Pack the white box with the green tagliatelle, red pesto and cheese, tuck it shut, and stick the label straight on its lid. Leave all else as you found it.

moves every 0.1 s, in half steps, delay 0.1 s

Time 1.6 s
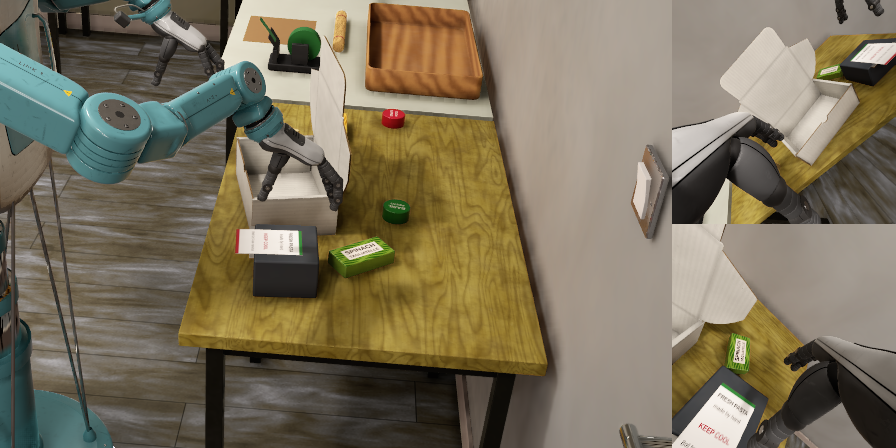C530 R500693607500600500600500500096t515488623i521606624m504606625e438639544 L441685696500600500400500500096t515512623i521394624m504394625e354658726

hold
R497500494500494498500t500506501i500494501m500494500 L502502502t500494501i500506501m500506500
R494500484498486498500t500511501i500489501m500488500 L509504507t500489501i500511501m500512500
R489500473498478496500t500508501i500488501m500488500 L515506510500498500500t500489501i500512501m500512500
R487500467497470494500t500506500i500495500m500495500 L520508514t500498500i500502500m500499500
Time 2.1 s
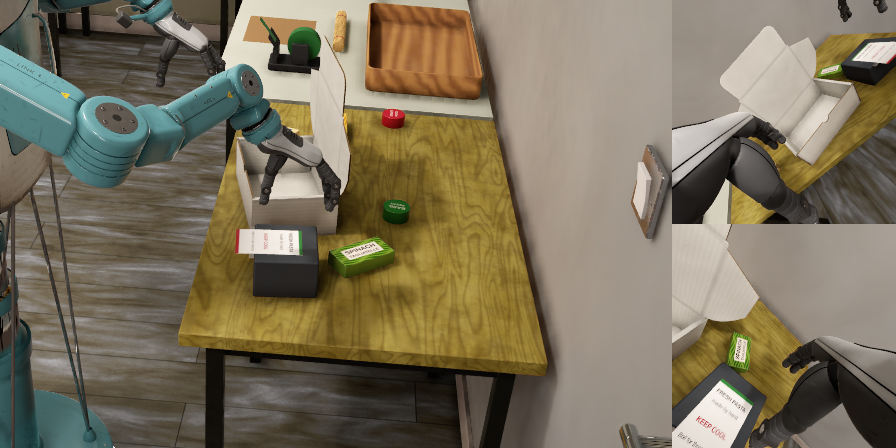C530 R499693605501600499600499507087t515496624i521597626m504598625e438639541 L442686697500600500400500500086t515504624i521403626m504402625e354658726

R484500461497464494500 L522510516t500494500i500503500m500501500
R482500460495464494500t500505501i500498500m500499500 L522512516500498500500t500497500m500503500
R480500458495464494500t500503500i500498500m500497500 L522510516t500495500i500504500m500505500
R482500458495462494500t500504500m500499500 L522510518i500503500m500505500
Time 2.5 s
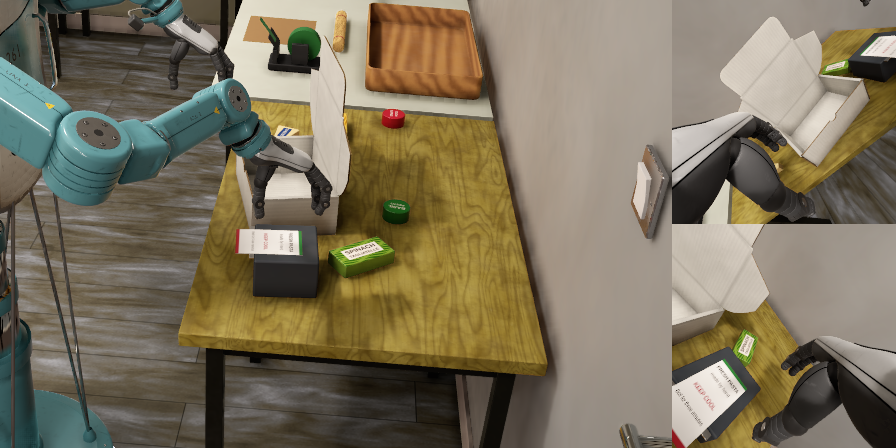C530 R496693596507600497594494534077t515501625i521592626m504594625e434638525 L447688700500600500400500498076t515498624i521408626m504406625e358658726

R484498459497462494500t500507500i500497500m500498500 L522510518500498500500t500496500i500501500m500501500
R484498459497464494500t499500500i500499500m500499500e480476444 L522510518t500492500i500504500m500502500
R484500459497464494500t500498500i500501500 L522512516500498500500t499500500i500501500
R482500460495464494500i500501500 L522510516t500502500
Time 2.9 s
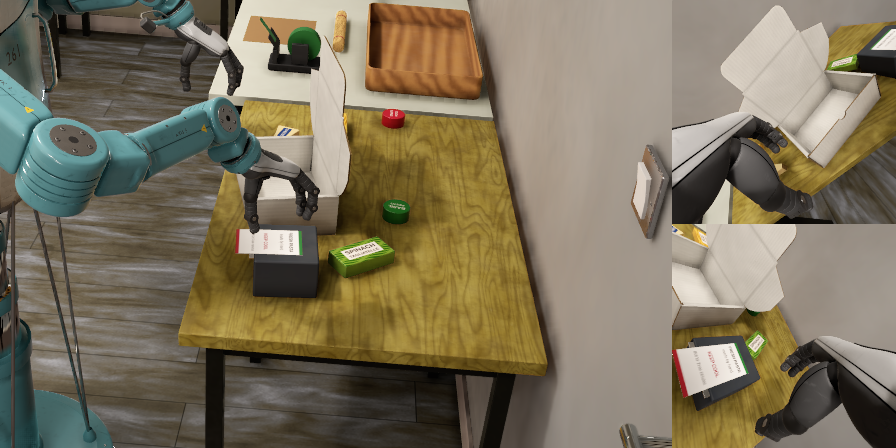C530 R493693588512599497583492555072t515505625i521591626m504592625e430635516 L451690703500600500400500497068t515493624i521411626m504408625e360658727

R482500458495464494500i500501500 L522510516500498500500i500499500m500501500
R482500458495462494500 L522510518i500499500
R484500457497462494500 L522512518502498500500
R484500459497464494500 L524510518
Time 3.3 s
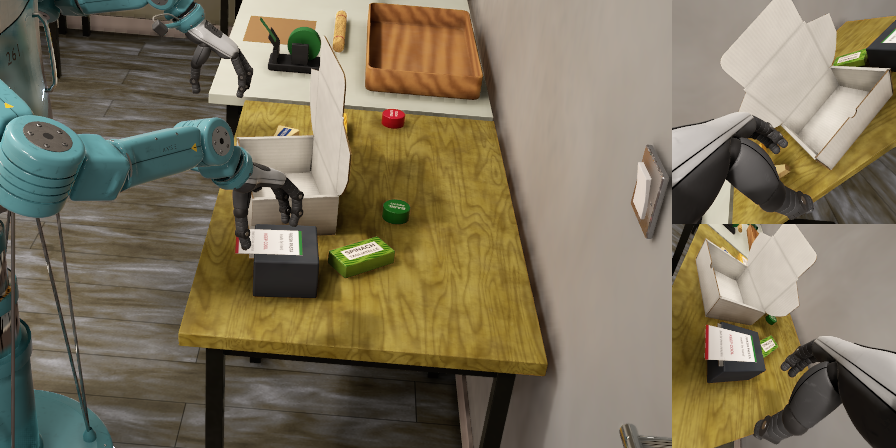C530 R489693579518598498562490578075t515502625i521592626m504592625e425628504 L457693707500600500400500496071t515496624i521410626m504409625e364658727

R484500459495464494500 L522510516500498498500
R482500460495462494500 L522510516
R484500457495462494500 L522512516500498500500
R484500457495464494500 L522510518500496500500
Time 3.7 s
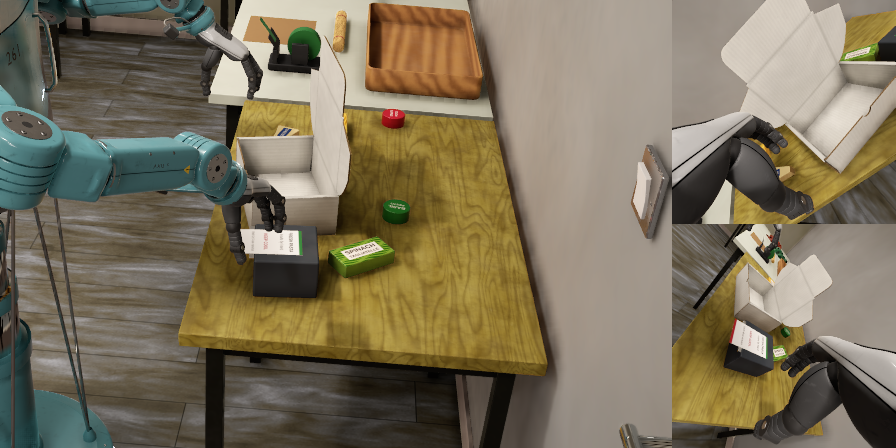C530 R485693570522598501539491592075t515502625i521592626m504592625e421623498 L461695711500600500400500495071t515496624i521410626m504409625e368659727

R484500457495464494500e480492478 L522510518
R482500460497462492500e478500480 L522510516500498500500
R482500460497462492500 L522510516
R484500457495462494500 L522510518500498500500
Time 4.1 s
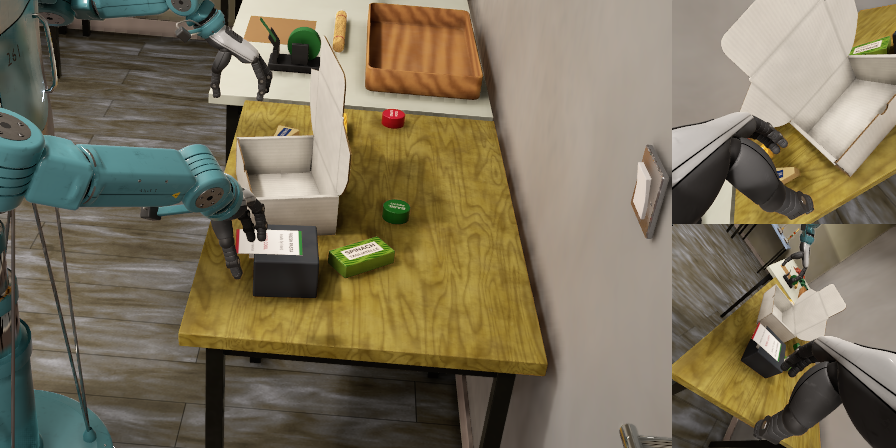C530 R482693563526596504516491598075t515502625i521592626m504592625e418622495 L465697714500600500400500493071t515496624i521410626m504409625e370659727

R484500457495462494500 L522512516
R484500459495462494500 L524512516500498500500
R484500457495462492500 L524510518
R484500457495462492500 L522510518502498500500
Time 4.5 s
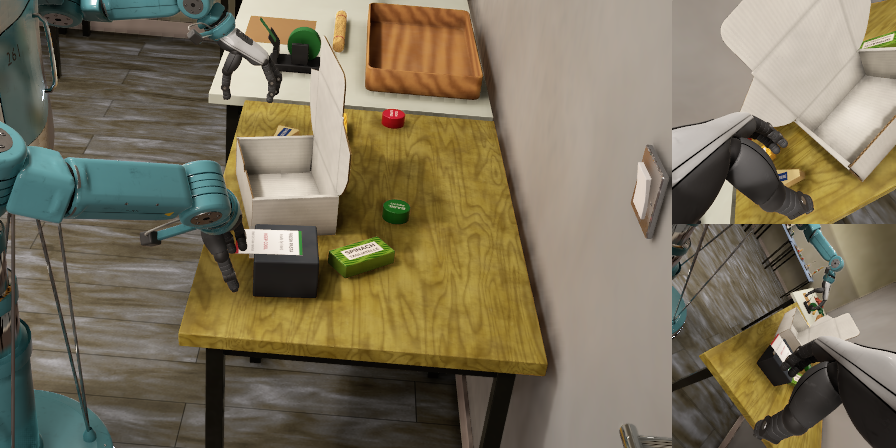C530 R478692553529595509486495599075t515502625i521592626m504592625e413624492 L471700718500600500400500492071t515496624i521410626m504409625e376660726

R484500459497462494500 L522510516
R484500459497464494500 L522510516500498498500
R486500463495468494500 L520510514
R489500469495474494500 L515508512500498500500
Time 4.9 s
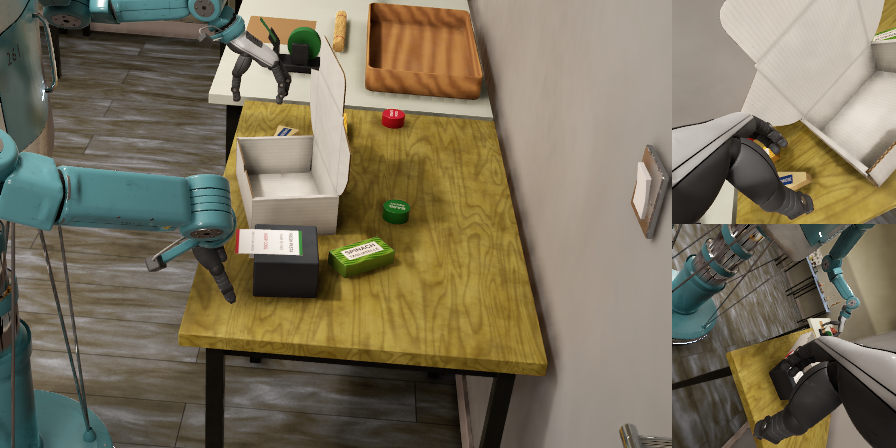C530 R475692545530594515461498592075t515502625i521592626m504592625e411625491 L475702721500600500400500491071t515496624i521410626m504409625e379660725

R492500481498484498500 L509504507
L504502504
R500500500498498500500
hold
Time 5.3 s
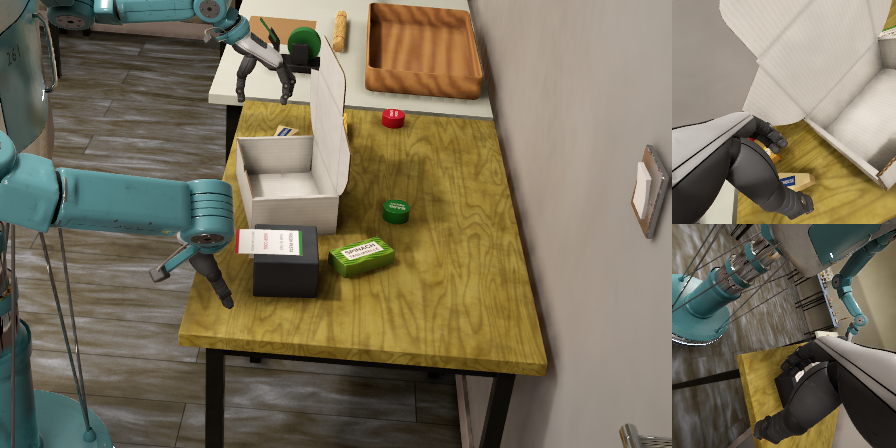C530 R474692542530594516454499589075t515502625i521592626m504592625e411625490 L476702722500600500401500490071t515496624i521410626m504409625e381660725

R500500500500500500500
hold
hold
B501501500
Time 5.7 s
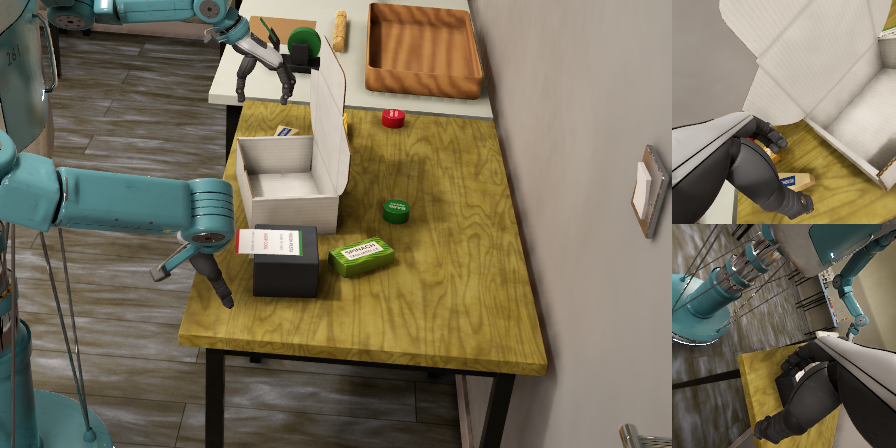C530 R474692542530594516454500589075t515502625i521592626m504592625e411625491 L476702722500600500401500490071t515496624i521410626m504409625e381660725

B504506502
B509515504
B516526507
B522535510
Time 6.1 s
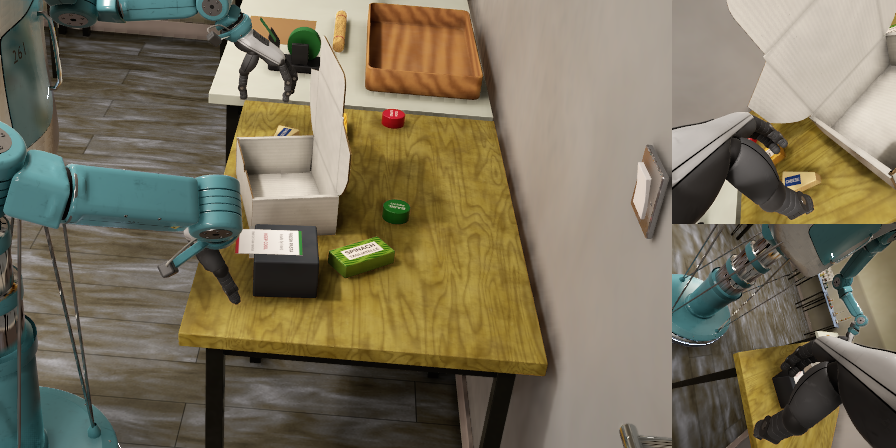C530 R478692549530594517453500588075t515502625i521592626m504592625e416625497 L479702729500600500401500489071t515496624i521410626m504409625e383660731

B527543512
B531549514
B533553515
B534554515
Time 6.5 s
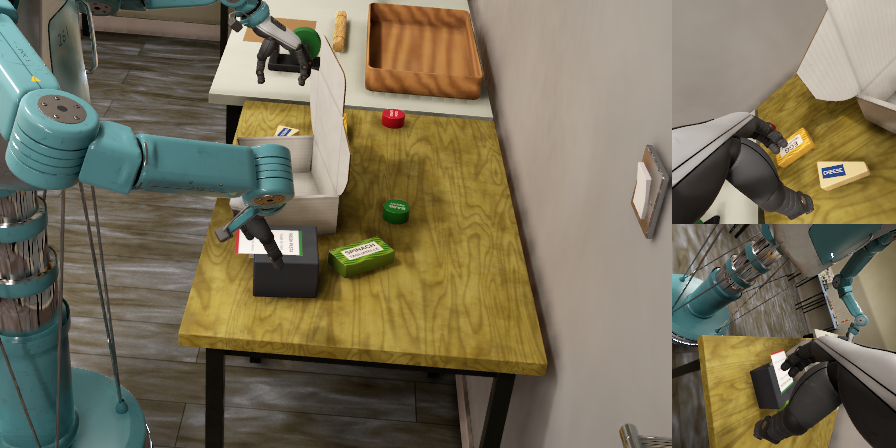C530 R494692575529594518449500586075t515502625i521592626m504592625e434625520 L487702755500600500401500485071t515496624i521410626m504409625e391660753

L500500500 B534554515
B532552515
B530549514
B527543512
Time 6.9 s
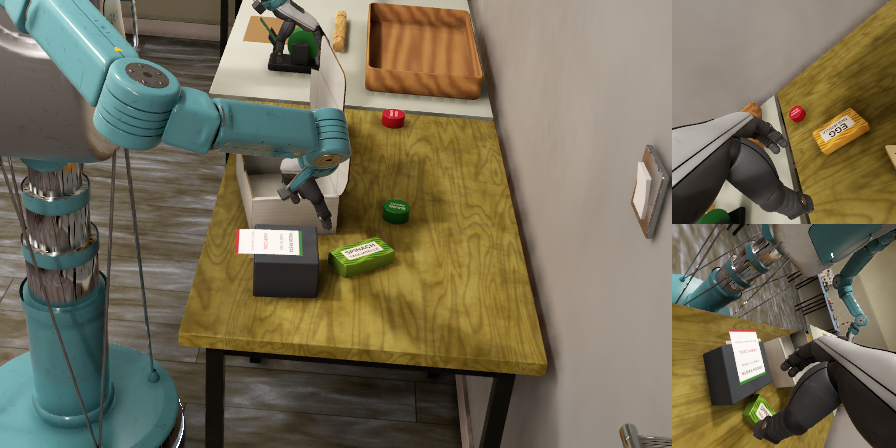C530 R508692601528594519446500584075t515502625i521592626m504592625e448625541 L494702781500600500402500481071t515496624i521410626m504409625e397660772

B522535510
B516526507
B510516505
hold
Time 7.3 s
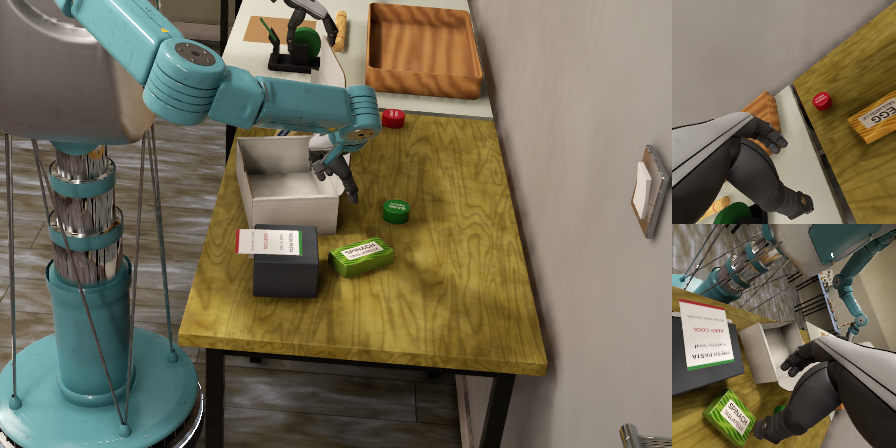C530 R517692621528594519444500583075t515502625i521592626m504592625e461625562 L498703800500600500402500478071t515496624i521410626m504409625e402660790

hold
hold
hold
hold
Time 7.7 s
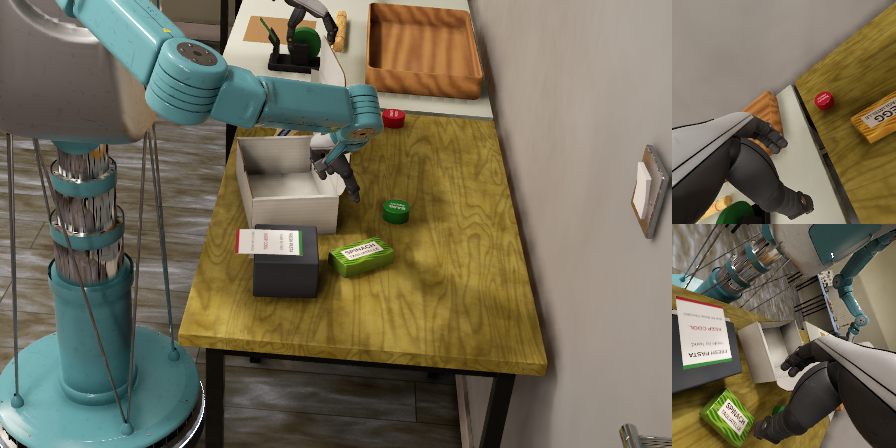C530 R517692620528594519443500582075t515502625i521592626m504592625e461625561 L498702799500600500402500478071t515496624i521410626m504409625e402660790

hold
hold
R500500500
hold
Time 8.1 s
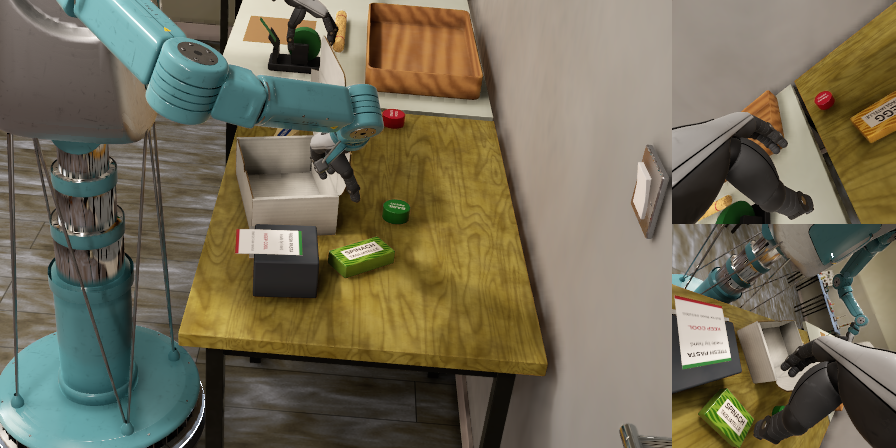C530 R517692620528594519443500582075t515502625i521592626m504592625e461625562 L498702799500600500402500478071t515496624i521410626m504409625e402660790

hold
hold
R500506500e496518500 L500504500
R500518500e490552501 L500520500e500514504
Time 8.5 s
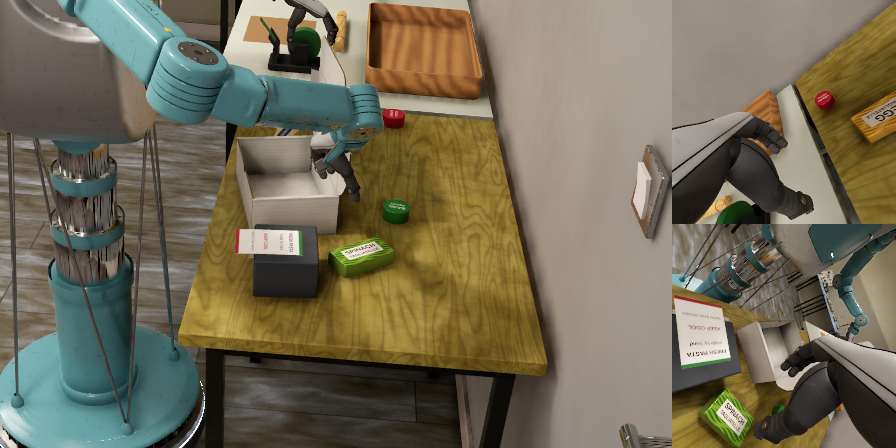C530 R517693621528594520443500582075t515502625i521592626m504592625e461626562 L498703799500600500402500478071t515496624i521410626m504409625e402660790

R500536500e486584503 L500538500e501528506
R500550500e486596505 L500550500e501538506
R500556500e489594509 L500554500e500542504
R500548500500500500500e491584509 L500548500e500540504
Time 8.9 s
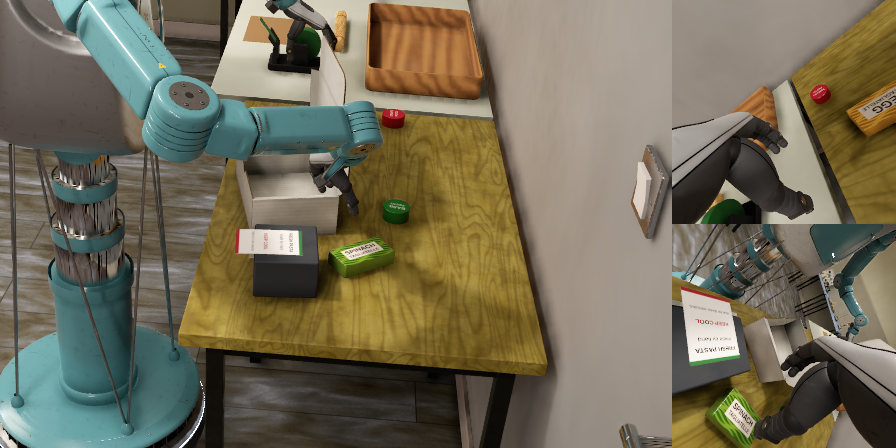C530 R517702621528594520443500582075t515502625i521592626m504592625e458644563 L498712799500600500402500478071t515496624i521410626m504409625e402667791

R500540500e493576507 L500540500500500500500e501536506
R500530500e494570505 L500528500e499532510
Re494554505 Le499520512
hold
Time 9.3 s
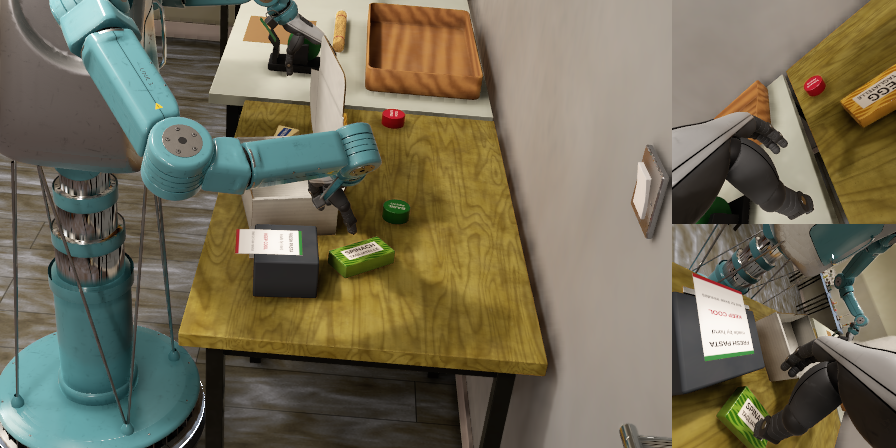C530 R517709621528594520443499582075t515502625i521592626m504592625e457659564 L498719799500600500402500478071t515496624i521410626m504409625e402674793

hold
R500500500
hold
hold
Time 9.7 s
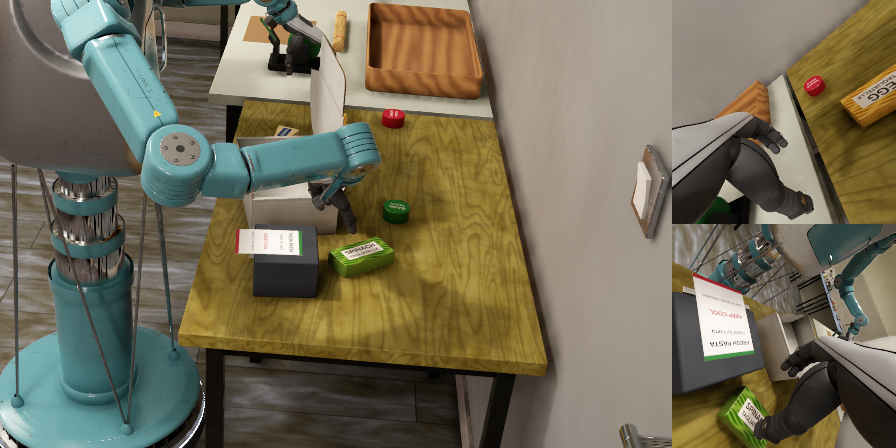C530 R517708621528594520443500582075t515502625i521592626m504592625e457659564 L498718799500600500402500478071t515496624i521410626m504409625e402674793

L521502492
L546504481
L573506468
L588506461
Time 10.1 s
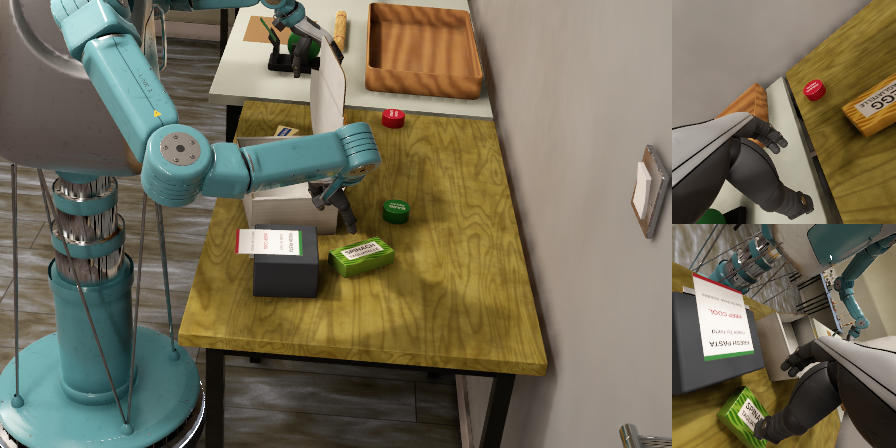C530 R517708621528594519443500582075t515502625i521592626m504592625e457659564 L506719796499600500402499478071t515496624i521410626m504409625e410676790

L596506456
L598506456
L598506456
L598506456
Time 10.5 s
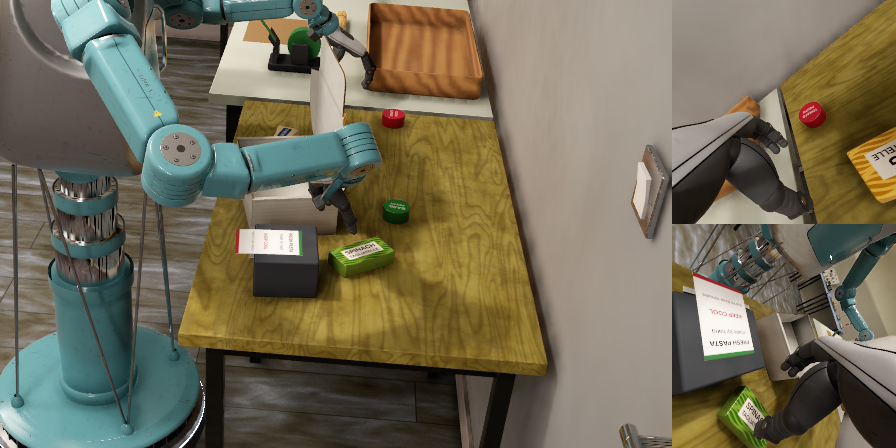C530 R517708621528594519443500582075t515502625i521592626m504592625e457659564 L524720788499600500402499478071t515496624i521410626m504409625e426678784

L596506458
L592508460
L577514466
L556522474
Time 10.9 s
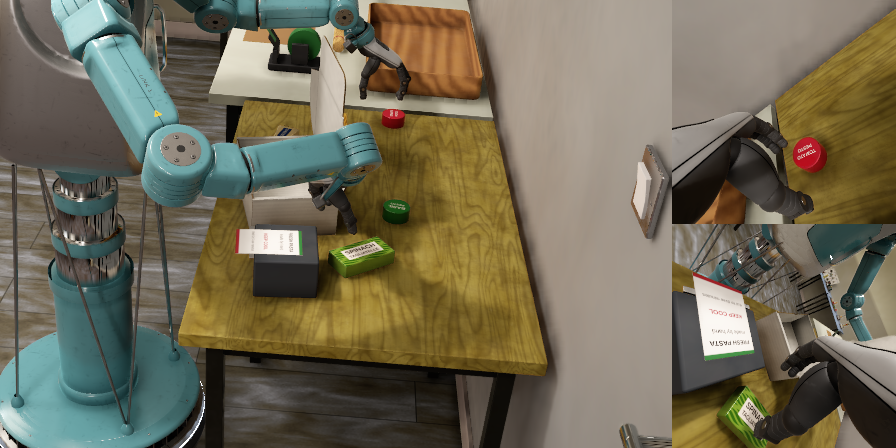C530 R517708621528594519443500582075t515502625i521592626m504592625e457659564 L545722778499600500402499478071t515496624i521410626m504409625e450672770

L531532487500500498500
L514540495
L502544500
L500540500
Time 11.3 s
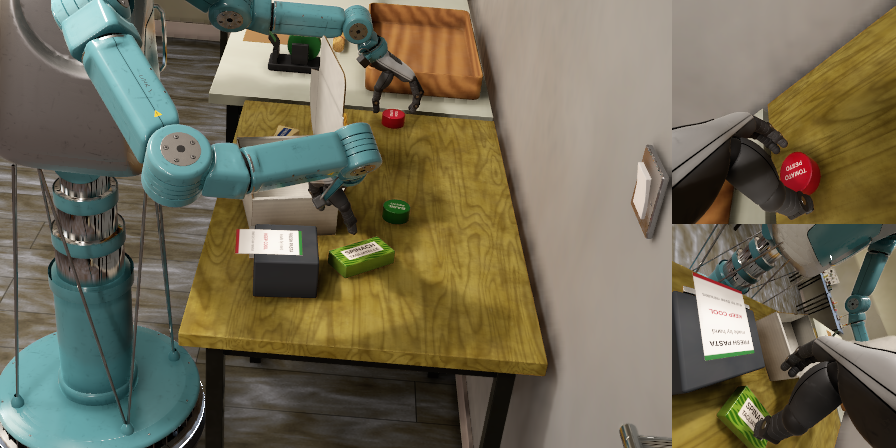C530 R517708621528594519443500582075t515502625i521592626m504592625e457659564 L550730776500600500402500478071t515496624i521410626m504409625e455669765

L500526500
L500510500
hold
hold
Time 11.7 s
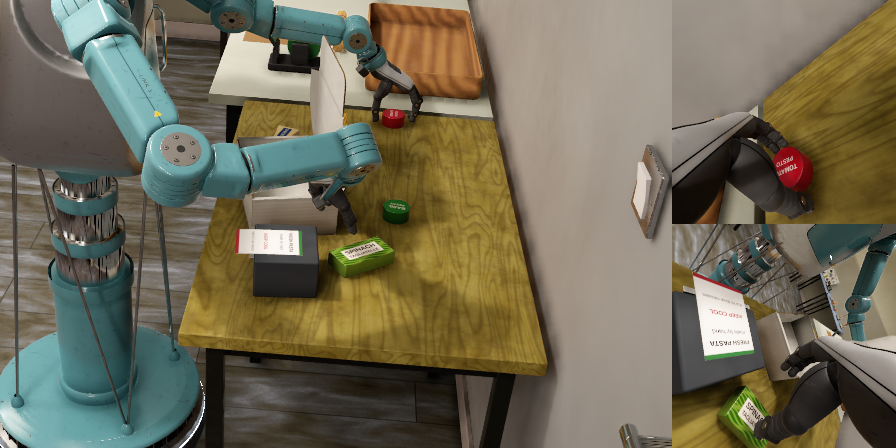C530 R517708621528594520443500582075t515502625i521592626m504592625e457659564 L550733776500600500402500478071t515496624i521410626m504409625e456669763

Lt500495500i500504500m500505500
hold
Lt500495500i500504500m500505500
Lt500496500i500504500m500505500
Lt500496500i500504500m500505500
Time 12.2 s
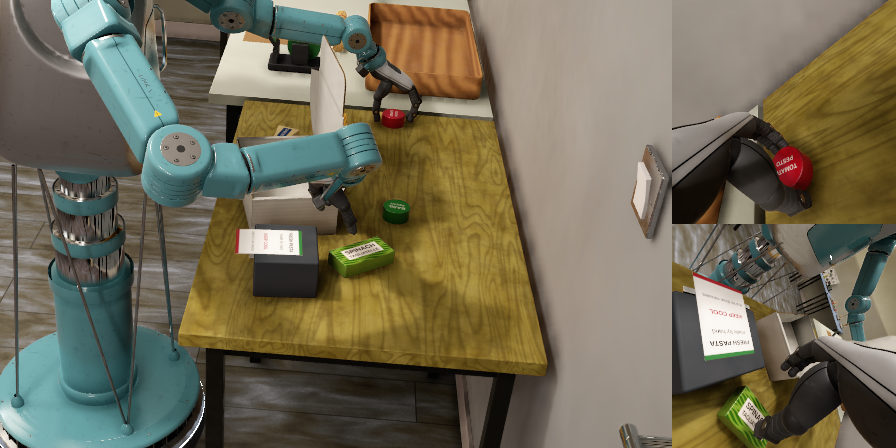C530 R517708621528594520443500582075t515502625i521592626m504592625e457659564 L549733776500600500402500478062t515492624i521414626m504414625e456669763

Lt500496500i500504500m500505500
Lt500496500i500504500m500505500
Lt500496500i500505500m500505500
Lt500496500i500505500m500505500
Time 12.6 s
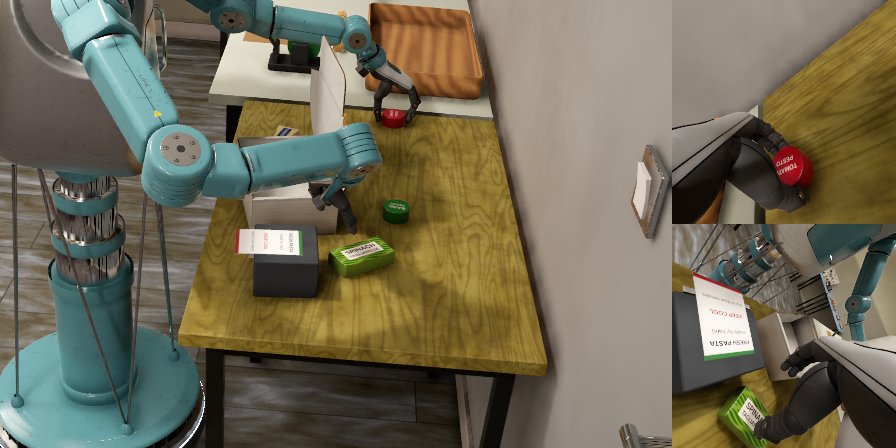C530 R517708621528594520443500582075t515502625i521592626m504592625e457659564 L549733776500600500402500478053t515488624i521418626m504420626e456669763

Lt500496500i500505500m500505500
Lt500501500i500501500m500501500
Lt500496499i500502499m500501499
Lt500491499i500504499m500502499
Lt500488499i500506499m500503499
L500492500
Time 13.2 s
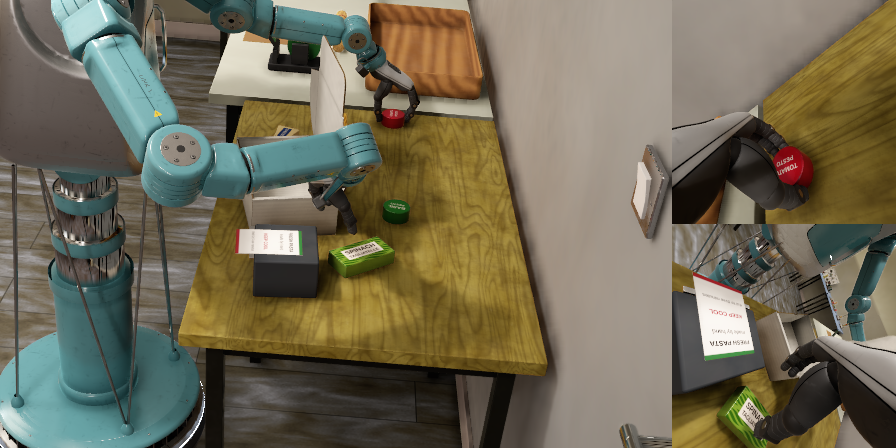C530 R517708621528594520443500582075t515502625i521592626m504592625e457659564 L549733776500600500402500478048t515486624i521423625m504423625e456669763

L498476498t500489499i500507499m500505499
L483466492500504498500
L453464477500510498500
L426468463500514500500
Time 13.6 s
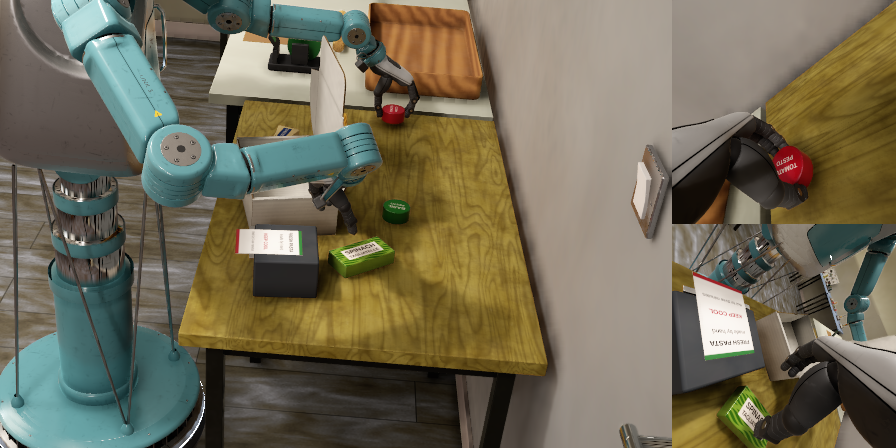C530 R517708621528594520443499582075t515502625i521592626m504592625e457659564 L547728775501600500402501480046t515485624i521423625m504424625e449674768

L413468455500518502500
L407470451500518502500
L404472450500518500500
L404474450498520500500
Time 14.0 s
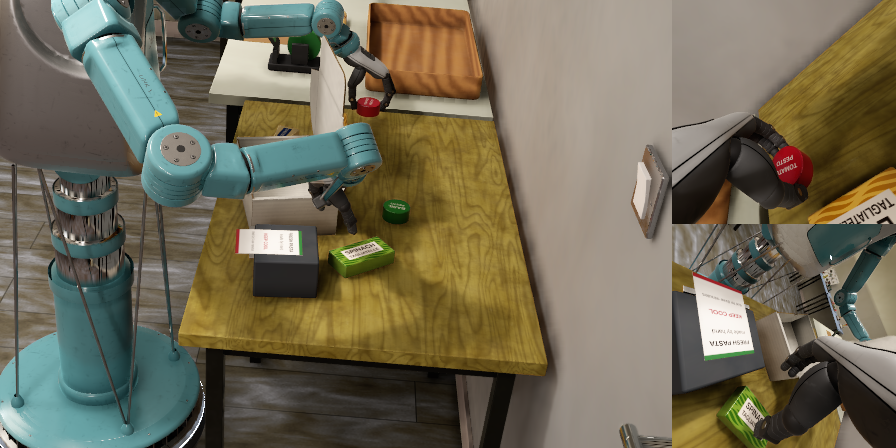C530 R517708621528594520443499582075t515502625i521592626m504592625e457659564 L531723767500600501400501490046t515485624i521423625m504424625e435681773

L405474452498520502500
L405474452498520502500
L405472452500518502500
L406472449500518502500
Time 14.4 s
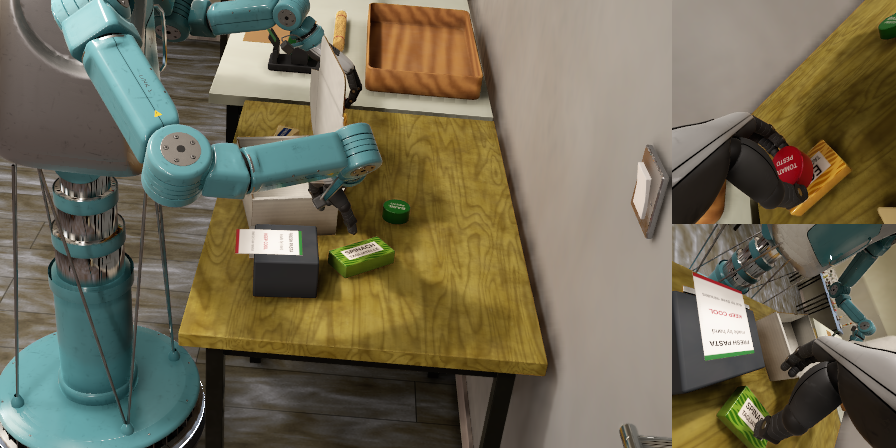C530 R517708621528594520443499582075t515502625i521592626m504592625e457659564 L509716756501600500400501506046t515485624i521423625m504424625e415684781

L408474449500520502500
L414476447498520500500
L426478441498520500500
L441480434498518502500t502489498
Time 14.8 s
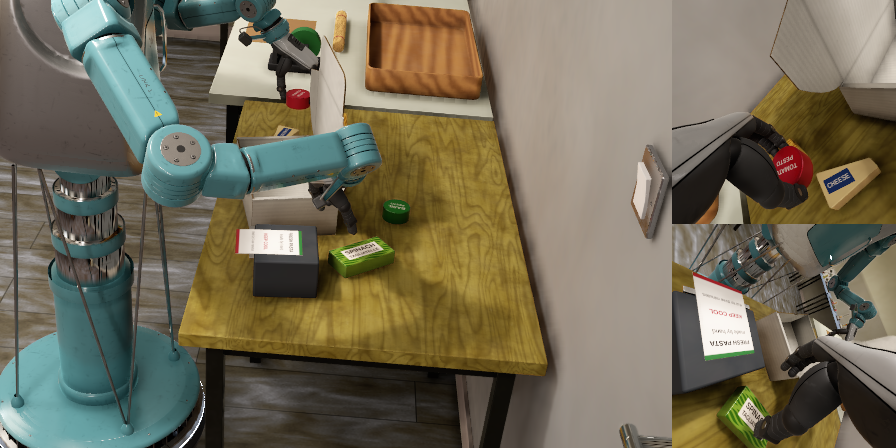C530 R517708621528594520443499582075t515502625i521592626m504592625e457659564 L490711745501600500402501519046t515485624i521423625m504424625e404683784

L456482426500518502500
L469486419500520502500
L485488411500520500500
L500492403498518500500
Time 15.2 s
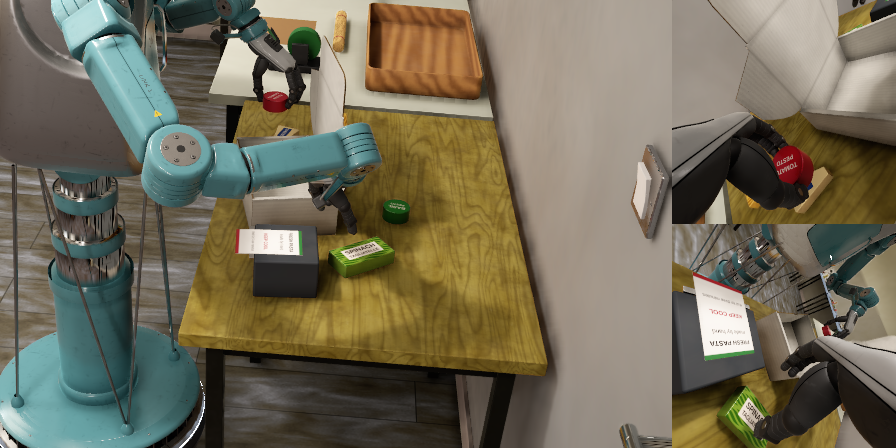C530 R517708621528594520443500582075t515502625i521592626m504592625e457659564 L482708731500600501405500531046t516485624i521423625m504424625e405685781

L511494396498518500500
R504508504 L519496393500520502500
R511526509 L521496391500520500500
R522548514 L518500398500520500500t500489499
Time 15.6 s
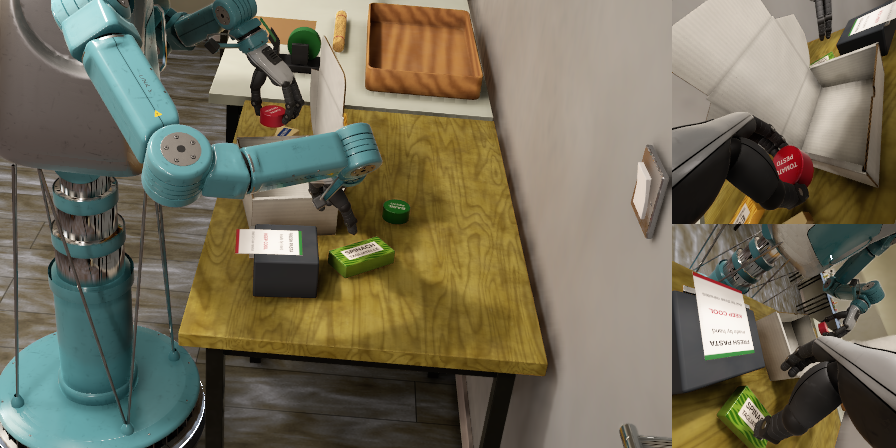C530 R518710621528594519443500582075t515502625i521592626m504592625e458660566 L484707708500600501411500545046t516485624i521423625m504424625e421691764

R530566517500500498500 L511510410498518500500
R534568517 L497532432498518500500
R530556517 L480562462500518500500
R524542516 L472586487500516500500
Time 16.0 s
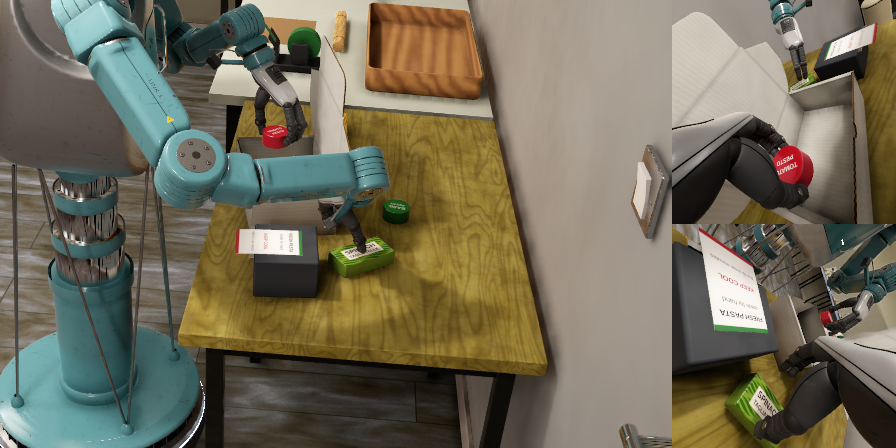C530 R524723624528594520443500582075t515502625i521592626m504592625e463666575 L485711690500600500418500557046t516485624i521423625m504424625e424693756

R520536514 L480596498498510500500
R519534512 L490586501
R519534512 L496562500
R515528510 L498536502500500498500
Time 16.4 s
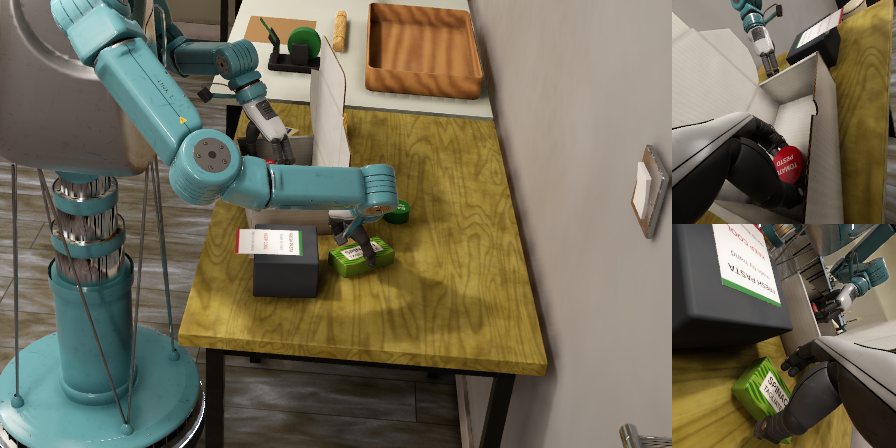C530 R528729627528594519443500582075t515502625i521592626m504592625e466667580 L481728690500600500421500562046t516485624i521423625m504424625e417694759

R509514507 L500516500
hold
L500500500
Lt499489499
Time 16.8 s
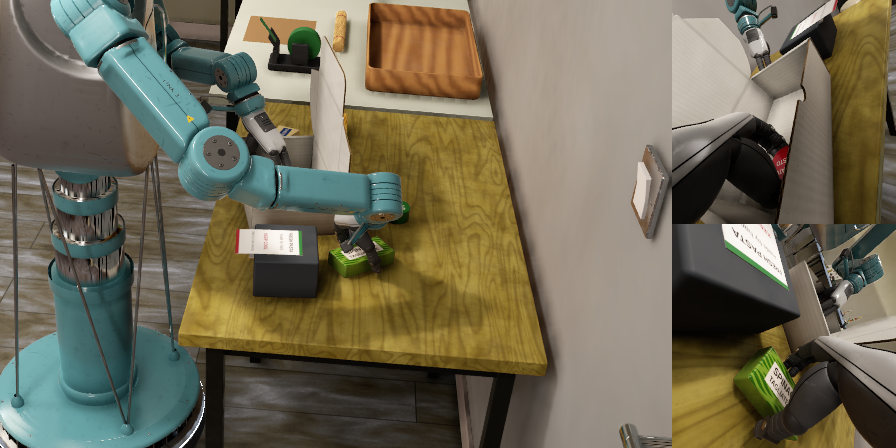C530 R530733628528594519443500582075t515502625i521592626m504592625e468668584 L481733690501600500421500562046t516485624i521423625m504424625e415695759

Rt500501500i500499500m500498500 Lt499491499i499506499m500503499
Rt500504500i500496500m500495500 Lt500497500i500502500m500501500
Lt501500500i500499500m500499500
Rt500504500i500496500m500495500 Lt500501500i500499500m500499500
Rt500504500i500496500m500495500 Lt500502500i500498500m500498500
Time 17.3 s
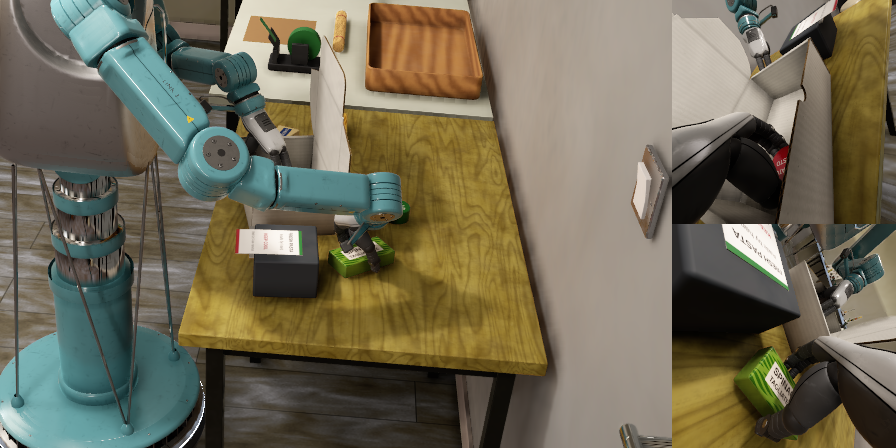C530 R530733628528594519444500583068t515506625i521588626m504588625e468668584 L481733690500600500421500562048t516486624i521422625m504423625e415695759

Ri500496500m500495500 Lt500502500i500498500m500497500
Rt500504500i500496500m500495500 Lt500505500i500495500m500494500
Rt500504500i500496500m500495500 Lt500505500i500494500m500493500
Rt500504500i500496500m500495500
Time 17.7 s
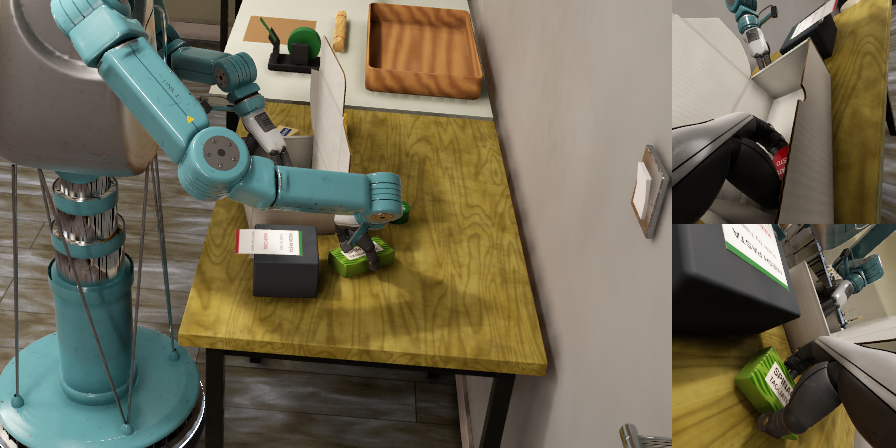C530 R530733628528594519444500583057t515510625i521583626m504582625e468668584 L481733690500600500421500562058t516490624i521417625m504417625e415695759

Rt500499500i500495500m500498500 Lt499502500
Ri500495500m500501500
Rt499500500i500500499m500499500
Rt500506500i500499500m500498500
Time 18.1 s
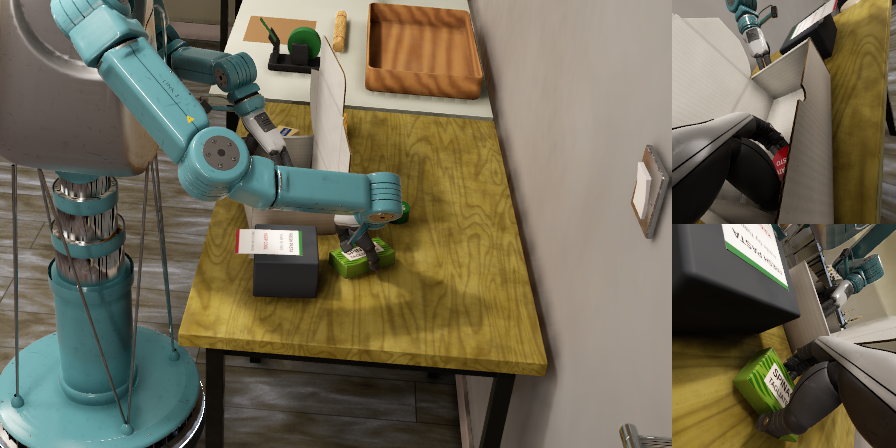C530 R530733628528594519444500583057t515509625i521579625m504581626e468668584 L481733690500600500421500562062t515492624i521415625m504415625e415695759

Rt501511499i500497499m500496499
Rt501512499i500494500m500496499 L500498500
R493488495 L500486500
R487472489t500511499i500492499m500494499 L500466500
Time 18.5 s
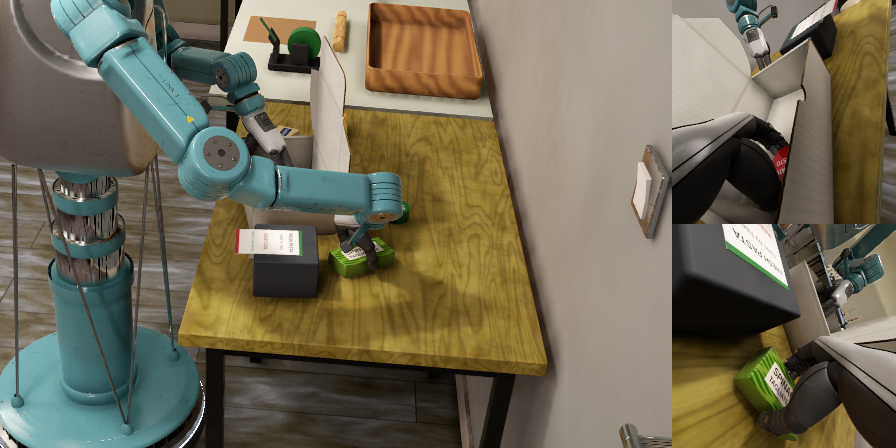C530 R530733628528594519444500583053t516512624i521580625m504580625e468668584 L481732690500600500421500562062t515492624i521415625m504415625e415695759

R491448475 L498438502
R498426464 L497414508500498500500
R498416462500504500500i500494500 L494404519500496500500
R488420465500508500500 L491408529500494500500
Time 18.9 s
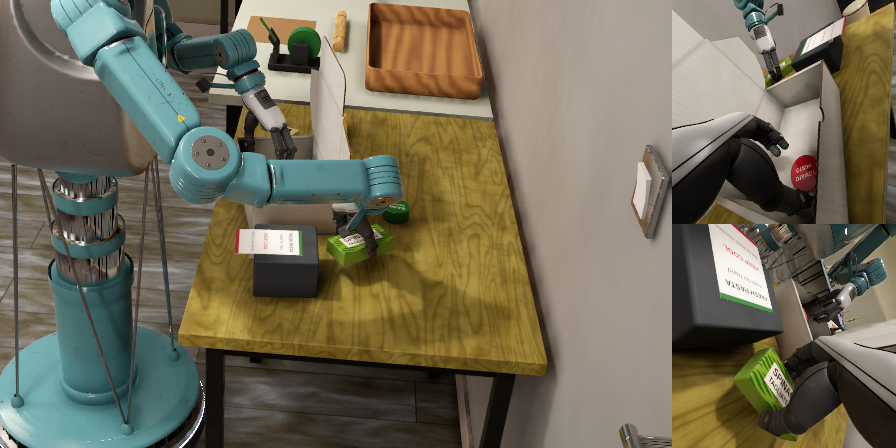C530 R528721623529594519444500583052t516511624i521579625m504579625e465665577 L481718691501600500421501561062t515492624i521415625m504415625e418694759

R462434478500514500500 L491434551500492502500
R433448493500522500500 L495464573500492502500
R415462511500528500500e424470423 L496494595502494500500
R410470527502530502500 L497512607502494500500
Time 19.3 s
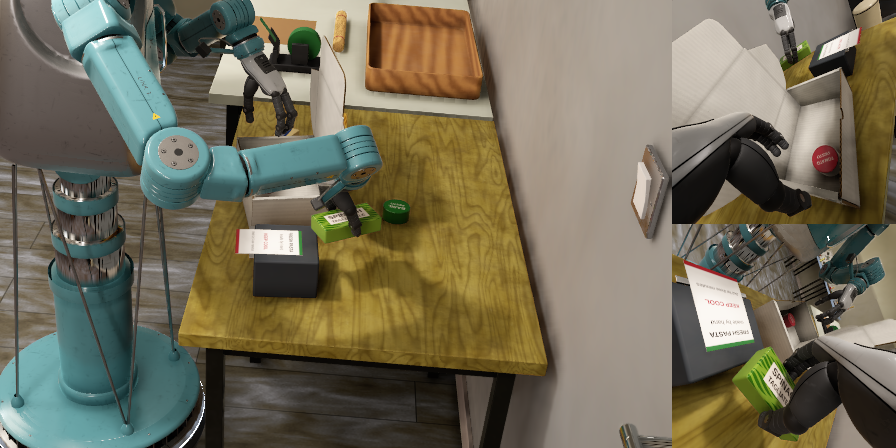C530 R516707619532594513458502591052t516512624i521579626m504579625e452658560 L479706706501600500417500556062t515492624i521415625m504415625e417690769

R421480548502528502500 L501522610500494500500
R439488567502526500500 L507522610500494500500
R455496585502526500500 L519522603500492500500
R468502600502526502500 L530520591500492500500
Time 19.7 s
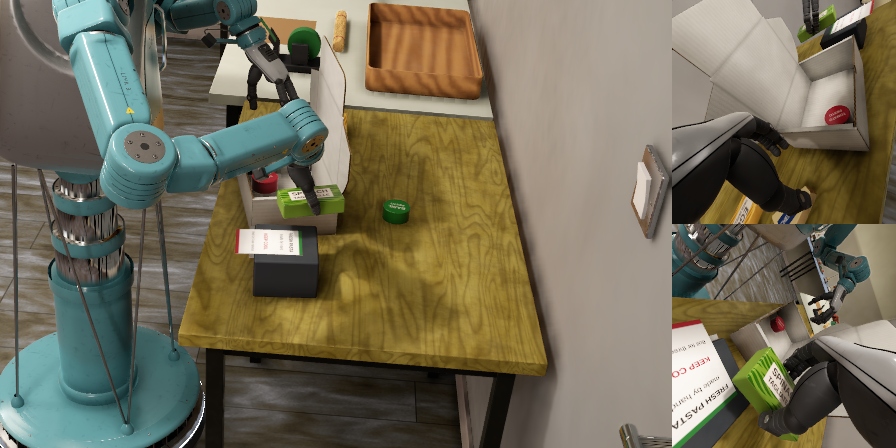C530 R504704629534594508474501597052t516512624i521579626m504579625e445655555 L480710726500600500415500553062t515492624i521415625m504415625e408683783

R475506607500526502500 L546518578500494500500
R477506609500526500500 L563516568500494500500
R479510605502526500500 L582516556502492500500
R480520595502526500500 L593514545502492500500
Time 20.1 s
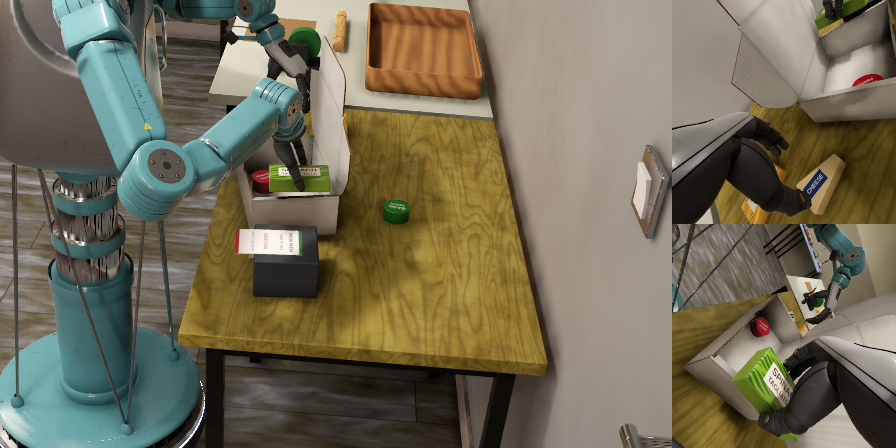C530 R498706654534594501495501600052t516512624i521579626m504579625e451669568 L494714743500600500412500548062t515492624i521415625m504415625e410678789

R481548568500526500500 L602512538500494500500
R484576542500524500500 L608512533500494500500
R490596519500518500500 L610512531500494498500
R495598507500510500500 L610512529502494498500
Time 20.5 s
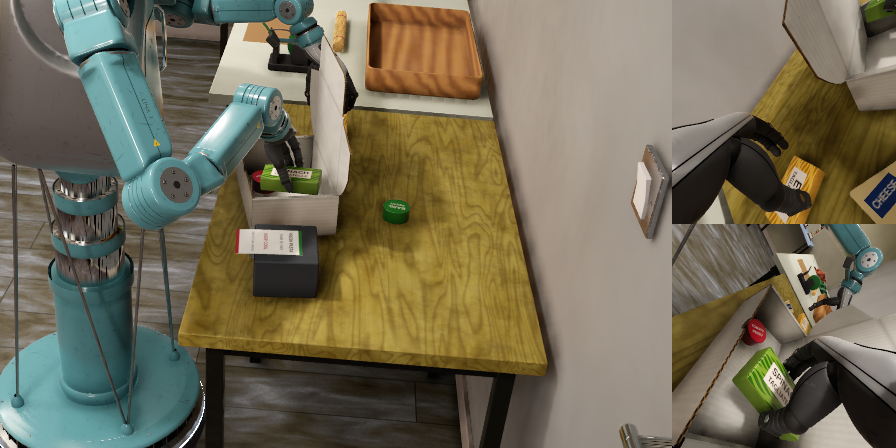C530 R495720664534594496512501599052t516512624i521579626m504579625e447681579 L516717751500600500410500544062t515492624i521415625m504415625e427678783

R498578500 L593510527502494498500
R500550500 L570508519500494500500
R500524498 L539504512
hold
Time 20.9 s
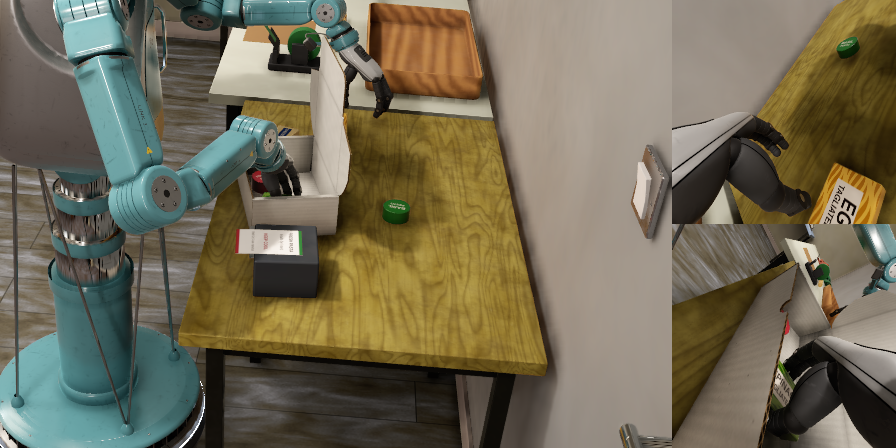C530 R495732665534594495513501599052t516512624i521579626m504579625e443684580 L531719755499600499409500541062t515492624i521415625m504415625e440675778

L502500500502500498500
hold
R500500500
Rt500506500i500496500m500497500
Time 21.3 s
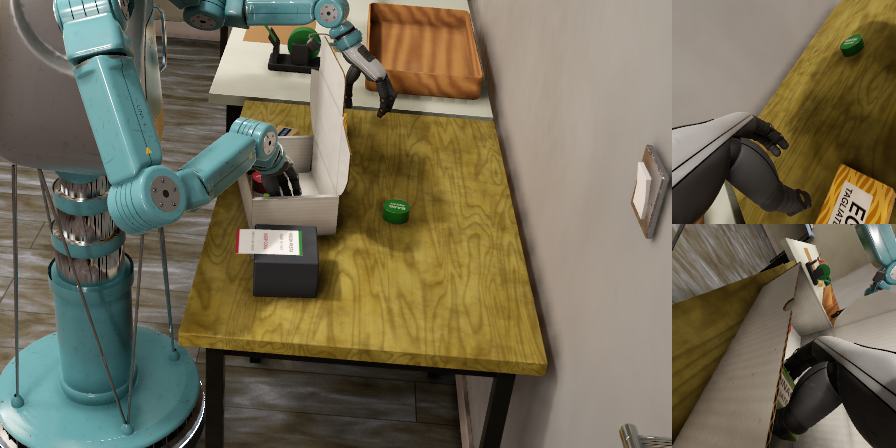C530 R495732664534594495513500599054t516511625i521579626m504579626e443684580 L531719755500600500409500541062t515492624i521415625m504415625e440675777

Rt500501500i500499500m500499500
Rt500499500i500501500m500501500
Rt500499500i500502500m500502500
Rt500498500i500502500m500502500
Rt500498500i500503500m500503500
Rt500495500i500506500m500506500
Rt500497500
hold
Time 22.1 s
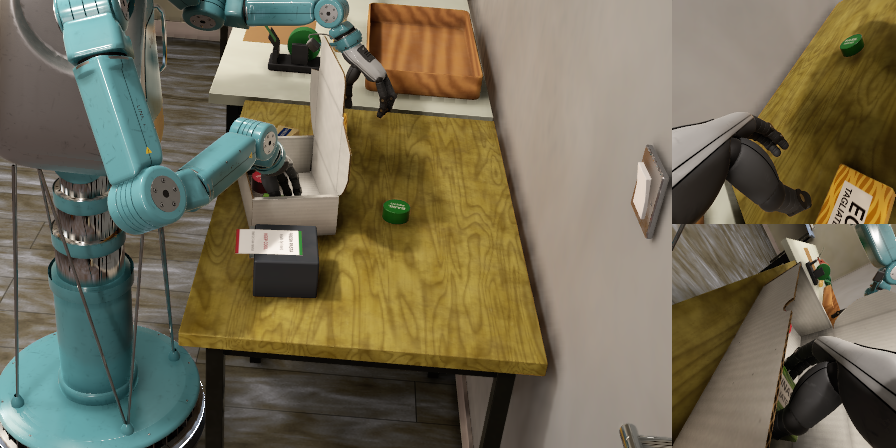C530 R495732664534594495513501599065t516506625i521586626m504586626e443684580 L531719755500600500409500541062t515492624i521415625m504415625e440675777

hold
R500494500
R500482500
R500464500
R500446500
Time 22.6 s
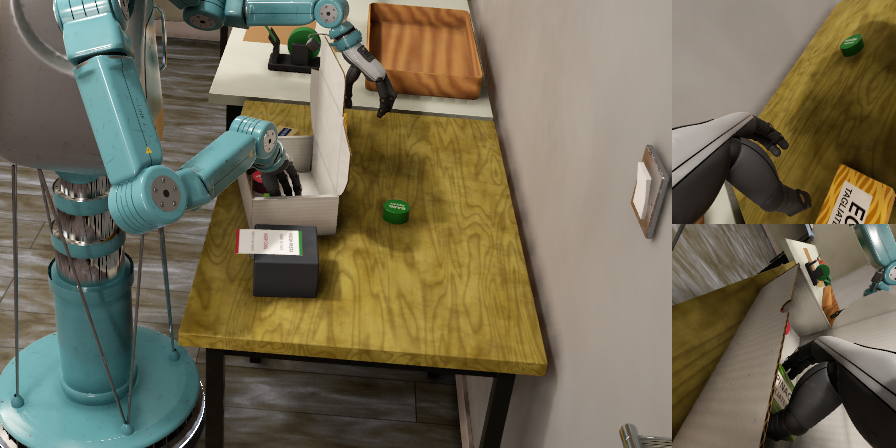C530 R494730664534594495513501599066t516506625i521587626m504587626e444683580 L531719755500600500409500541062t515492624i521415625m504415625e440675777

R500430500
R500416500
R500418500
R500432500
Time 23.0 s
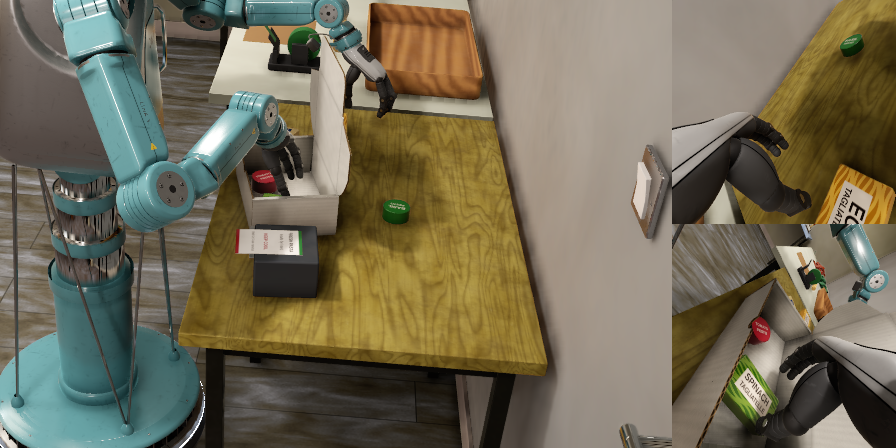C530 R494714665534594495513500599066t516506625i521587626m504587626e449680579 L531719755500600500409500541062t515492624i521415625m504415625e440675777

R500454500
R500478500
hold
hold
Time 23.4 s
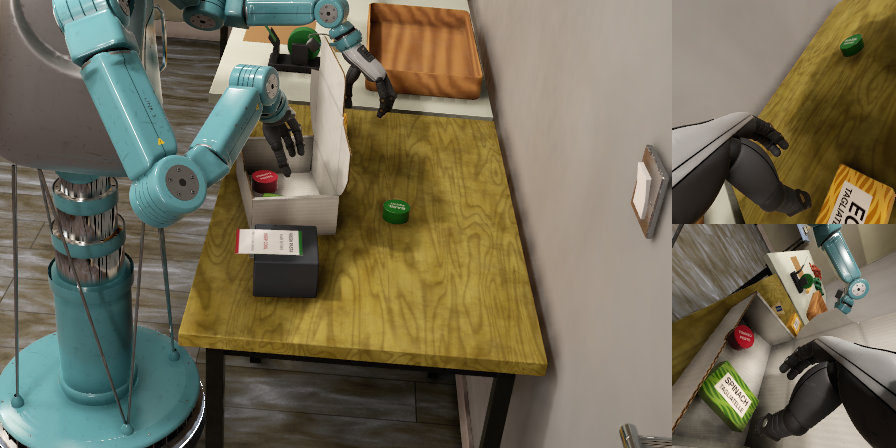C530 R494706664534594495513501599066t516506625i521587626m504587626e451678579 L531719755500600500409500541062t515492624i521415625m504415625e440675777

hold
B494497502
B483490507
B470483512
B459477515
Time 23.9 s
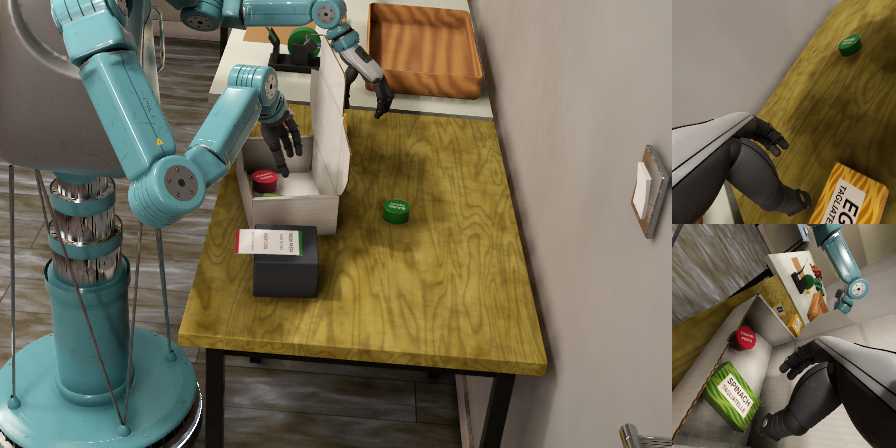C530 R491707663534594495512501599066t516506625i521587626m504587626e447678575 L526719754500600500408500540062t515492624i521415625m504415625e432675774

B452474518
L498500500 B449472519
B450472519
B455475517
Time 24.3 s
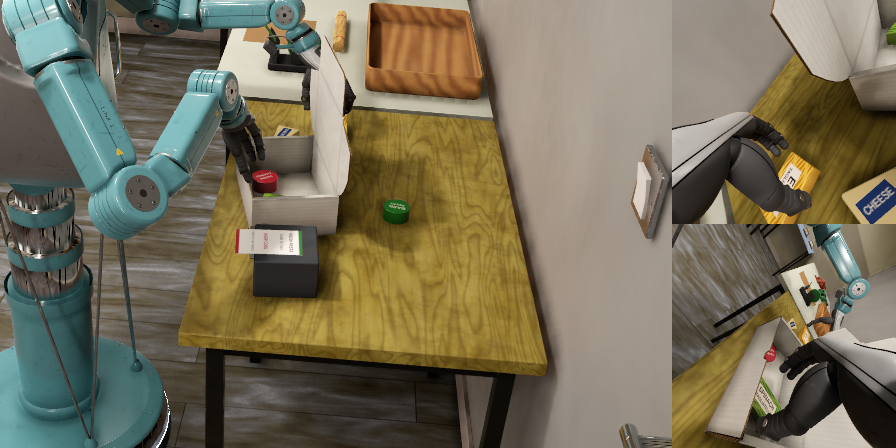C530 R474706655534594497507501600066t516506625i521587626m504587626e436678567 L505719747500600500406500535062t515492624i521415625m504415625e413675764

B464480514
B476486510
B489493505
hold
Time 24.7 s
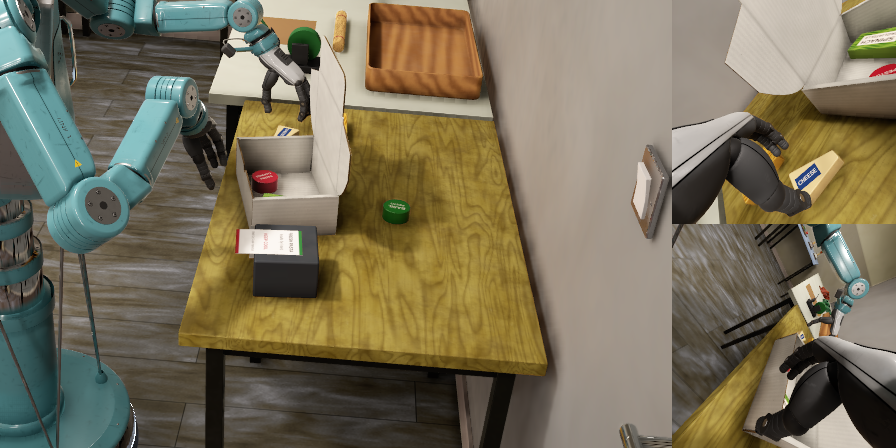C530 R459706647534594499502500600066t516506625i521587626m504587626e425678557 L486718740501600500405500531062t515492624i521415625m504415625e392675753

hold
hold
hold
hold
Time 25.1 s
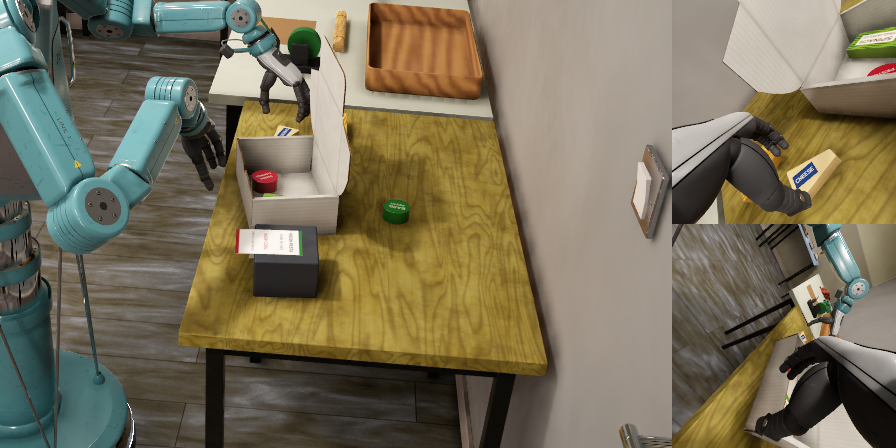C530 R460706647534594499503501600066t516506625i521587626m504587626e426678557 L487719741500600500405500531062t515492624i521415625m504415625e393675754

hold
L502516502t500498500i500502500m500501500
L504532502t500496500i500503500
L506548499t500492500i500505500m500502500
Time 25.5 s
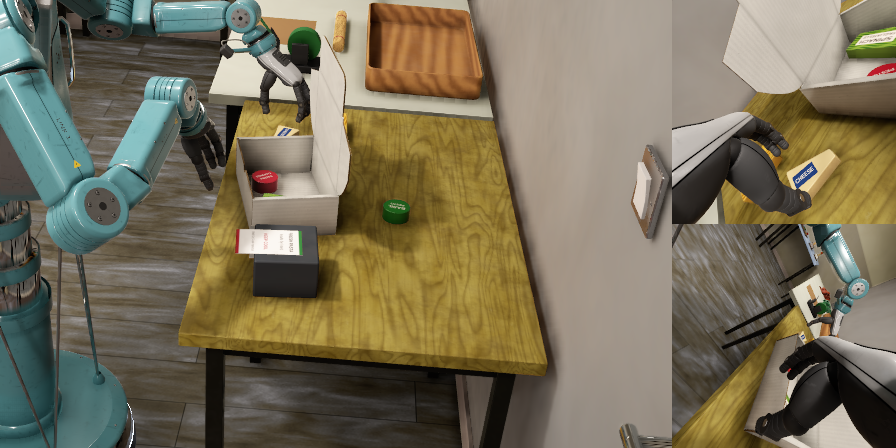C530 R460706647534594499502501600066t516506625i521587626m504587626e426678557 L487721741500600500405500531061t515492624i521415625m504415625e393676753

L506554501500502500500t500498500i500501500m500501500
L504550502t500501500m500501500
L502540500
L500524500
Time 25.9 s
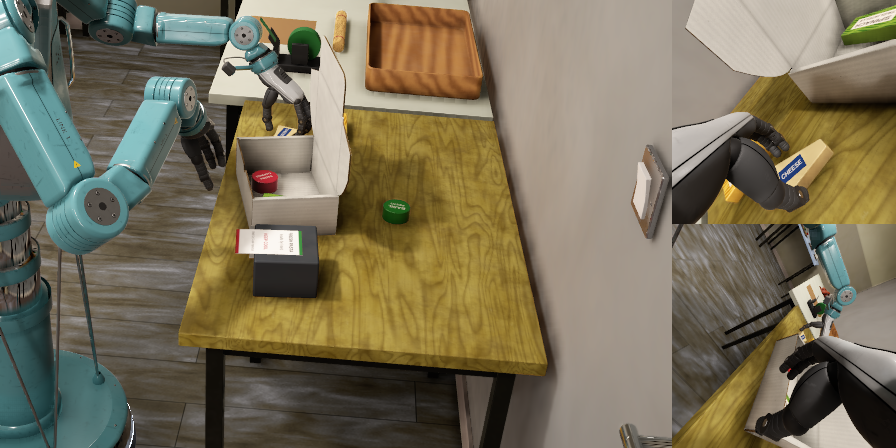C530 R460706647534594499502501600066t516506625i521587626m504587626e426678557 L488731741500600500405500532056t515489624i521418625m504416625e395677749

hold
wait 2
L500500500
Rt500503500i500499500m500497500 Lt500497500i500503500m500503500
Rt500509500i500493500m500492500 Lt500495500i500505500m500505500
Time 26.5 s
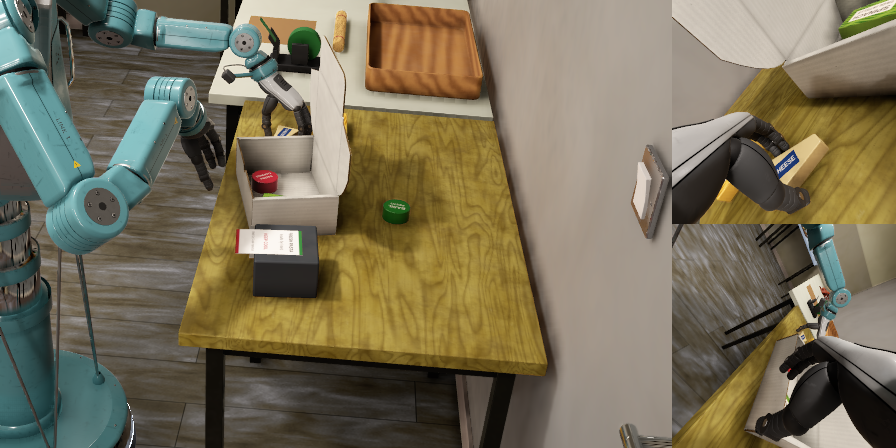C530 R460706647534594499502501600066t516506625i521587626m504587626e426678557 L488733741500600500405500532057t515489624i521418625m504417625e395677749

Rt500512500i500489500m500488500 Li500505500m500505500
Rt500511500i500489500m500488500 Lt500496500i500505500m500505500
Rt500510500i500488500m500487500 Lt500496500i500505500m500505500
Rt500510500i500487500m500488500 Lt500496500m500505500
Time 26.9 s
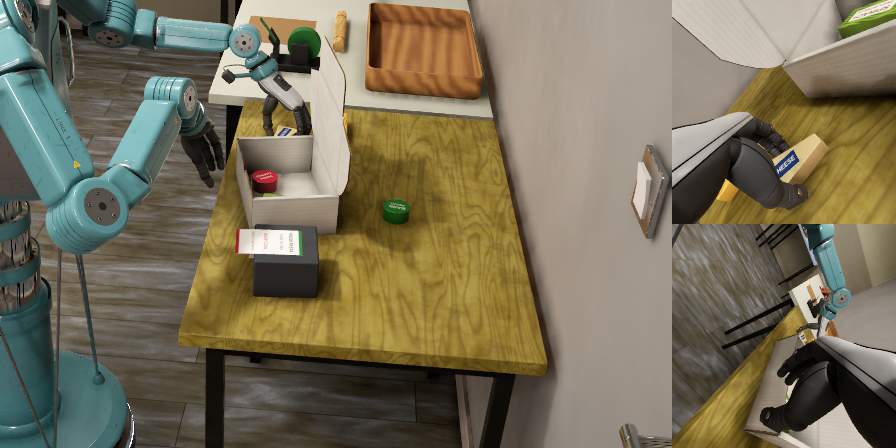C530 R460706647534594499502501600040t516519625i521574626m504572626e426678557 L488733741500600500405500532045t515484624i521424625m504423625e395677749

Rt499510500i500494500m500494500 Lt500496500i500504500m500505500
Rt499509500i500493500m500495500 Lt500496500i500504500m500505500
Rt500502499i500495499m500497499 Lt500496500i500504500m500502500
Rt500501500i500497500 Lt500501500i500504500m500500499
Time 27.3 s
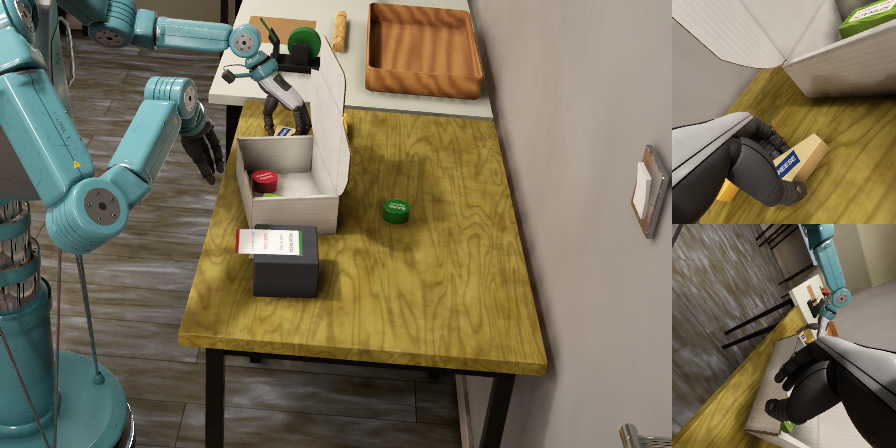C530 R460706647534594499502501600020t515529625i521564626m504564626e426678557 L488733741500600500405500532038t515481625i521429625m504427626e395677749

Rt500502499i500498499 Li500504501m500499500
Rt501507499i500496499m500498500 Lt500497499i499500500m500502499
Rt500501500i500499500m500501500 Lt500491499i500501500m500503500
Rt500502500i500498500m500499500 Lt501487498i500504498m500505499
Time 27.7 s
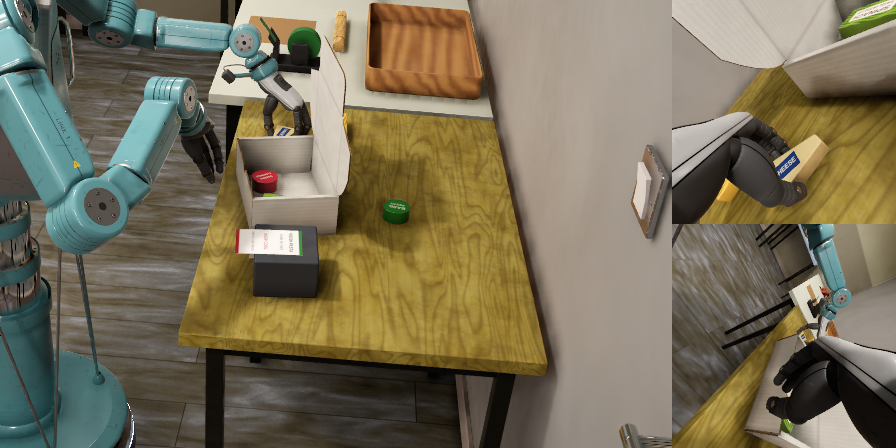C530 R460706647534594499502501600015t516532624i521561625m504562625e426678557 L488733741500600500405500532038t515482624i521430626m504427625e395677749

R502500500t500498501i500503501m500501501 L500498500i500506498
R510498497504506504500m500501500 L500484498t500489498i500507498m500506499
R519494492509514507500t500499500i500502500m500501500 L499466494500502500500
R529490487515520510500 L492442477500508500500
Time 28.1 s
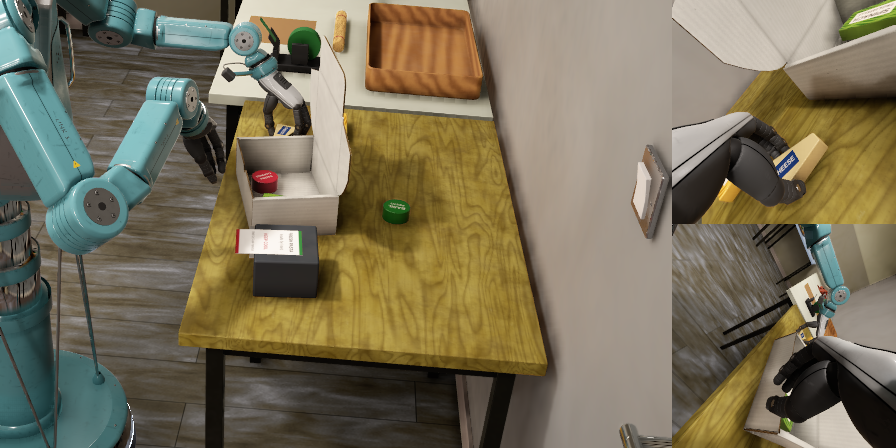C530 R461706646532595500507498600018t515531624i521563626m504563625e425678556 L488730740500600500405500532035t515480624i521431625m504428626e394677750

R539488484520524514500 L482426458500518500500
R540488482522528516500 L476420444500524500500
R540488482520528516500 L477422436500526502500
R542488482520528514500 L487432429498526502500
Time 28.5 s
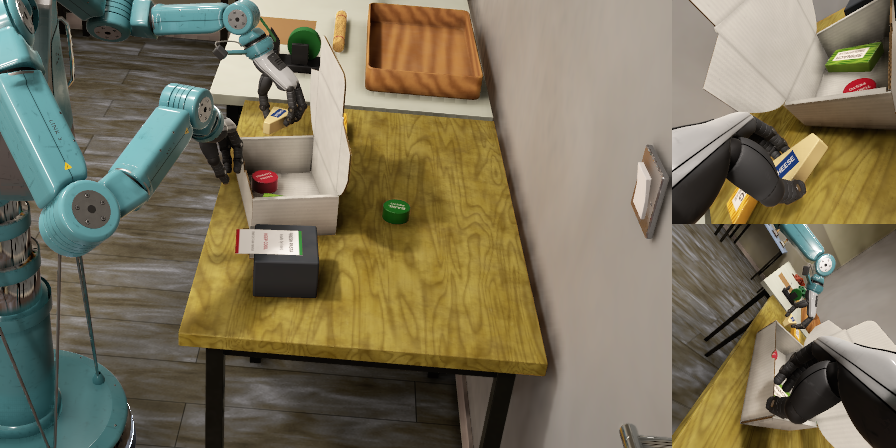C530 R468704643523597508524487596018t515531624i521563625m504563625e424677554 L484716732501600501410500544035t515480624i521431625m504428626e393676753

R542490482522528514500 L498446422498526500500
R540490482522528516500 L513462414498526500500
R540488482520528516500 L525476409500526500500
R540488482520528514500 L532490404500526502500
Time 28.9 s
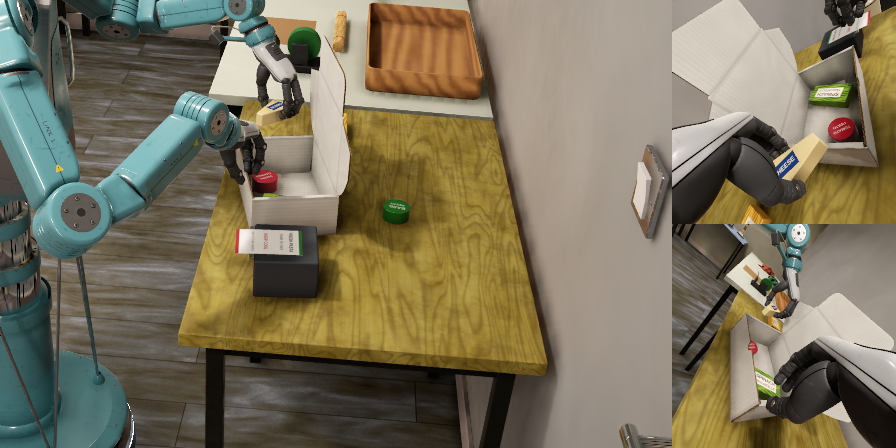C530 R477701640514597520547476585018t515531624i521563625m504563625e421677551 L485706713500600500421500562035t515480624i521431625m504428626e401673748

R541488484522528514500 L538498404500526500500
R540490482522528514500 L539514408498526500500
R540490482520528516500 L536532418500526500500
R540490482520528516500 L529558433500524500500
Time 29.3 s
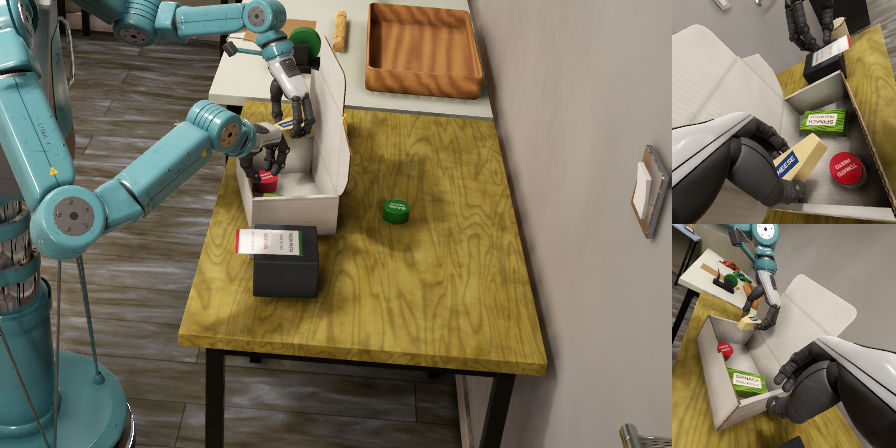C530 R486699636508594532566471569018t515531624i521563625m504563625e420679552 L493709694499600500435499576035t515480624i521431625m504428626e413671735

R540488482520528514500 L525578445500522498500
R538488482520528514500 L515590466500516498500
R538490482520528516500 L506588483500510500500
R541490484522528516500 L502572496
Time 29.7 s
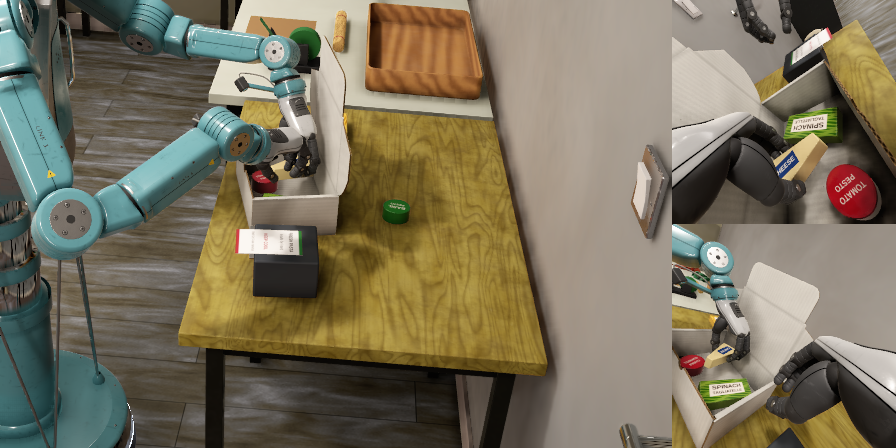C530 R494696633506590544582470550018t515531624i521563625m504563625e419680554 L496726685499600500445499583035t515480624i521431625m504428626e417670724

R537490484520526514500 L502546498
R523494490513516507500 L500522500
R508498495504506502500
R500500500500502500500
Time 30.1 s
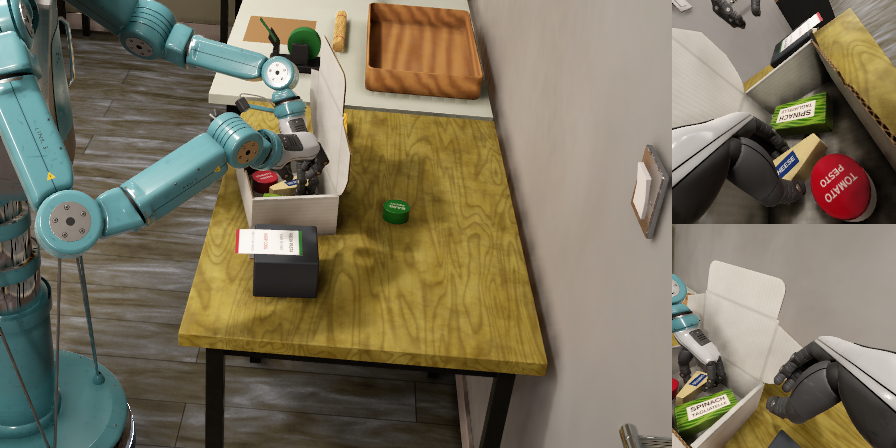C530 R499695631506585552589472536018t515531624i521563625m504563625e419682555 L497732685500600500445500583035t515480624i521431625m504428626e418670721

hold
hold
R500500500
Lt500492499i500504500m500504499
Lt500497500i500501500m500501500
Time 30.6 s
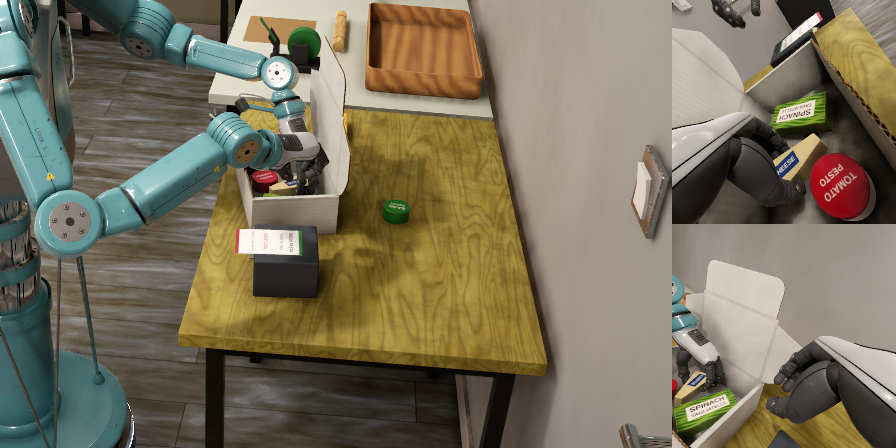C530 R499695631506585552589472536018t515531624i521563625m504563625e419682556 L497732685500600500445500583035t515480624i521431625m504428626e418670721

Lt500501500i500499500m500499500
Lt500501500
Lt500502500i500498500m500498500
Lt500502500i500497500m500497500
Lt500505500i500493500m500494500
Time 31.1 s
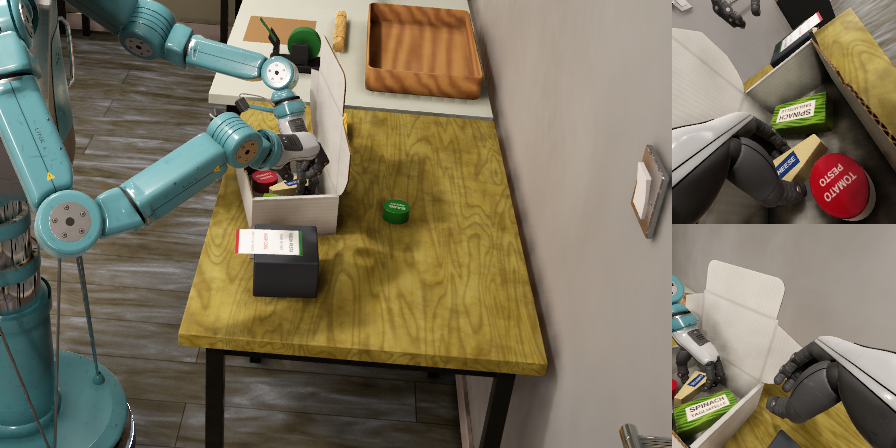C530 R499695631506585552589472536018t515531624i521563625m504563625e419682556 L497732685499600500445500583039t515482625i522429625m504426626e418670721

Lt500503500
Li500495500m500497500
hold
R502500500 L500498500
R508498497504506504500 L500488500
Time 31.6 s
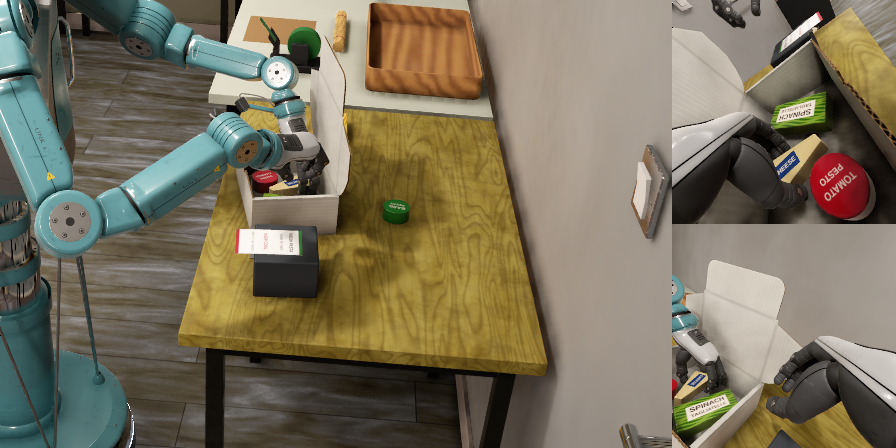C530 R499695631506585552589472536018t515531624i521563625m504563625e419682556 L497732685499600500445500583049t515485625i522422625m504421626e418670721

R518496496509512507500 L500472500
R525494493513518511500 L500452500
R533492491517522512500 L500434500
R535492490520526514500 L502420500
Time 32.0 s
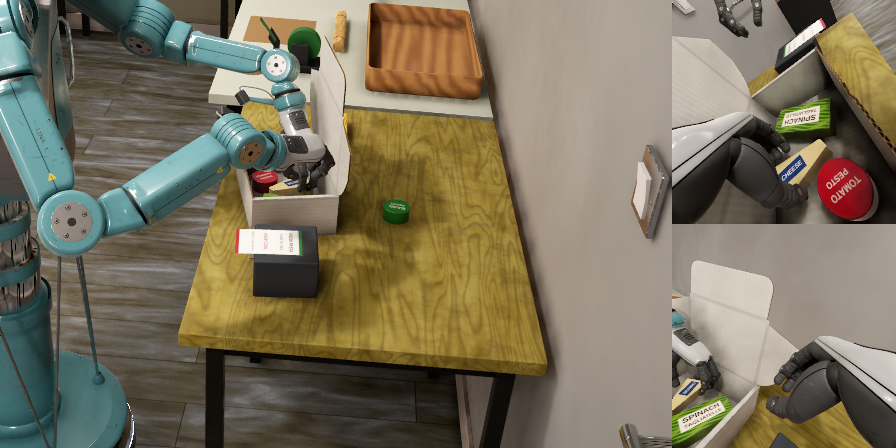C530 R503693630506582557593475526018t515531624i521563625m504563625e420683559 L497725685500600500445500583049t515485625i522422625m504421626e417670725

R537492490518526514500 L500416500
R537490492518526514500 L500426500
R533492493517524512500 L500444500
R520496496511516507500 L500470500
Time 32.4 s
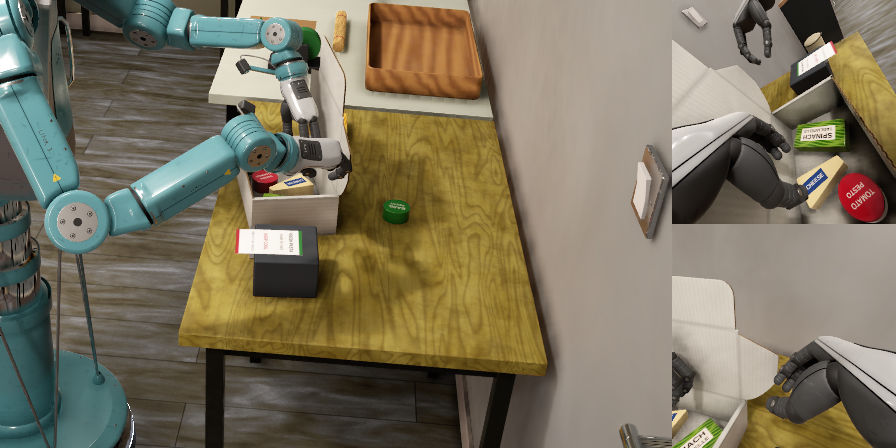C530 R510692629509575565598482507018t515531624i521563625m504563625e421684563 L497710685500600500445500583049t515485625i522422625m504421626e418668728

R508498499 L500488500
hold
R500500500500500500500
hold
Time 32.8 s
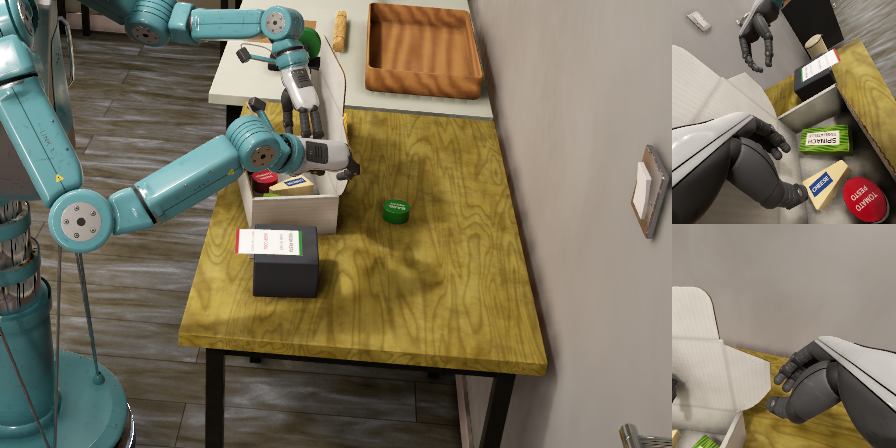C530 R513691628511572568599485500018t515531624i521563625m504563625e422685565 L497706685499600500445500583049t515485625i522422625m504421626e419666729

hold
L495498511496492500500t500496500i500503500m501504499
L490494523490484501500t500490500i500508500m501509499
L486492536484476502500t500487500i500512500m500513500
L482490542480472502500t500488500i500512500m500512500
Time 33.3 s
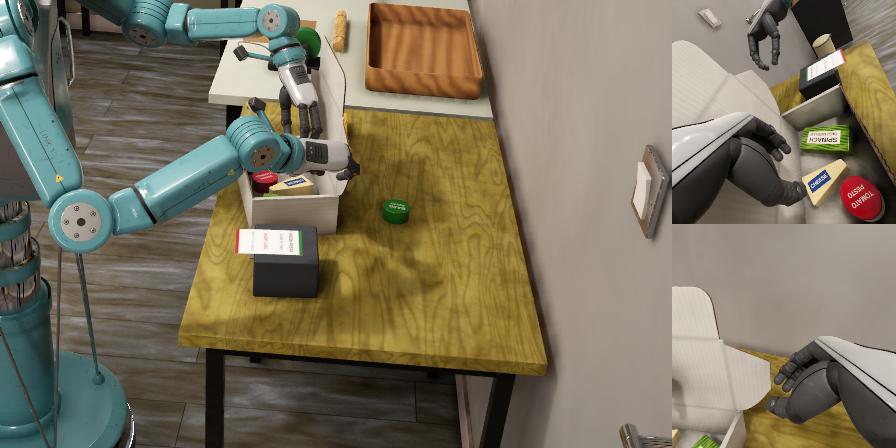C530 R513691628511572568599485500018t515531624i521563625m504563625e422685565 L495705689499600494437504577033t515477625i522429625m504429625e415669733

L481488546480470502500t500497499i499502500m500501500
L481488546480468502500t500493498i499505499m500502499
L481488546478468504500t500501500i500501500
L481490546478468504500t500497500i500504500m500503500
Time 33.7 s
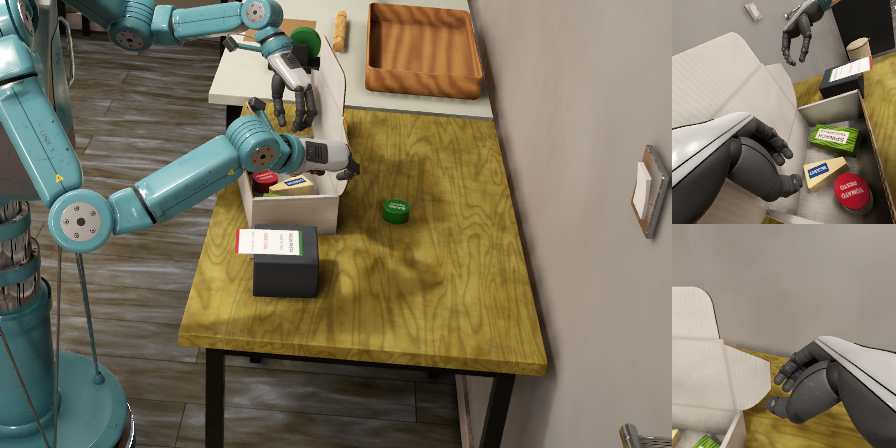C530 R513691628511572568599485500018t515531624i521563625m504563625e422685565 L491703697500598481422512562021t515470624i521435625m504433625e408674739

L481490546480470504500t500495499i500504499m500503500
L479490546480470502500t500500501i500501500m500501500
L478488544480468502500t500499500i500501500
L478490544478468504500t500497500i500503500m500501500
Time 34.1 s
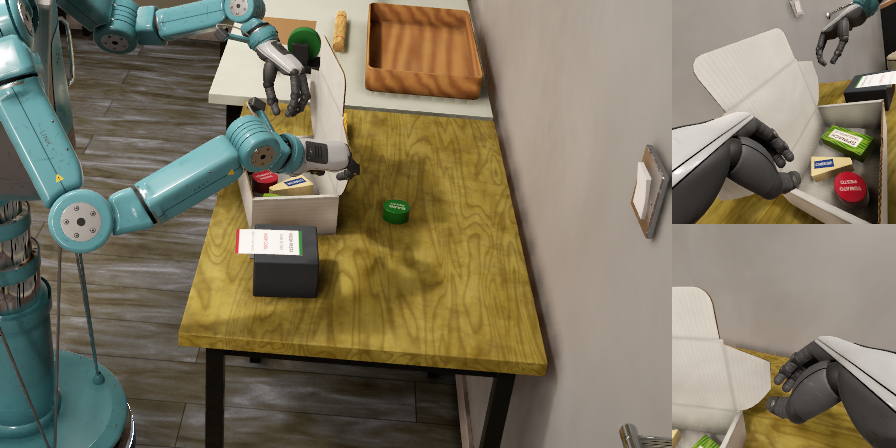C530 R513691628511572568599485500018t515531624i521563625m504563625e422685565 L487700707505594465409519538017t515469624i521437625m504436625e395679746

L481488546478468504500t500501500i500499500
L481490546480468504500e452510521
L480490544480470502500
L480490544480470502500
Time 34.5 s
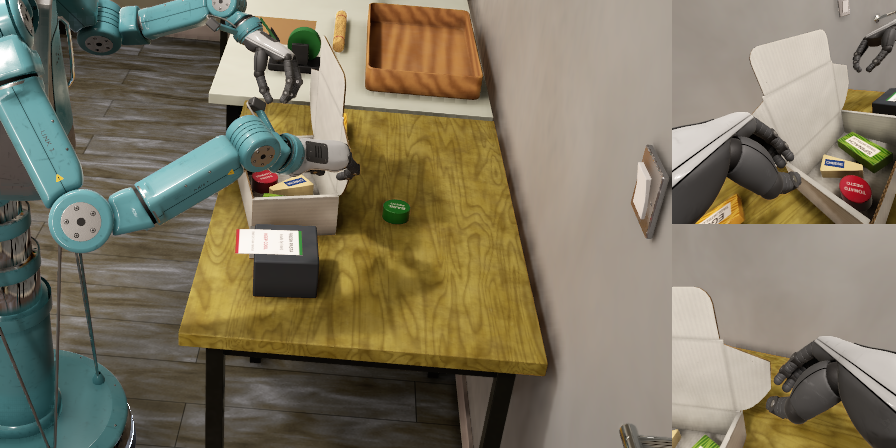C530 R513691628511572568599485500018t515531624i521563625m504563625e422685565 L483697717512588453403520513017t515469624i521437625m504437625e385682749

L486490542480468502500
L494490537480468504500
L503490532478468504500
L511488529478468502500
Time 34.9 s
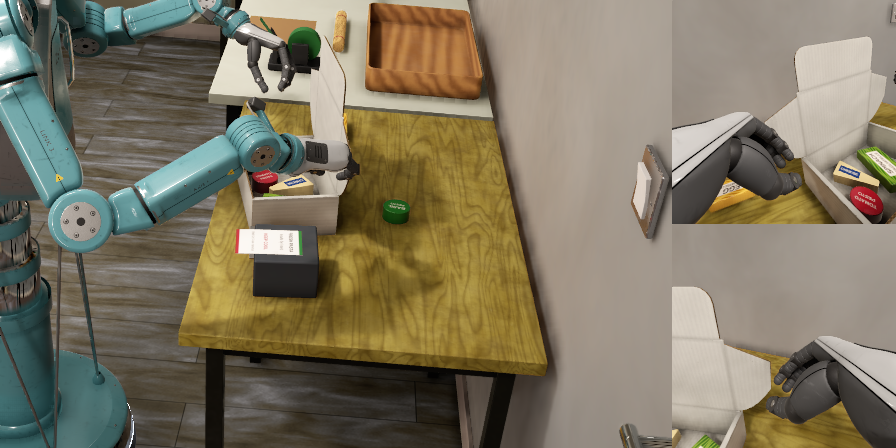C530 R513691628511572568599485500018t515531624i521563625m504563625e422685565 L482695724522580445402518487018t515470624i521437625m504437625e379684749

L521488524480468502500
R502500500 L528488519480470502500
R508498501504506504500 L536488514480470504500
R519496504509512507500 L540488514480468504500
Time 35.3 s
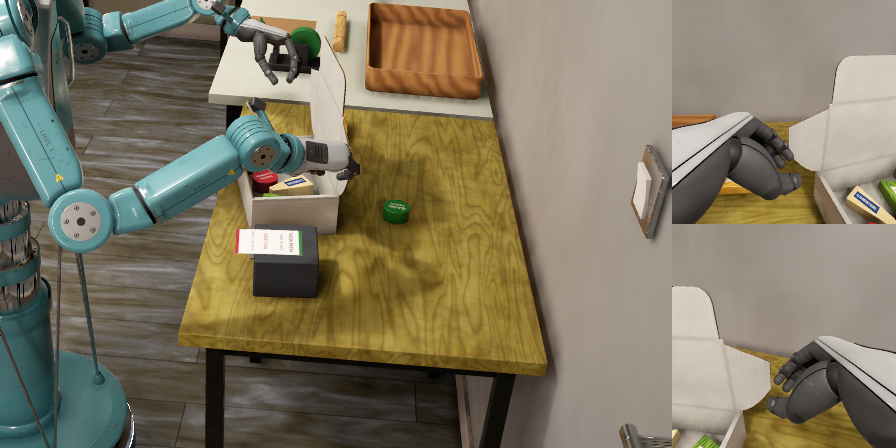C530 R513691628512572569599486498018t515531624i521563625m504563625e422685566 L488692728534572439408512463018t515470624i521436625m504437625e381687745

R527492505515520510500 L542488514480468502500
R533492509518524514500 L541490510480468502500
R531492513518524514500 L539490504482472502500
R524494520515520510500 L536492496486476501500
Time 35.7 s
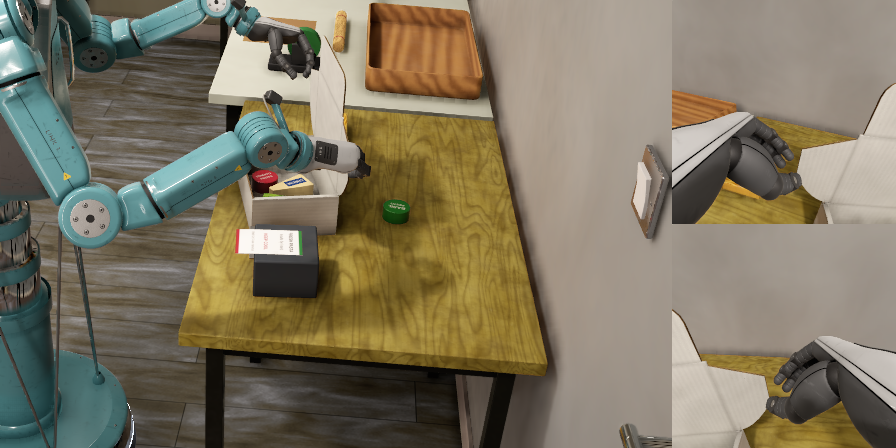C530 R520689630516565575598496482018t515531624i521563625m504563625e425686573 L497689730546564438418504443018t515470624i521436625m504437625e387688738

R511496527509514507500 L528494481490484501500
R502496536504508504500 L519496466494490501500
R494498543 L514498456e512502481
R491500545 L510500457e508498495
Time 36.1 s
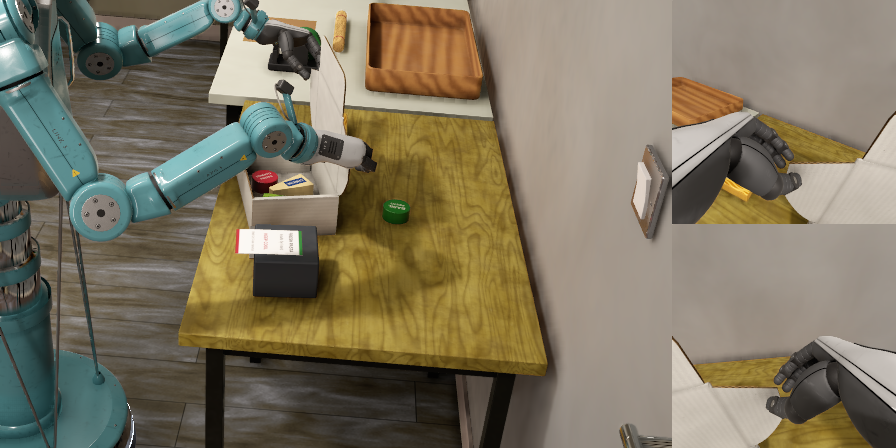C530 R521688637520562576597500475018t515531624i521563625m504563625e425688581 L502688724551561439423500436018t515470624i521436625m504437625e391688732

R493500529 L505500473e504498502
R497500510
hold
hold
L500500500
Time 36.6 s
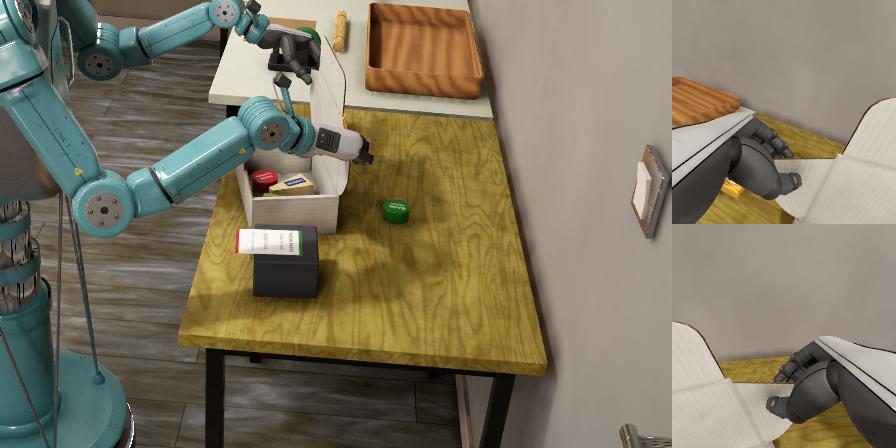C530 R520688641520562576597500475018t515531624i521563625m504563625e425688583 L502688721551561439423500436018t515470624i521436625m504437625e391688732

R500500500t500504500i500496500m500495500 Lt500496500i500504500m500504500
hold
Rt500504500i500495500m500495500 Lt500496500i500504500m500504500
Rt500504500i500495500m500495500 Lt500496500i500504500m500504500
Ri500495500m500495500 Lt500496500i500504500m500504500
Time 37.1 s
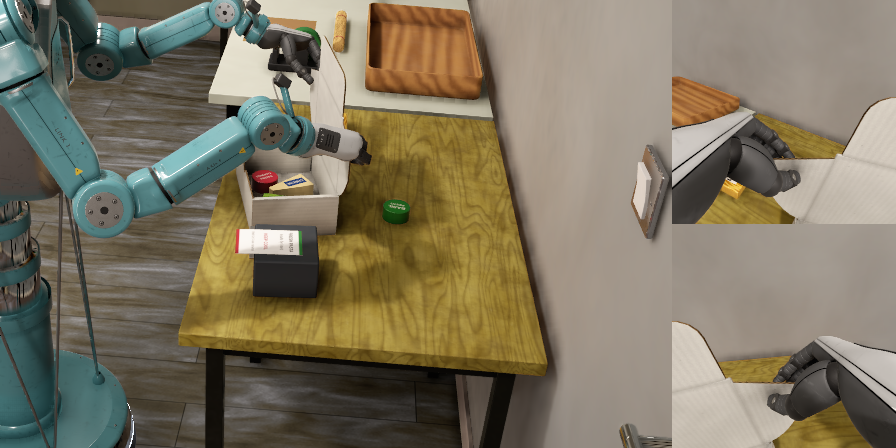C530 R520688641520562576597500475009t516534624i521559625m504558625e425688583 L502688721551561439423500436010t515466624i521441625m504441625e391688732

Rt500504500i500495500m500495500 Lt500496500i500504500m500504500
Rt500499500i500495500m500500499 Lt500501500i500504500m500505500
Rt500504499i499498499m500498499 Li500504500m500499500
Rt501514495i499493496m500494497 Li500505500
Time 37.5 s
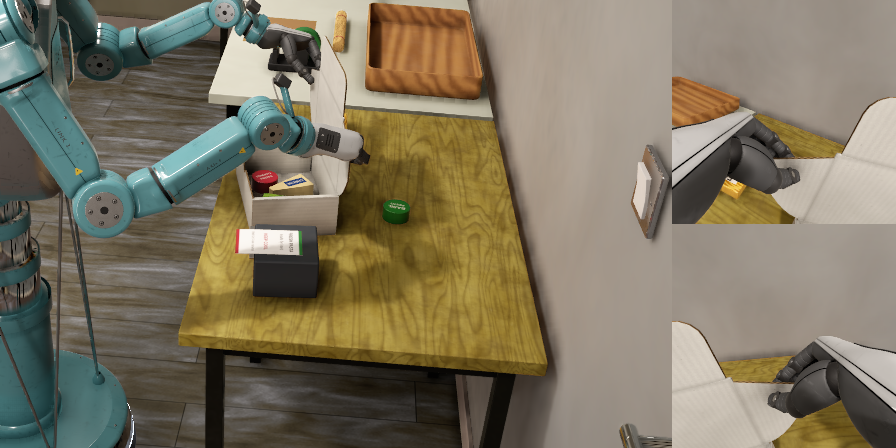C530 R520688641520562576597500475004t515535625i521553626m504556626e425688583 L502688721551561439423500436005t515465625i521445625m504444626e391688732

Rt502523491i499488494m501491496 Lt501493498i500502499m500502499
Rt503524489i499487493m501490495 Lt502483495i499507497m500507498
Rt503523490i499487494 Lt503475490i499512493m500510496
R498500500500502500500m500490495 L498500498500498500500t503476490i499514493m501510495
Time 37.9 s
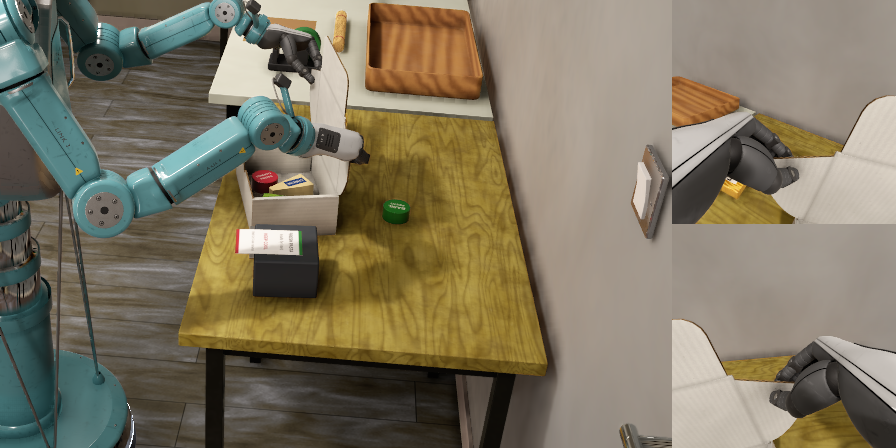C530 R520688641519562576597500475000t515539623i521551624m505555625e425688583 L502688721551561439423500436000t515462624i521448625m504444626e391688732

R494500501500506500500 L493500495500494502500m501510495e494502501
R486500501502512500500 L489500491500488502500e488506499
R480500504502520500500e475516511 L485500488500480500500m500510495e481512490
R473500509502528500500e471516509 L478500482498472498500e476518480
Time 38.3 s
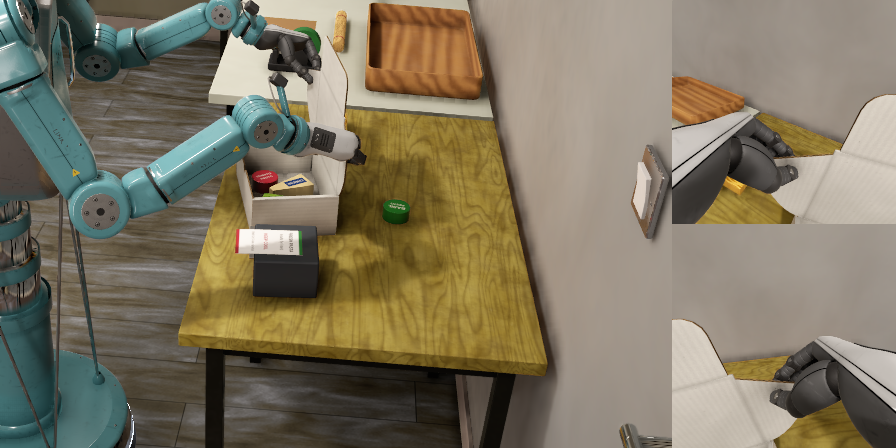C530 R518688641524561575595500469000t515539623i524550624m504555625e423689584 L501688720554562443427500431000t515460623i523449624m504445625e390689732

R465502512502534500500e467518511 L473500475498464498500e475518474
R459502516504538500500e464518518 L470502467498462496500e477518470
R456504523504538498500t505520492m501489495e466516524 L470504461498462496500e480516466
R457506529504538498500e473512529 L473506455496462496500e490512463
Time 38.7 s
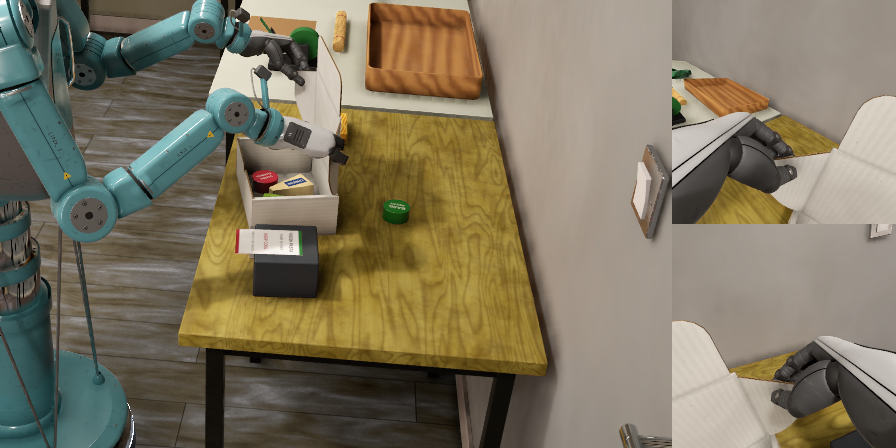C530 R512688642543560567584500446000t514541623i524551624m504555625e417693586 L496689717568560458447501415000t514459623i523448624m504445625e385692728

R459508534504538498500i495485492e481508534 L479506452498462496500e502508462
R466508540504538498500e492502539 L487508451498464496500i496516492e512502461
R472508541504534498500t503522490i494484492m500494497e501498544 L493508454498466498500e522498460
R478506536504528498500m500497499e504498540 L496508458498472498500i496515493m501505498e521496466
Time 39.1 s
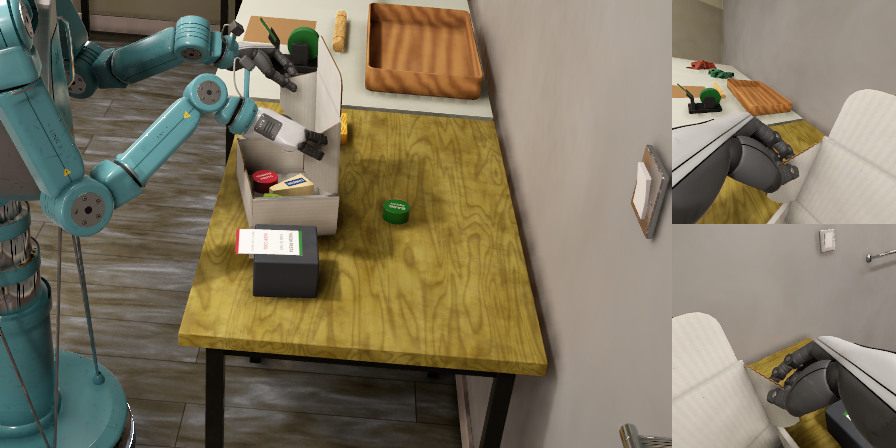C530 R506689647561557554566500425000t519538624i528551624m505550623e413695592 L492689709579557477472500404000t517460624i524447625m504449623e384694720

R479508530502518498500e503498526 L494510464500482496500e514498478
R478512520502508496500e498502500 L487514471499492494500e498502498
R471520511504500496500e494504477 L480520478497498494500i498518492e486504518
R464528504506496495500t501522490i497483492e490506459 L470528481497502494500e475504531
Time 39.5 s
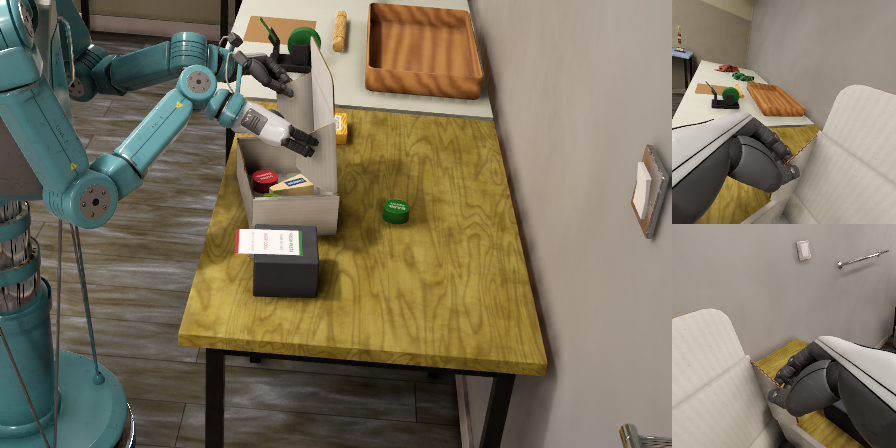C530 R501691650570553547556499417000t518539624i522554625m505552624e412695595 L489691705584553488485501401000t517460623i521445625m505448624e386694718

R460538500507496493500e487504449 L464538482497504492500t500478490i499517492e463508532
R460546498507496493500e479506450 L462548486497504490500e452510523
R462550498507494493500e469506457 L461554490495504490500e445512516
R467550495505496493500t498522490i492481491m500497498e461508470 L467554495497504492500e451510511
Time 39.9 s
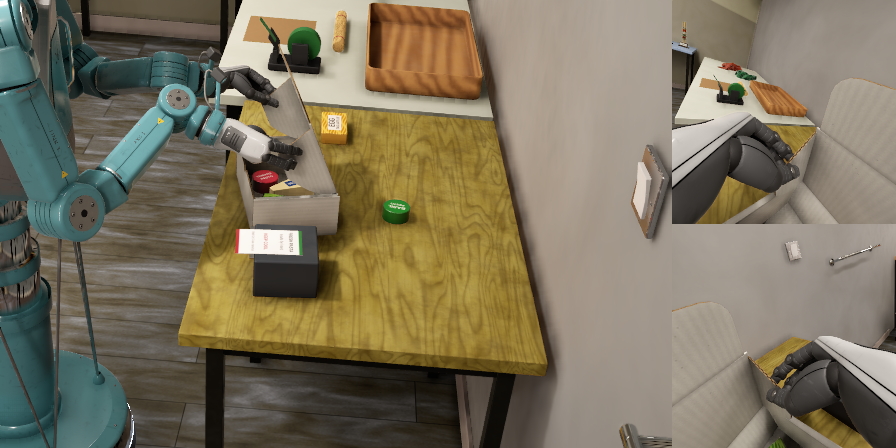C530 R493698648574546549555500417000t520539624i528554625m505551624e408696586 L481698703588546488486501401000t518460623i523445625m505448625e377696722

R477542494504498496500e462508484 L476546498497502494500e465506508
R487530495502500498500i493480490e475506493 L486532501498500498500
Ri497482491e489502495 Li497518492
hold
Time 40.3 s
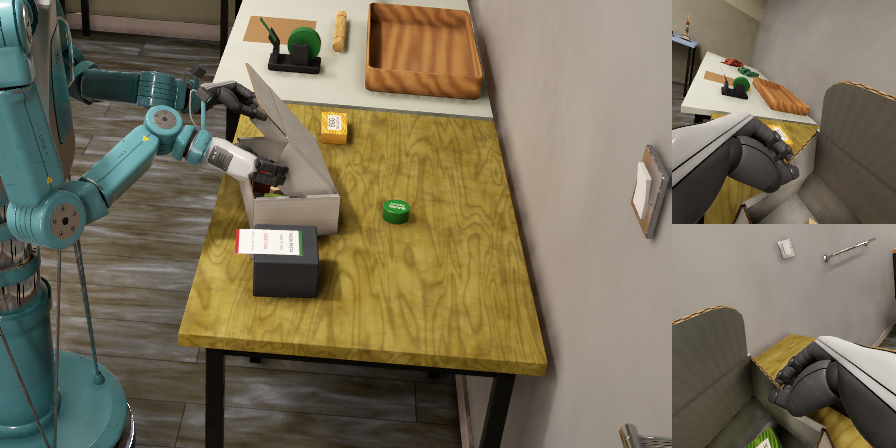C530 R490703647576543550555500417000t517539624i521552624m505552624e403697584 L477703703590543487486500401000t517460624i523447624m505448625e372697724

R500506500500498502500
Ri500484492
hold
Lt501483493i503513494m500504498
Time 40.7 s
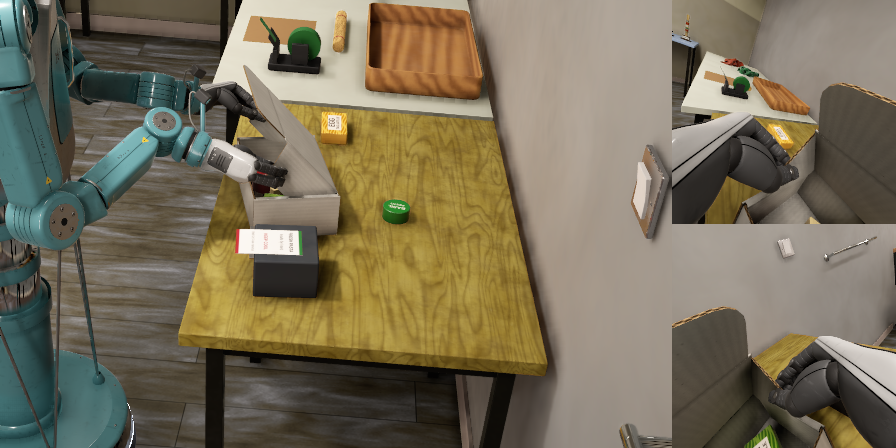C530 R490704646575543550555500417000t518539624i523552624m505551624e402697583 L477704703589543487486500401000t516461624i517448624m505448624e372697724

L500504498t500494498i501504498m500501499
L500502498t500501500i499500500m500499500
Rt499523490i496483492m500498499 Li498499500
Lt500502500i499499500m500498500
R500500502 Lt500502500i499498500m500498500
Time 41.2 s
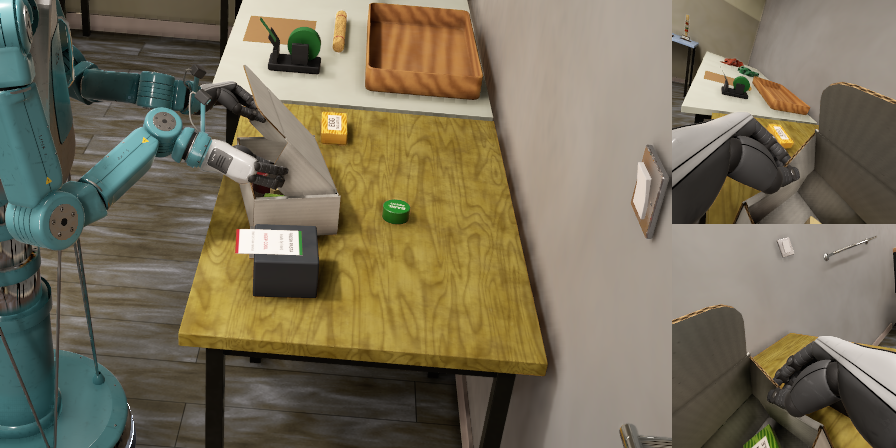C530 R490704646575543550555500417000t518539624i523552624m505551624e402697583 L477704703589544487486500401001t516462624i517446625m505446625e372697724

L496500500502502500500t499506500i499494500m500493500
L478492504506510503500t499511500i501488500m500492500
L461484510513520509500t499516500i503486500m500487500
L463478528520536516500t500518501i502482501m500484501
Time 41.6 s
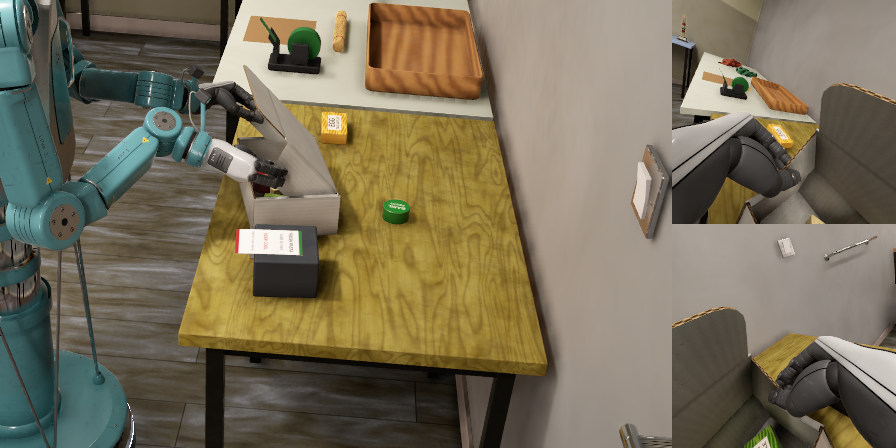C530 R490704646575543550556500417000t517539624i520552624m505551624e402697583 L474703703588545484481503402017t515470624i517438624m505438625e368696728

L478470544526548521500i501485501e485454624
L499454548531554523500t500507500i502490500m500489500e510432638
L514438539533556523500i502496500e535416625
L532416521531556523500i502499500e563408604
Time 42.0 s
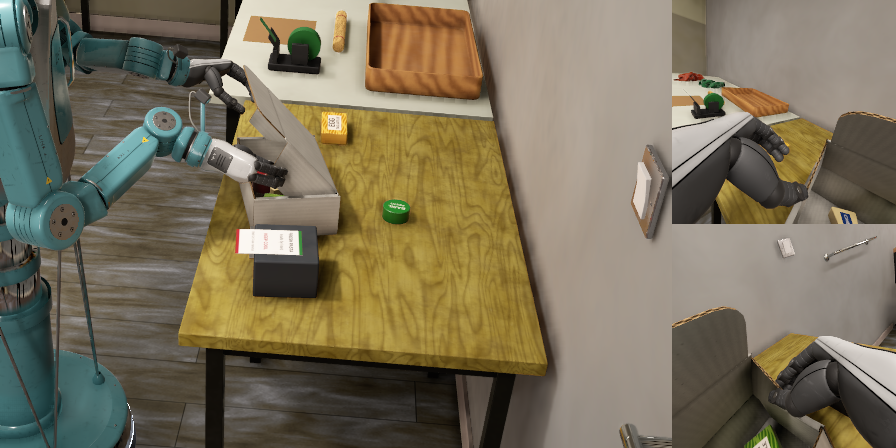C530 R490704647575543550556500417000t517539624i520552624m505552624e402697583 L470696711571562467448515416047t515485625i519421625m505423625e369684754

L547400503531556525500t500501500
L552400483531554525500
L550412463529552523500
Rt499523490i500483492 L546434437524548520500
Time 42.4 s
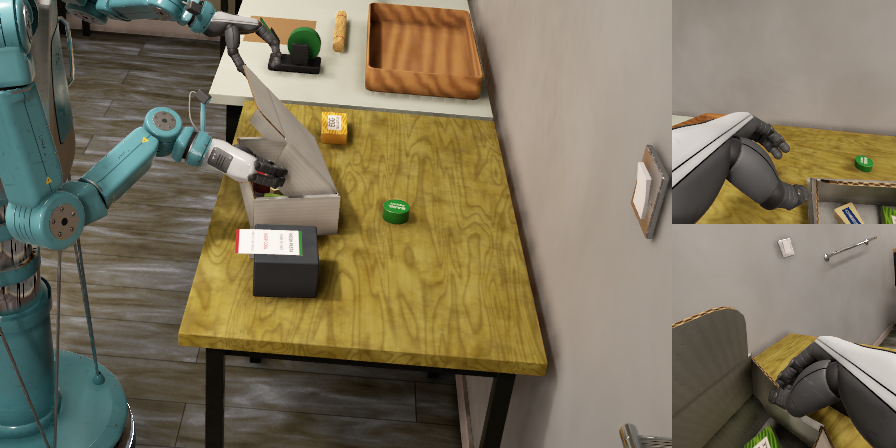C530 R490704647575543550555500417000t517539624i520552624m505552624e402697583 L477679711548579461421520443050t515486624i521421625m505421625e384670764

L539456414522544518500
L533480390520538516500e602468441
L529496376520534514500e597474426
L527506369517532512500e587476413
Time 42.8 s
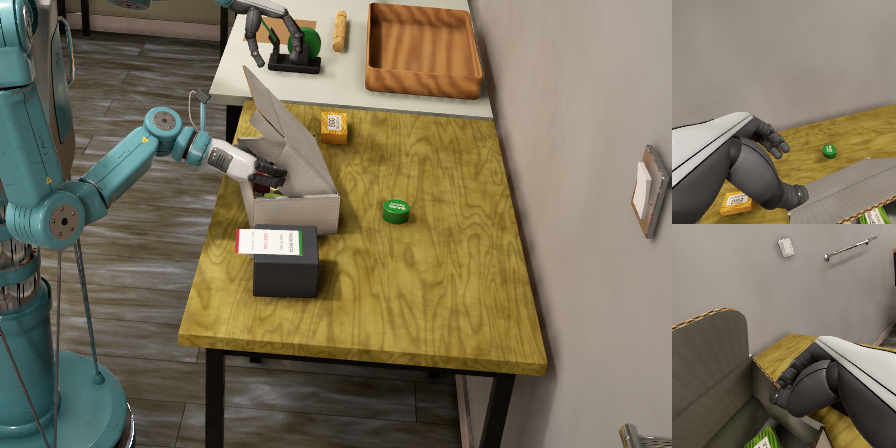C530 R490704647575543550555500417000t516539624i518552624m505552624e402697584 L485670694524590463405515474050t515486624i521421625m505421625e406660757

Rm500498500 L525508371515530512500
L521506391513524511500
L516504418511518507500
L509502455506510503500
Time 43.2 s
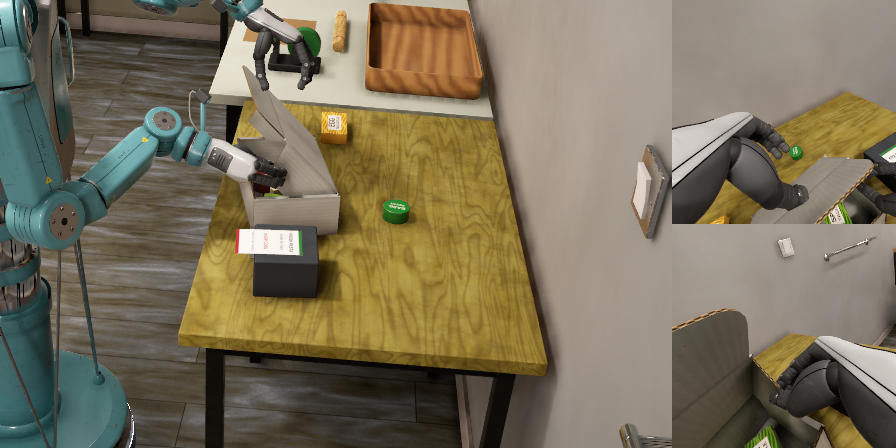C530 R490704647575543550556500417000t515539624i518552624m505552625e402697584 L490671667508596472400507498050t515486624i521421625m505421625e424654735

hold
hold
hold
hold
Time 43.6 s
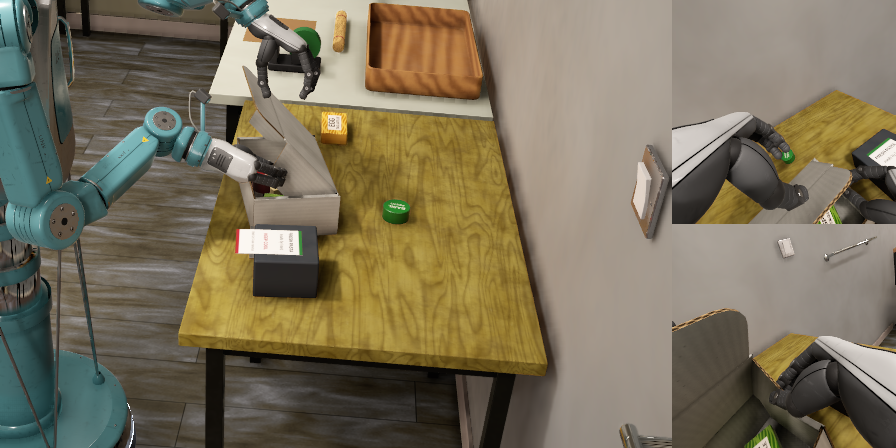C530 R490704647575543550556500417000t515539624i518552624m505552625e402697584 L490671663506596474400506501050t515486624i521421625m505421625e425653733

hold
hold
L502500502
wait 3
Rt499512496i501491496m500499500 L498502498
Rt500501500i500499500m500499500 L496504498502500500500
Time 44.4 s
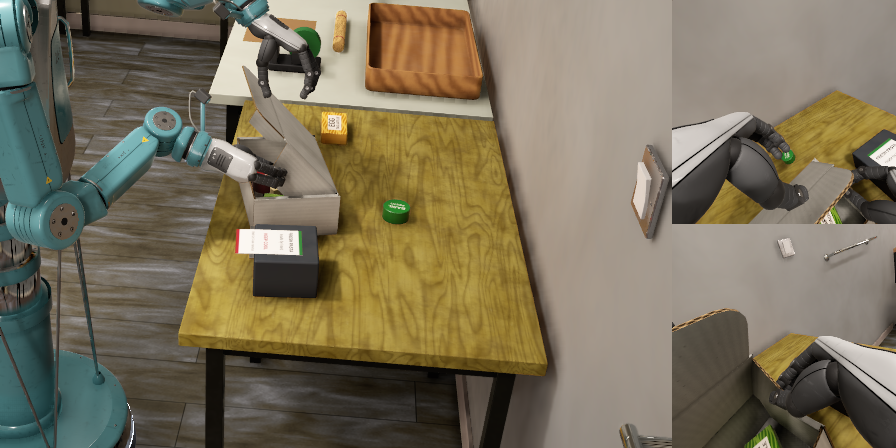C530 R490704647575543550556500417000t515539624i518552624m505552625e402697584 L490671663506596474400506500050t515486624i521421625m505421625e425653733

Rt500499500i500501500m500501500 L496504498
Rt500499500i499502500m500502500
Rt500498500i500502500m500503500
R502502500500498500500i500503500m500503500
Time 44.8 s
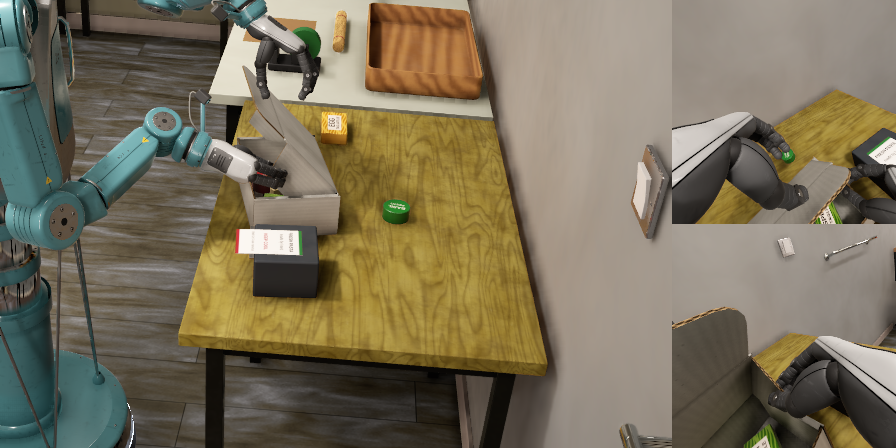C530 R490704647575543550556500417002t516536624i518554625m505553625e402697583 L490672663506596474400506501050t515486624i521421625m505421625e425653733

R502502498498486500500t500492500i501510500m500511501
R504506496498474498500t500487500i501516500m500511500
R505510493498466498500t500482500i502519500m500514500
R508514495496462500500t500481500i502519501m500515500
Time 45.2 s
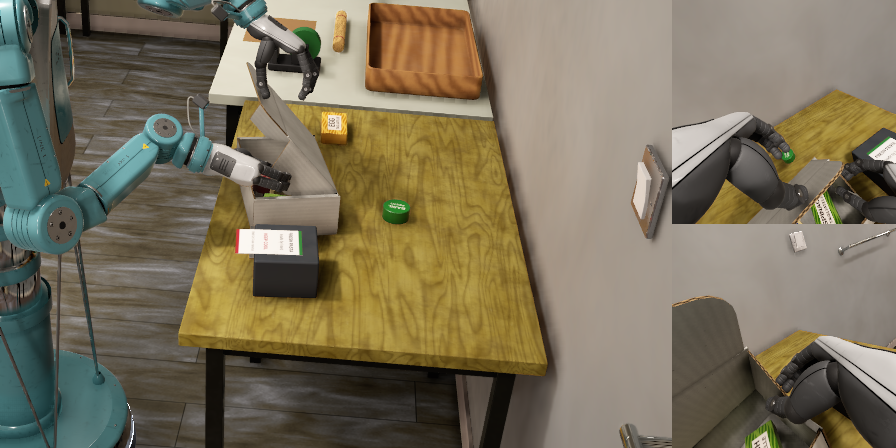C530 R490706646566544561568499427028t516524624i519570625m505566625e404695575 L490672663506596474400506501050t515486624i521421625m505421625e425653733

R518522498496452498500t500481500i502518501m500517501
R530530499496442498500t500481500i501518500m500521500e556452416
R538538498494436499500t500488500m499517500e570440422
R542538498494440501500t500493500e573440444 L498504500
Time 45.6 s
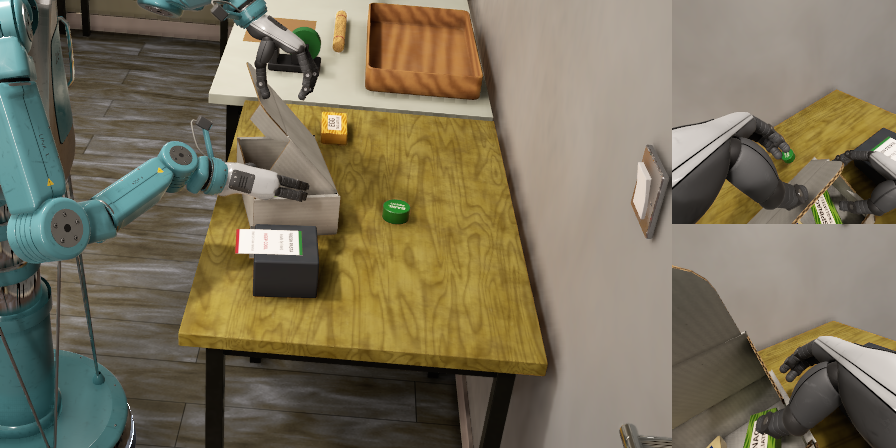C530 R494710647544545578588496453068t515504625i521589626m505586626e410690563 L490672663506596474400506501050t515486624i521421625m505421625e425654733

R534530500498462500500i500502500e552462479 L483524496504500502500
R525520505500484500500e526488503 L469546491508500501500
R513522507 L467558489510500503500
R504522504 L475562493512500503500
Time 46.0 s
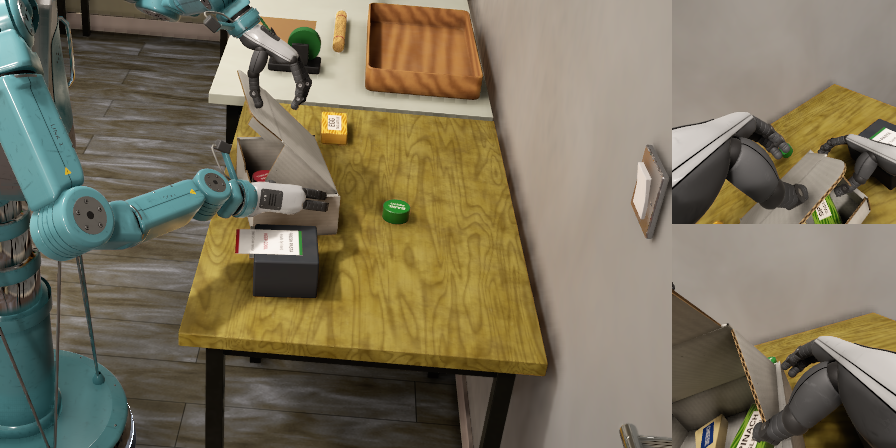C530 R499717648524547585597495475079t515499624i521593625m504593626e420682558 L485679662505598479400505501049t516485624i521421625m505421625e423657733

R502516500 L487560493514500503500
Rt499502500 L496560496514500501500t499502500
Rt497503500 L502556500513498489500e492516497
Rt495503500 L504550502511496473500
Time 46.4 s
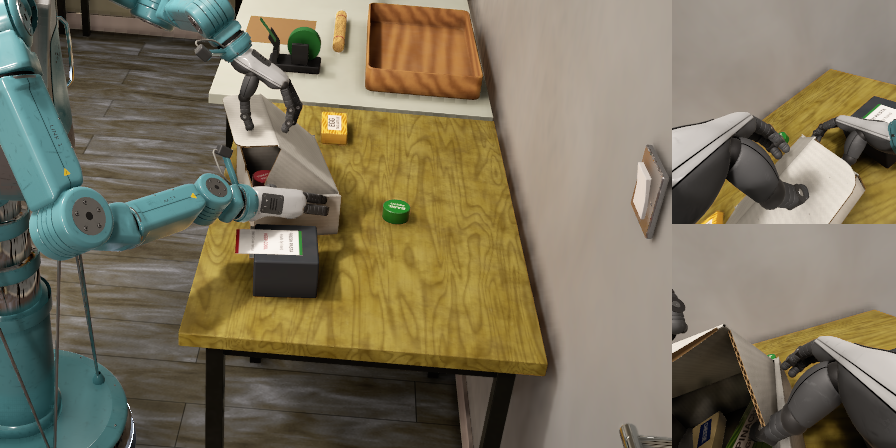C530 R499718648524546585597496475080t519498624i521593625m504593626e420683559 L483689661505599487400505501050t516486624i521421625m505421625e423660731

Rt494503500 L504542504506496463500t498501500
Rt494503500 L507536505502498462500
Rt493503500 L513530507500498466500
Rt493503500 L517530506499498470500
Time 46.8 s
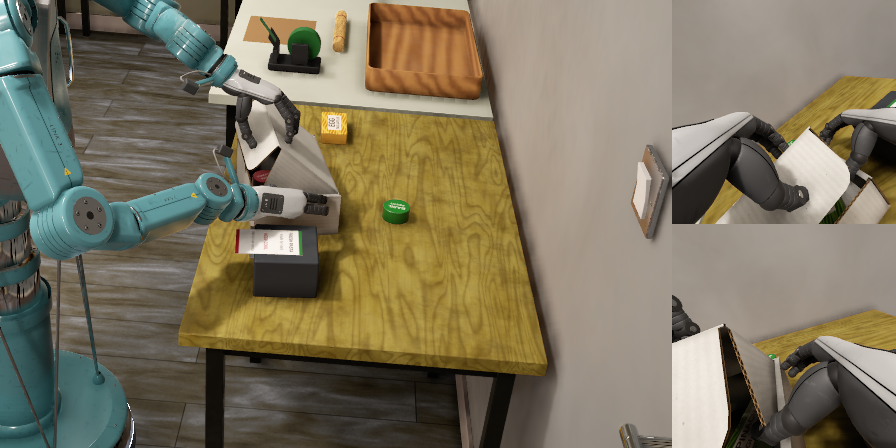C530 R499718648524547585597496475078t518500624i521593625m504593626e420683558 L485696662531595491405531499052t515488624i521420625m505421625e417667733

Rt493503500 L521528508
R502508498t493503500 L525524509
Rt492503500 L521518506t500494500i500504500m500501500
Lt500491500i500505500m500502500
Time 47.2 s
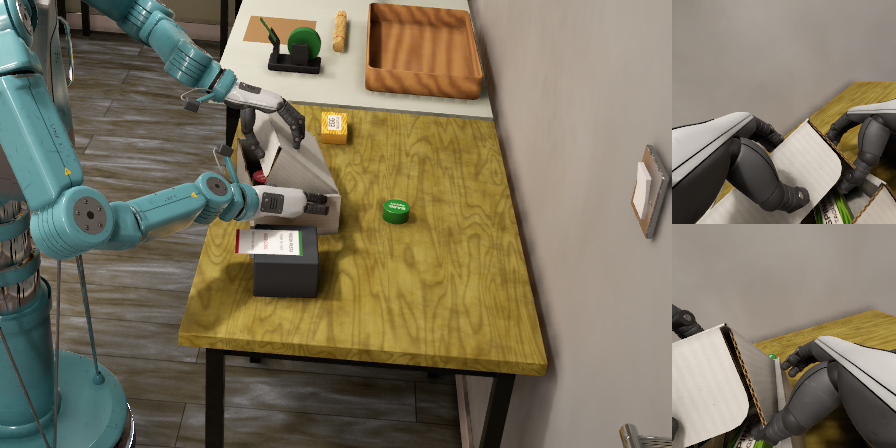C530 R499718648524547585597496475078t517500624i521593625m504593626e420683558 L489700663538592491408538498053t515488624i521420625m505421625e415669733

hold
hold
Rt492503499 Lt501495500
Lt501497500i500503500
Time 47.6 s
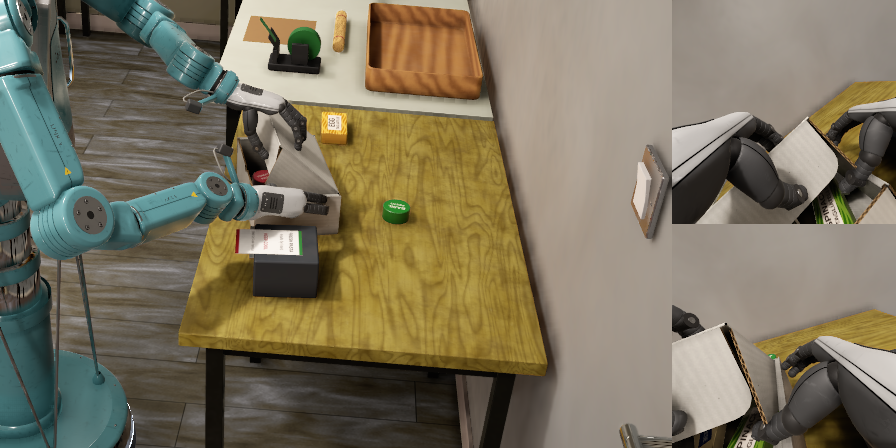C530 R499718648524547585597496475077t516501624i521593625m504593626e420683558 L489700663539592491408539498049t515485624i521421625m505421625e415669733

R502506498t491503499 Lt501498500i500502500m499500500
R500498496 L502504500t501499500i500501500
R495492494 L500502500m500499500
R489492491t494501500 Lt500499500i500501500
R486488481t496499500 Lt500499500
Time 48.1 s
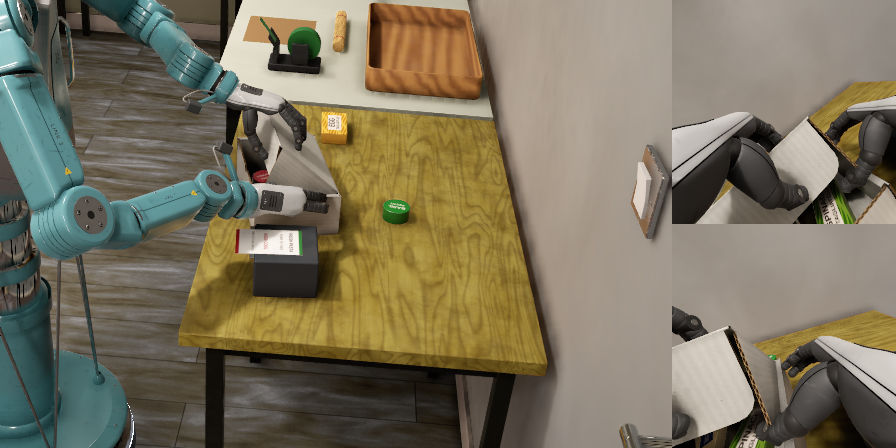C530 R499717648524547585597496475075t511503624i521593625m504593626e420682557 L489700663539592491408539499051t515487625i521420625m504421625e415669733

R485482467t498499500 Lt500498500i500502500
R487480453t499499500 L500508500502500498500t500497500i500503500m500501500
R494482438t501499500 L496514498503500490500t500495500i500504500
R496486438498500498500t500499500 L490524499506498481500e486518499
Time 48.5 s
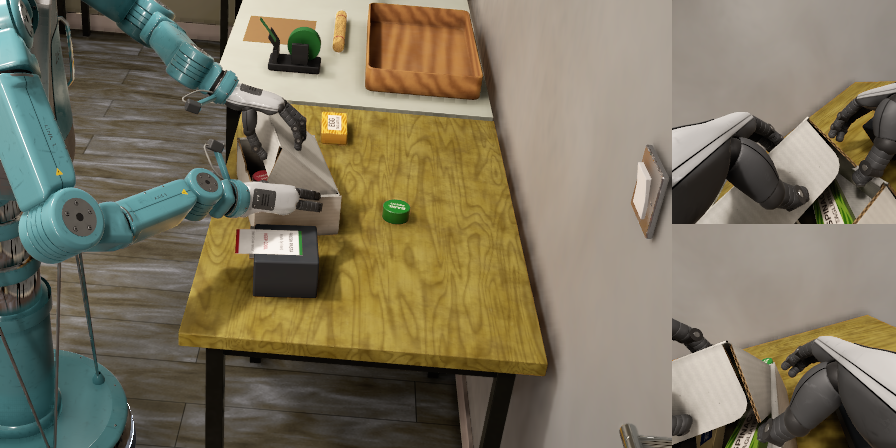C530 R496713642525547585597496474076t511502624i521593625m504593626e417680551 L489700663539592491408539499052t515487625i521420625m504420625e415670733

R492492459491502493500t501499500 L488532499507498475500
R484496480484504486500t503499500e482494484 L486536497507500471500t500497500i500503500
R476498482476506480500t504499500e477500488 L488536499507500471500
R472498479473506477500 L490530499503500490500t500498500i500502500
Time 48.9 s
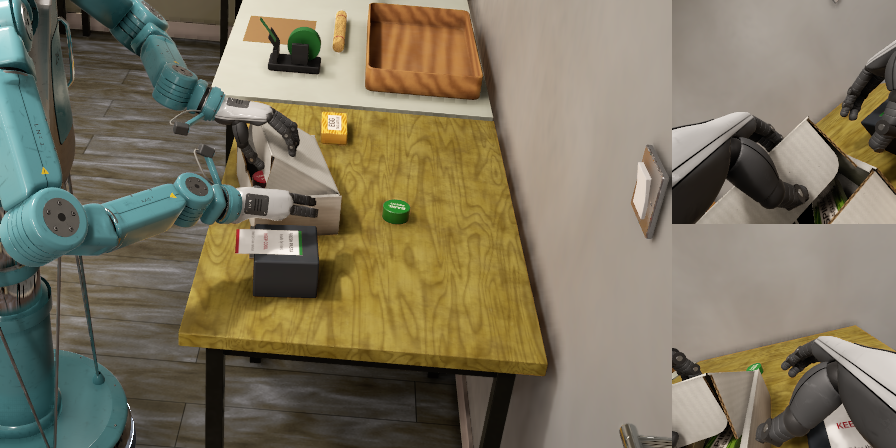C530 R494711633528551581596489473077t512501624i521593625m504593626e414676544 L487705662554584495416554500050t515486625i521420626m504421625e411674732

R470498479471506477500 L490518501493498525500
R470496479471506477500 L490508501489498551500
R472498479471506475500 L492508499492500559500t500496500i500504500e532468499
R472500479471506475500 L491512495498504557500t499493499i499506499m500504499e537464492
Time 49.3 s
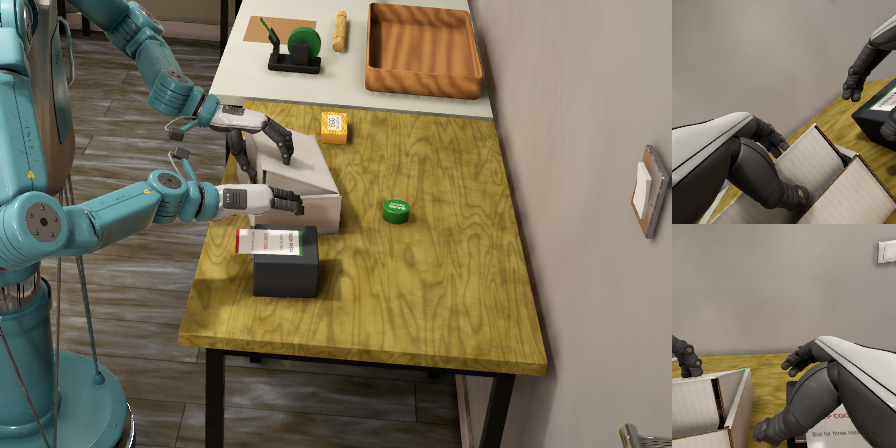C530 R487711627543561567590465474078t515500624i521593625m504593626e405677541 L484709662539592492408539498053t516487625i521419626m504418625e412673732

R470498479473508477500 L493516495499504550500
R470498479473508477500 L493518495501504544500t500493499
R470500479471506477500e477500494 L496518496500504534500i500502500m500505500
R472502479471506477500e479498494 L498516496498502524500t500499500i501499500m500503500
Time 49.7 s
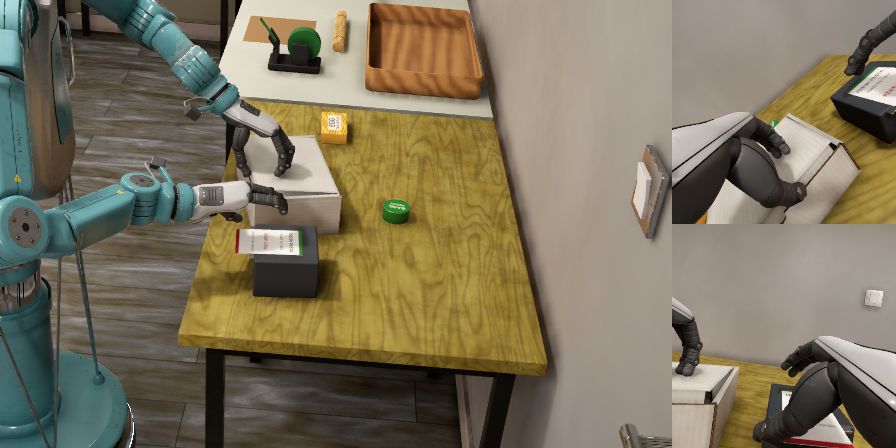C530 R482711622555564553582448478078t515500624i521593625m504593626e400678541 L481712661509599492400510500044t515481624i520425625m504419625e417669730

R472500479471506475500e478500496 L500512498499502514500t500506501i501496501m500500501
R474500483478506480500e480502498 L500508500
L500506500500500502500t500505500
Lm500498502
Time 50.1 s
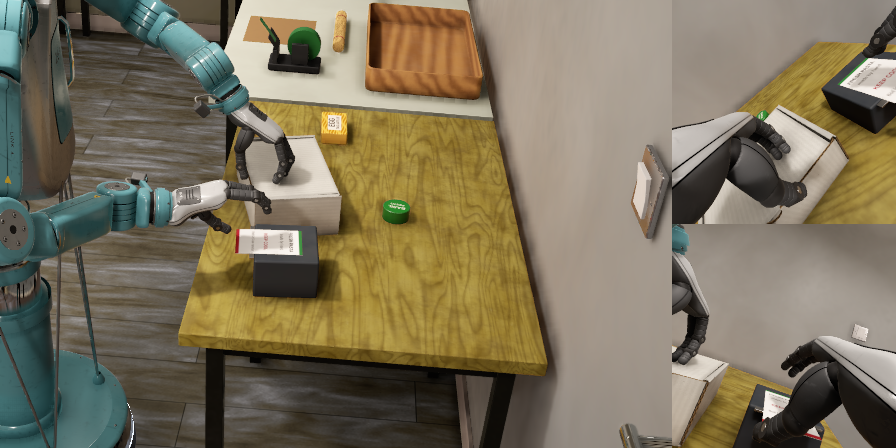C530 R476711617568563537571431487078t515500624i521593625m504593626e396677540 L481714661498600491400498502047t515484625i521422626m504422624e418667728

R502500500500500500500 L502500500500500500500i500499500
R500500500
L500502500m500497501
hold
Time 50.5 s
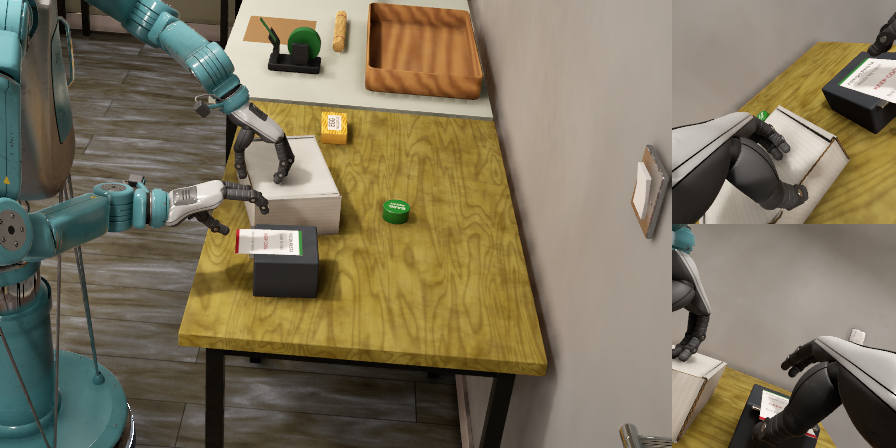C530 R476711617569563537571430487078t515500624i521593625m504593626e396677540 L481713661498600492400498502049t515485624i521421626m504422625e418667728

Lm500496501
Rt500501500i500499500 Lt500499500i500501500m500499501
R498502496496500496500t500507500i500494500m500494500 L502494502t500494500i500507500m500506500
R491504493489502491500t500512500i500488500m500489500 L503478506500502500500t500488500i500512500m500512500
R483508488482504486500t500512500i500488500m500488500 L508470519500510498500t500488500i500513499m500513499
R476510482476506480500t500511500i500488500m500488500 L512476539502522498500t500490500i500512499m500512499
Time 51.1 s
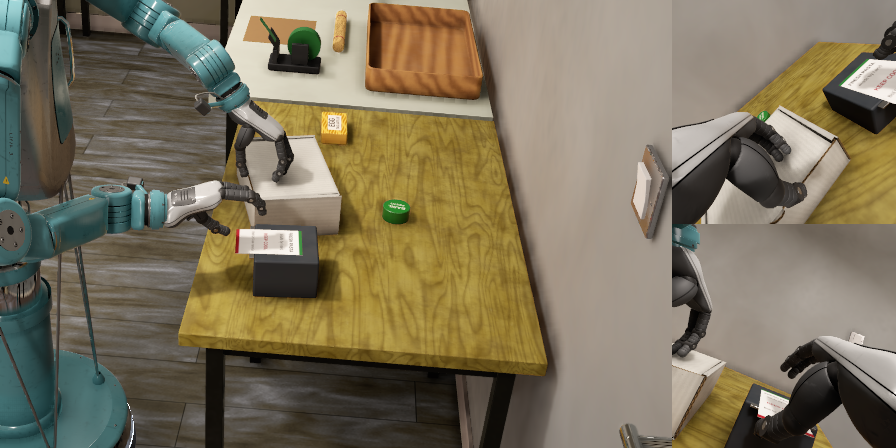C530 R475711616572562533568427490062t515508624i521585625m504585626e394678540 L481711661498600492400498503033t515478624i521429626m504430626e419666730

R474512481474506479500t500511500i500488500m500488500 L518484556504530498500t500491500i500506500m500505500
R476514480476506478500t500510500i500488500m500487500 L520488562504534498500t500497500i500504500m500504500
R480520486480504484500t500509500i500488500m500488500 L521490564502534498500t500497500i500502500
R489526491489504489500t500509500i500495500m500494500 L521490566502534498500
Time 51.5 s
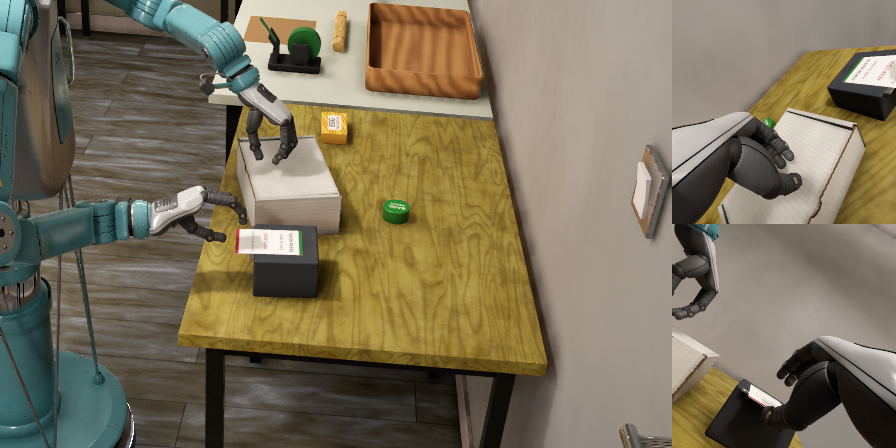C530 R470713611581555520556417501035t515521624i521570625m504570626e390679541 L485707673498600495403499525016t515469624i521438625m504438625e417661741

R500526496495502494500t500502500i500499500 L521490566504534498500t501493498i499505499m500503499
R510520499t500506499i500494499m500496499 L521490566504536498500t500499500i500501500m500501500
R518512502t500501500i500498500m500498500 L519492566504536498500t500495498i500503499m500502499
R524506502t500503499i500498499m500498499 L519490566504536498500t499502501i500498501m500499501
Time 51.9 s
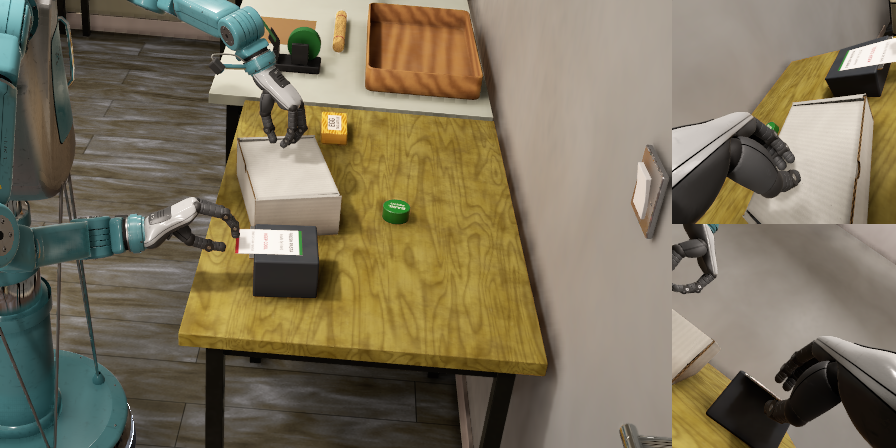C530 R471718611584552517552415504022t515527624i521564625m504564625e391681543 L489705687499600497412500548010t516466624i521441625m504440625e415655750

R526500501t501510498i500495499m500497499 L518492558504532498500e498474522
R526500501t500501500i500499500m501500500 L515494545502524498500e501480514
R520500502t500505499i500497499m500499499 L509496529502516500500
R510500501t499496502i500503501m500502501
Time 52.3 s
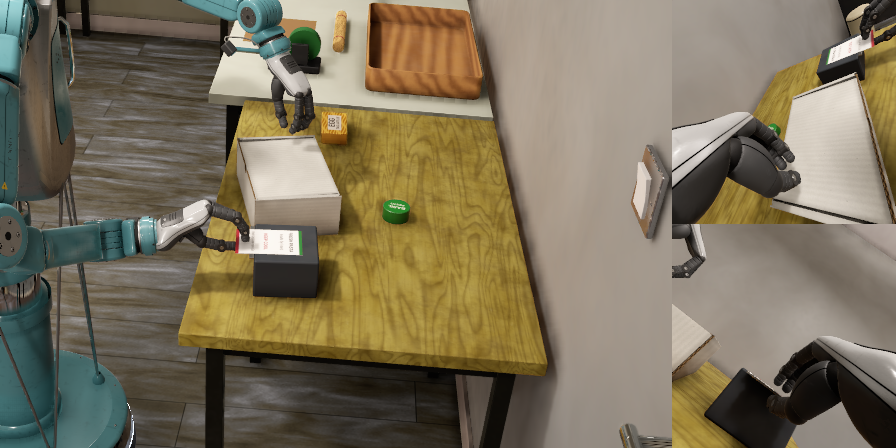C530 R476718611583552517553415504014t516533623i521561624m504562625e393682544 L492704697500600499423500564013t515467624i521439626m504440626e415652753

Rt499497501i500503501
Rm500502501
Rt500499500
hold
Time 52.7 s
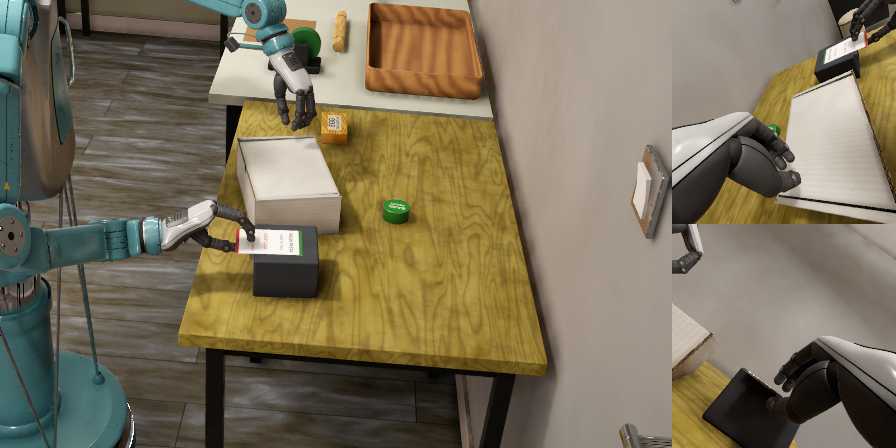C530 R477718611583553517553415504020t515529624i521564626m504564626e393682544 L493704699500600500425500566013t515468624i521439626m504439626e415651753

hold
hold
L498502498
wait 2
Rt500501500i500499500m500499500
Rt500505500i500495500m500494500
hold
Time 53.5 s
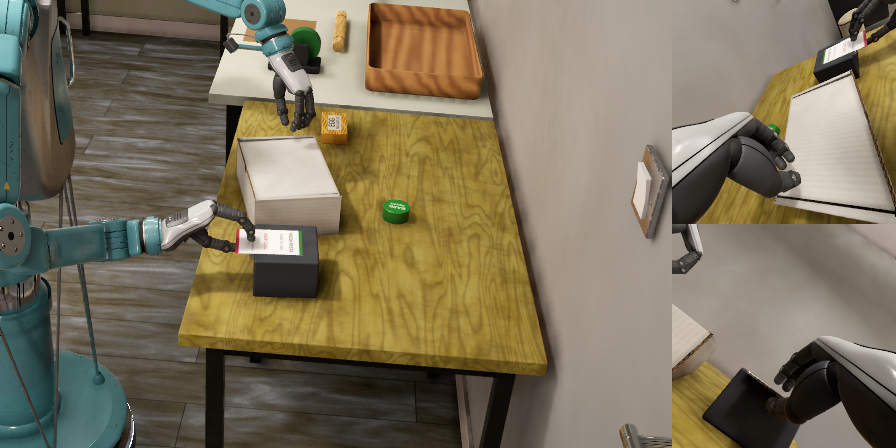C530 R477718611583553517553415504017t515530624i521563626m504563626e393682544 L492704698500600500425500566013t515468624i521439626m504439626e415651753

Rt500505500i500494500m500494500
Rt500504500i500494500m500494500
Rt500504500i500494500m500494500
Rt500504500i500494500m500494500
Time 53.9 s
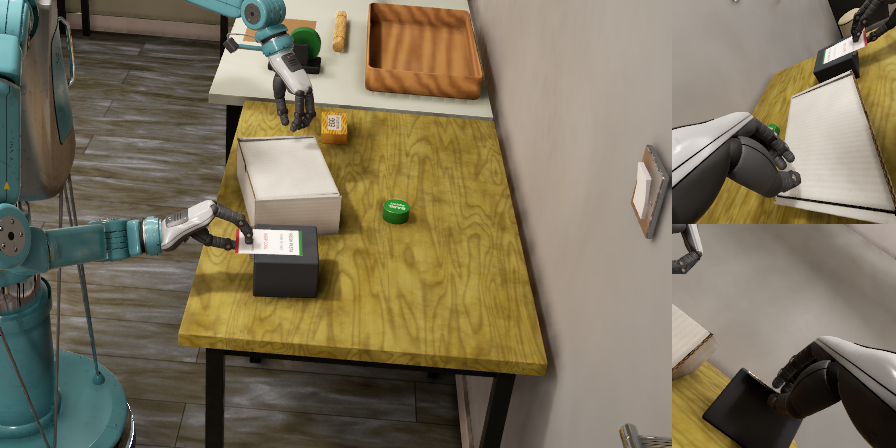C530 R477718611583553517553415504006t515535624i521556626m504556626e393682544 L492704699500600500425500566013t515468624i521439626m504439626e415651753

Rt500501500m500498499
Rt500504498i500497498m500497498
Rt501508497i500495497m500496497
Rt501511496i499494497
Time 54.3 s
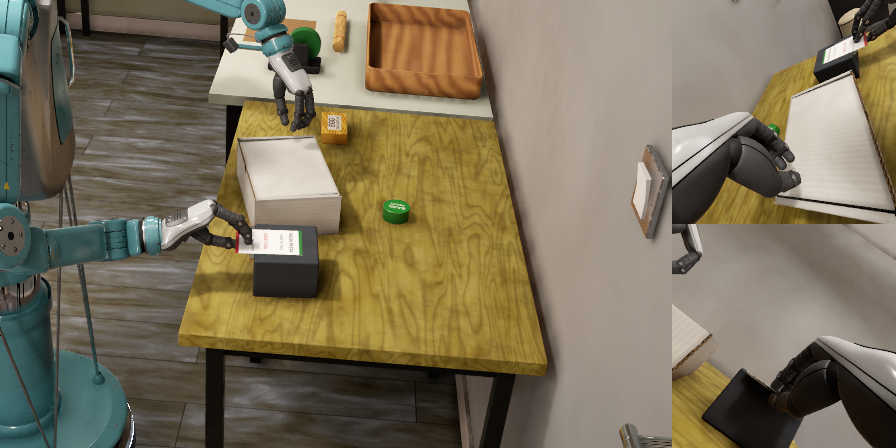C530 R477718611584552517552415504001t515538624i521553625m504555626e393682544 L492704699500600500425500566013t515468624i521439626m504439626e415651753

R498490500m501495498
R498474500t501507498
R494456499m501495498
R490444499
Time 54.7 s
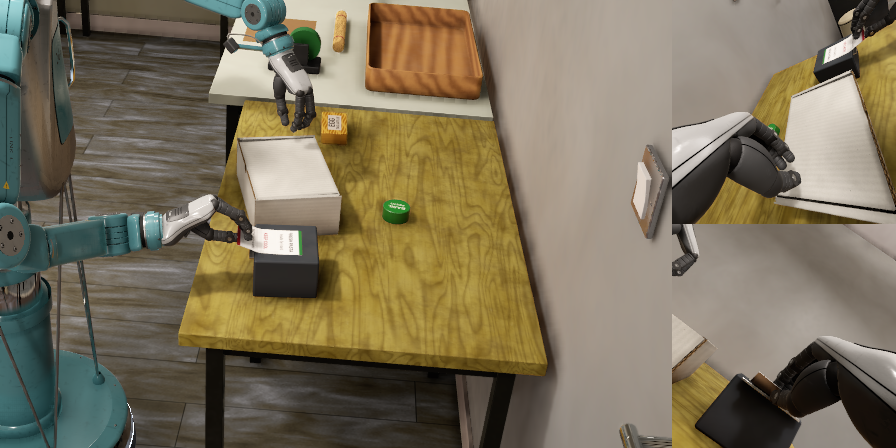C530 R477713611583553517553415504000t515540623i520552625m505552625e393680542 L492704699500600500425500566013t515468624i521439626m504439626e415651753

R488434501500498498500i500495498
R493430507500498496500e508476477
R495440525499496494500t500506498i500494498
R501456548499496492500
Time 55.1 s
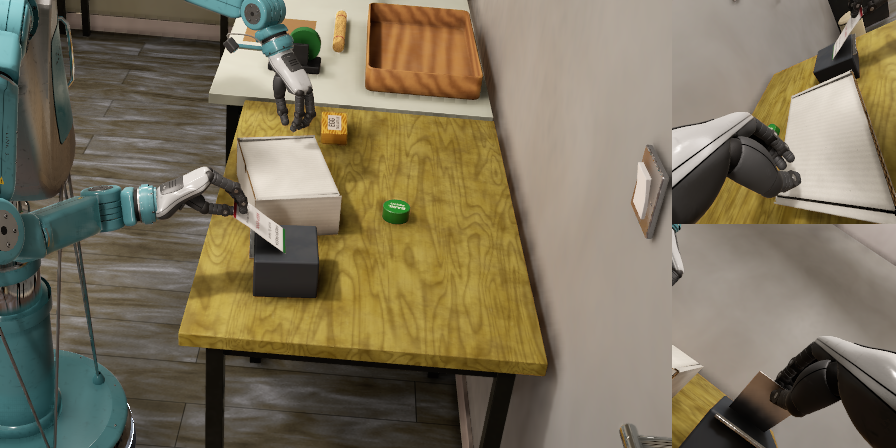C530 R475701612584551518552414504000t515540623i521552625m505552625e393677539 L492704699500600500425500566013t515468624i521439626m504439626e415651753

R508476574501494490500
R514492593501492490500
R517502603501492490500
R515504607501492490500
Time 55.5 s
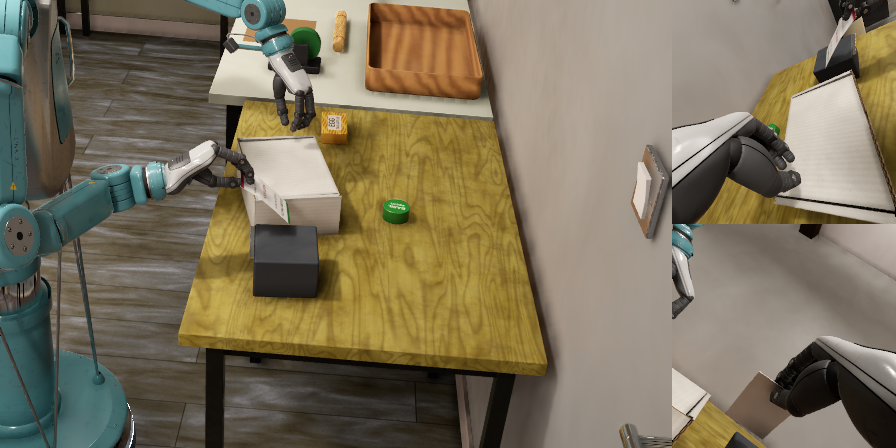C530 R477697631587545522545411507000t515540623i521551625m505552625e397687552 L492704699500600500425500566013t515468624i521439626m504439626e415651753

R515504607499492490500
R515504605499492490500e533532585
R517504603501492490500e537524585
R517504603501492490500e535516587
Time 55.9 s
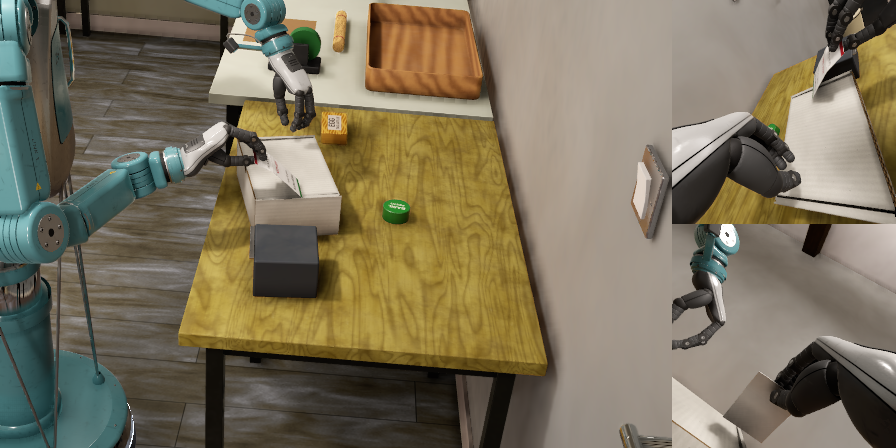C530 R480697651588539526538408509000t515540623i521551625m505552625e401693566 L492704698500600500425500566013t515468624i521439626m504439626e415651753

R514506601501492490500
R514510595499492490500
R509520569499494494500 L500500500
R504534538
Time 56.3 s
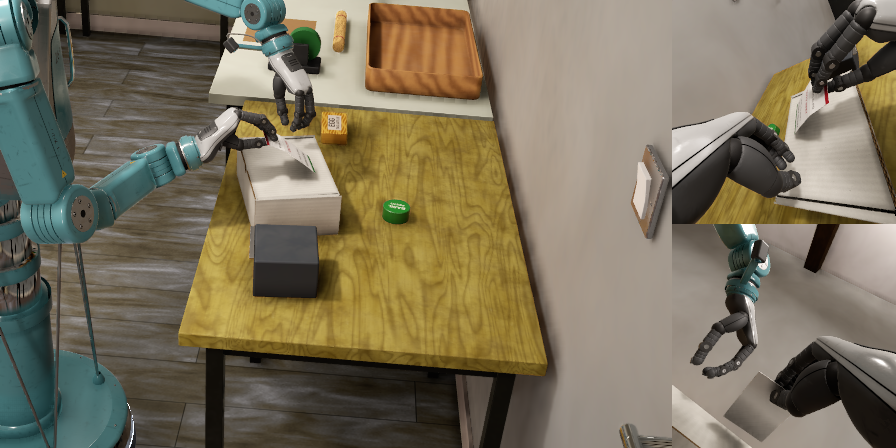C530 R484699673590532530530405511000t515540623i521551625m505552625e409696587 L492704699500600500425500566013t515468624i521439626m504439626e415651753

R495542515500498500500 L507502493
R492540503 L518506484
R490534497 L526508479
R489530495 L528508477
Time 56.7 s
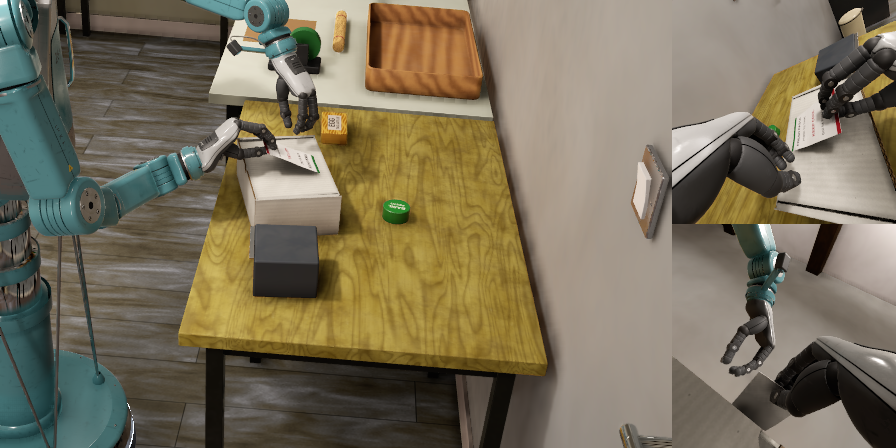C530 R483707674590531531530405511000t515540623i521551625m505552625e409696591 L496705696499600500425500566013t515468624i521439626m504439626e417651749

R492522497 L520506482
hold
hold
L500500502
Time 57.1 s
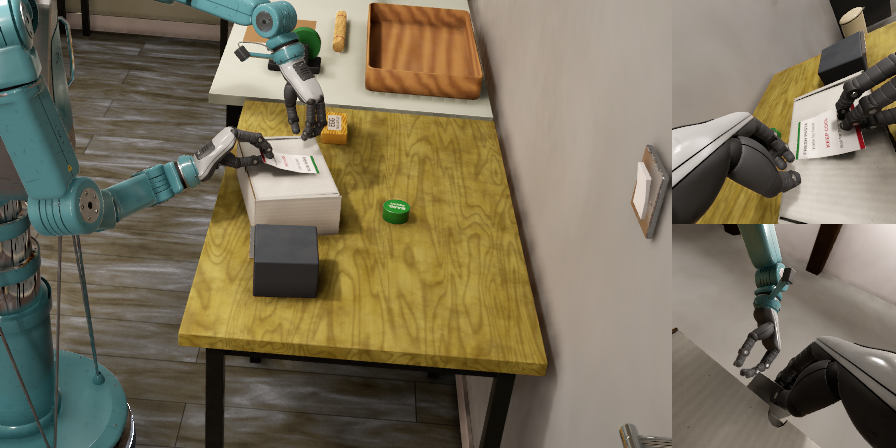C530 R481710674590532531530405511000t515540623i521551625m505552625e409696591 L498706694500600500425500566013t515468624i521439626m504439626e419652746

hold
L502502498
L503504486
L503508472
L503512453502500498500
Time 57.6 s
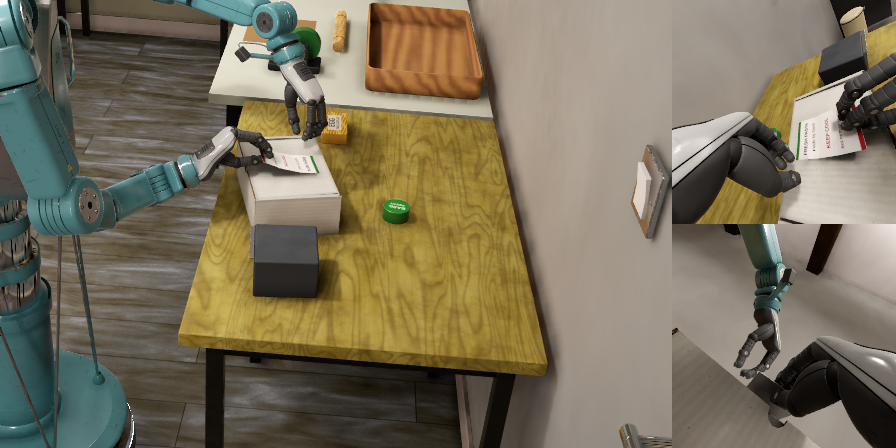C530 R481710674590532531530405511000t515540623i521551625m505552625e408696591 L498706693500600500425500566013t515468624i521439626m504439626e420652745

L506514445
L507516447
L505516455
L503518470
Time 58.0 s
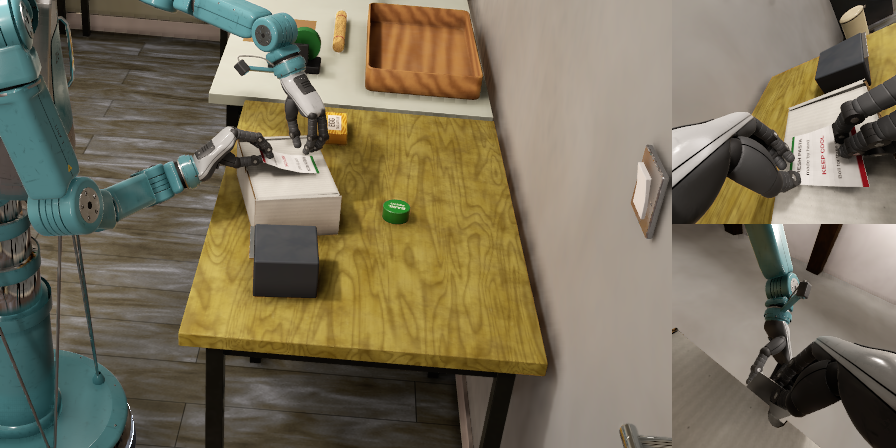C530 R482710674590532531530405511000t515540623i521551625m505552625e408696591 L500709681500600500425500566013t515468624i521439626m504439626e423654737

L502520484
L499520494
L500518498
L500510500
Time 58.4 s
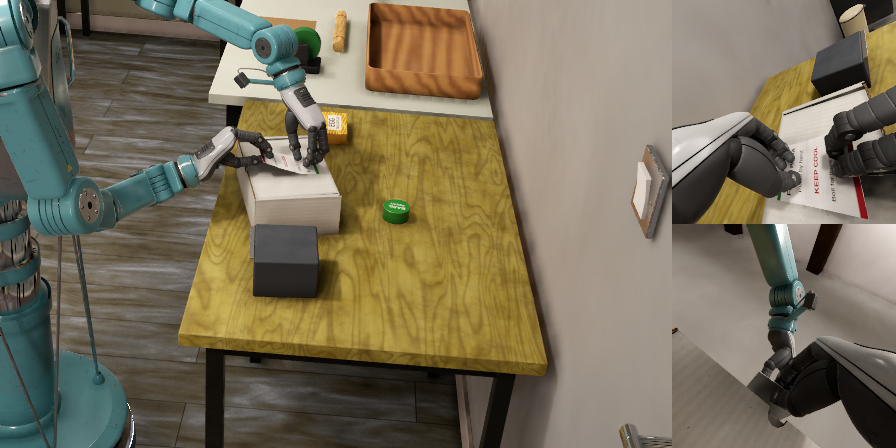C530 R482710674590532531530405511000t515540623i521551625m505552625e408696591 L500713678501600500425500566013t515468624i521440626m504440625e423656734

Lm500499500
hold
hold
Rt500505499i500496499m500499500 Li501498500m500499500
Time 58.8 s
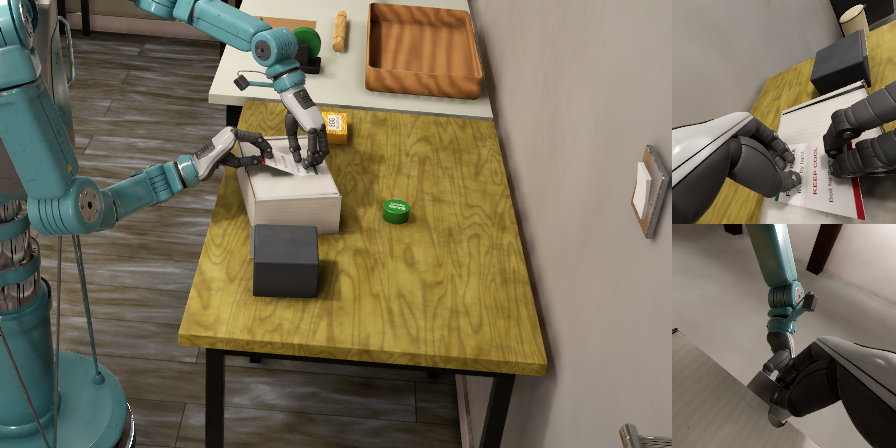C530 R481710674590532531530405511000t515540623i521551625m505551625e408696591 L500713678501600500425501566012t515468624i521440625m504440625e423656734

Rt500501500i500499500
R500502500t500499500i500501500m500501500 Lt500499500m500499500
Rt500498500i500501500m500502500
Rt500498500i500502500m500503500
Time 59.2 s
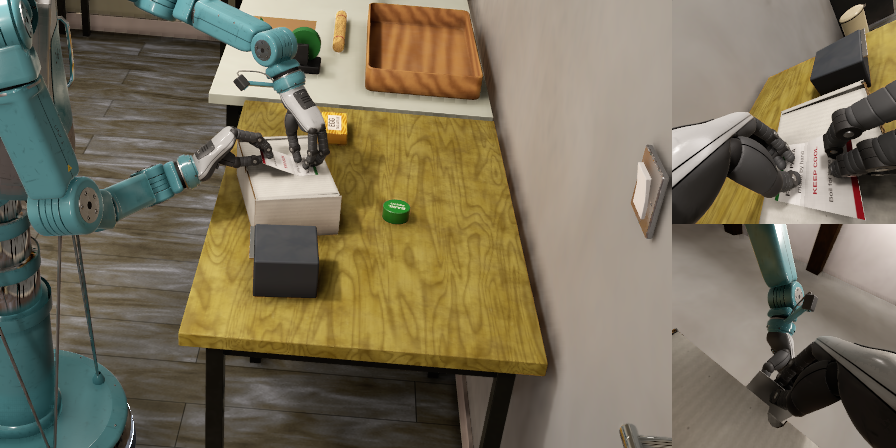C530 R481710674590532531530405511000t515539624i521552625m505552625e408696591 L500713678501600500425500566013t515467624i522439625m504439625e423656734

Rt500497500i500503500m500503500
Rt500493500i500509500m500508500
Rt500491500 Li499499501
Rt500491500m500506500 Lm499499501
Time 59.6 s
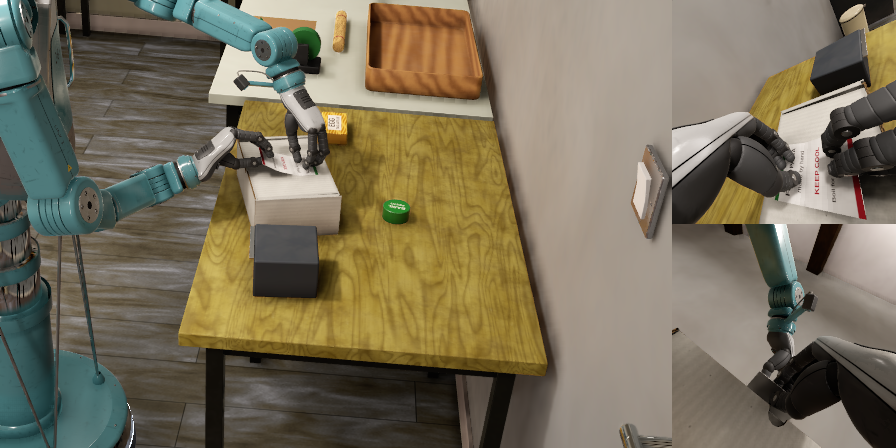C530 R481710674590532531530405511008t515534624i521558625m505558625e408696591 L500713678501600500425500566013t515467624i522439625m504439625e423656734

Rt500493500 Lm500500501
Rt499495501i500501500 Lt501500500
R500498500
R498494498
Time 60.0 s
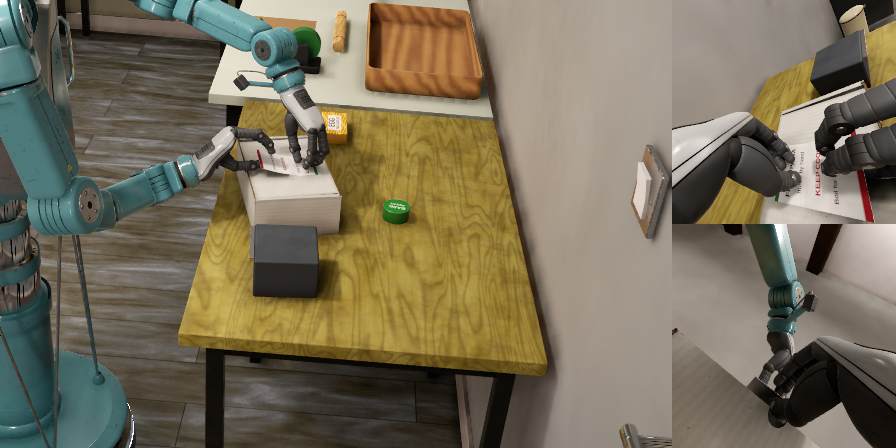C530 R481710674590532531530405511019t515528624i521562625m505562625e408696591 L500713678501600500425501566012t515467624i521440626m504439625e423656734

R490494497
R479496494t499500500
R463498492t500502500 Lt499500500i500497500m500499500
R456498486t501503500
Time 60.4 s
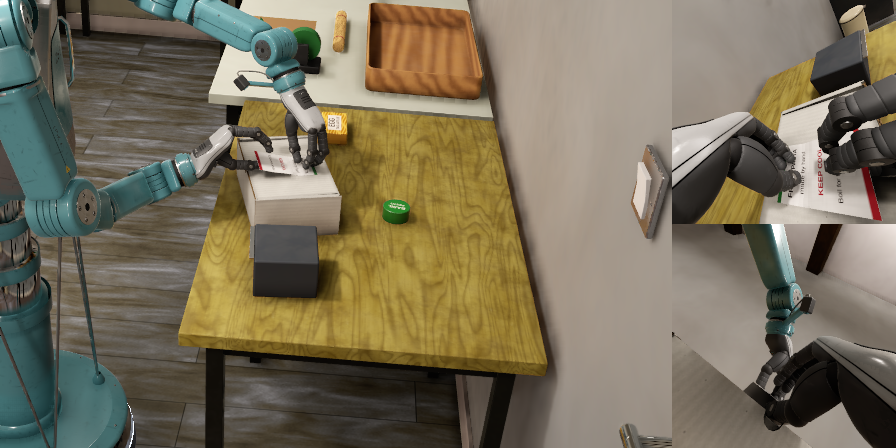C530 R479709673590532531530405511022t514524625i521562625m505562625e406696589 L500713678501600500425501566011t516467624i521440625m504440625e423656734

R464492480498500504500t501504500 Li501497500
R477486472497500510500 L500502502
R492482465497502514500t500504499 L500484502t498501500i500501500
R504478459496502517500t500503499 L494468499
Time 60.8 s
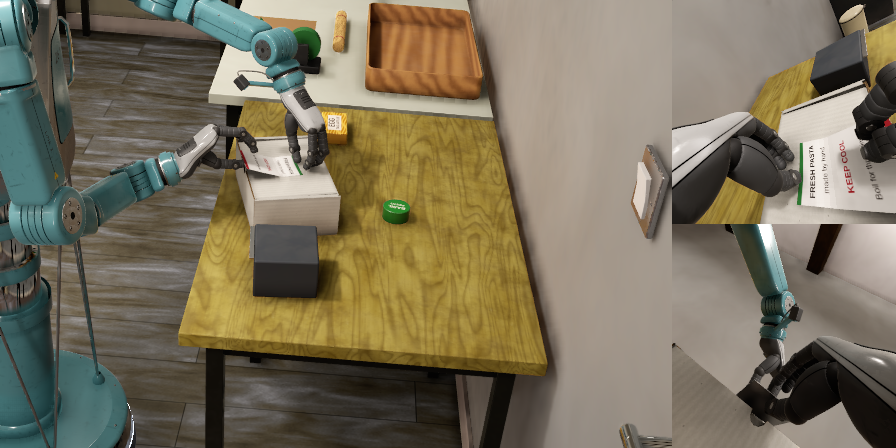C530 R472707669588537531535407512019t515528625i521562625m505562625e401697581 L500713678500600500425500566013t515467624i522437625m504439625e424655734

R510476459496502517500 L469468493t500501500
R510476459496502517500 L449486489i500501500e484498540
R508476459494502517500t500501500 L455510491
R510476459494502517500 L477524494
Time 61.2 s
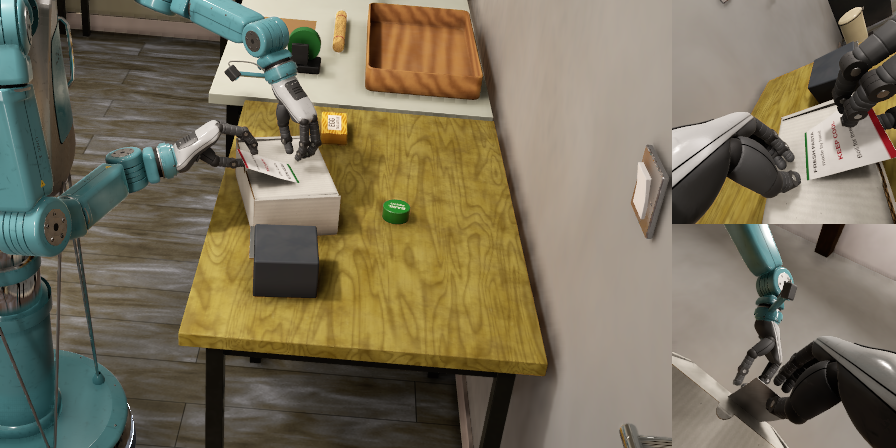C530 R474703660583548528546412514017t515530624i521562625m505562625e398696573 L493708676501600500425500566013t515468624i521439625m504439625e421655741

R510476459496500517500 L492530497
R510476459496500517500t499500500 L498524498
R510476459496502517500t499499500 L500516500
R510480463496502517500 L500508500
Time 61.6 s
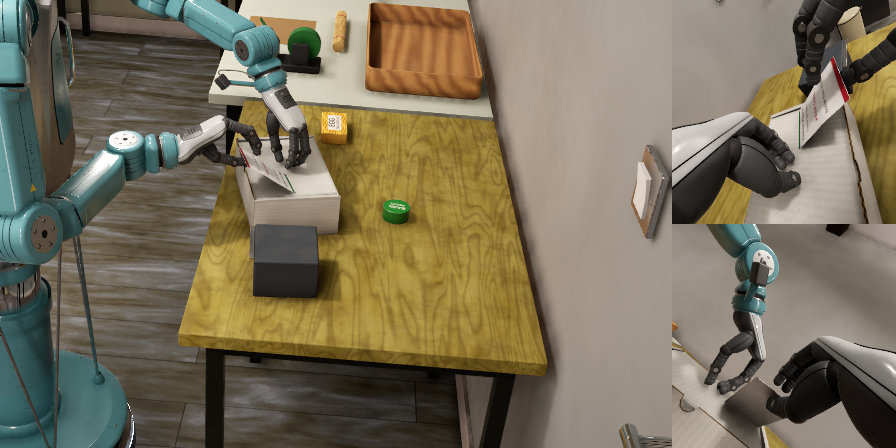C530 R476698651577559526556419518016t515531624i521562625m505562625e398693565 L491714676501600500425500566013t515468624i521439625m504439625e420657740

R506488477 Lt500499500
Rt500499500 L500502500
Rt500499500 L500484500
L494468499
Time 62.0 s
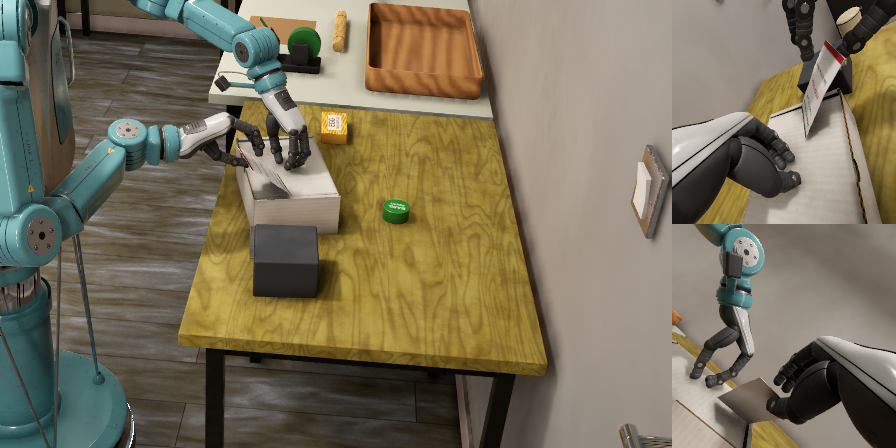C530 R476696647573564524561423518017t515530624i521562625m505562625e399692563 L491714676501600500425500566013t515468624i521440625m504439625e420657740

L469466493
L446484487
Rt501500500 L455510491
L475528495
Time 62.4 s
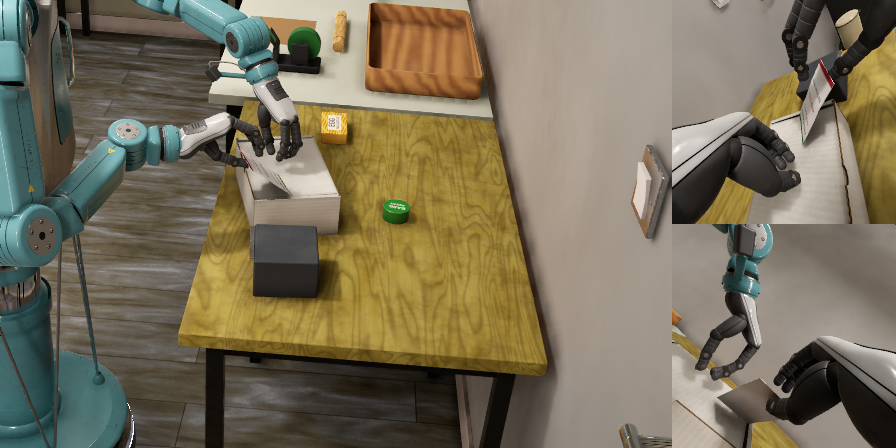C530 R476696647573564524561423518018t515529624i521562625m505562625e399692563 L484709674501600500425501566012t515467624i521439625m504439625e418657745

L492530497
L498524498
L500514500
L500506500
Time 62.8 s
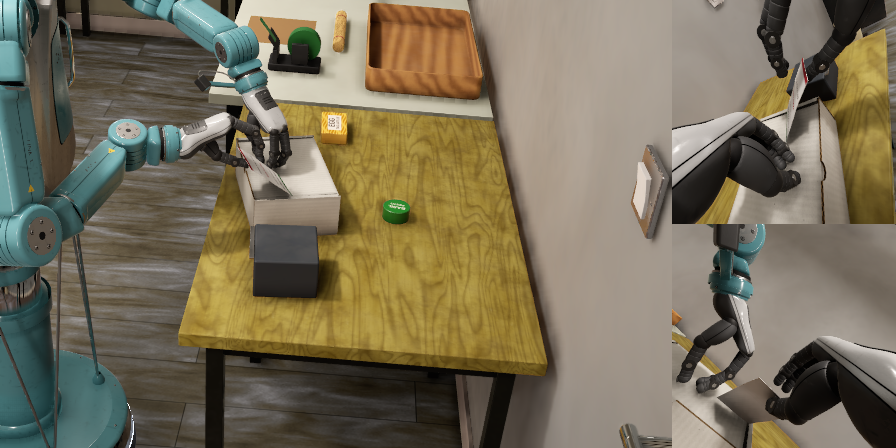C530 R476696647573564524561423518018t515529624i521562625m505562625e399692563 L482714674501600500425500566012t515467624i521440625m504439625e417659744

hold
hold
Rt500503500i500497500m499498500 L501490508
Rt500505500i500495500m499496500 L502476518
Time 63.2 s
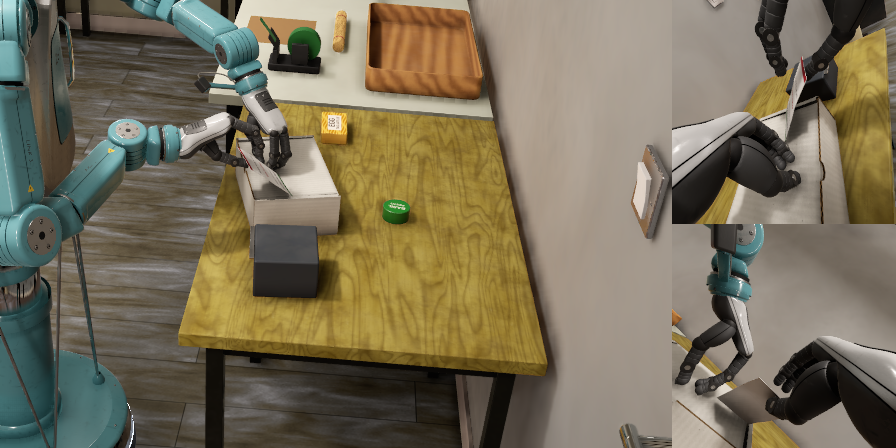C530 R476696647573564524561423518017t515529624i521562625m504562625e399692563 L482713674500600500425500566012t515467624i521440625m504439625e417659744

Ri500495500 L509470533
Rt500505500i500495500m500496500 L517474549
Rt500504500i500495500m500496500 L522478558e495474529
Rt500504500i500495500m500496500 L522480562
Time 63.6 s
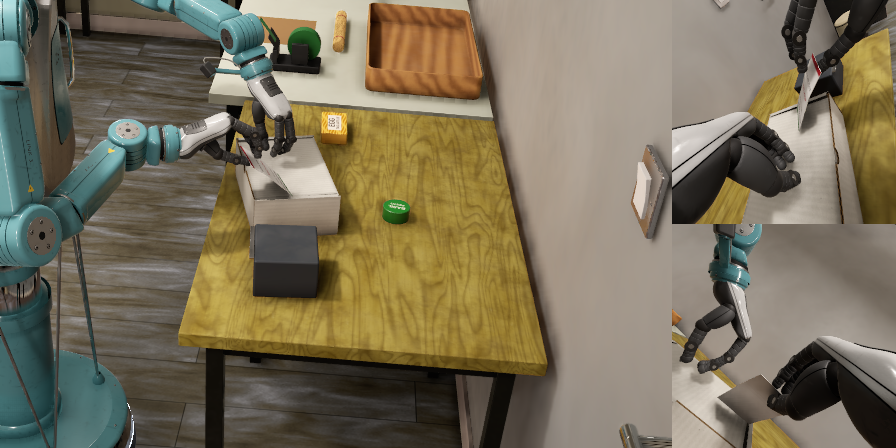C530 R476696647573564524561423518006t516535624i521555626m504557625e399692563 L485708683501600500425500566012t515467624i521440625m504439625e416655750

Rt499504500i500495500m500496500 L522482562
Rt499504500m500496500 L522482560
Rt500505500m500496500 L519484552
Rt500502499i500497499m501500500 L514488539
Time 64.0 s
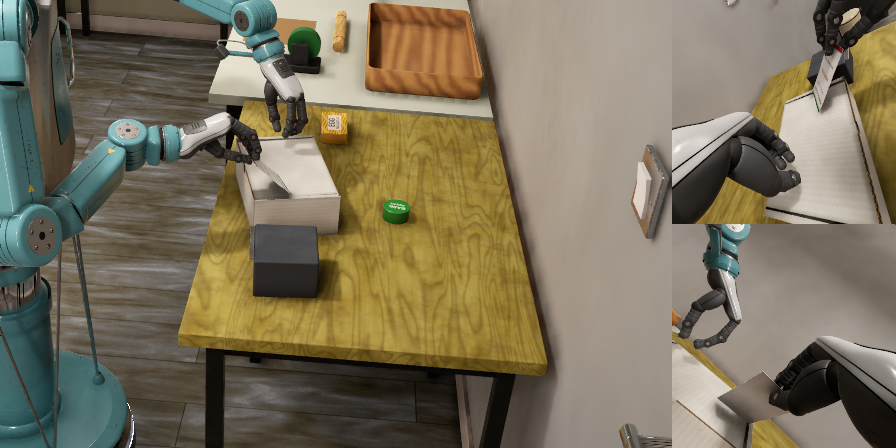C530 R476696647573564524561423518000t515538625i521552626m504553625e399692563 L489705694501600500425500566012t515467624i521440625m504439625e414652753

Rt501506498i499494498m501500499 L508494521
Rt501509496i499491496m500499498
Rt501510496m500497498
Rt501511496m500496498
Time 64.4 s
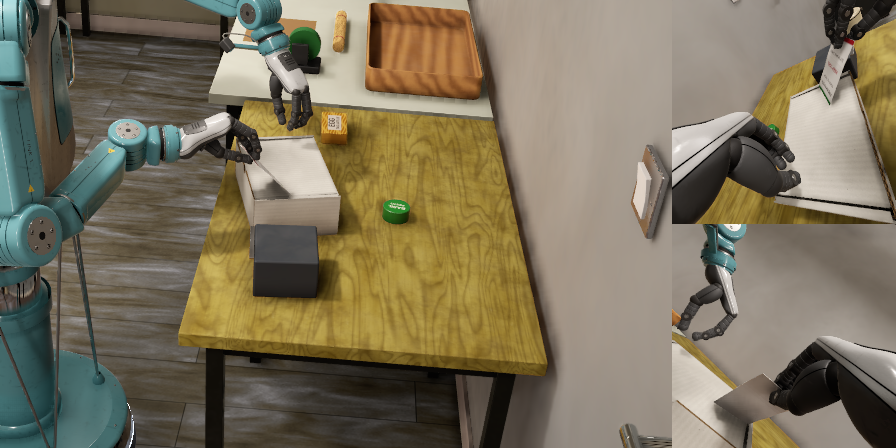C530 R476696647573564524561423518000t515539624i521550625m504553625e399692563 L491703698501600500425500566012t515467624i521440625m504439625e414651755

Ri499493498m500496499
R503502514502504496500e502506520
R508504539505512485500e496520559
R510506561508518477500e493528589
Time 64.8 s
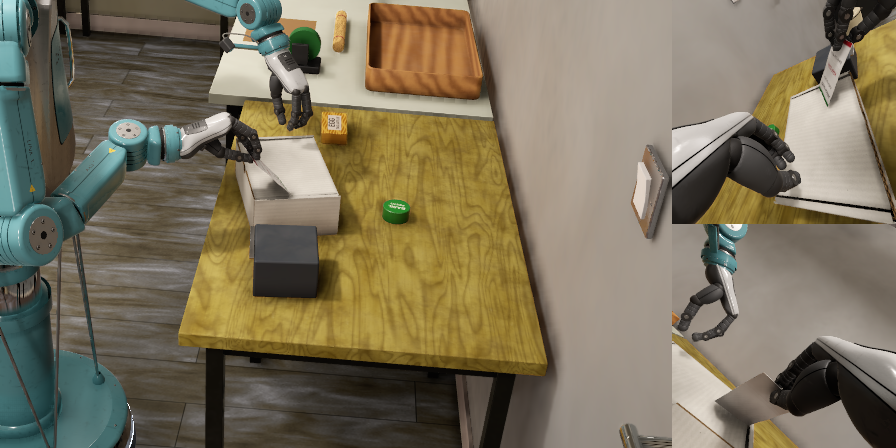C530 R477696649575562523560421516000t515539624i521550626m504552625e399693564 L491703698501600500425500566012t515467624i521440625m504439625e414651755

R509506569509520475500e496524601
R509504569509520473500e506516600
R511504567509520473500
R513508565507520475500
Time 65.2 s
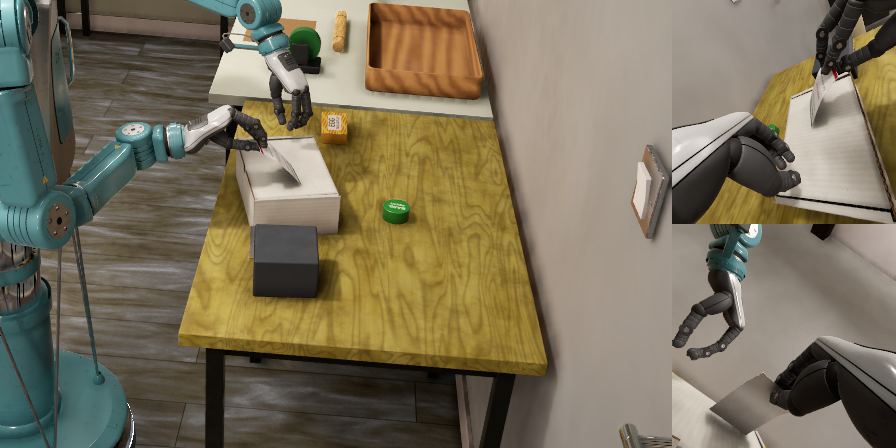C530 R480697664589543513543410501000t515539624i521550625m504552625e400698589 L491703698501600500425500566012t515467624i521440625m504439625e414651755

R510512561508518477500
R507522548506512483500
R505536526503506490500e529488543
R501544510e530490519 L508502495
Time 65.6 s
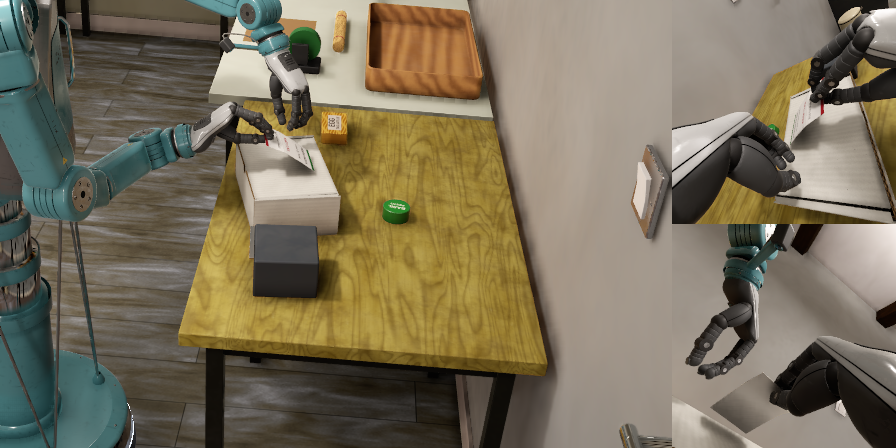C530 R482700674595531507531405494000t515539624i521550625m504552625e403696603 L491703698501600500425500566012t515467624i521440625m504439625e414651755

R498542500e525492507 L521506486
R492536499500500502500e517494504 L530508479
R490534497e514496503 L534510476
R492524497e510496503 L526510481
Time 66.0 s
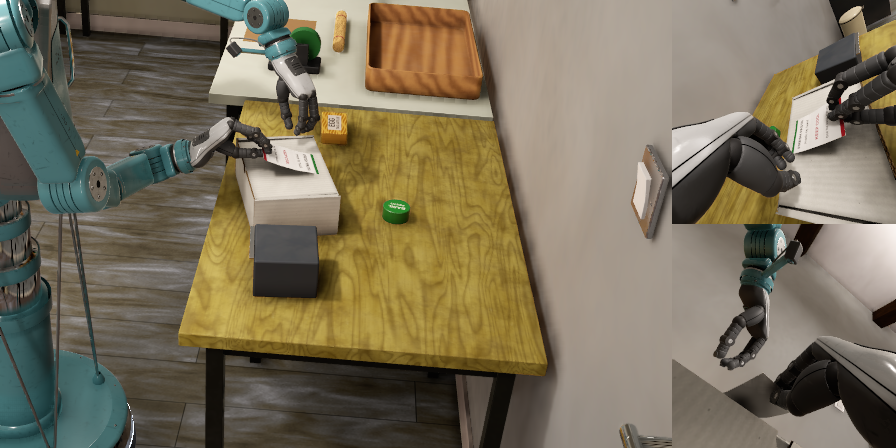C530 R481709674595530506530405494000t515539624i521550625m504552625e409694606 L496705695500600500425500566012t515467624i521440625m504439625e418651749

R496512498e506498501
L502500498500500500500
hold
hold
R502500496496498498500 L503504486
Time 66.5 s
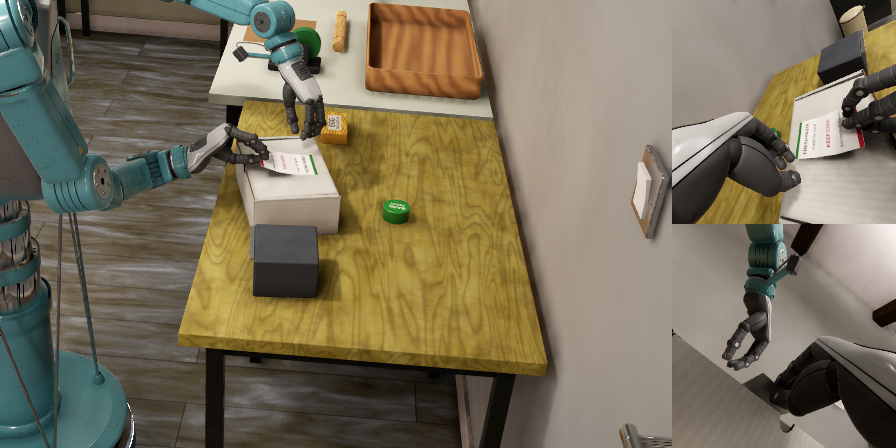C530 R480710674595530506530405494000t515539624i521550625m504552625e410694606 L498705693500600500425500566012t515467624i521439625m504439625e419651747

R500500496492494499500 L507508471
R500500496 L509514453
L510516443
L508516445
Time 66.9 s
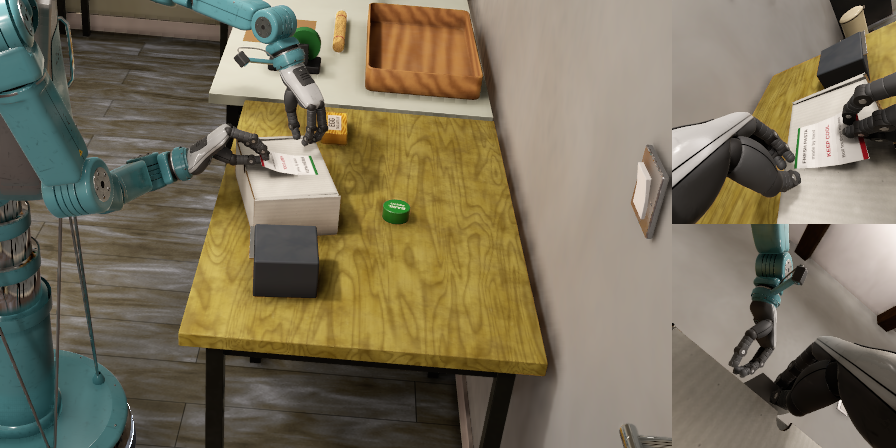C530 R480710673595530508530405498000t515539624i521550625m504552625e410694604 L499707686500600500425500566012t515467624i521439625m504439625e422653740

L507516455
L505518471
L503520486
L502522496
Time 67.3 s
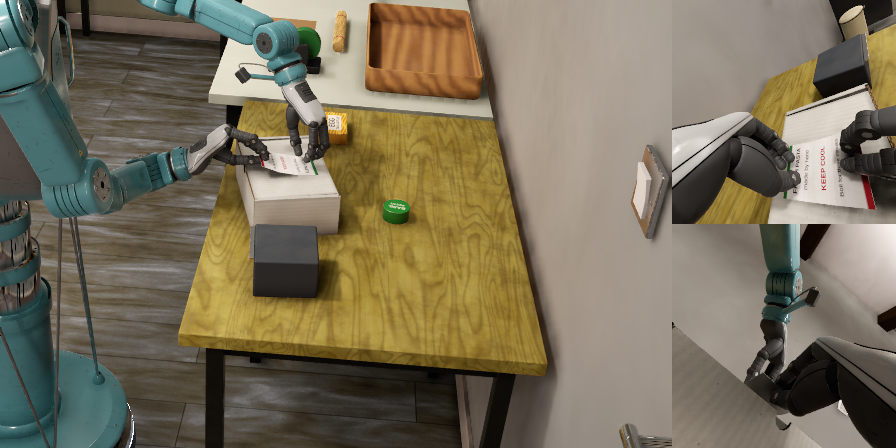C530 R480710673595530508530405498000t515539624i521550625m504552625e410694604 L500711678500600500425500566012t515467624i521439625m504439625e424654734

L500520498
L500512500
hold
hold
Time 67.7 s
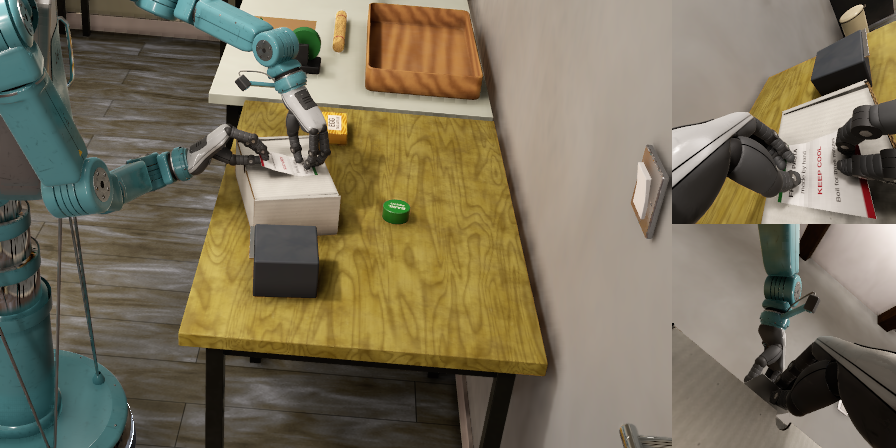C530 R480710673595530508530405498000t515539624i520550625m504552625e410694604 L501713678501600500425500566013t515467624i521440625m504439625e424655733

Rt501505499i500497499m500499499
Rt501500500i500501500m500499500
Rt500499500m500501500
Rt500498500i500502500m500502500
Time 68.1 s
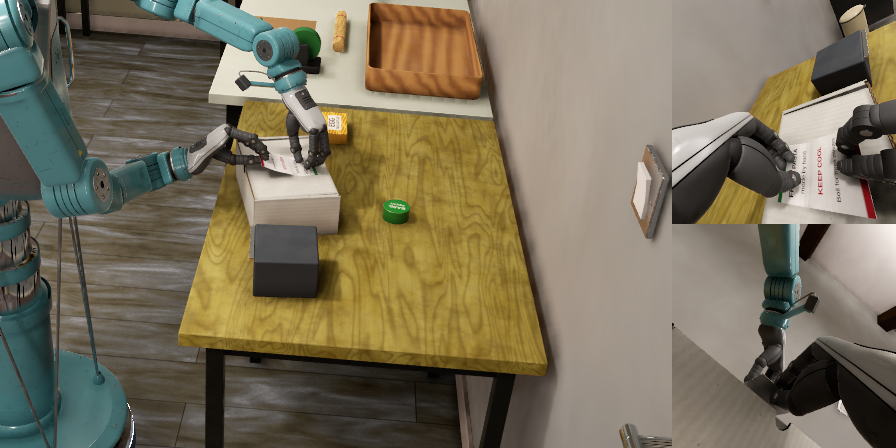C530 R480710673595530508530405498000t515538624i521550626m504552625e410694604 L501713678500600500425500566013t515467624i521440625m504439625e424655733

Rt500498500i500502500m500503500 Li500499501
Rt500497500i500503500m500504500
Rt500491500i500511500m500508500
Rt500490500 L498510502500500502500i500498500
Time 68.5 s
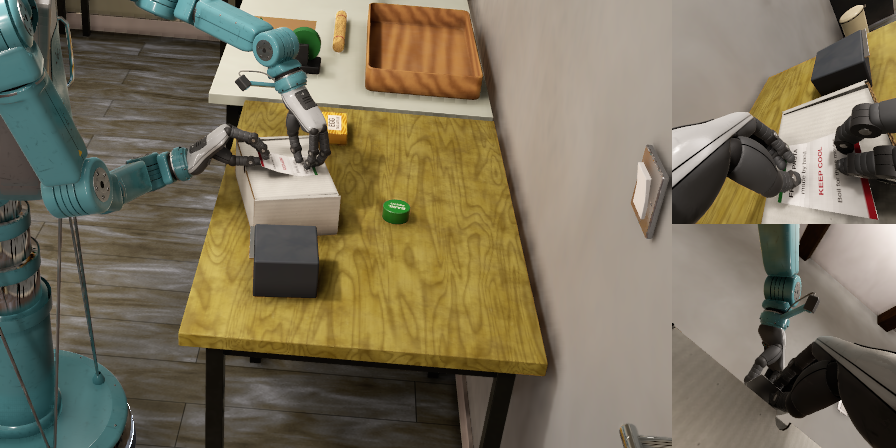C530 R480710673595530508530405498002t515536624i521552625m504555625e410694604 L501713678501600500425500566012t515468624i521440625m504439625e424655733

Rt501491499 Li500497500
Rt501494499
R500500500t501496500 Lt501499500
R500498500
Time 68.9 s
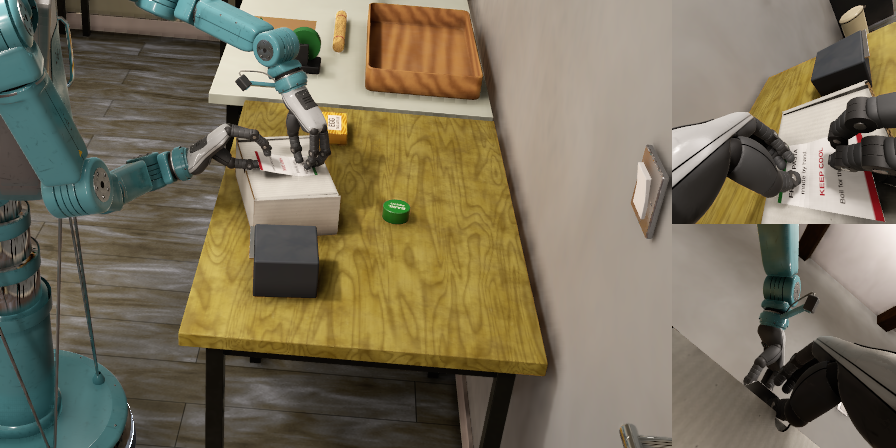C530 R480710673595530508530405498019t515528623i521562625m504562625e410694603 L501713678500600500425500566013t515467624i521439625m504439625e424655733

R496496500
R490496499
R486498497t501499501
Rt500501500 L498510502
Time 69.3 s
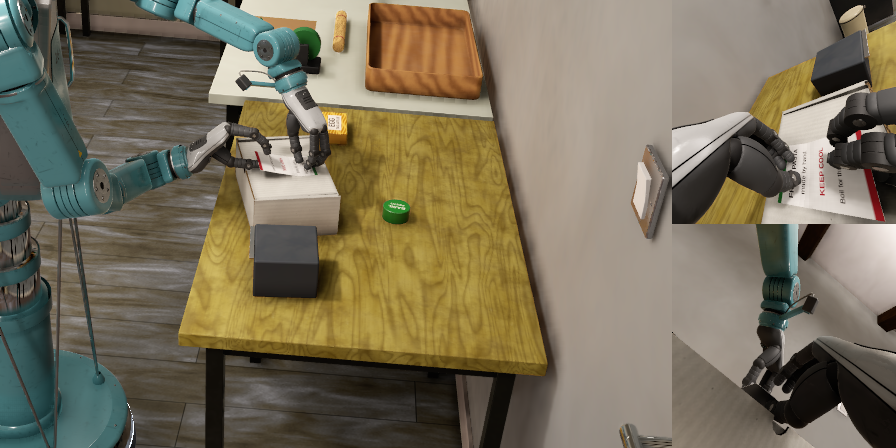C530 R480709673595530507530405498022t515525624i521562625m504562625e410695603 L501713678500600500425500566013t515467625i521439625m504439625e424655733

Rt500503500
Rt500504500
Rt499505499 Lm499499501
Lt499499499i501498501
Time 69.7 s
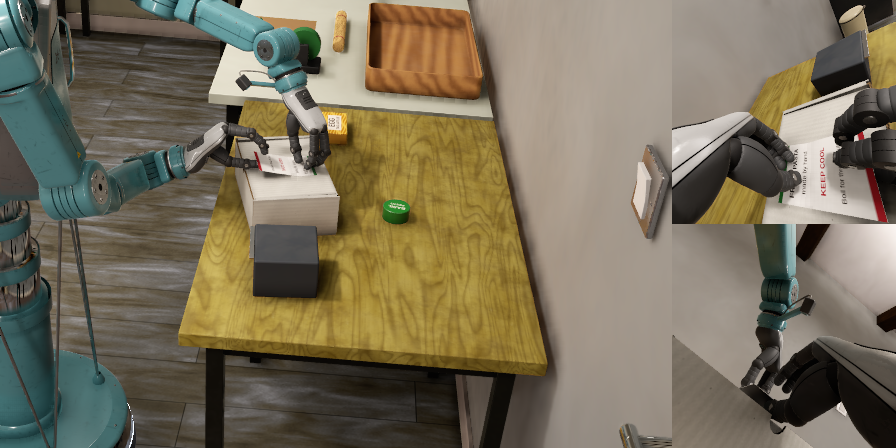C530 R479709673595530508530405498021t516526625i521562625m504562625e410695602 L501713677500600500425500566013t516467625i521439625m504439625e424655733

Rt499504499
R494500499 Lm500499501
R490500497t500502500 L498512502i500498501
R483500496 Lt500501501
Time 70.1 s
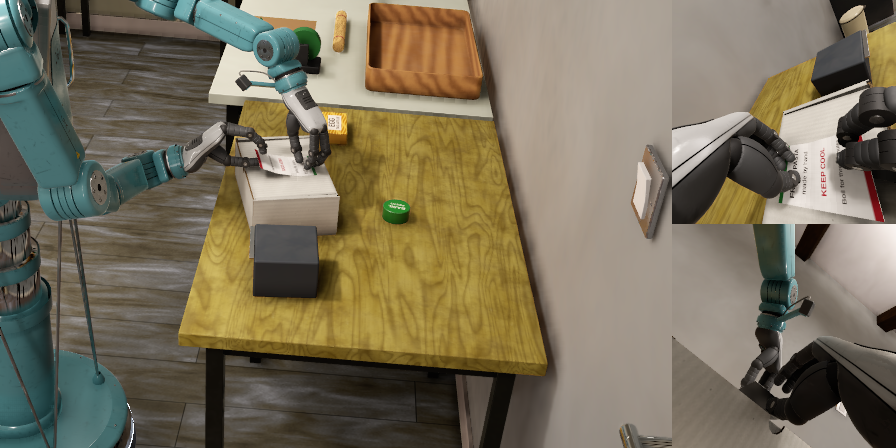C530 R478709673595530508530405498017t515530624i521562625m504562625e409695602 L501713677500600500425501566011t515466624i521440625m504440625e424655733

R481500496 Lm500498501
R477502494
R471502493 Li500497501m500497501
R477502492
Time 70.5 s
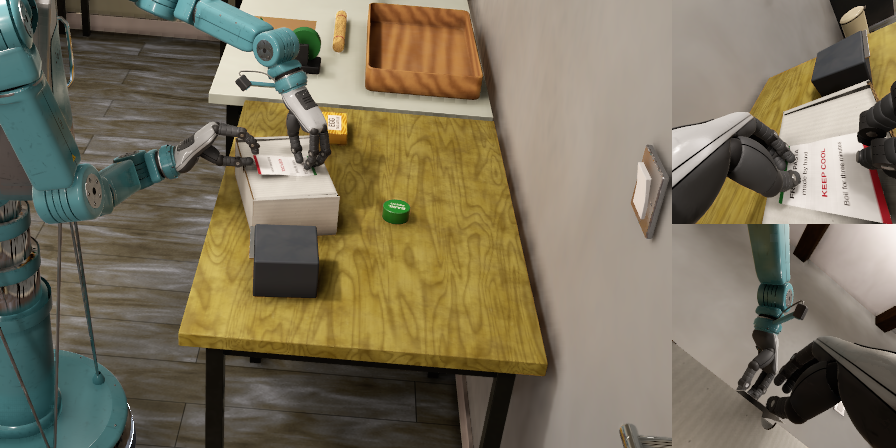C530 R473709672595530508530405498016t515531624i521562625m504562625e406696600 L501713677500600499425501566011t515467624i521440625m504440625e424655733

R490500497
R498500500 Li500497501m501497501
hold
hold
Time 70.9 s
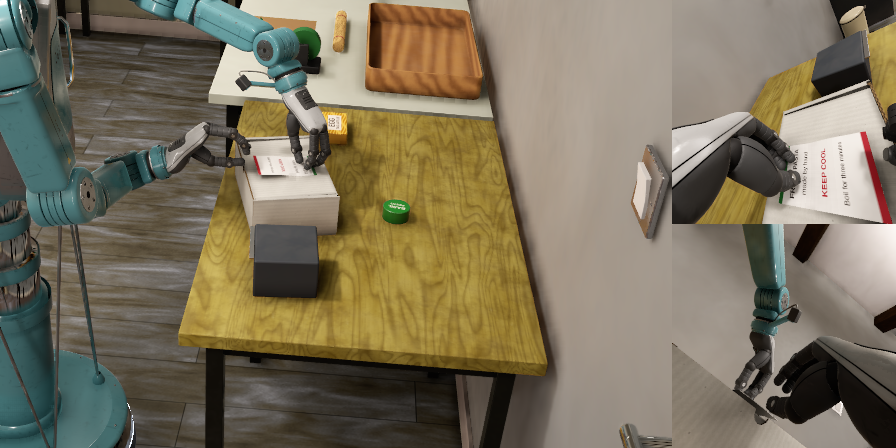C530 R470709671595530508530405498016t515531624i521562625m504562625e405696599 L501713677500600499425501566012t515467624i521440626m504439625e424655733

R506490481497498508500 L498490502i500496501
R510480461496498517500 L492472503
R511474451496498521500 L469466493i500499500m499500501e492484535
R509472453496498521500 L444480486i500502499m499502500
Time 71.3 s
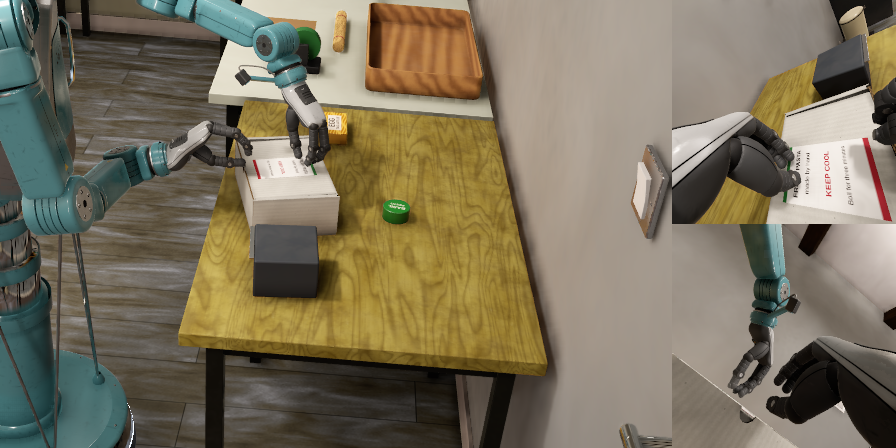C530 R472706664592539508539408500016t515531624i521562625m504562625e405697589 L498709677500600500425500566015t515467625i521436626m505437626e424653737

R509472453496496519500 L449506489m500502499
R511474453496496519500 L471526493i500502499
R511474453496498521500 L490530497m500501499
R511472453496498521500 L498526498
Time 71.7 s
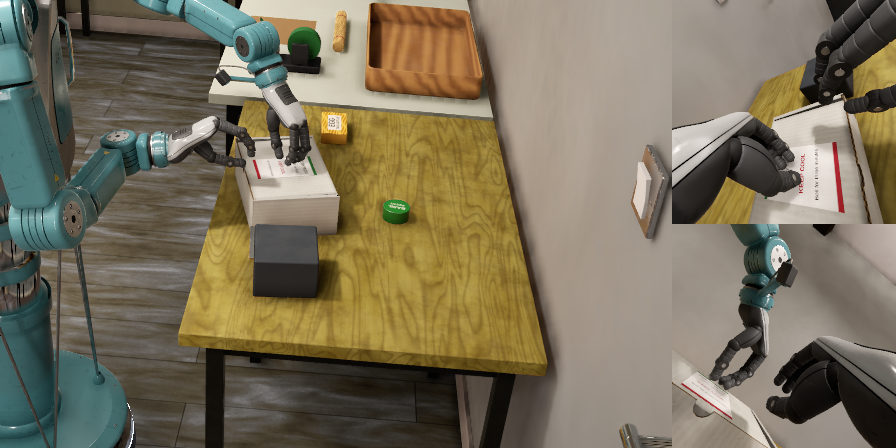C530 R473701656586551509551414504016t515531624i521562625m504562625e404696580 L491712675500600500425500566013t515467625i521439625m504439625e421655740

R509474453496498521500e507486451 L500516500
R510476457498498518500 L500508500
R507484473 L500508500
R503494490498500504500 L500506502
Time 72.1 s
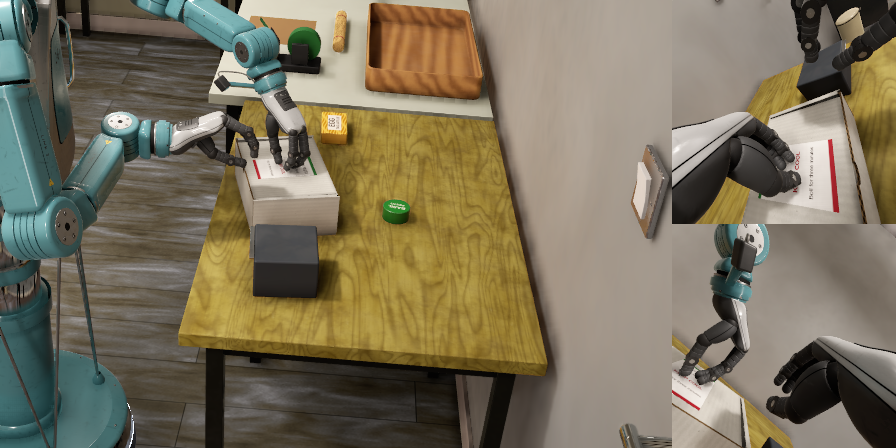C530 R475696647578562509562422506016t515531624i521562625m504562625e405693570 L491713675500600500425500566013t515468625i521439625m504439625e421656740

L500488502
L494470501t501499499
L471466493
L448482487
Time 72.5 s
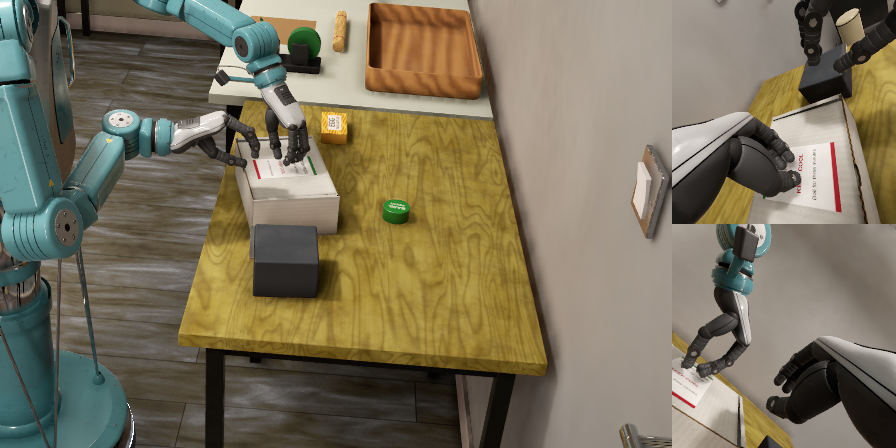C530 R475696646577563509563422507016t515531624i521562625m504562625e406693569 L489709675500600500425500566012t515467624i521439625m504440625e420655742

L453508489
L473524493
L490530497
L498526500
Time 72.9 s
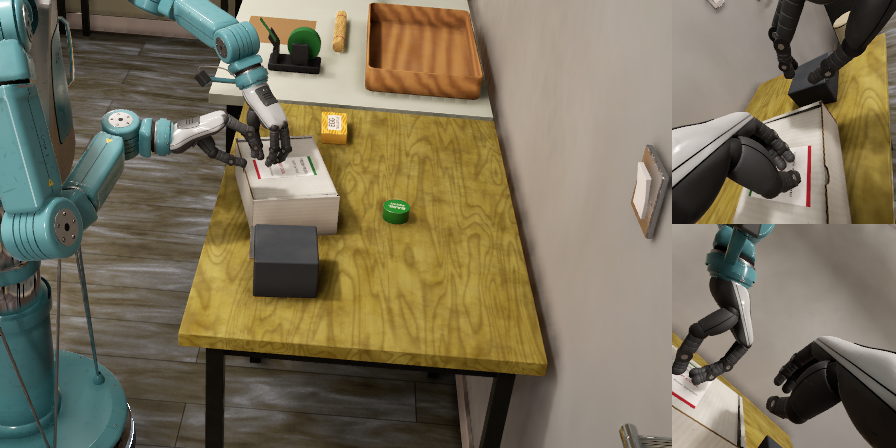C530 R475696646577563509563422507016t515531624i521562625m504562625e405693569 L482712673500600500425500566012t515467624i521439625m504440625e417658744

L500516500
L502508500
L500506500t500500501
Li500499501m500498501
Lt500499500i500500501m500500501
Lt500494498i500503499m500501500
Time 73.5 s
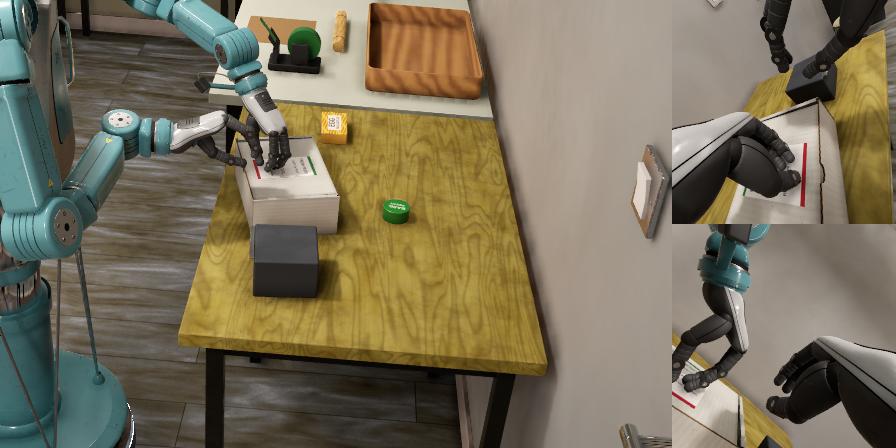C530 R475696646577563509563422507016t515531624i521562625m504562625e405693569 L482714673500600500425500566011t515466624i521440625m504440625e417659744

Lt500495499
R504500496500500502500t500494500i500506500m500507500 L498492504t500501501i500498501m500496501e503490506
R507496487499498508500t500488500i500512500m500513500 L497466508500498500500t499522504i500479504m500483504e504478516
R512490477498498516500t500484500i500517500m500515500 L491448525500492500500t500540502i500461502m500460502
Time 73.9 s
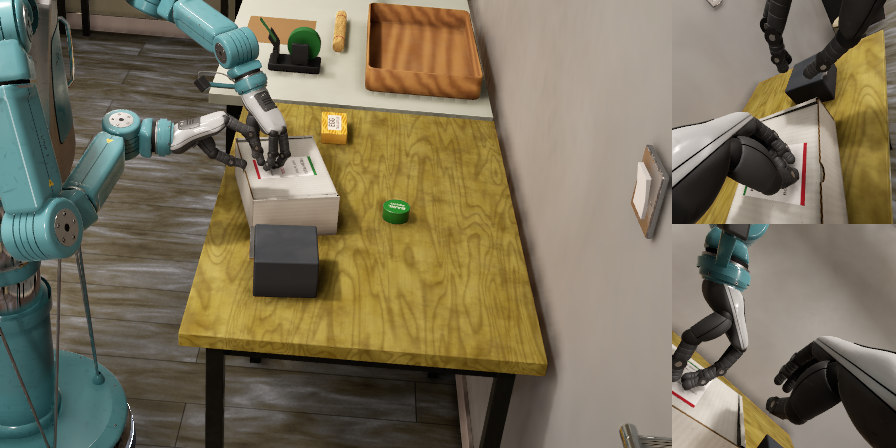C530 R476696645576565509564424507027t515526624i521568625m504568625e406692568 L482711674500600500425500566016t515468625i521436627m504436626e417657745

R515488468496498522500t500482500i500518500m500517500 L475448553500482500500t500543498i500459498m500458499
R516486464495496525500t500482500i500518500m500518500 L464456576500474500500t500531496i500472496
R516486462495496525500t500481500i500518500m500519500 L457462589500470500500i500487497
R518484462495496525500t500483500i500518499m501519500 L457464593500468502500
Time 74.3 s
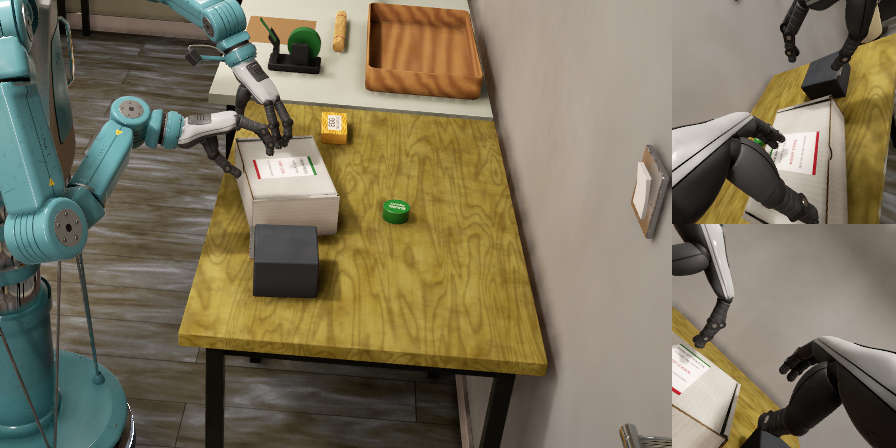C530 R478694639565575508575434511065t515507624i521588626m504587625e409690563 L476702685501600500416501555096t515509624i521396625m504396626e412654754

R518486462495496527500t500486499m501517500 L456464595500468502500
R518486462495496527500t500490498e537468470 L456464595500468502500
R518486462497498526500t500494499i500505499m500505500e537466470 L456464595500468500500
R517488466496498522500 L460468585500472500500
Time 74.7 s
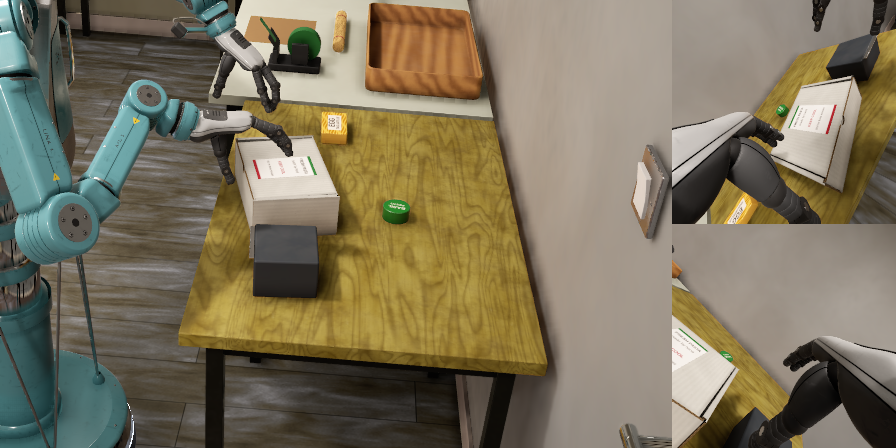C530 R481692631550587507585450515096t515490623i521602625m504606625e415684557 L467695705500600500406500534096t515512623i521395624m504394625e399650768

R513490472496498519500 L469474568500476502500
R508494483497498512500 L480484544500484502500
R503498492 L490494519
R502500498500500502500 L498498504
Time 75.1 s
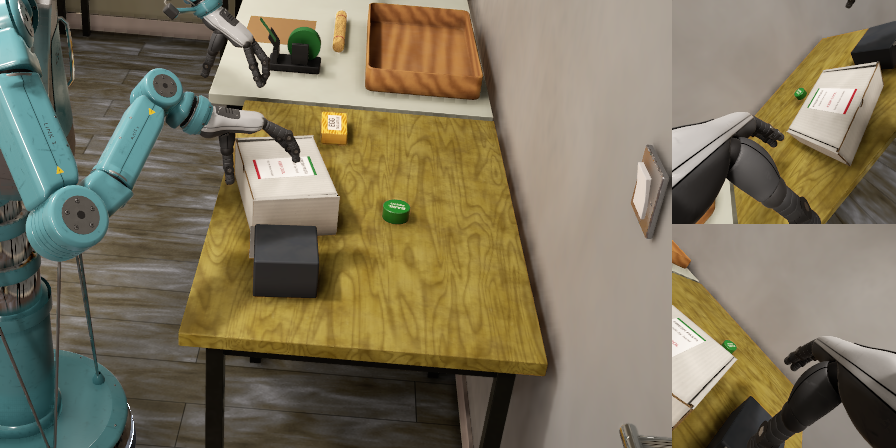C530 R483690626539592506590460517096t515488623i521606624m504606625e420679552 L461690718500600499402500519096t515512623i521395624m504394625e387645776

R500500500
hold
hold
hold
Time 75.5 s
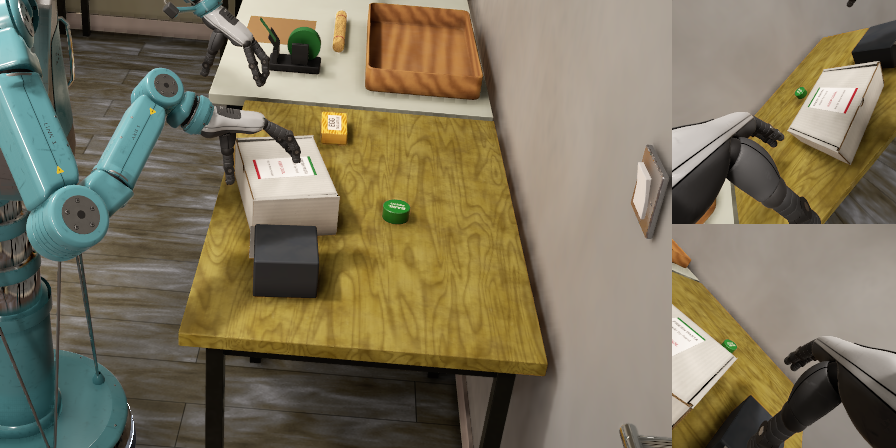C530 R483690626539592506590461517096t515488623i521606624m504606625e420679552 L461690718500600500402500519096t515512623i521395624m504394625e387645776

hold
hold
hold
hold
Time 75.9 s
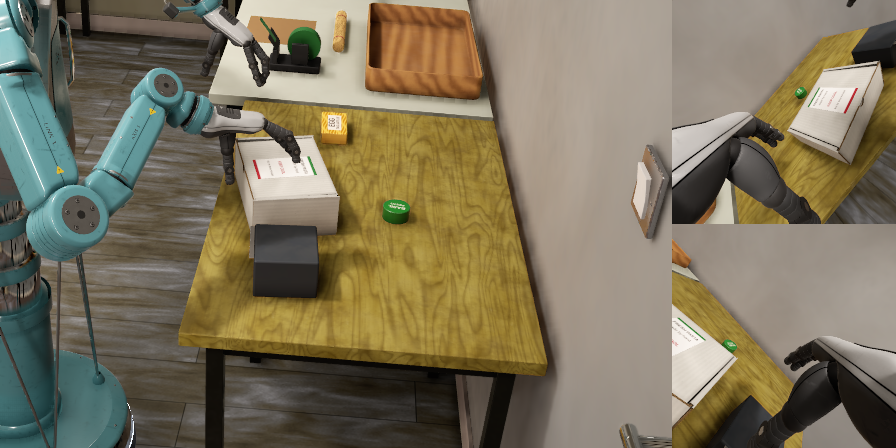C530 R483690626539592506590461517096t515488623i521606624m504606625e420679552 L461690718500600500402500519096t515512623i521395624m504394625e387645776

hold
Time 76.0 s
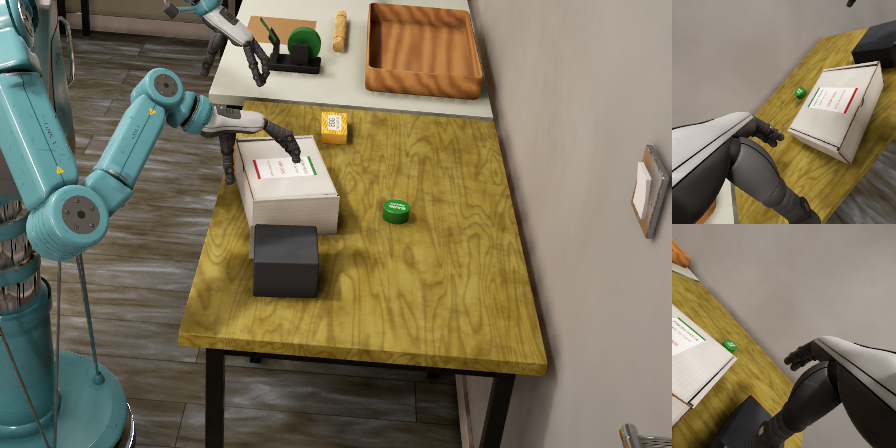C530 R483690626539592506590461517096t515488623i521606624m504606625e420679552 L461690718500600500402500519096t515512623i521395624m504394625e387645776

hold
hold
hold
hold
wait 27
done
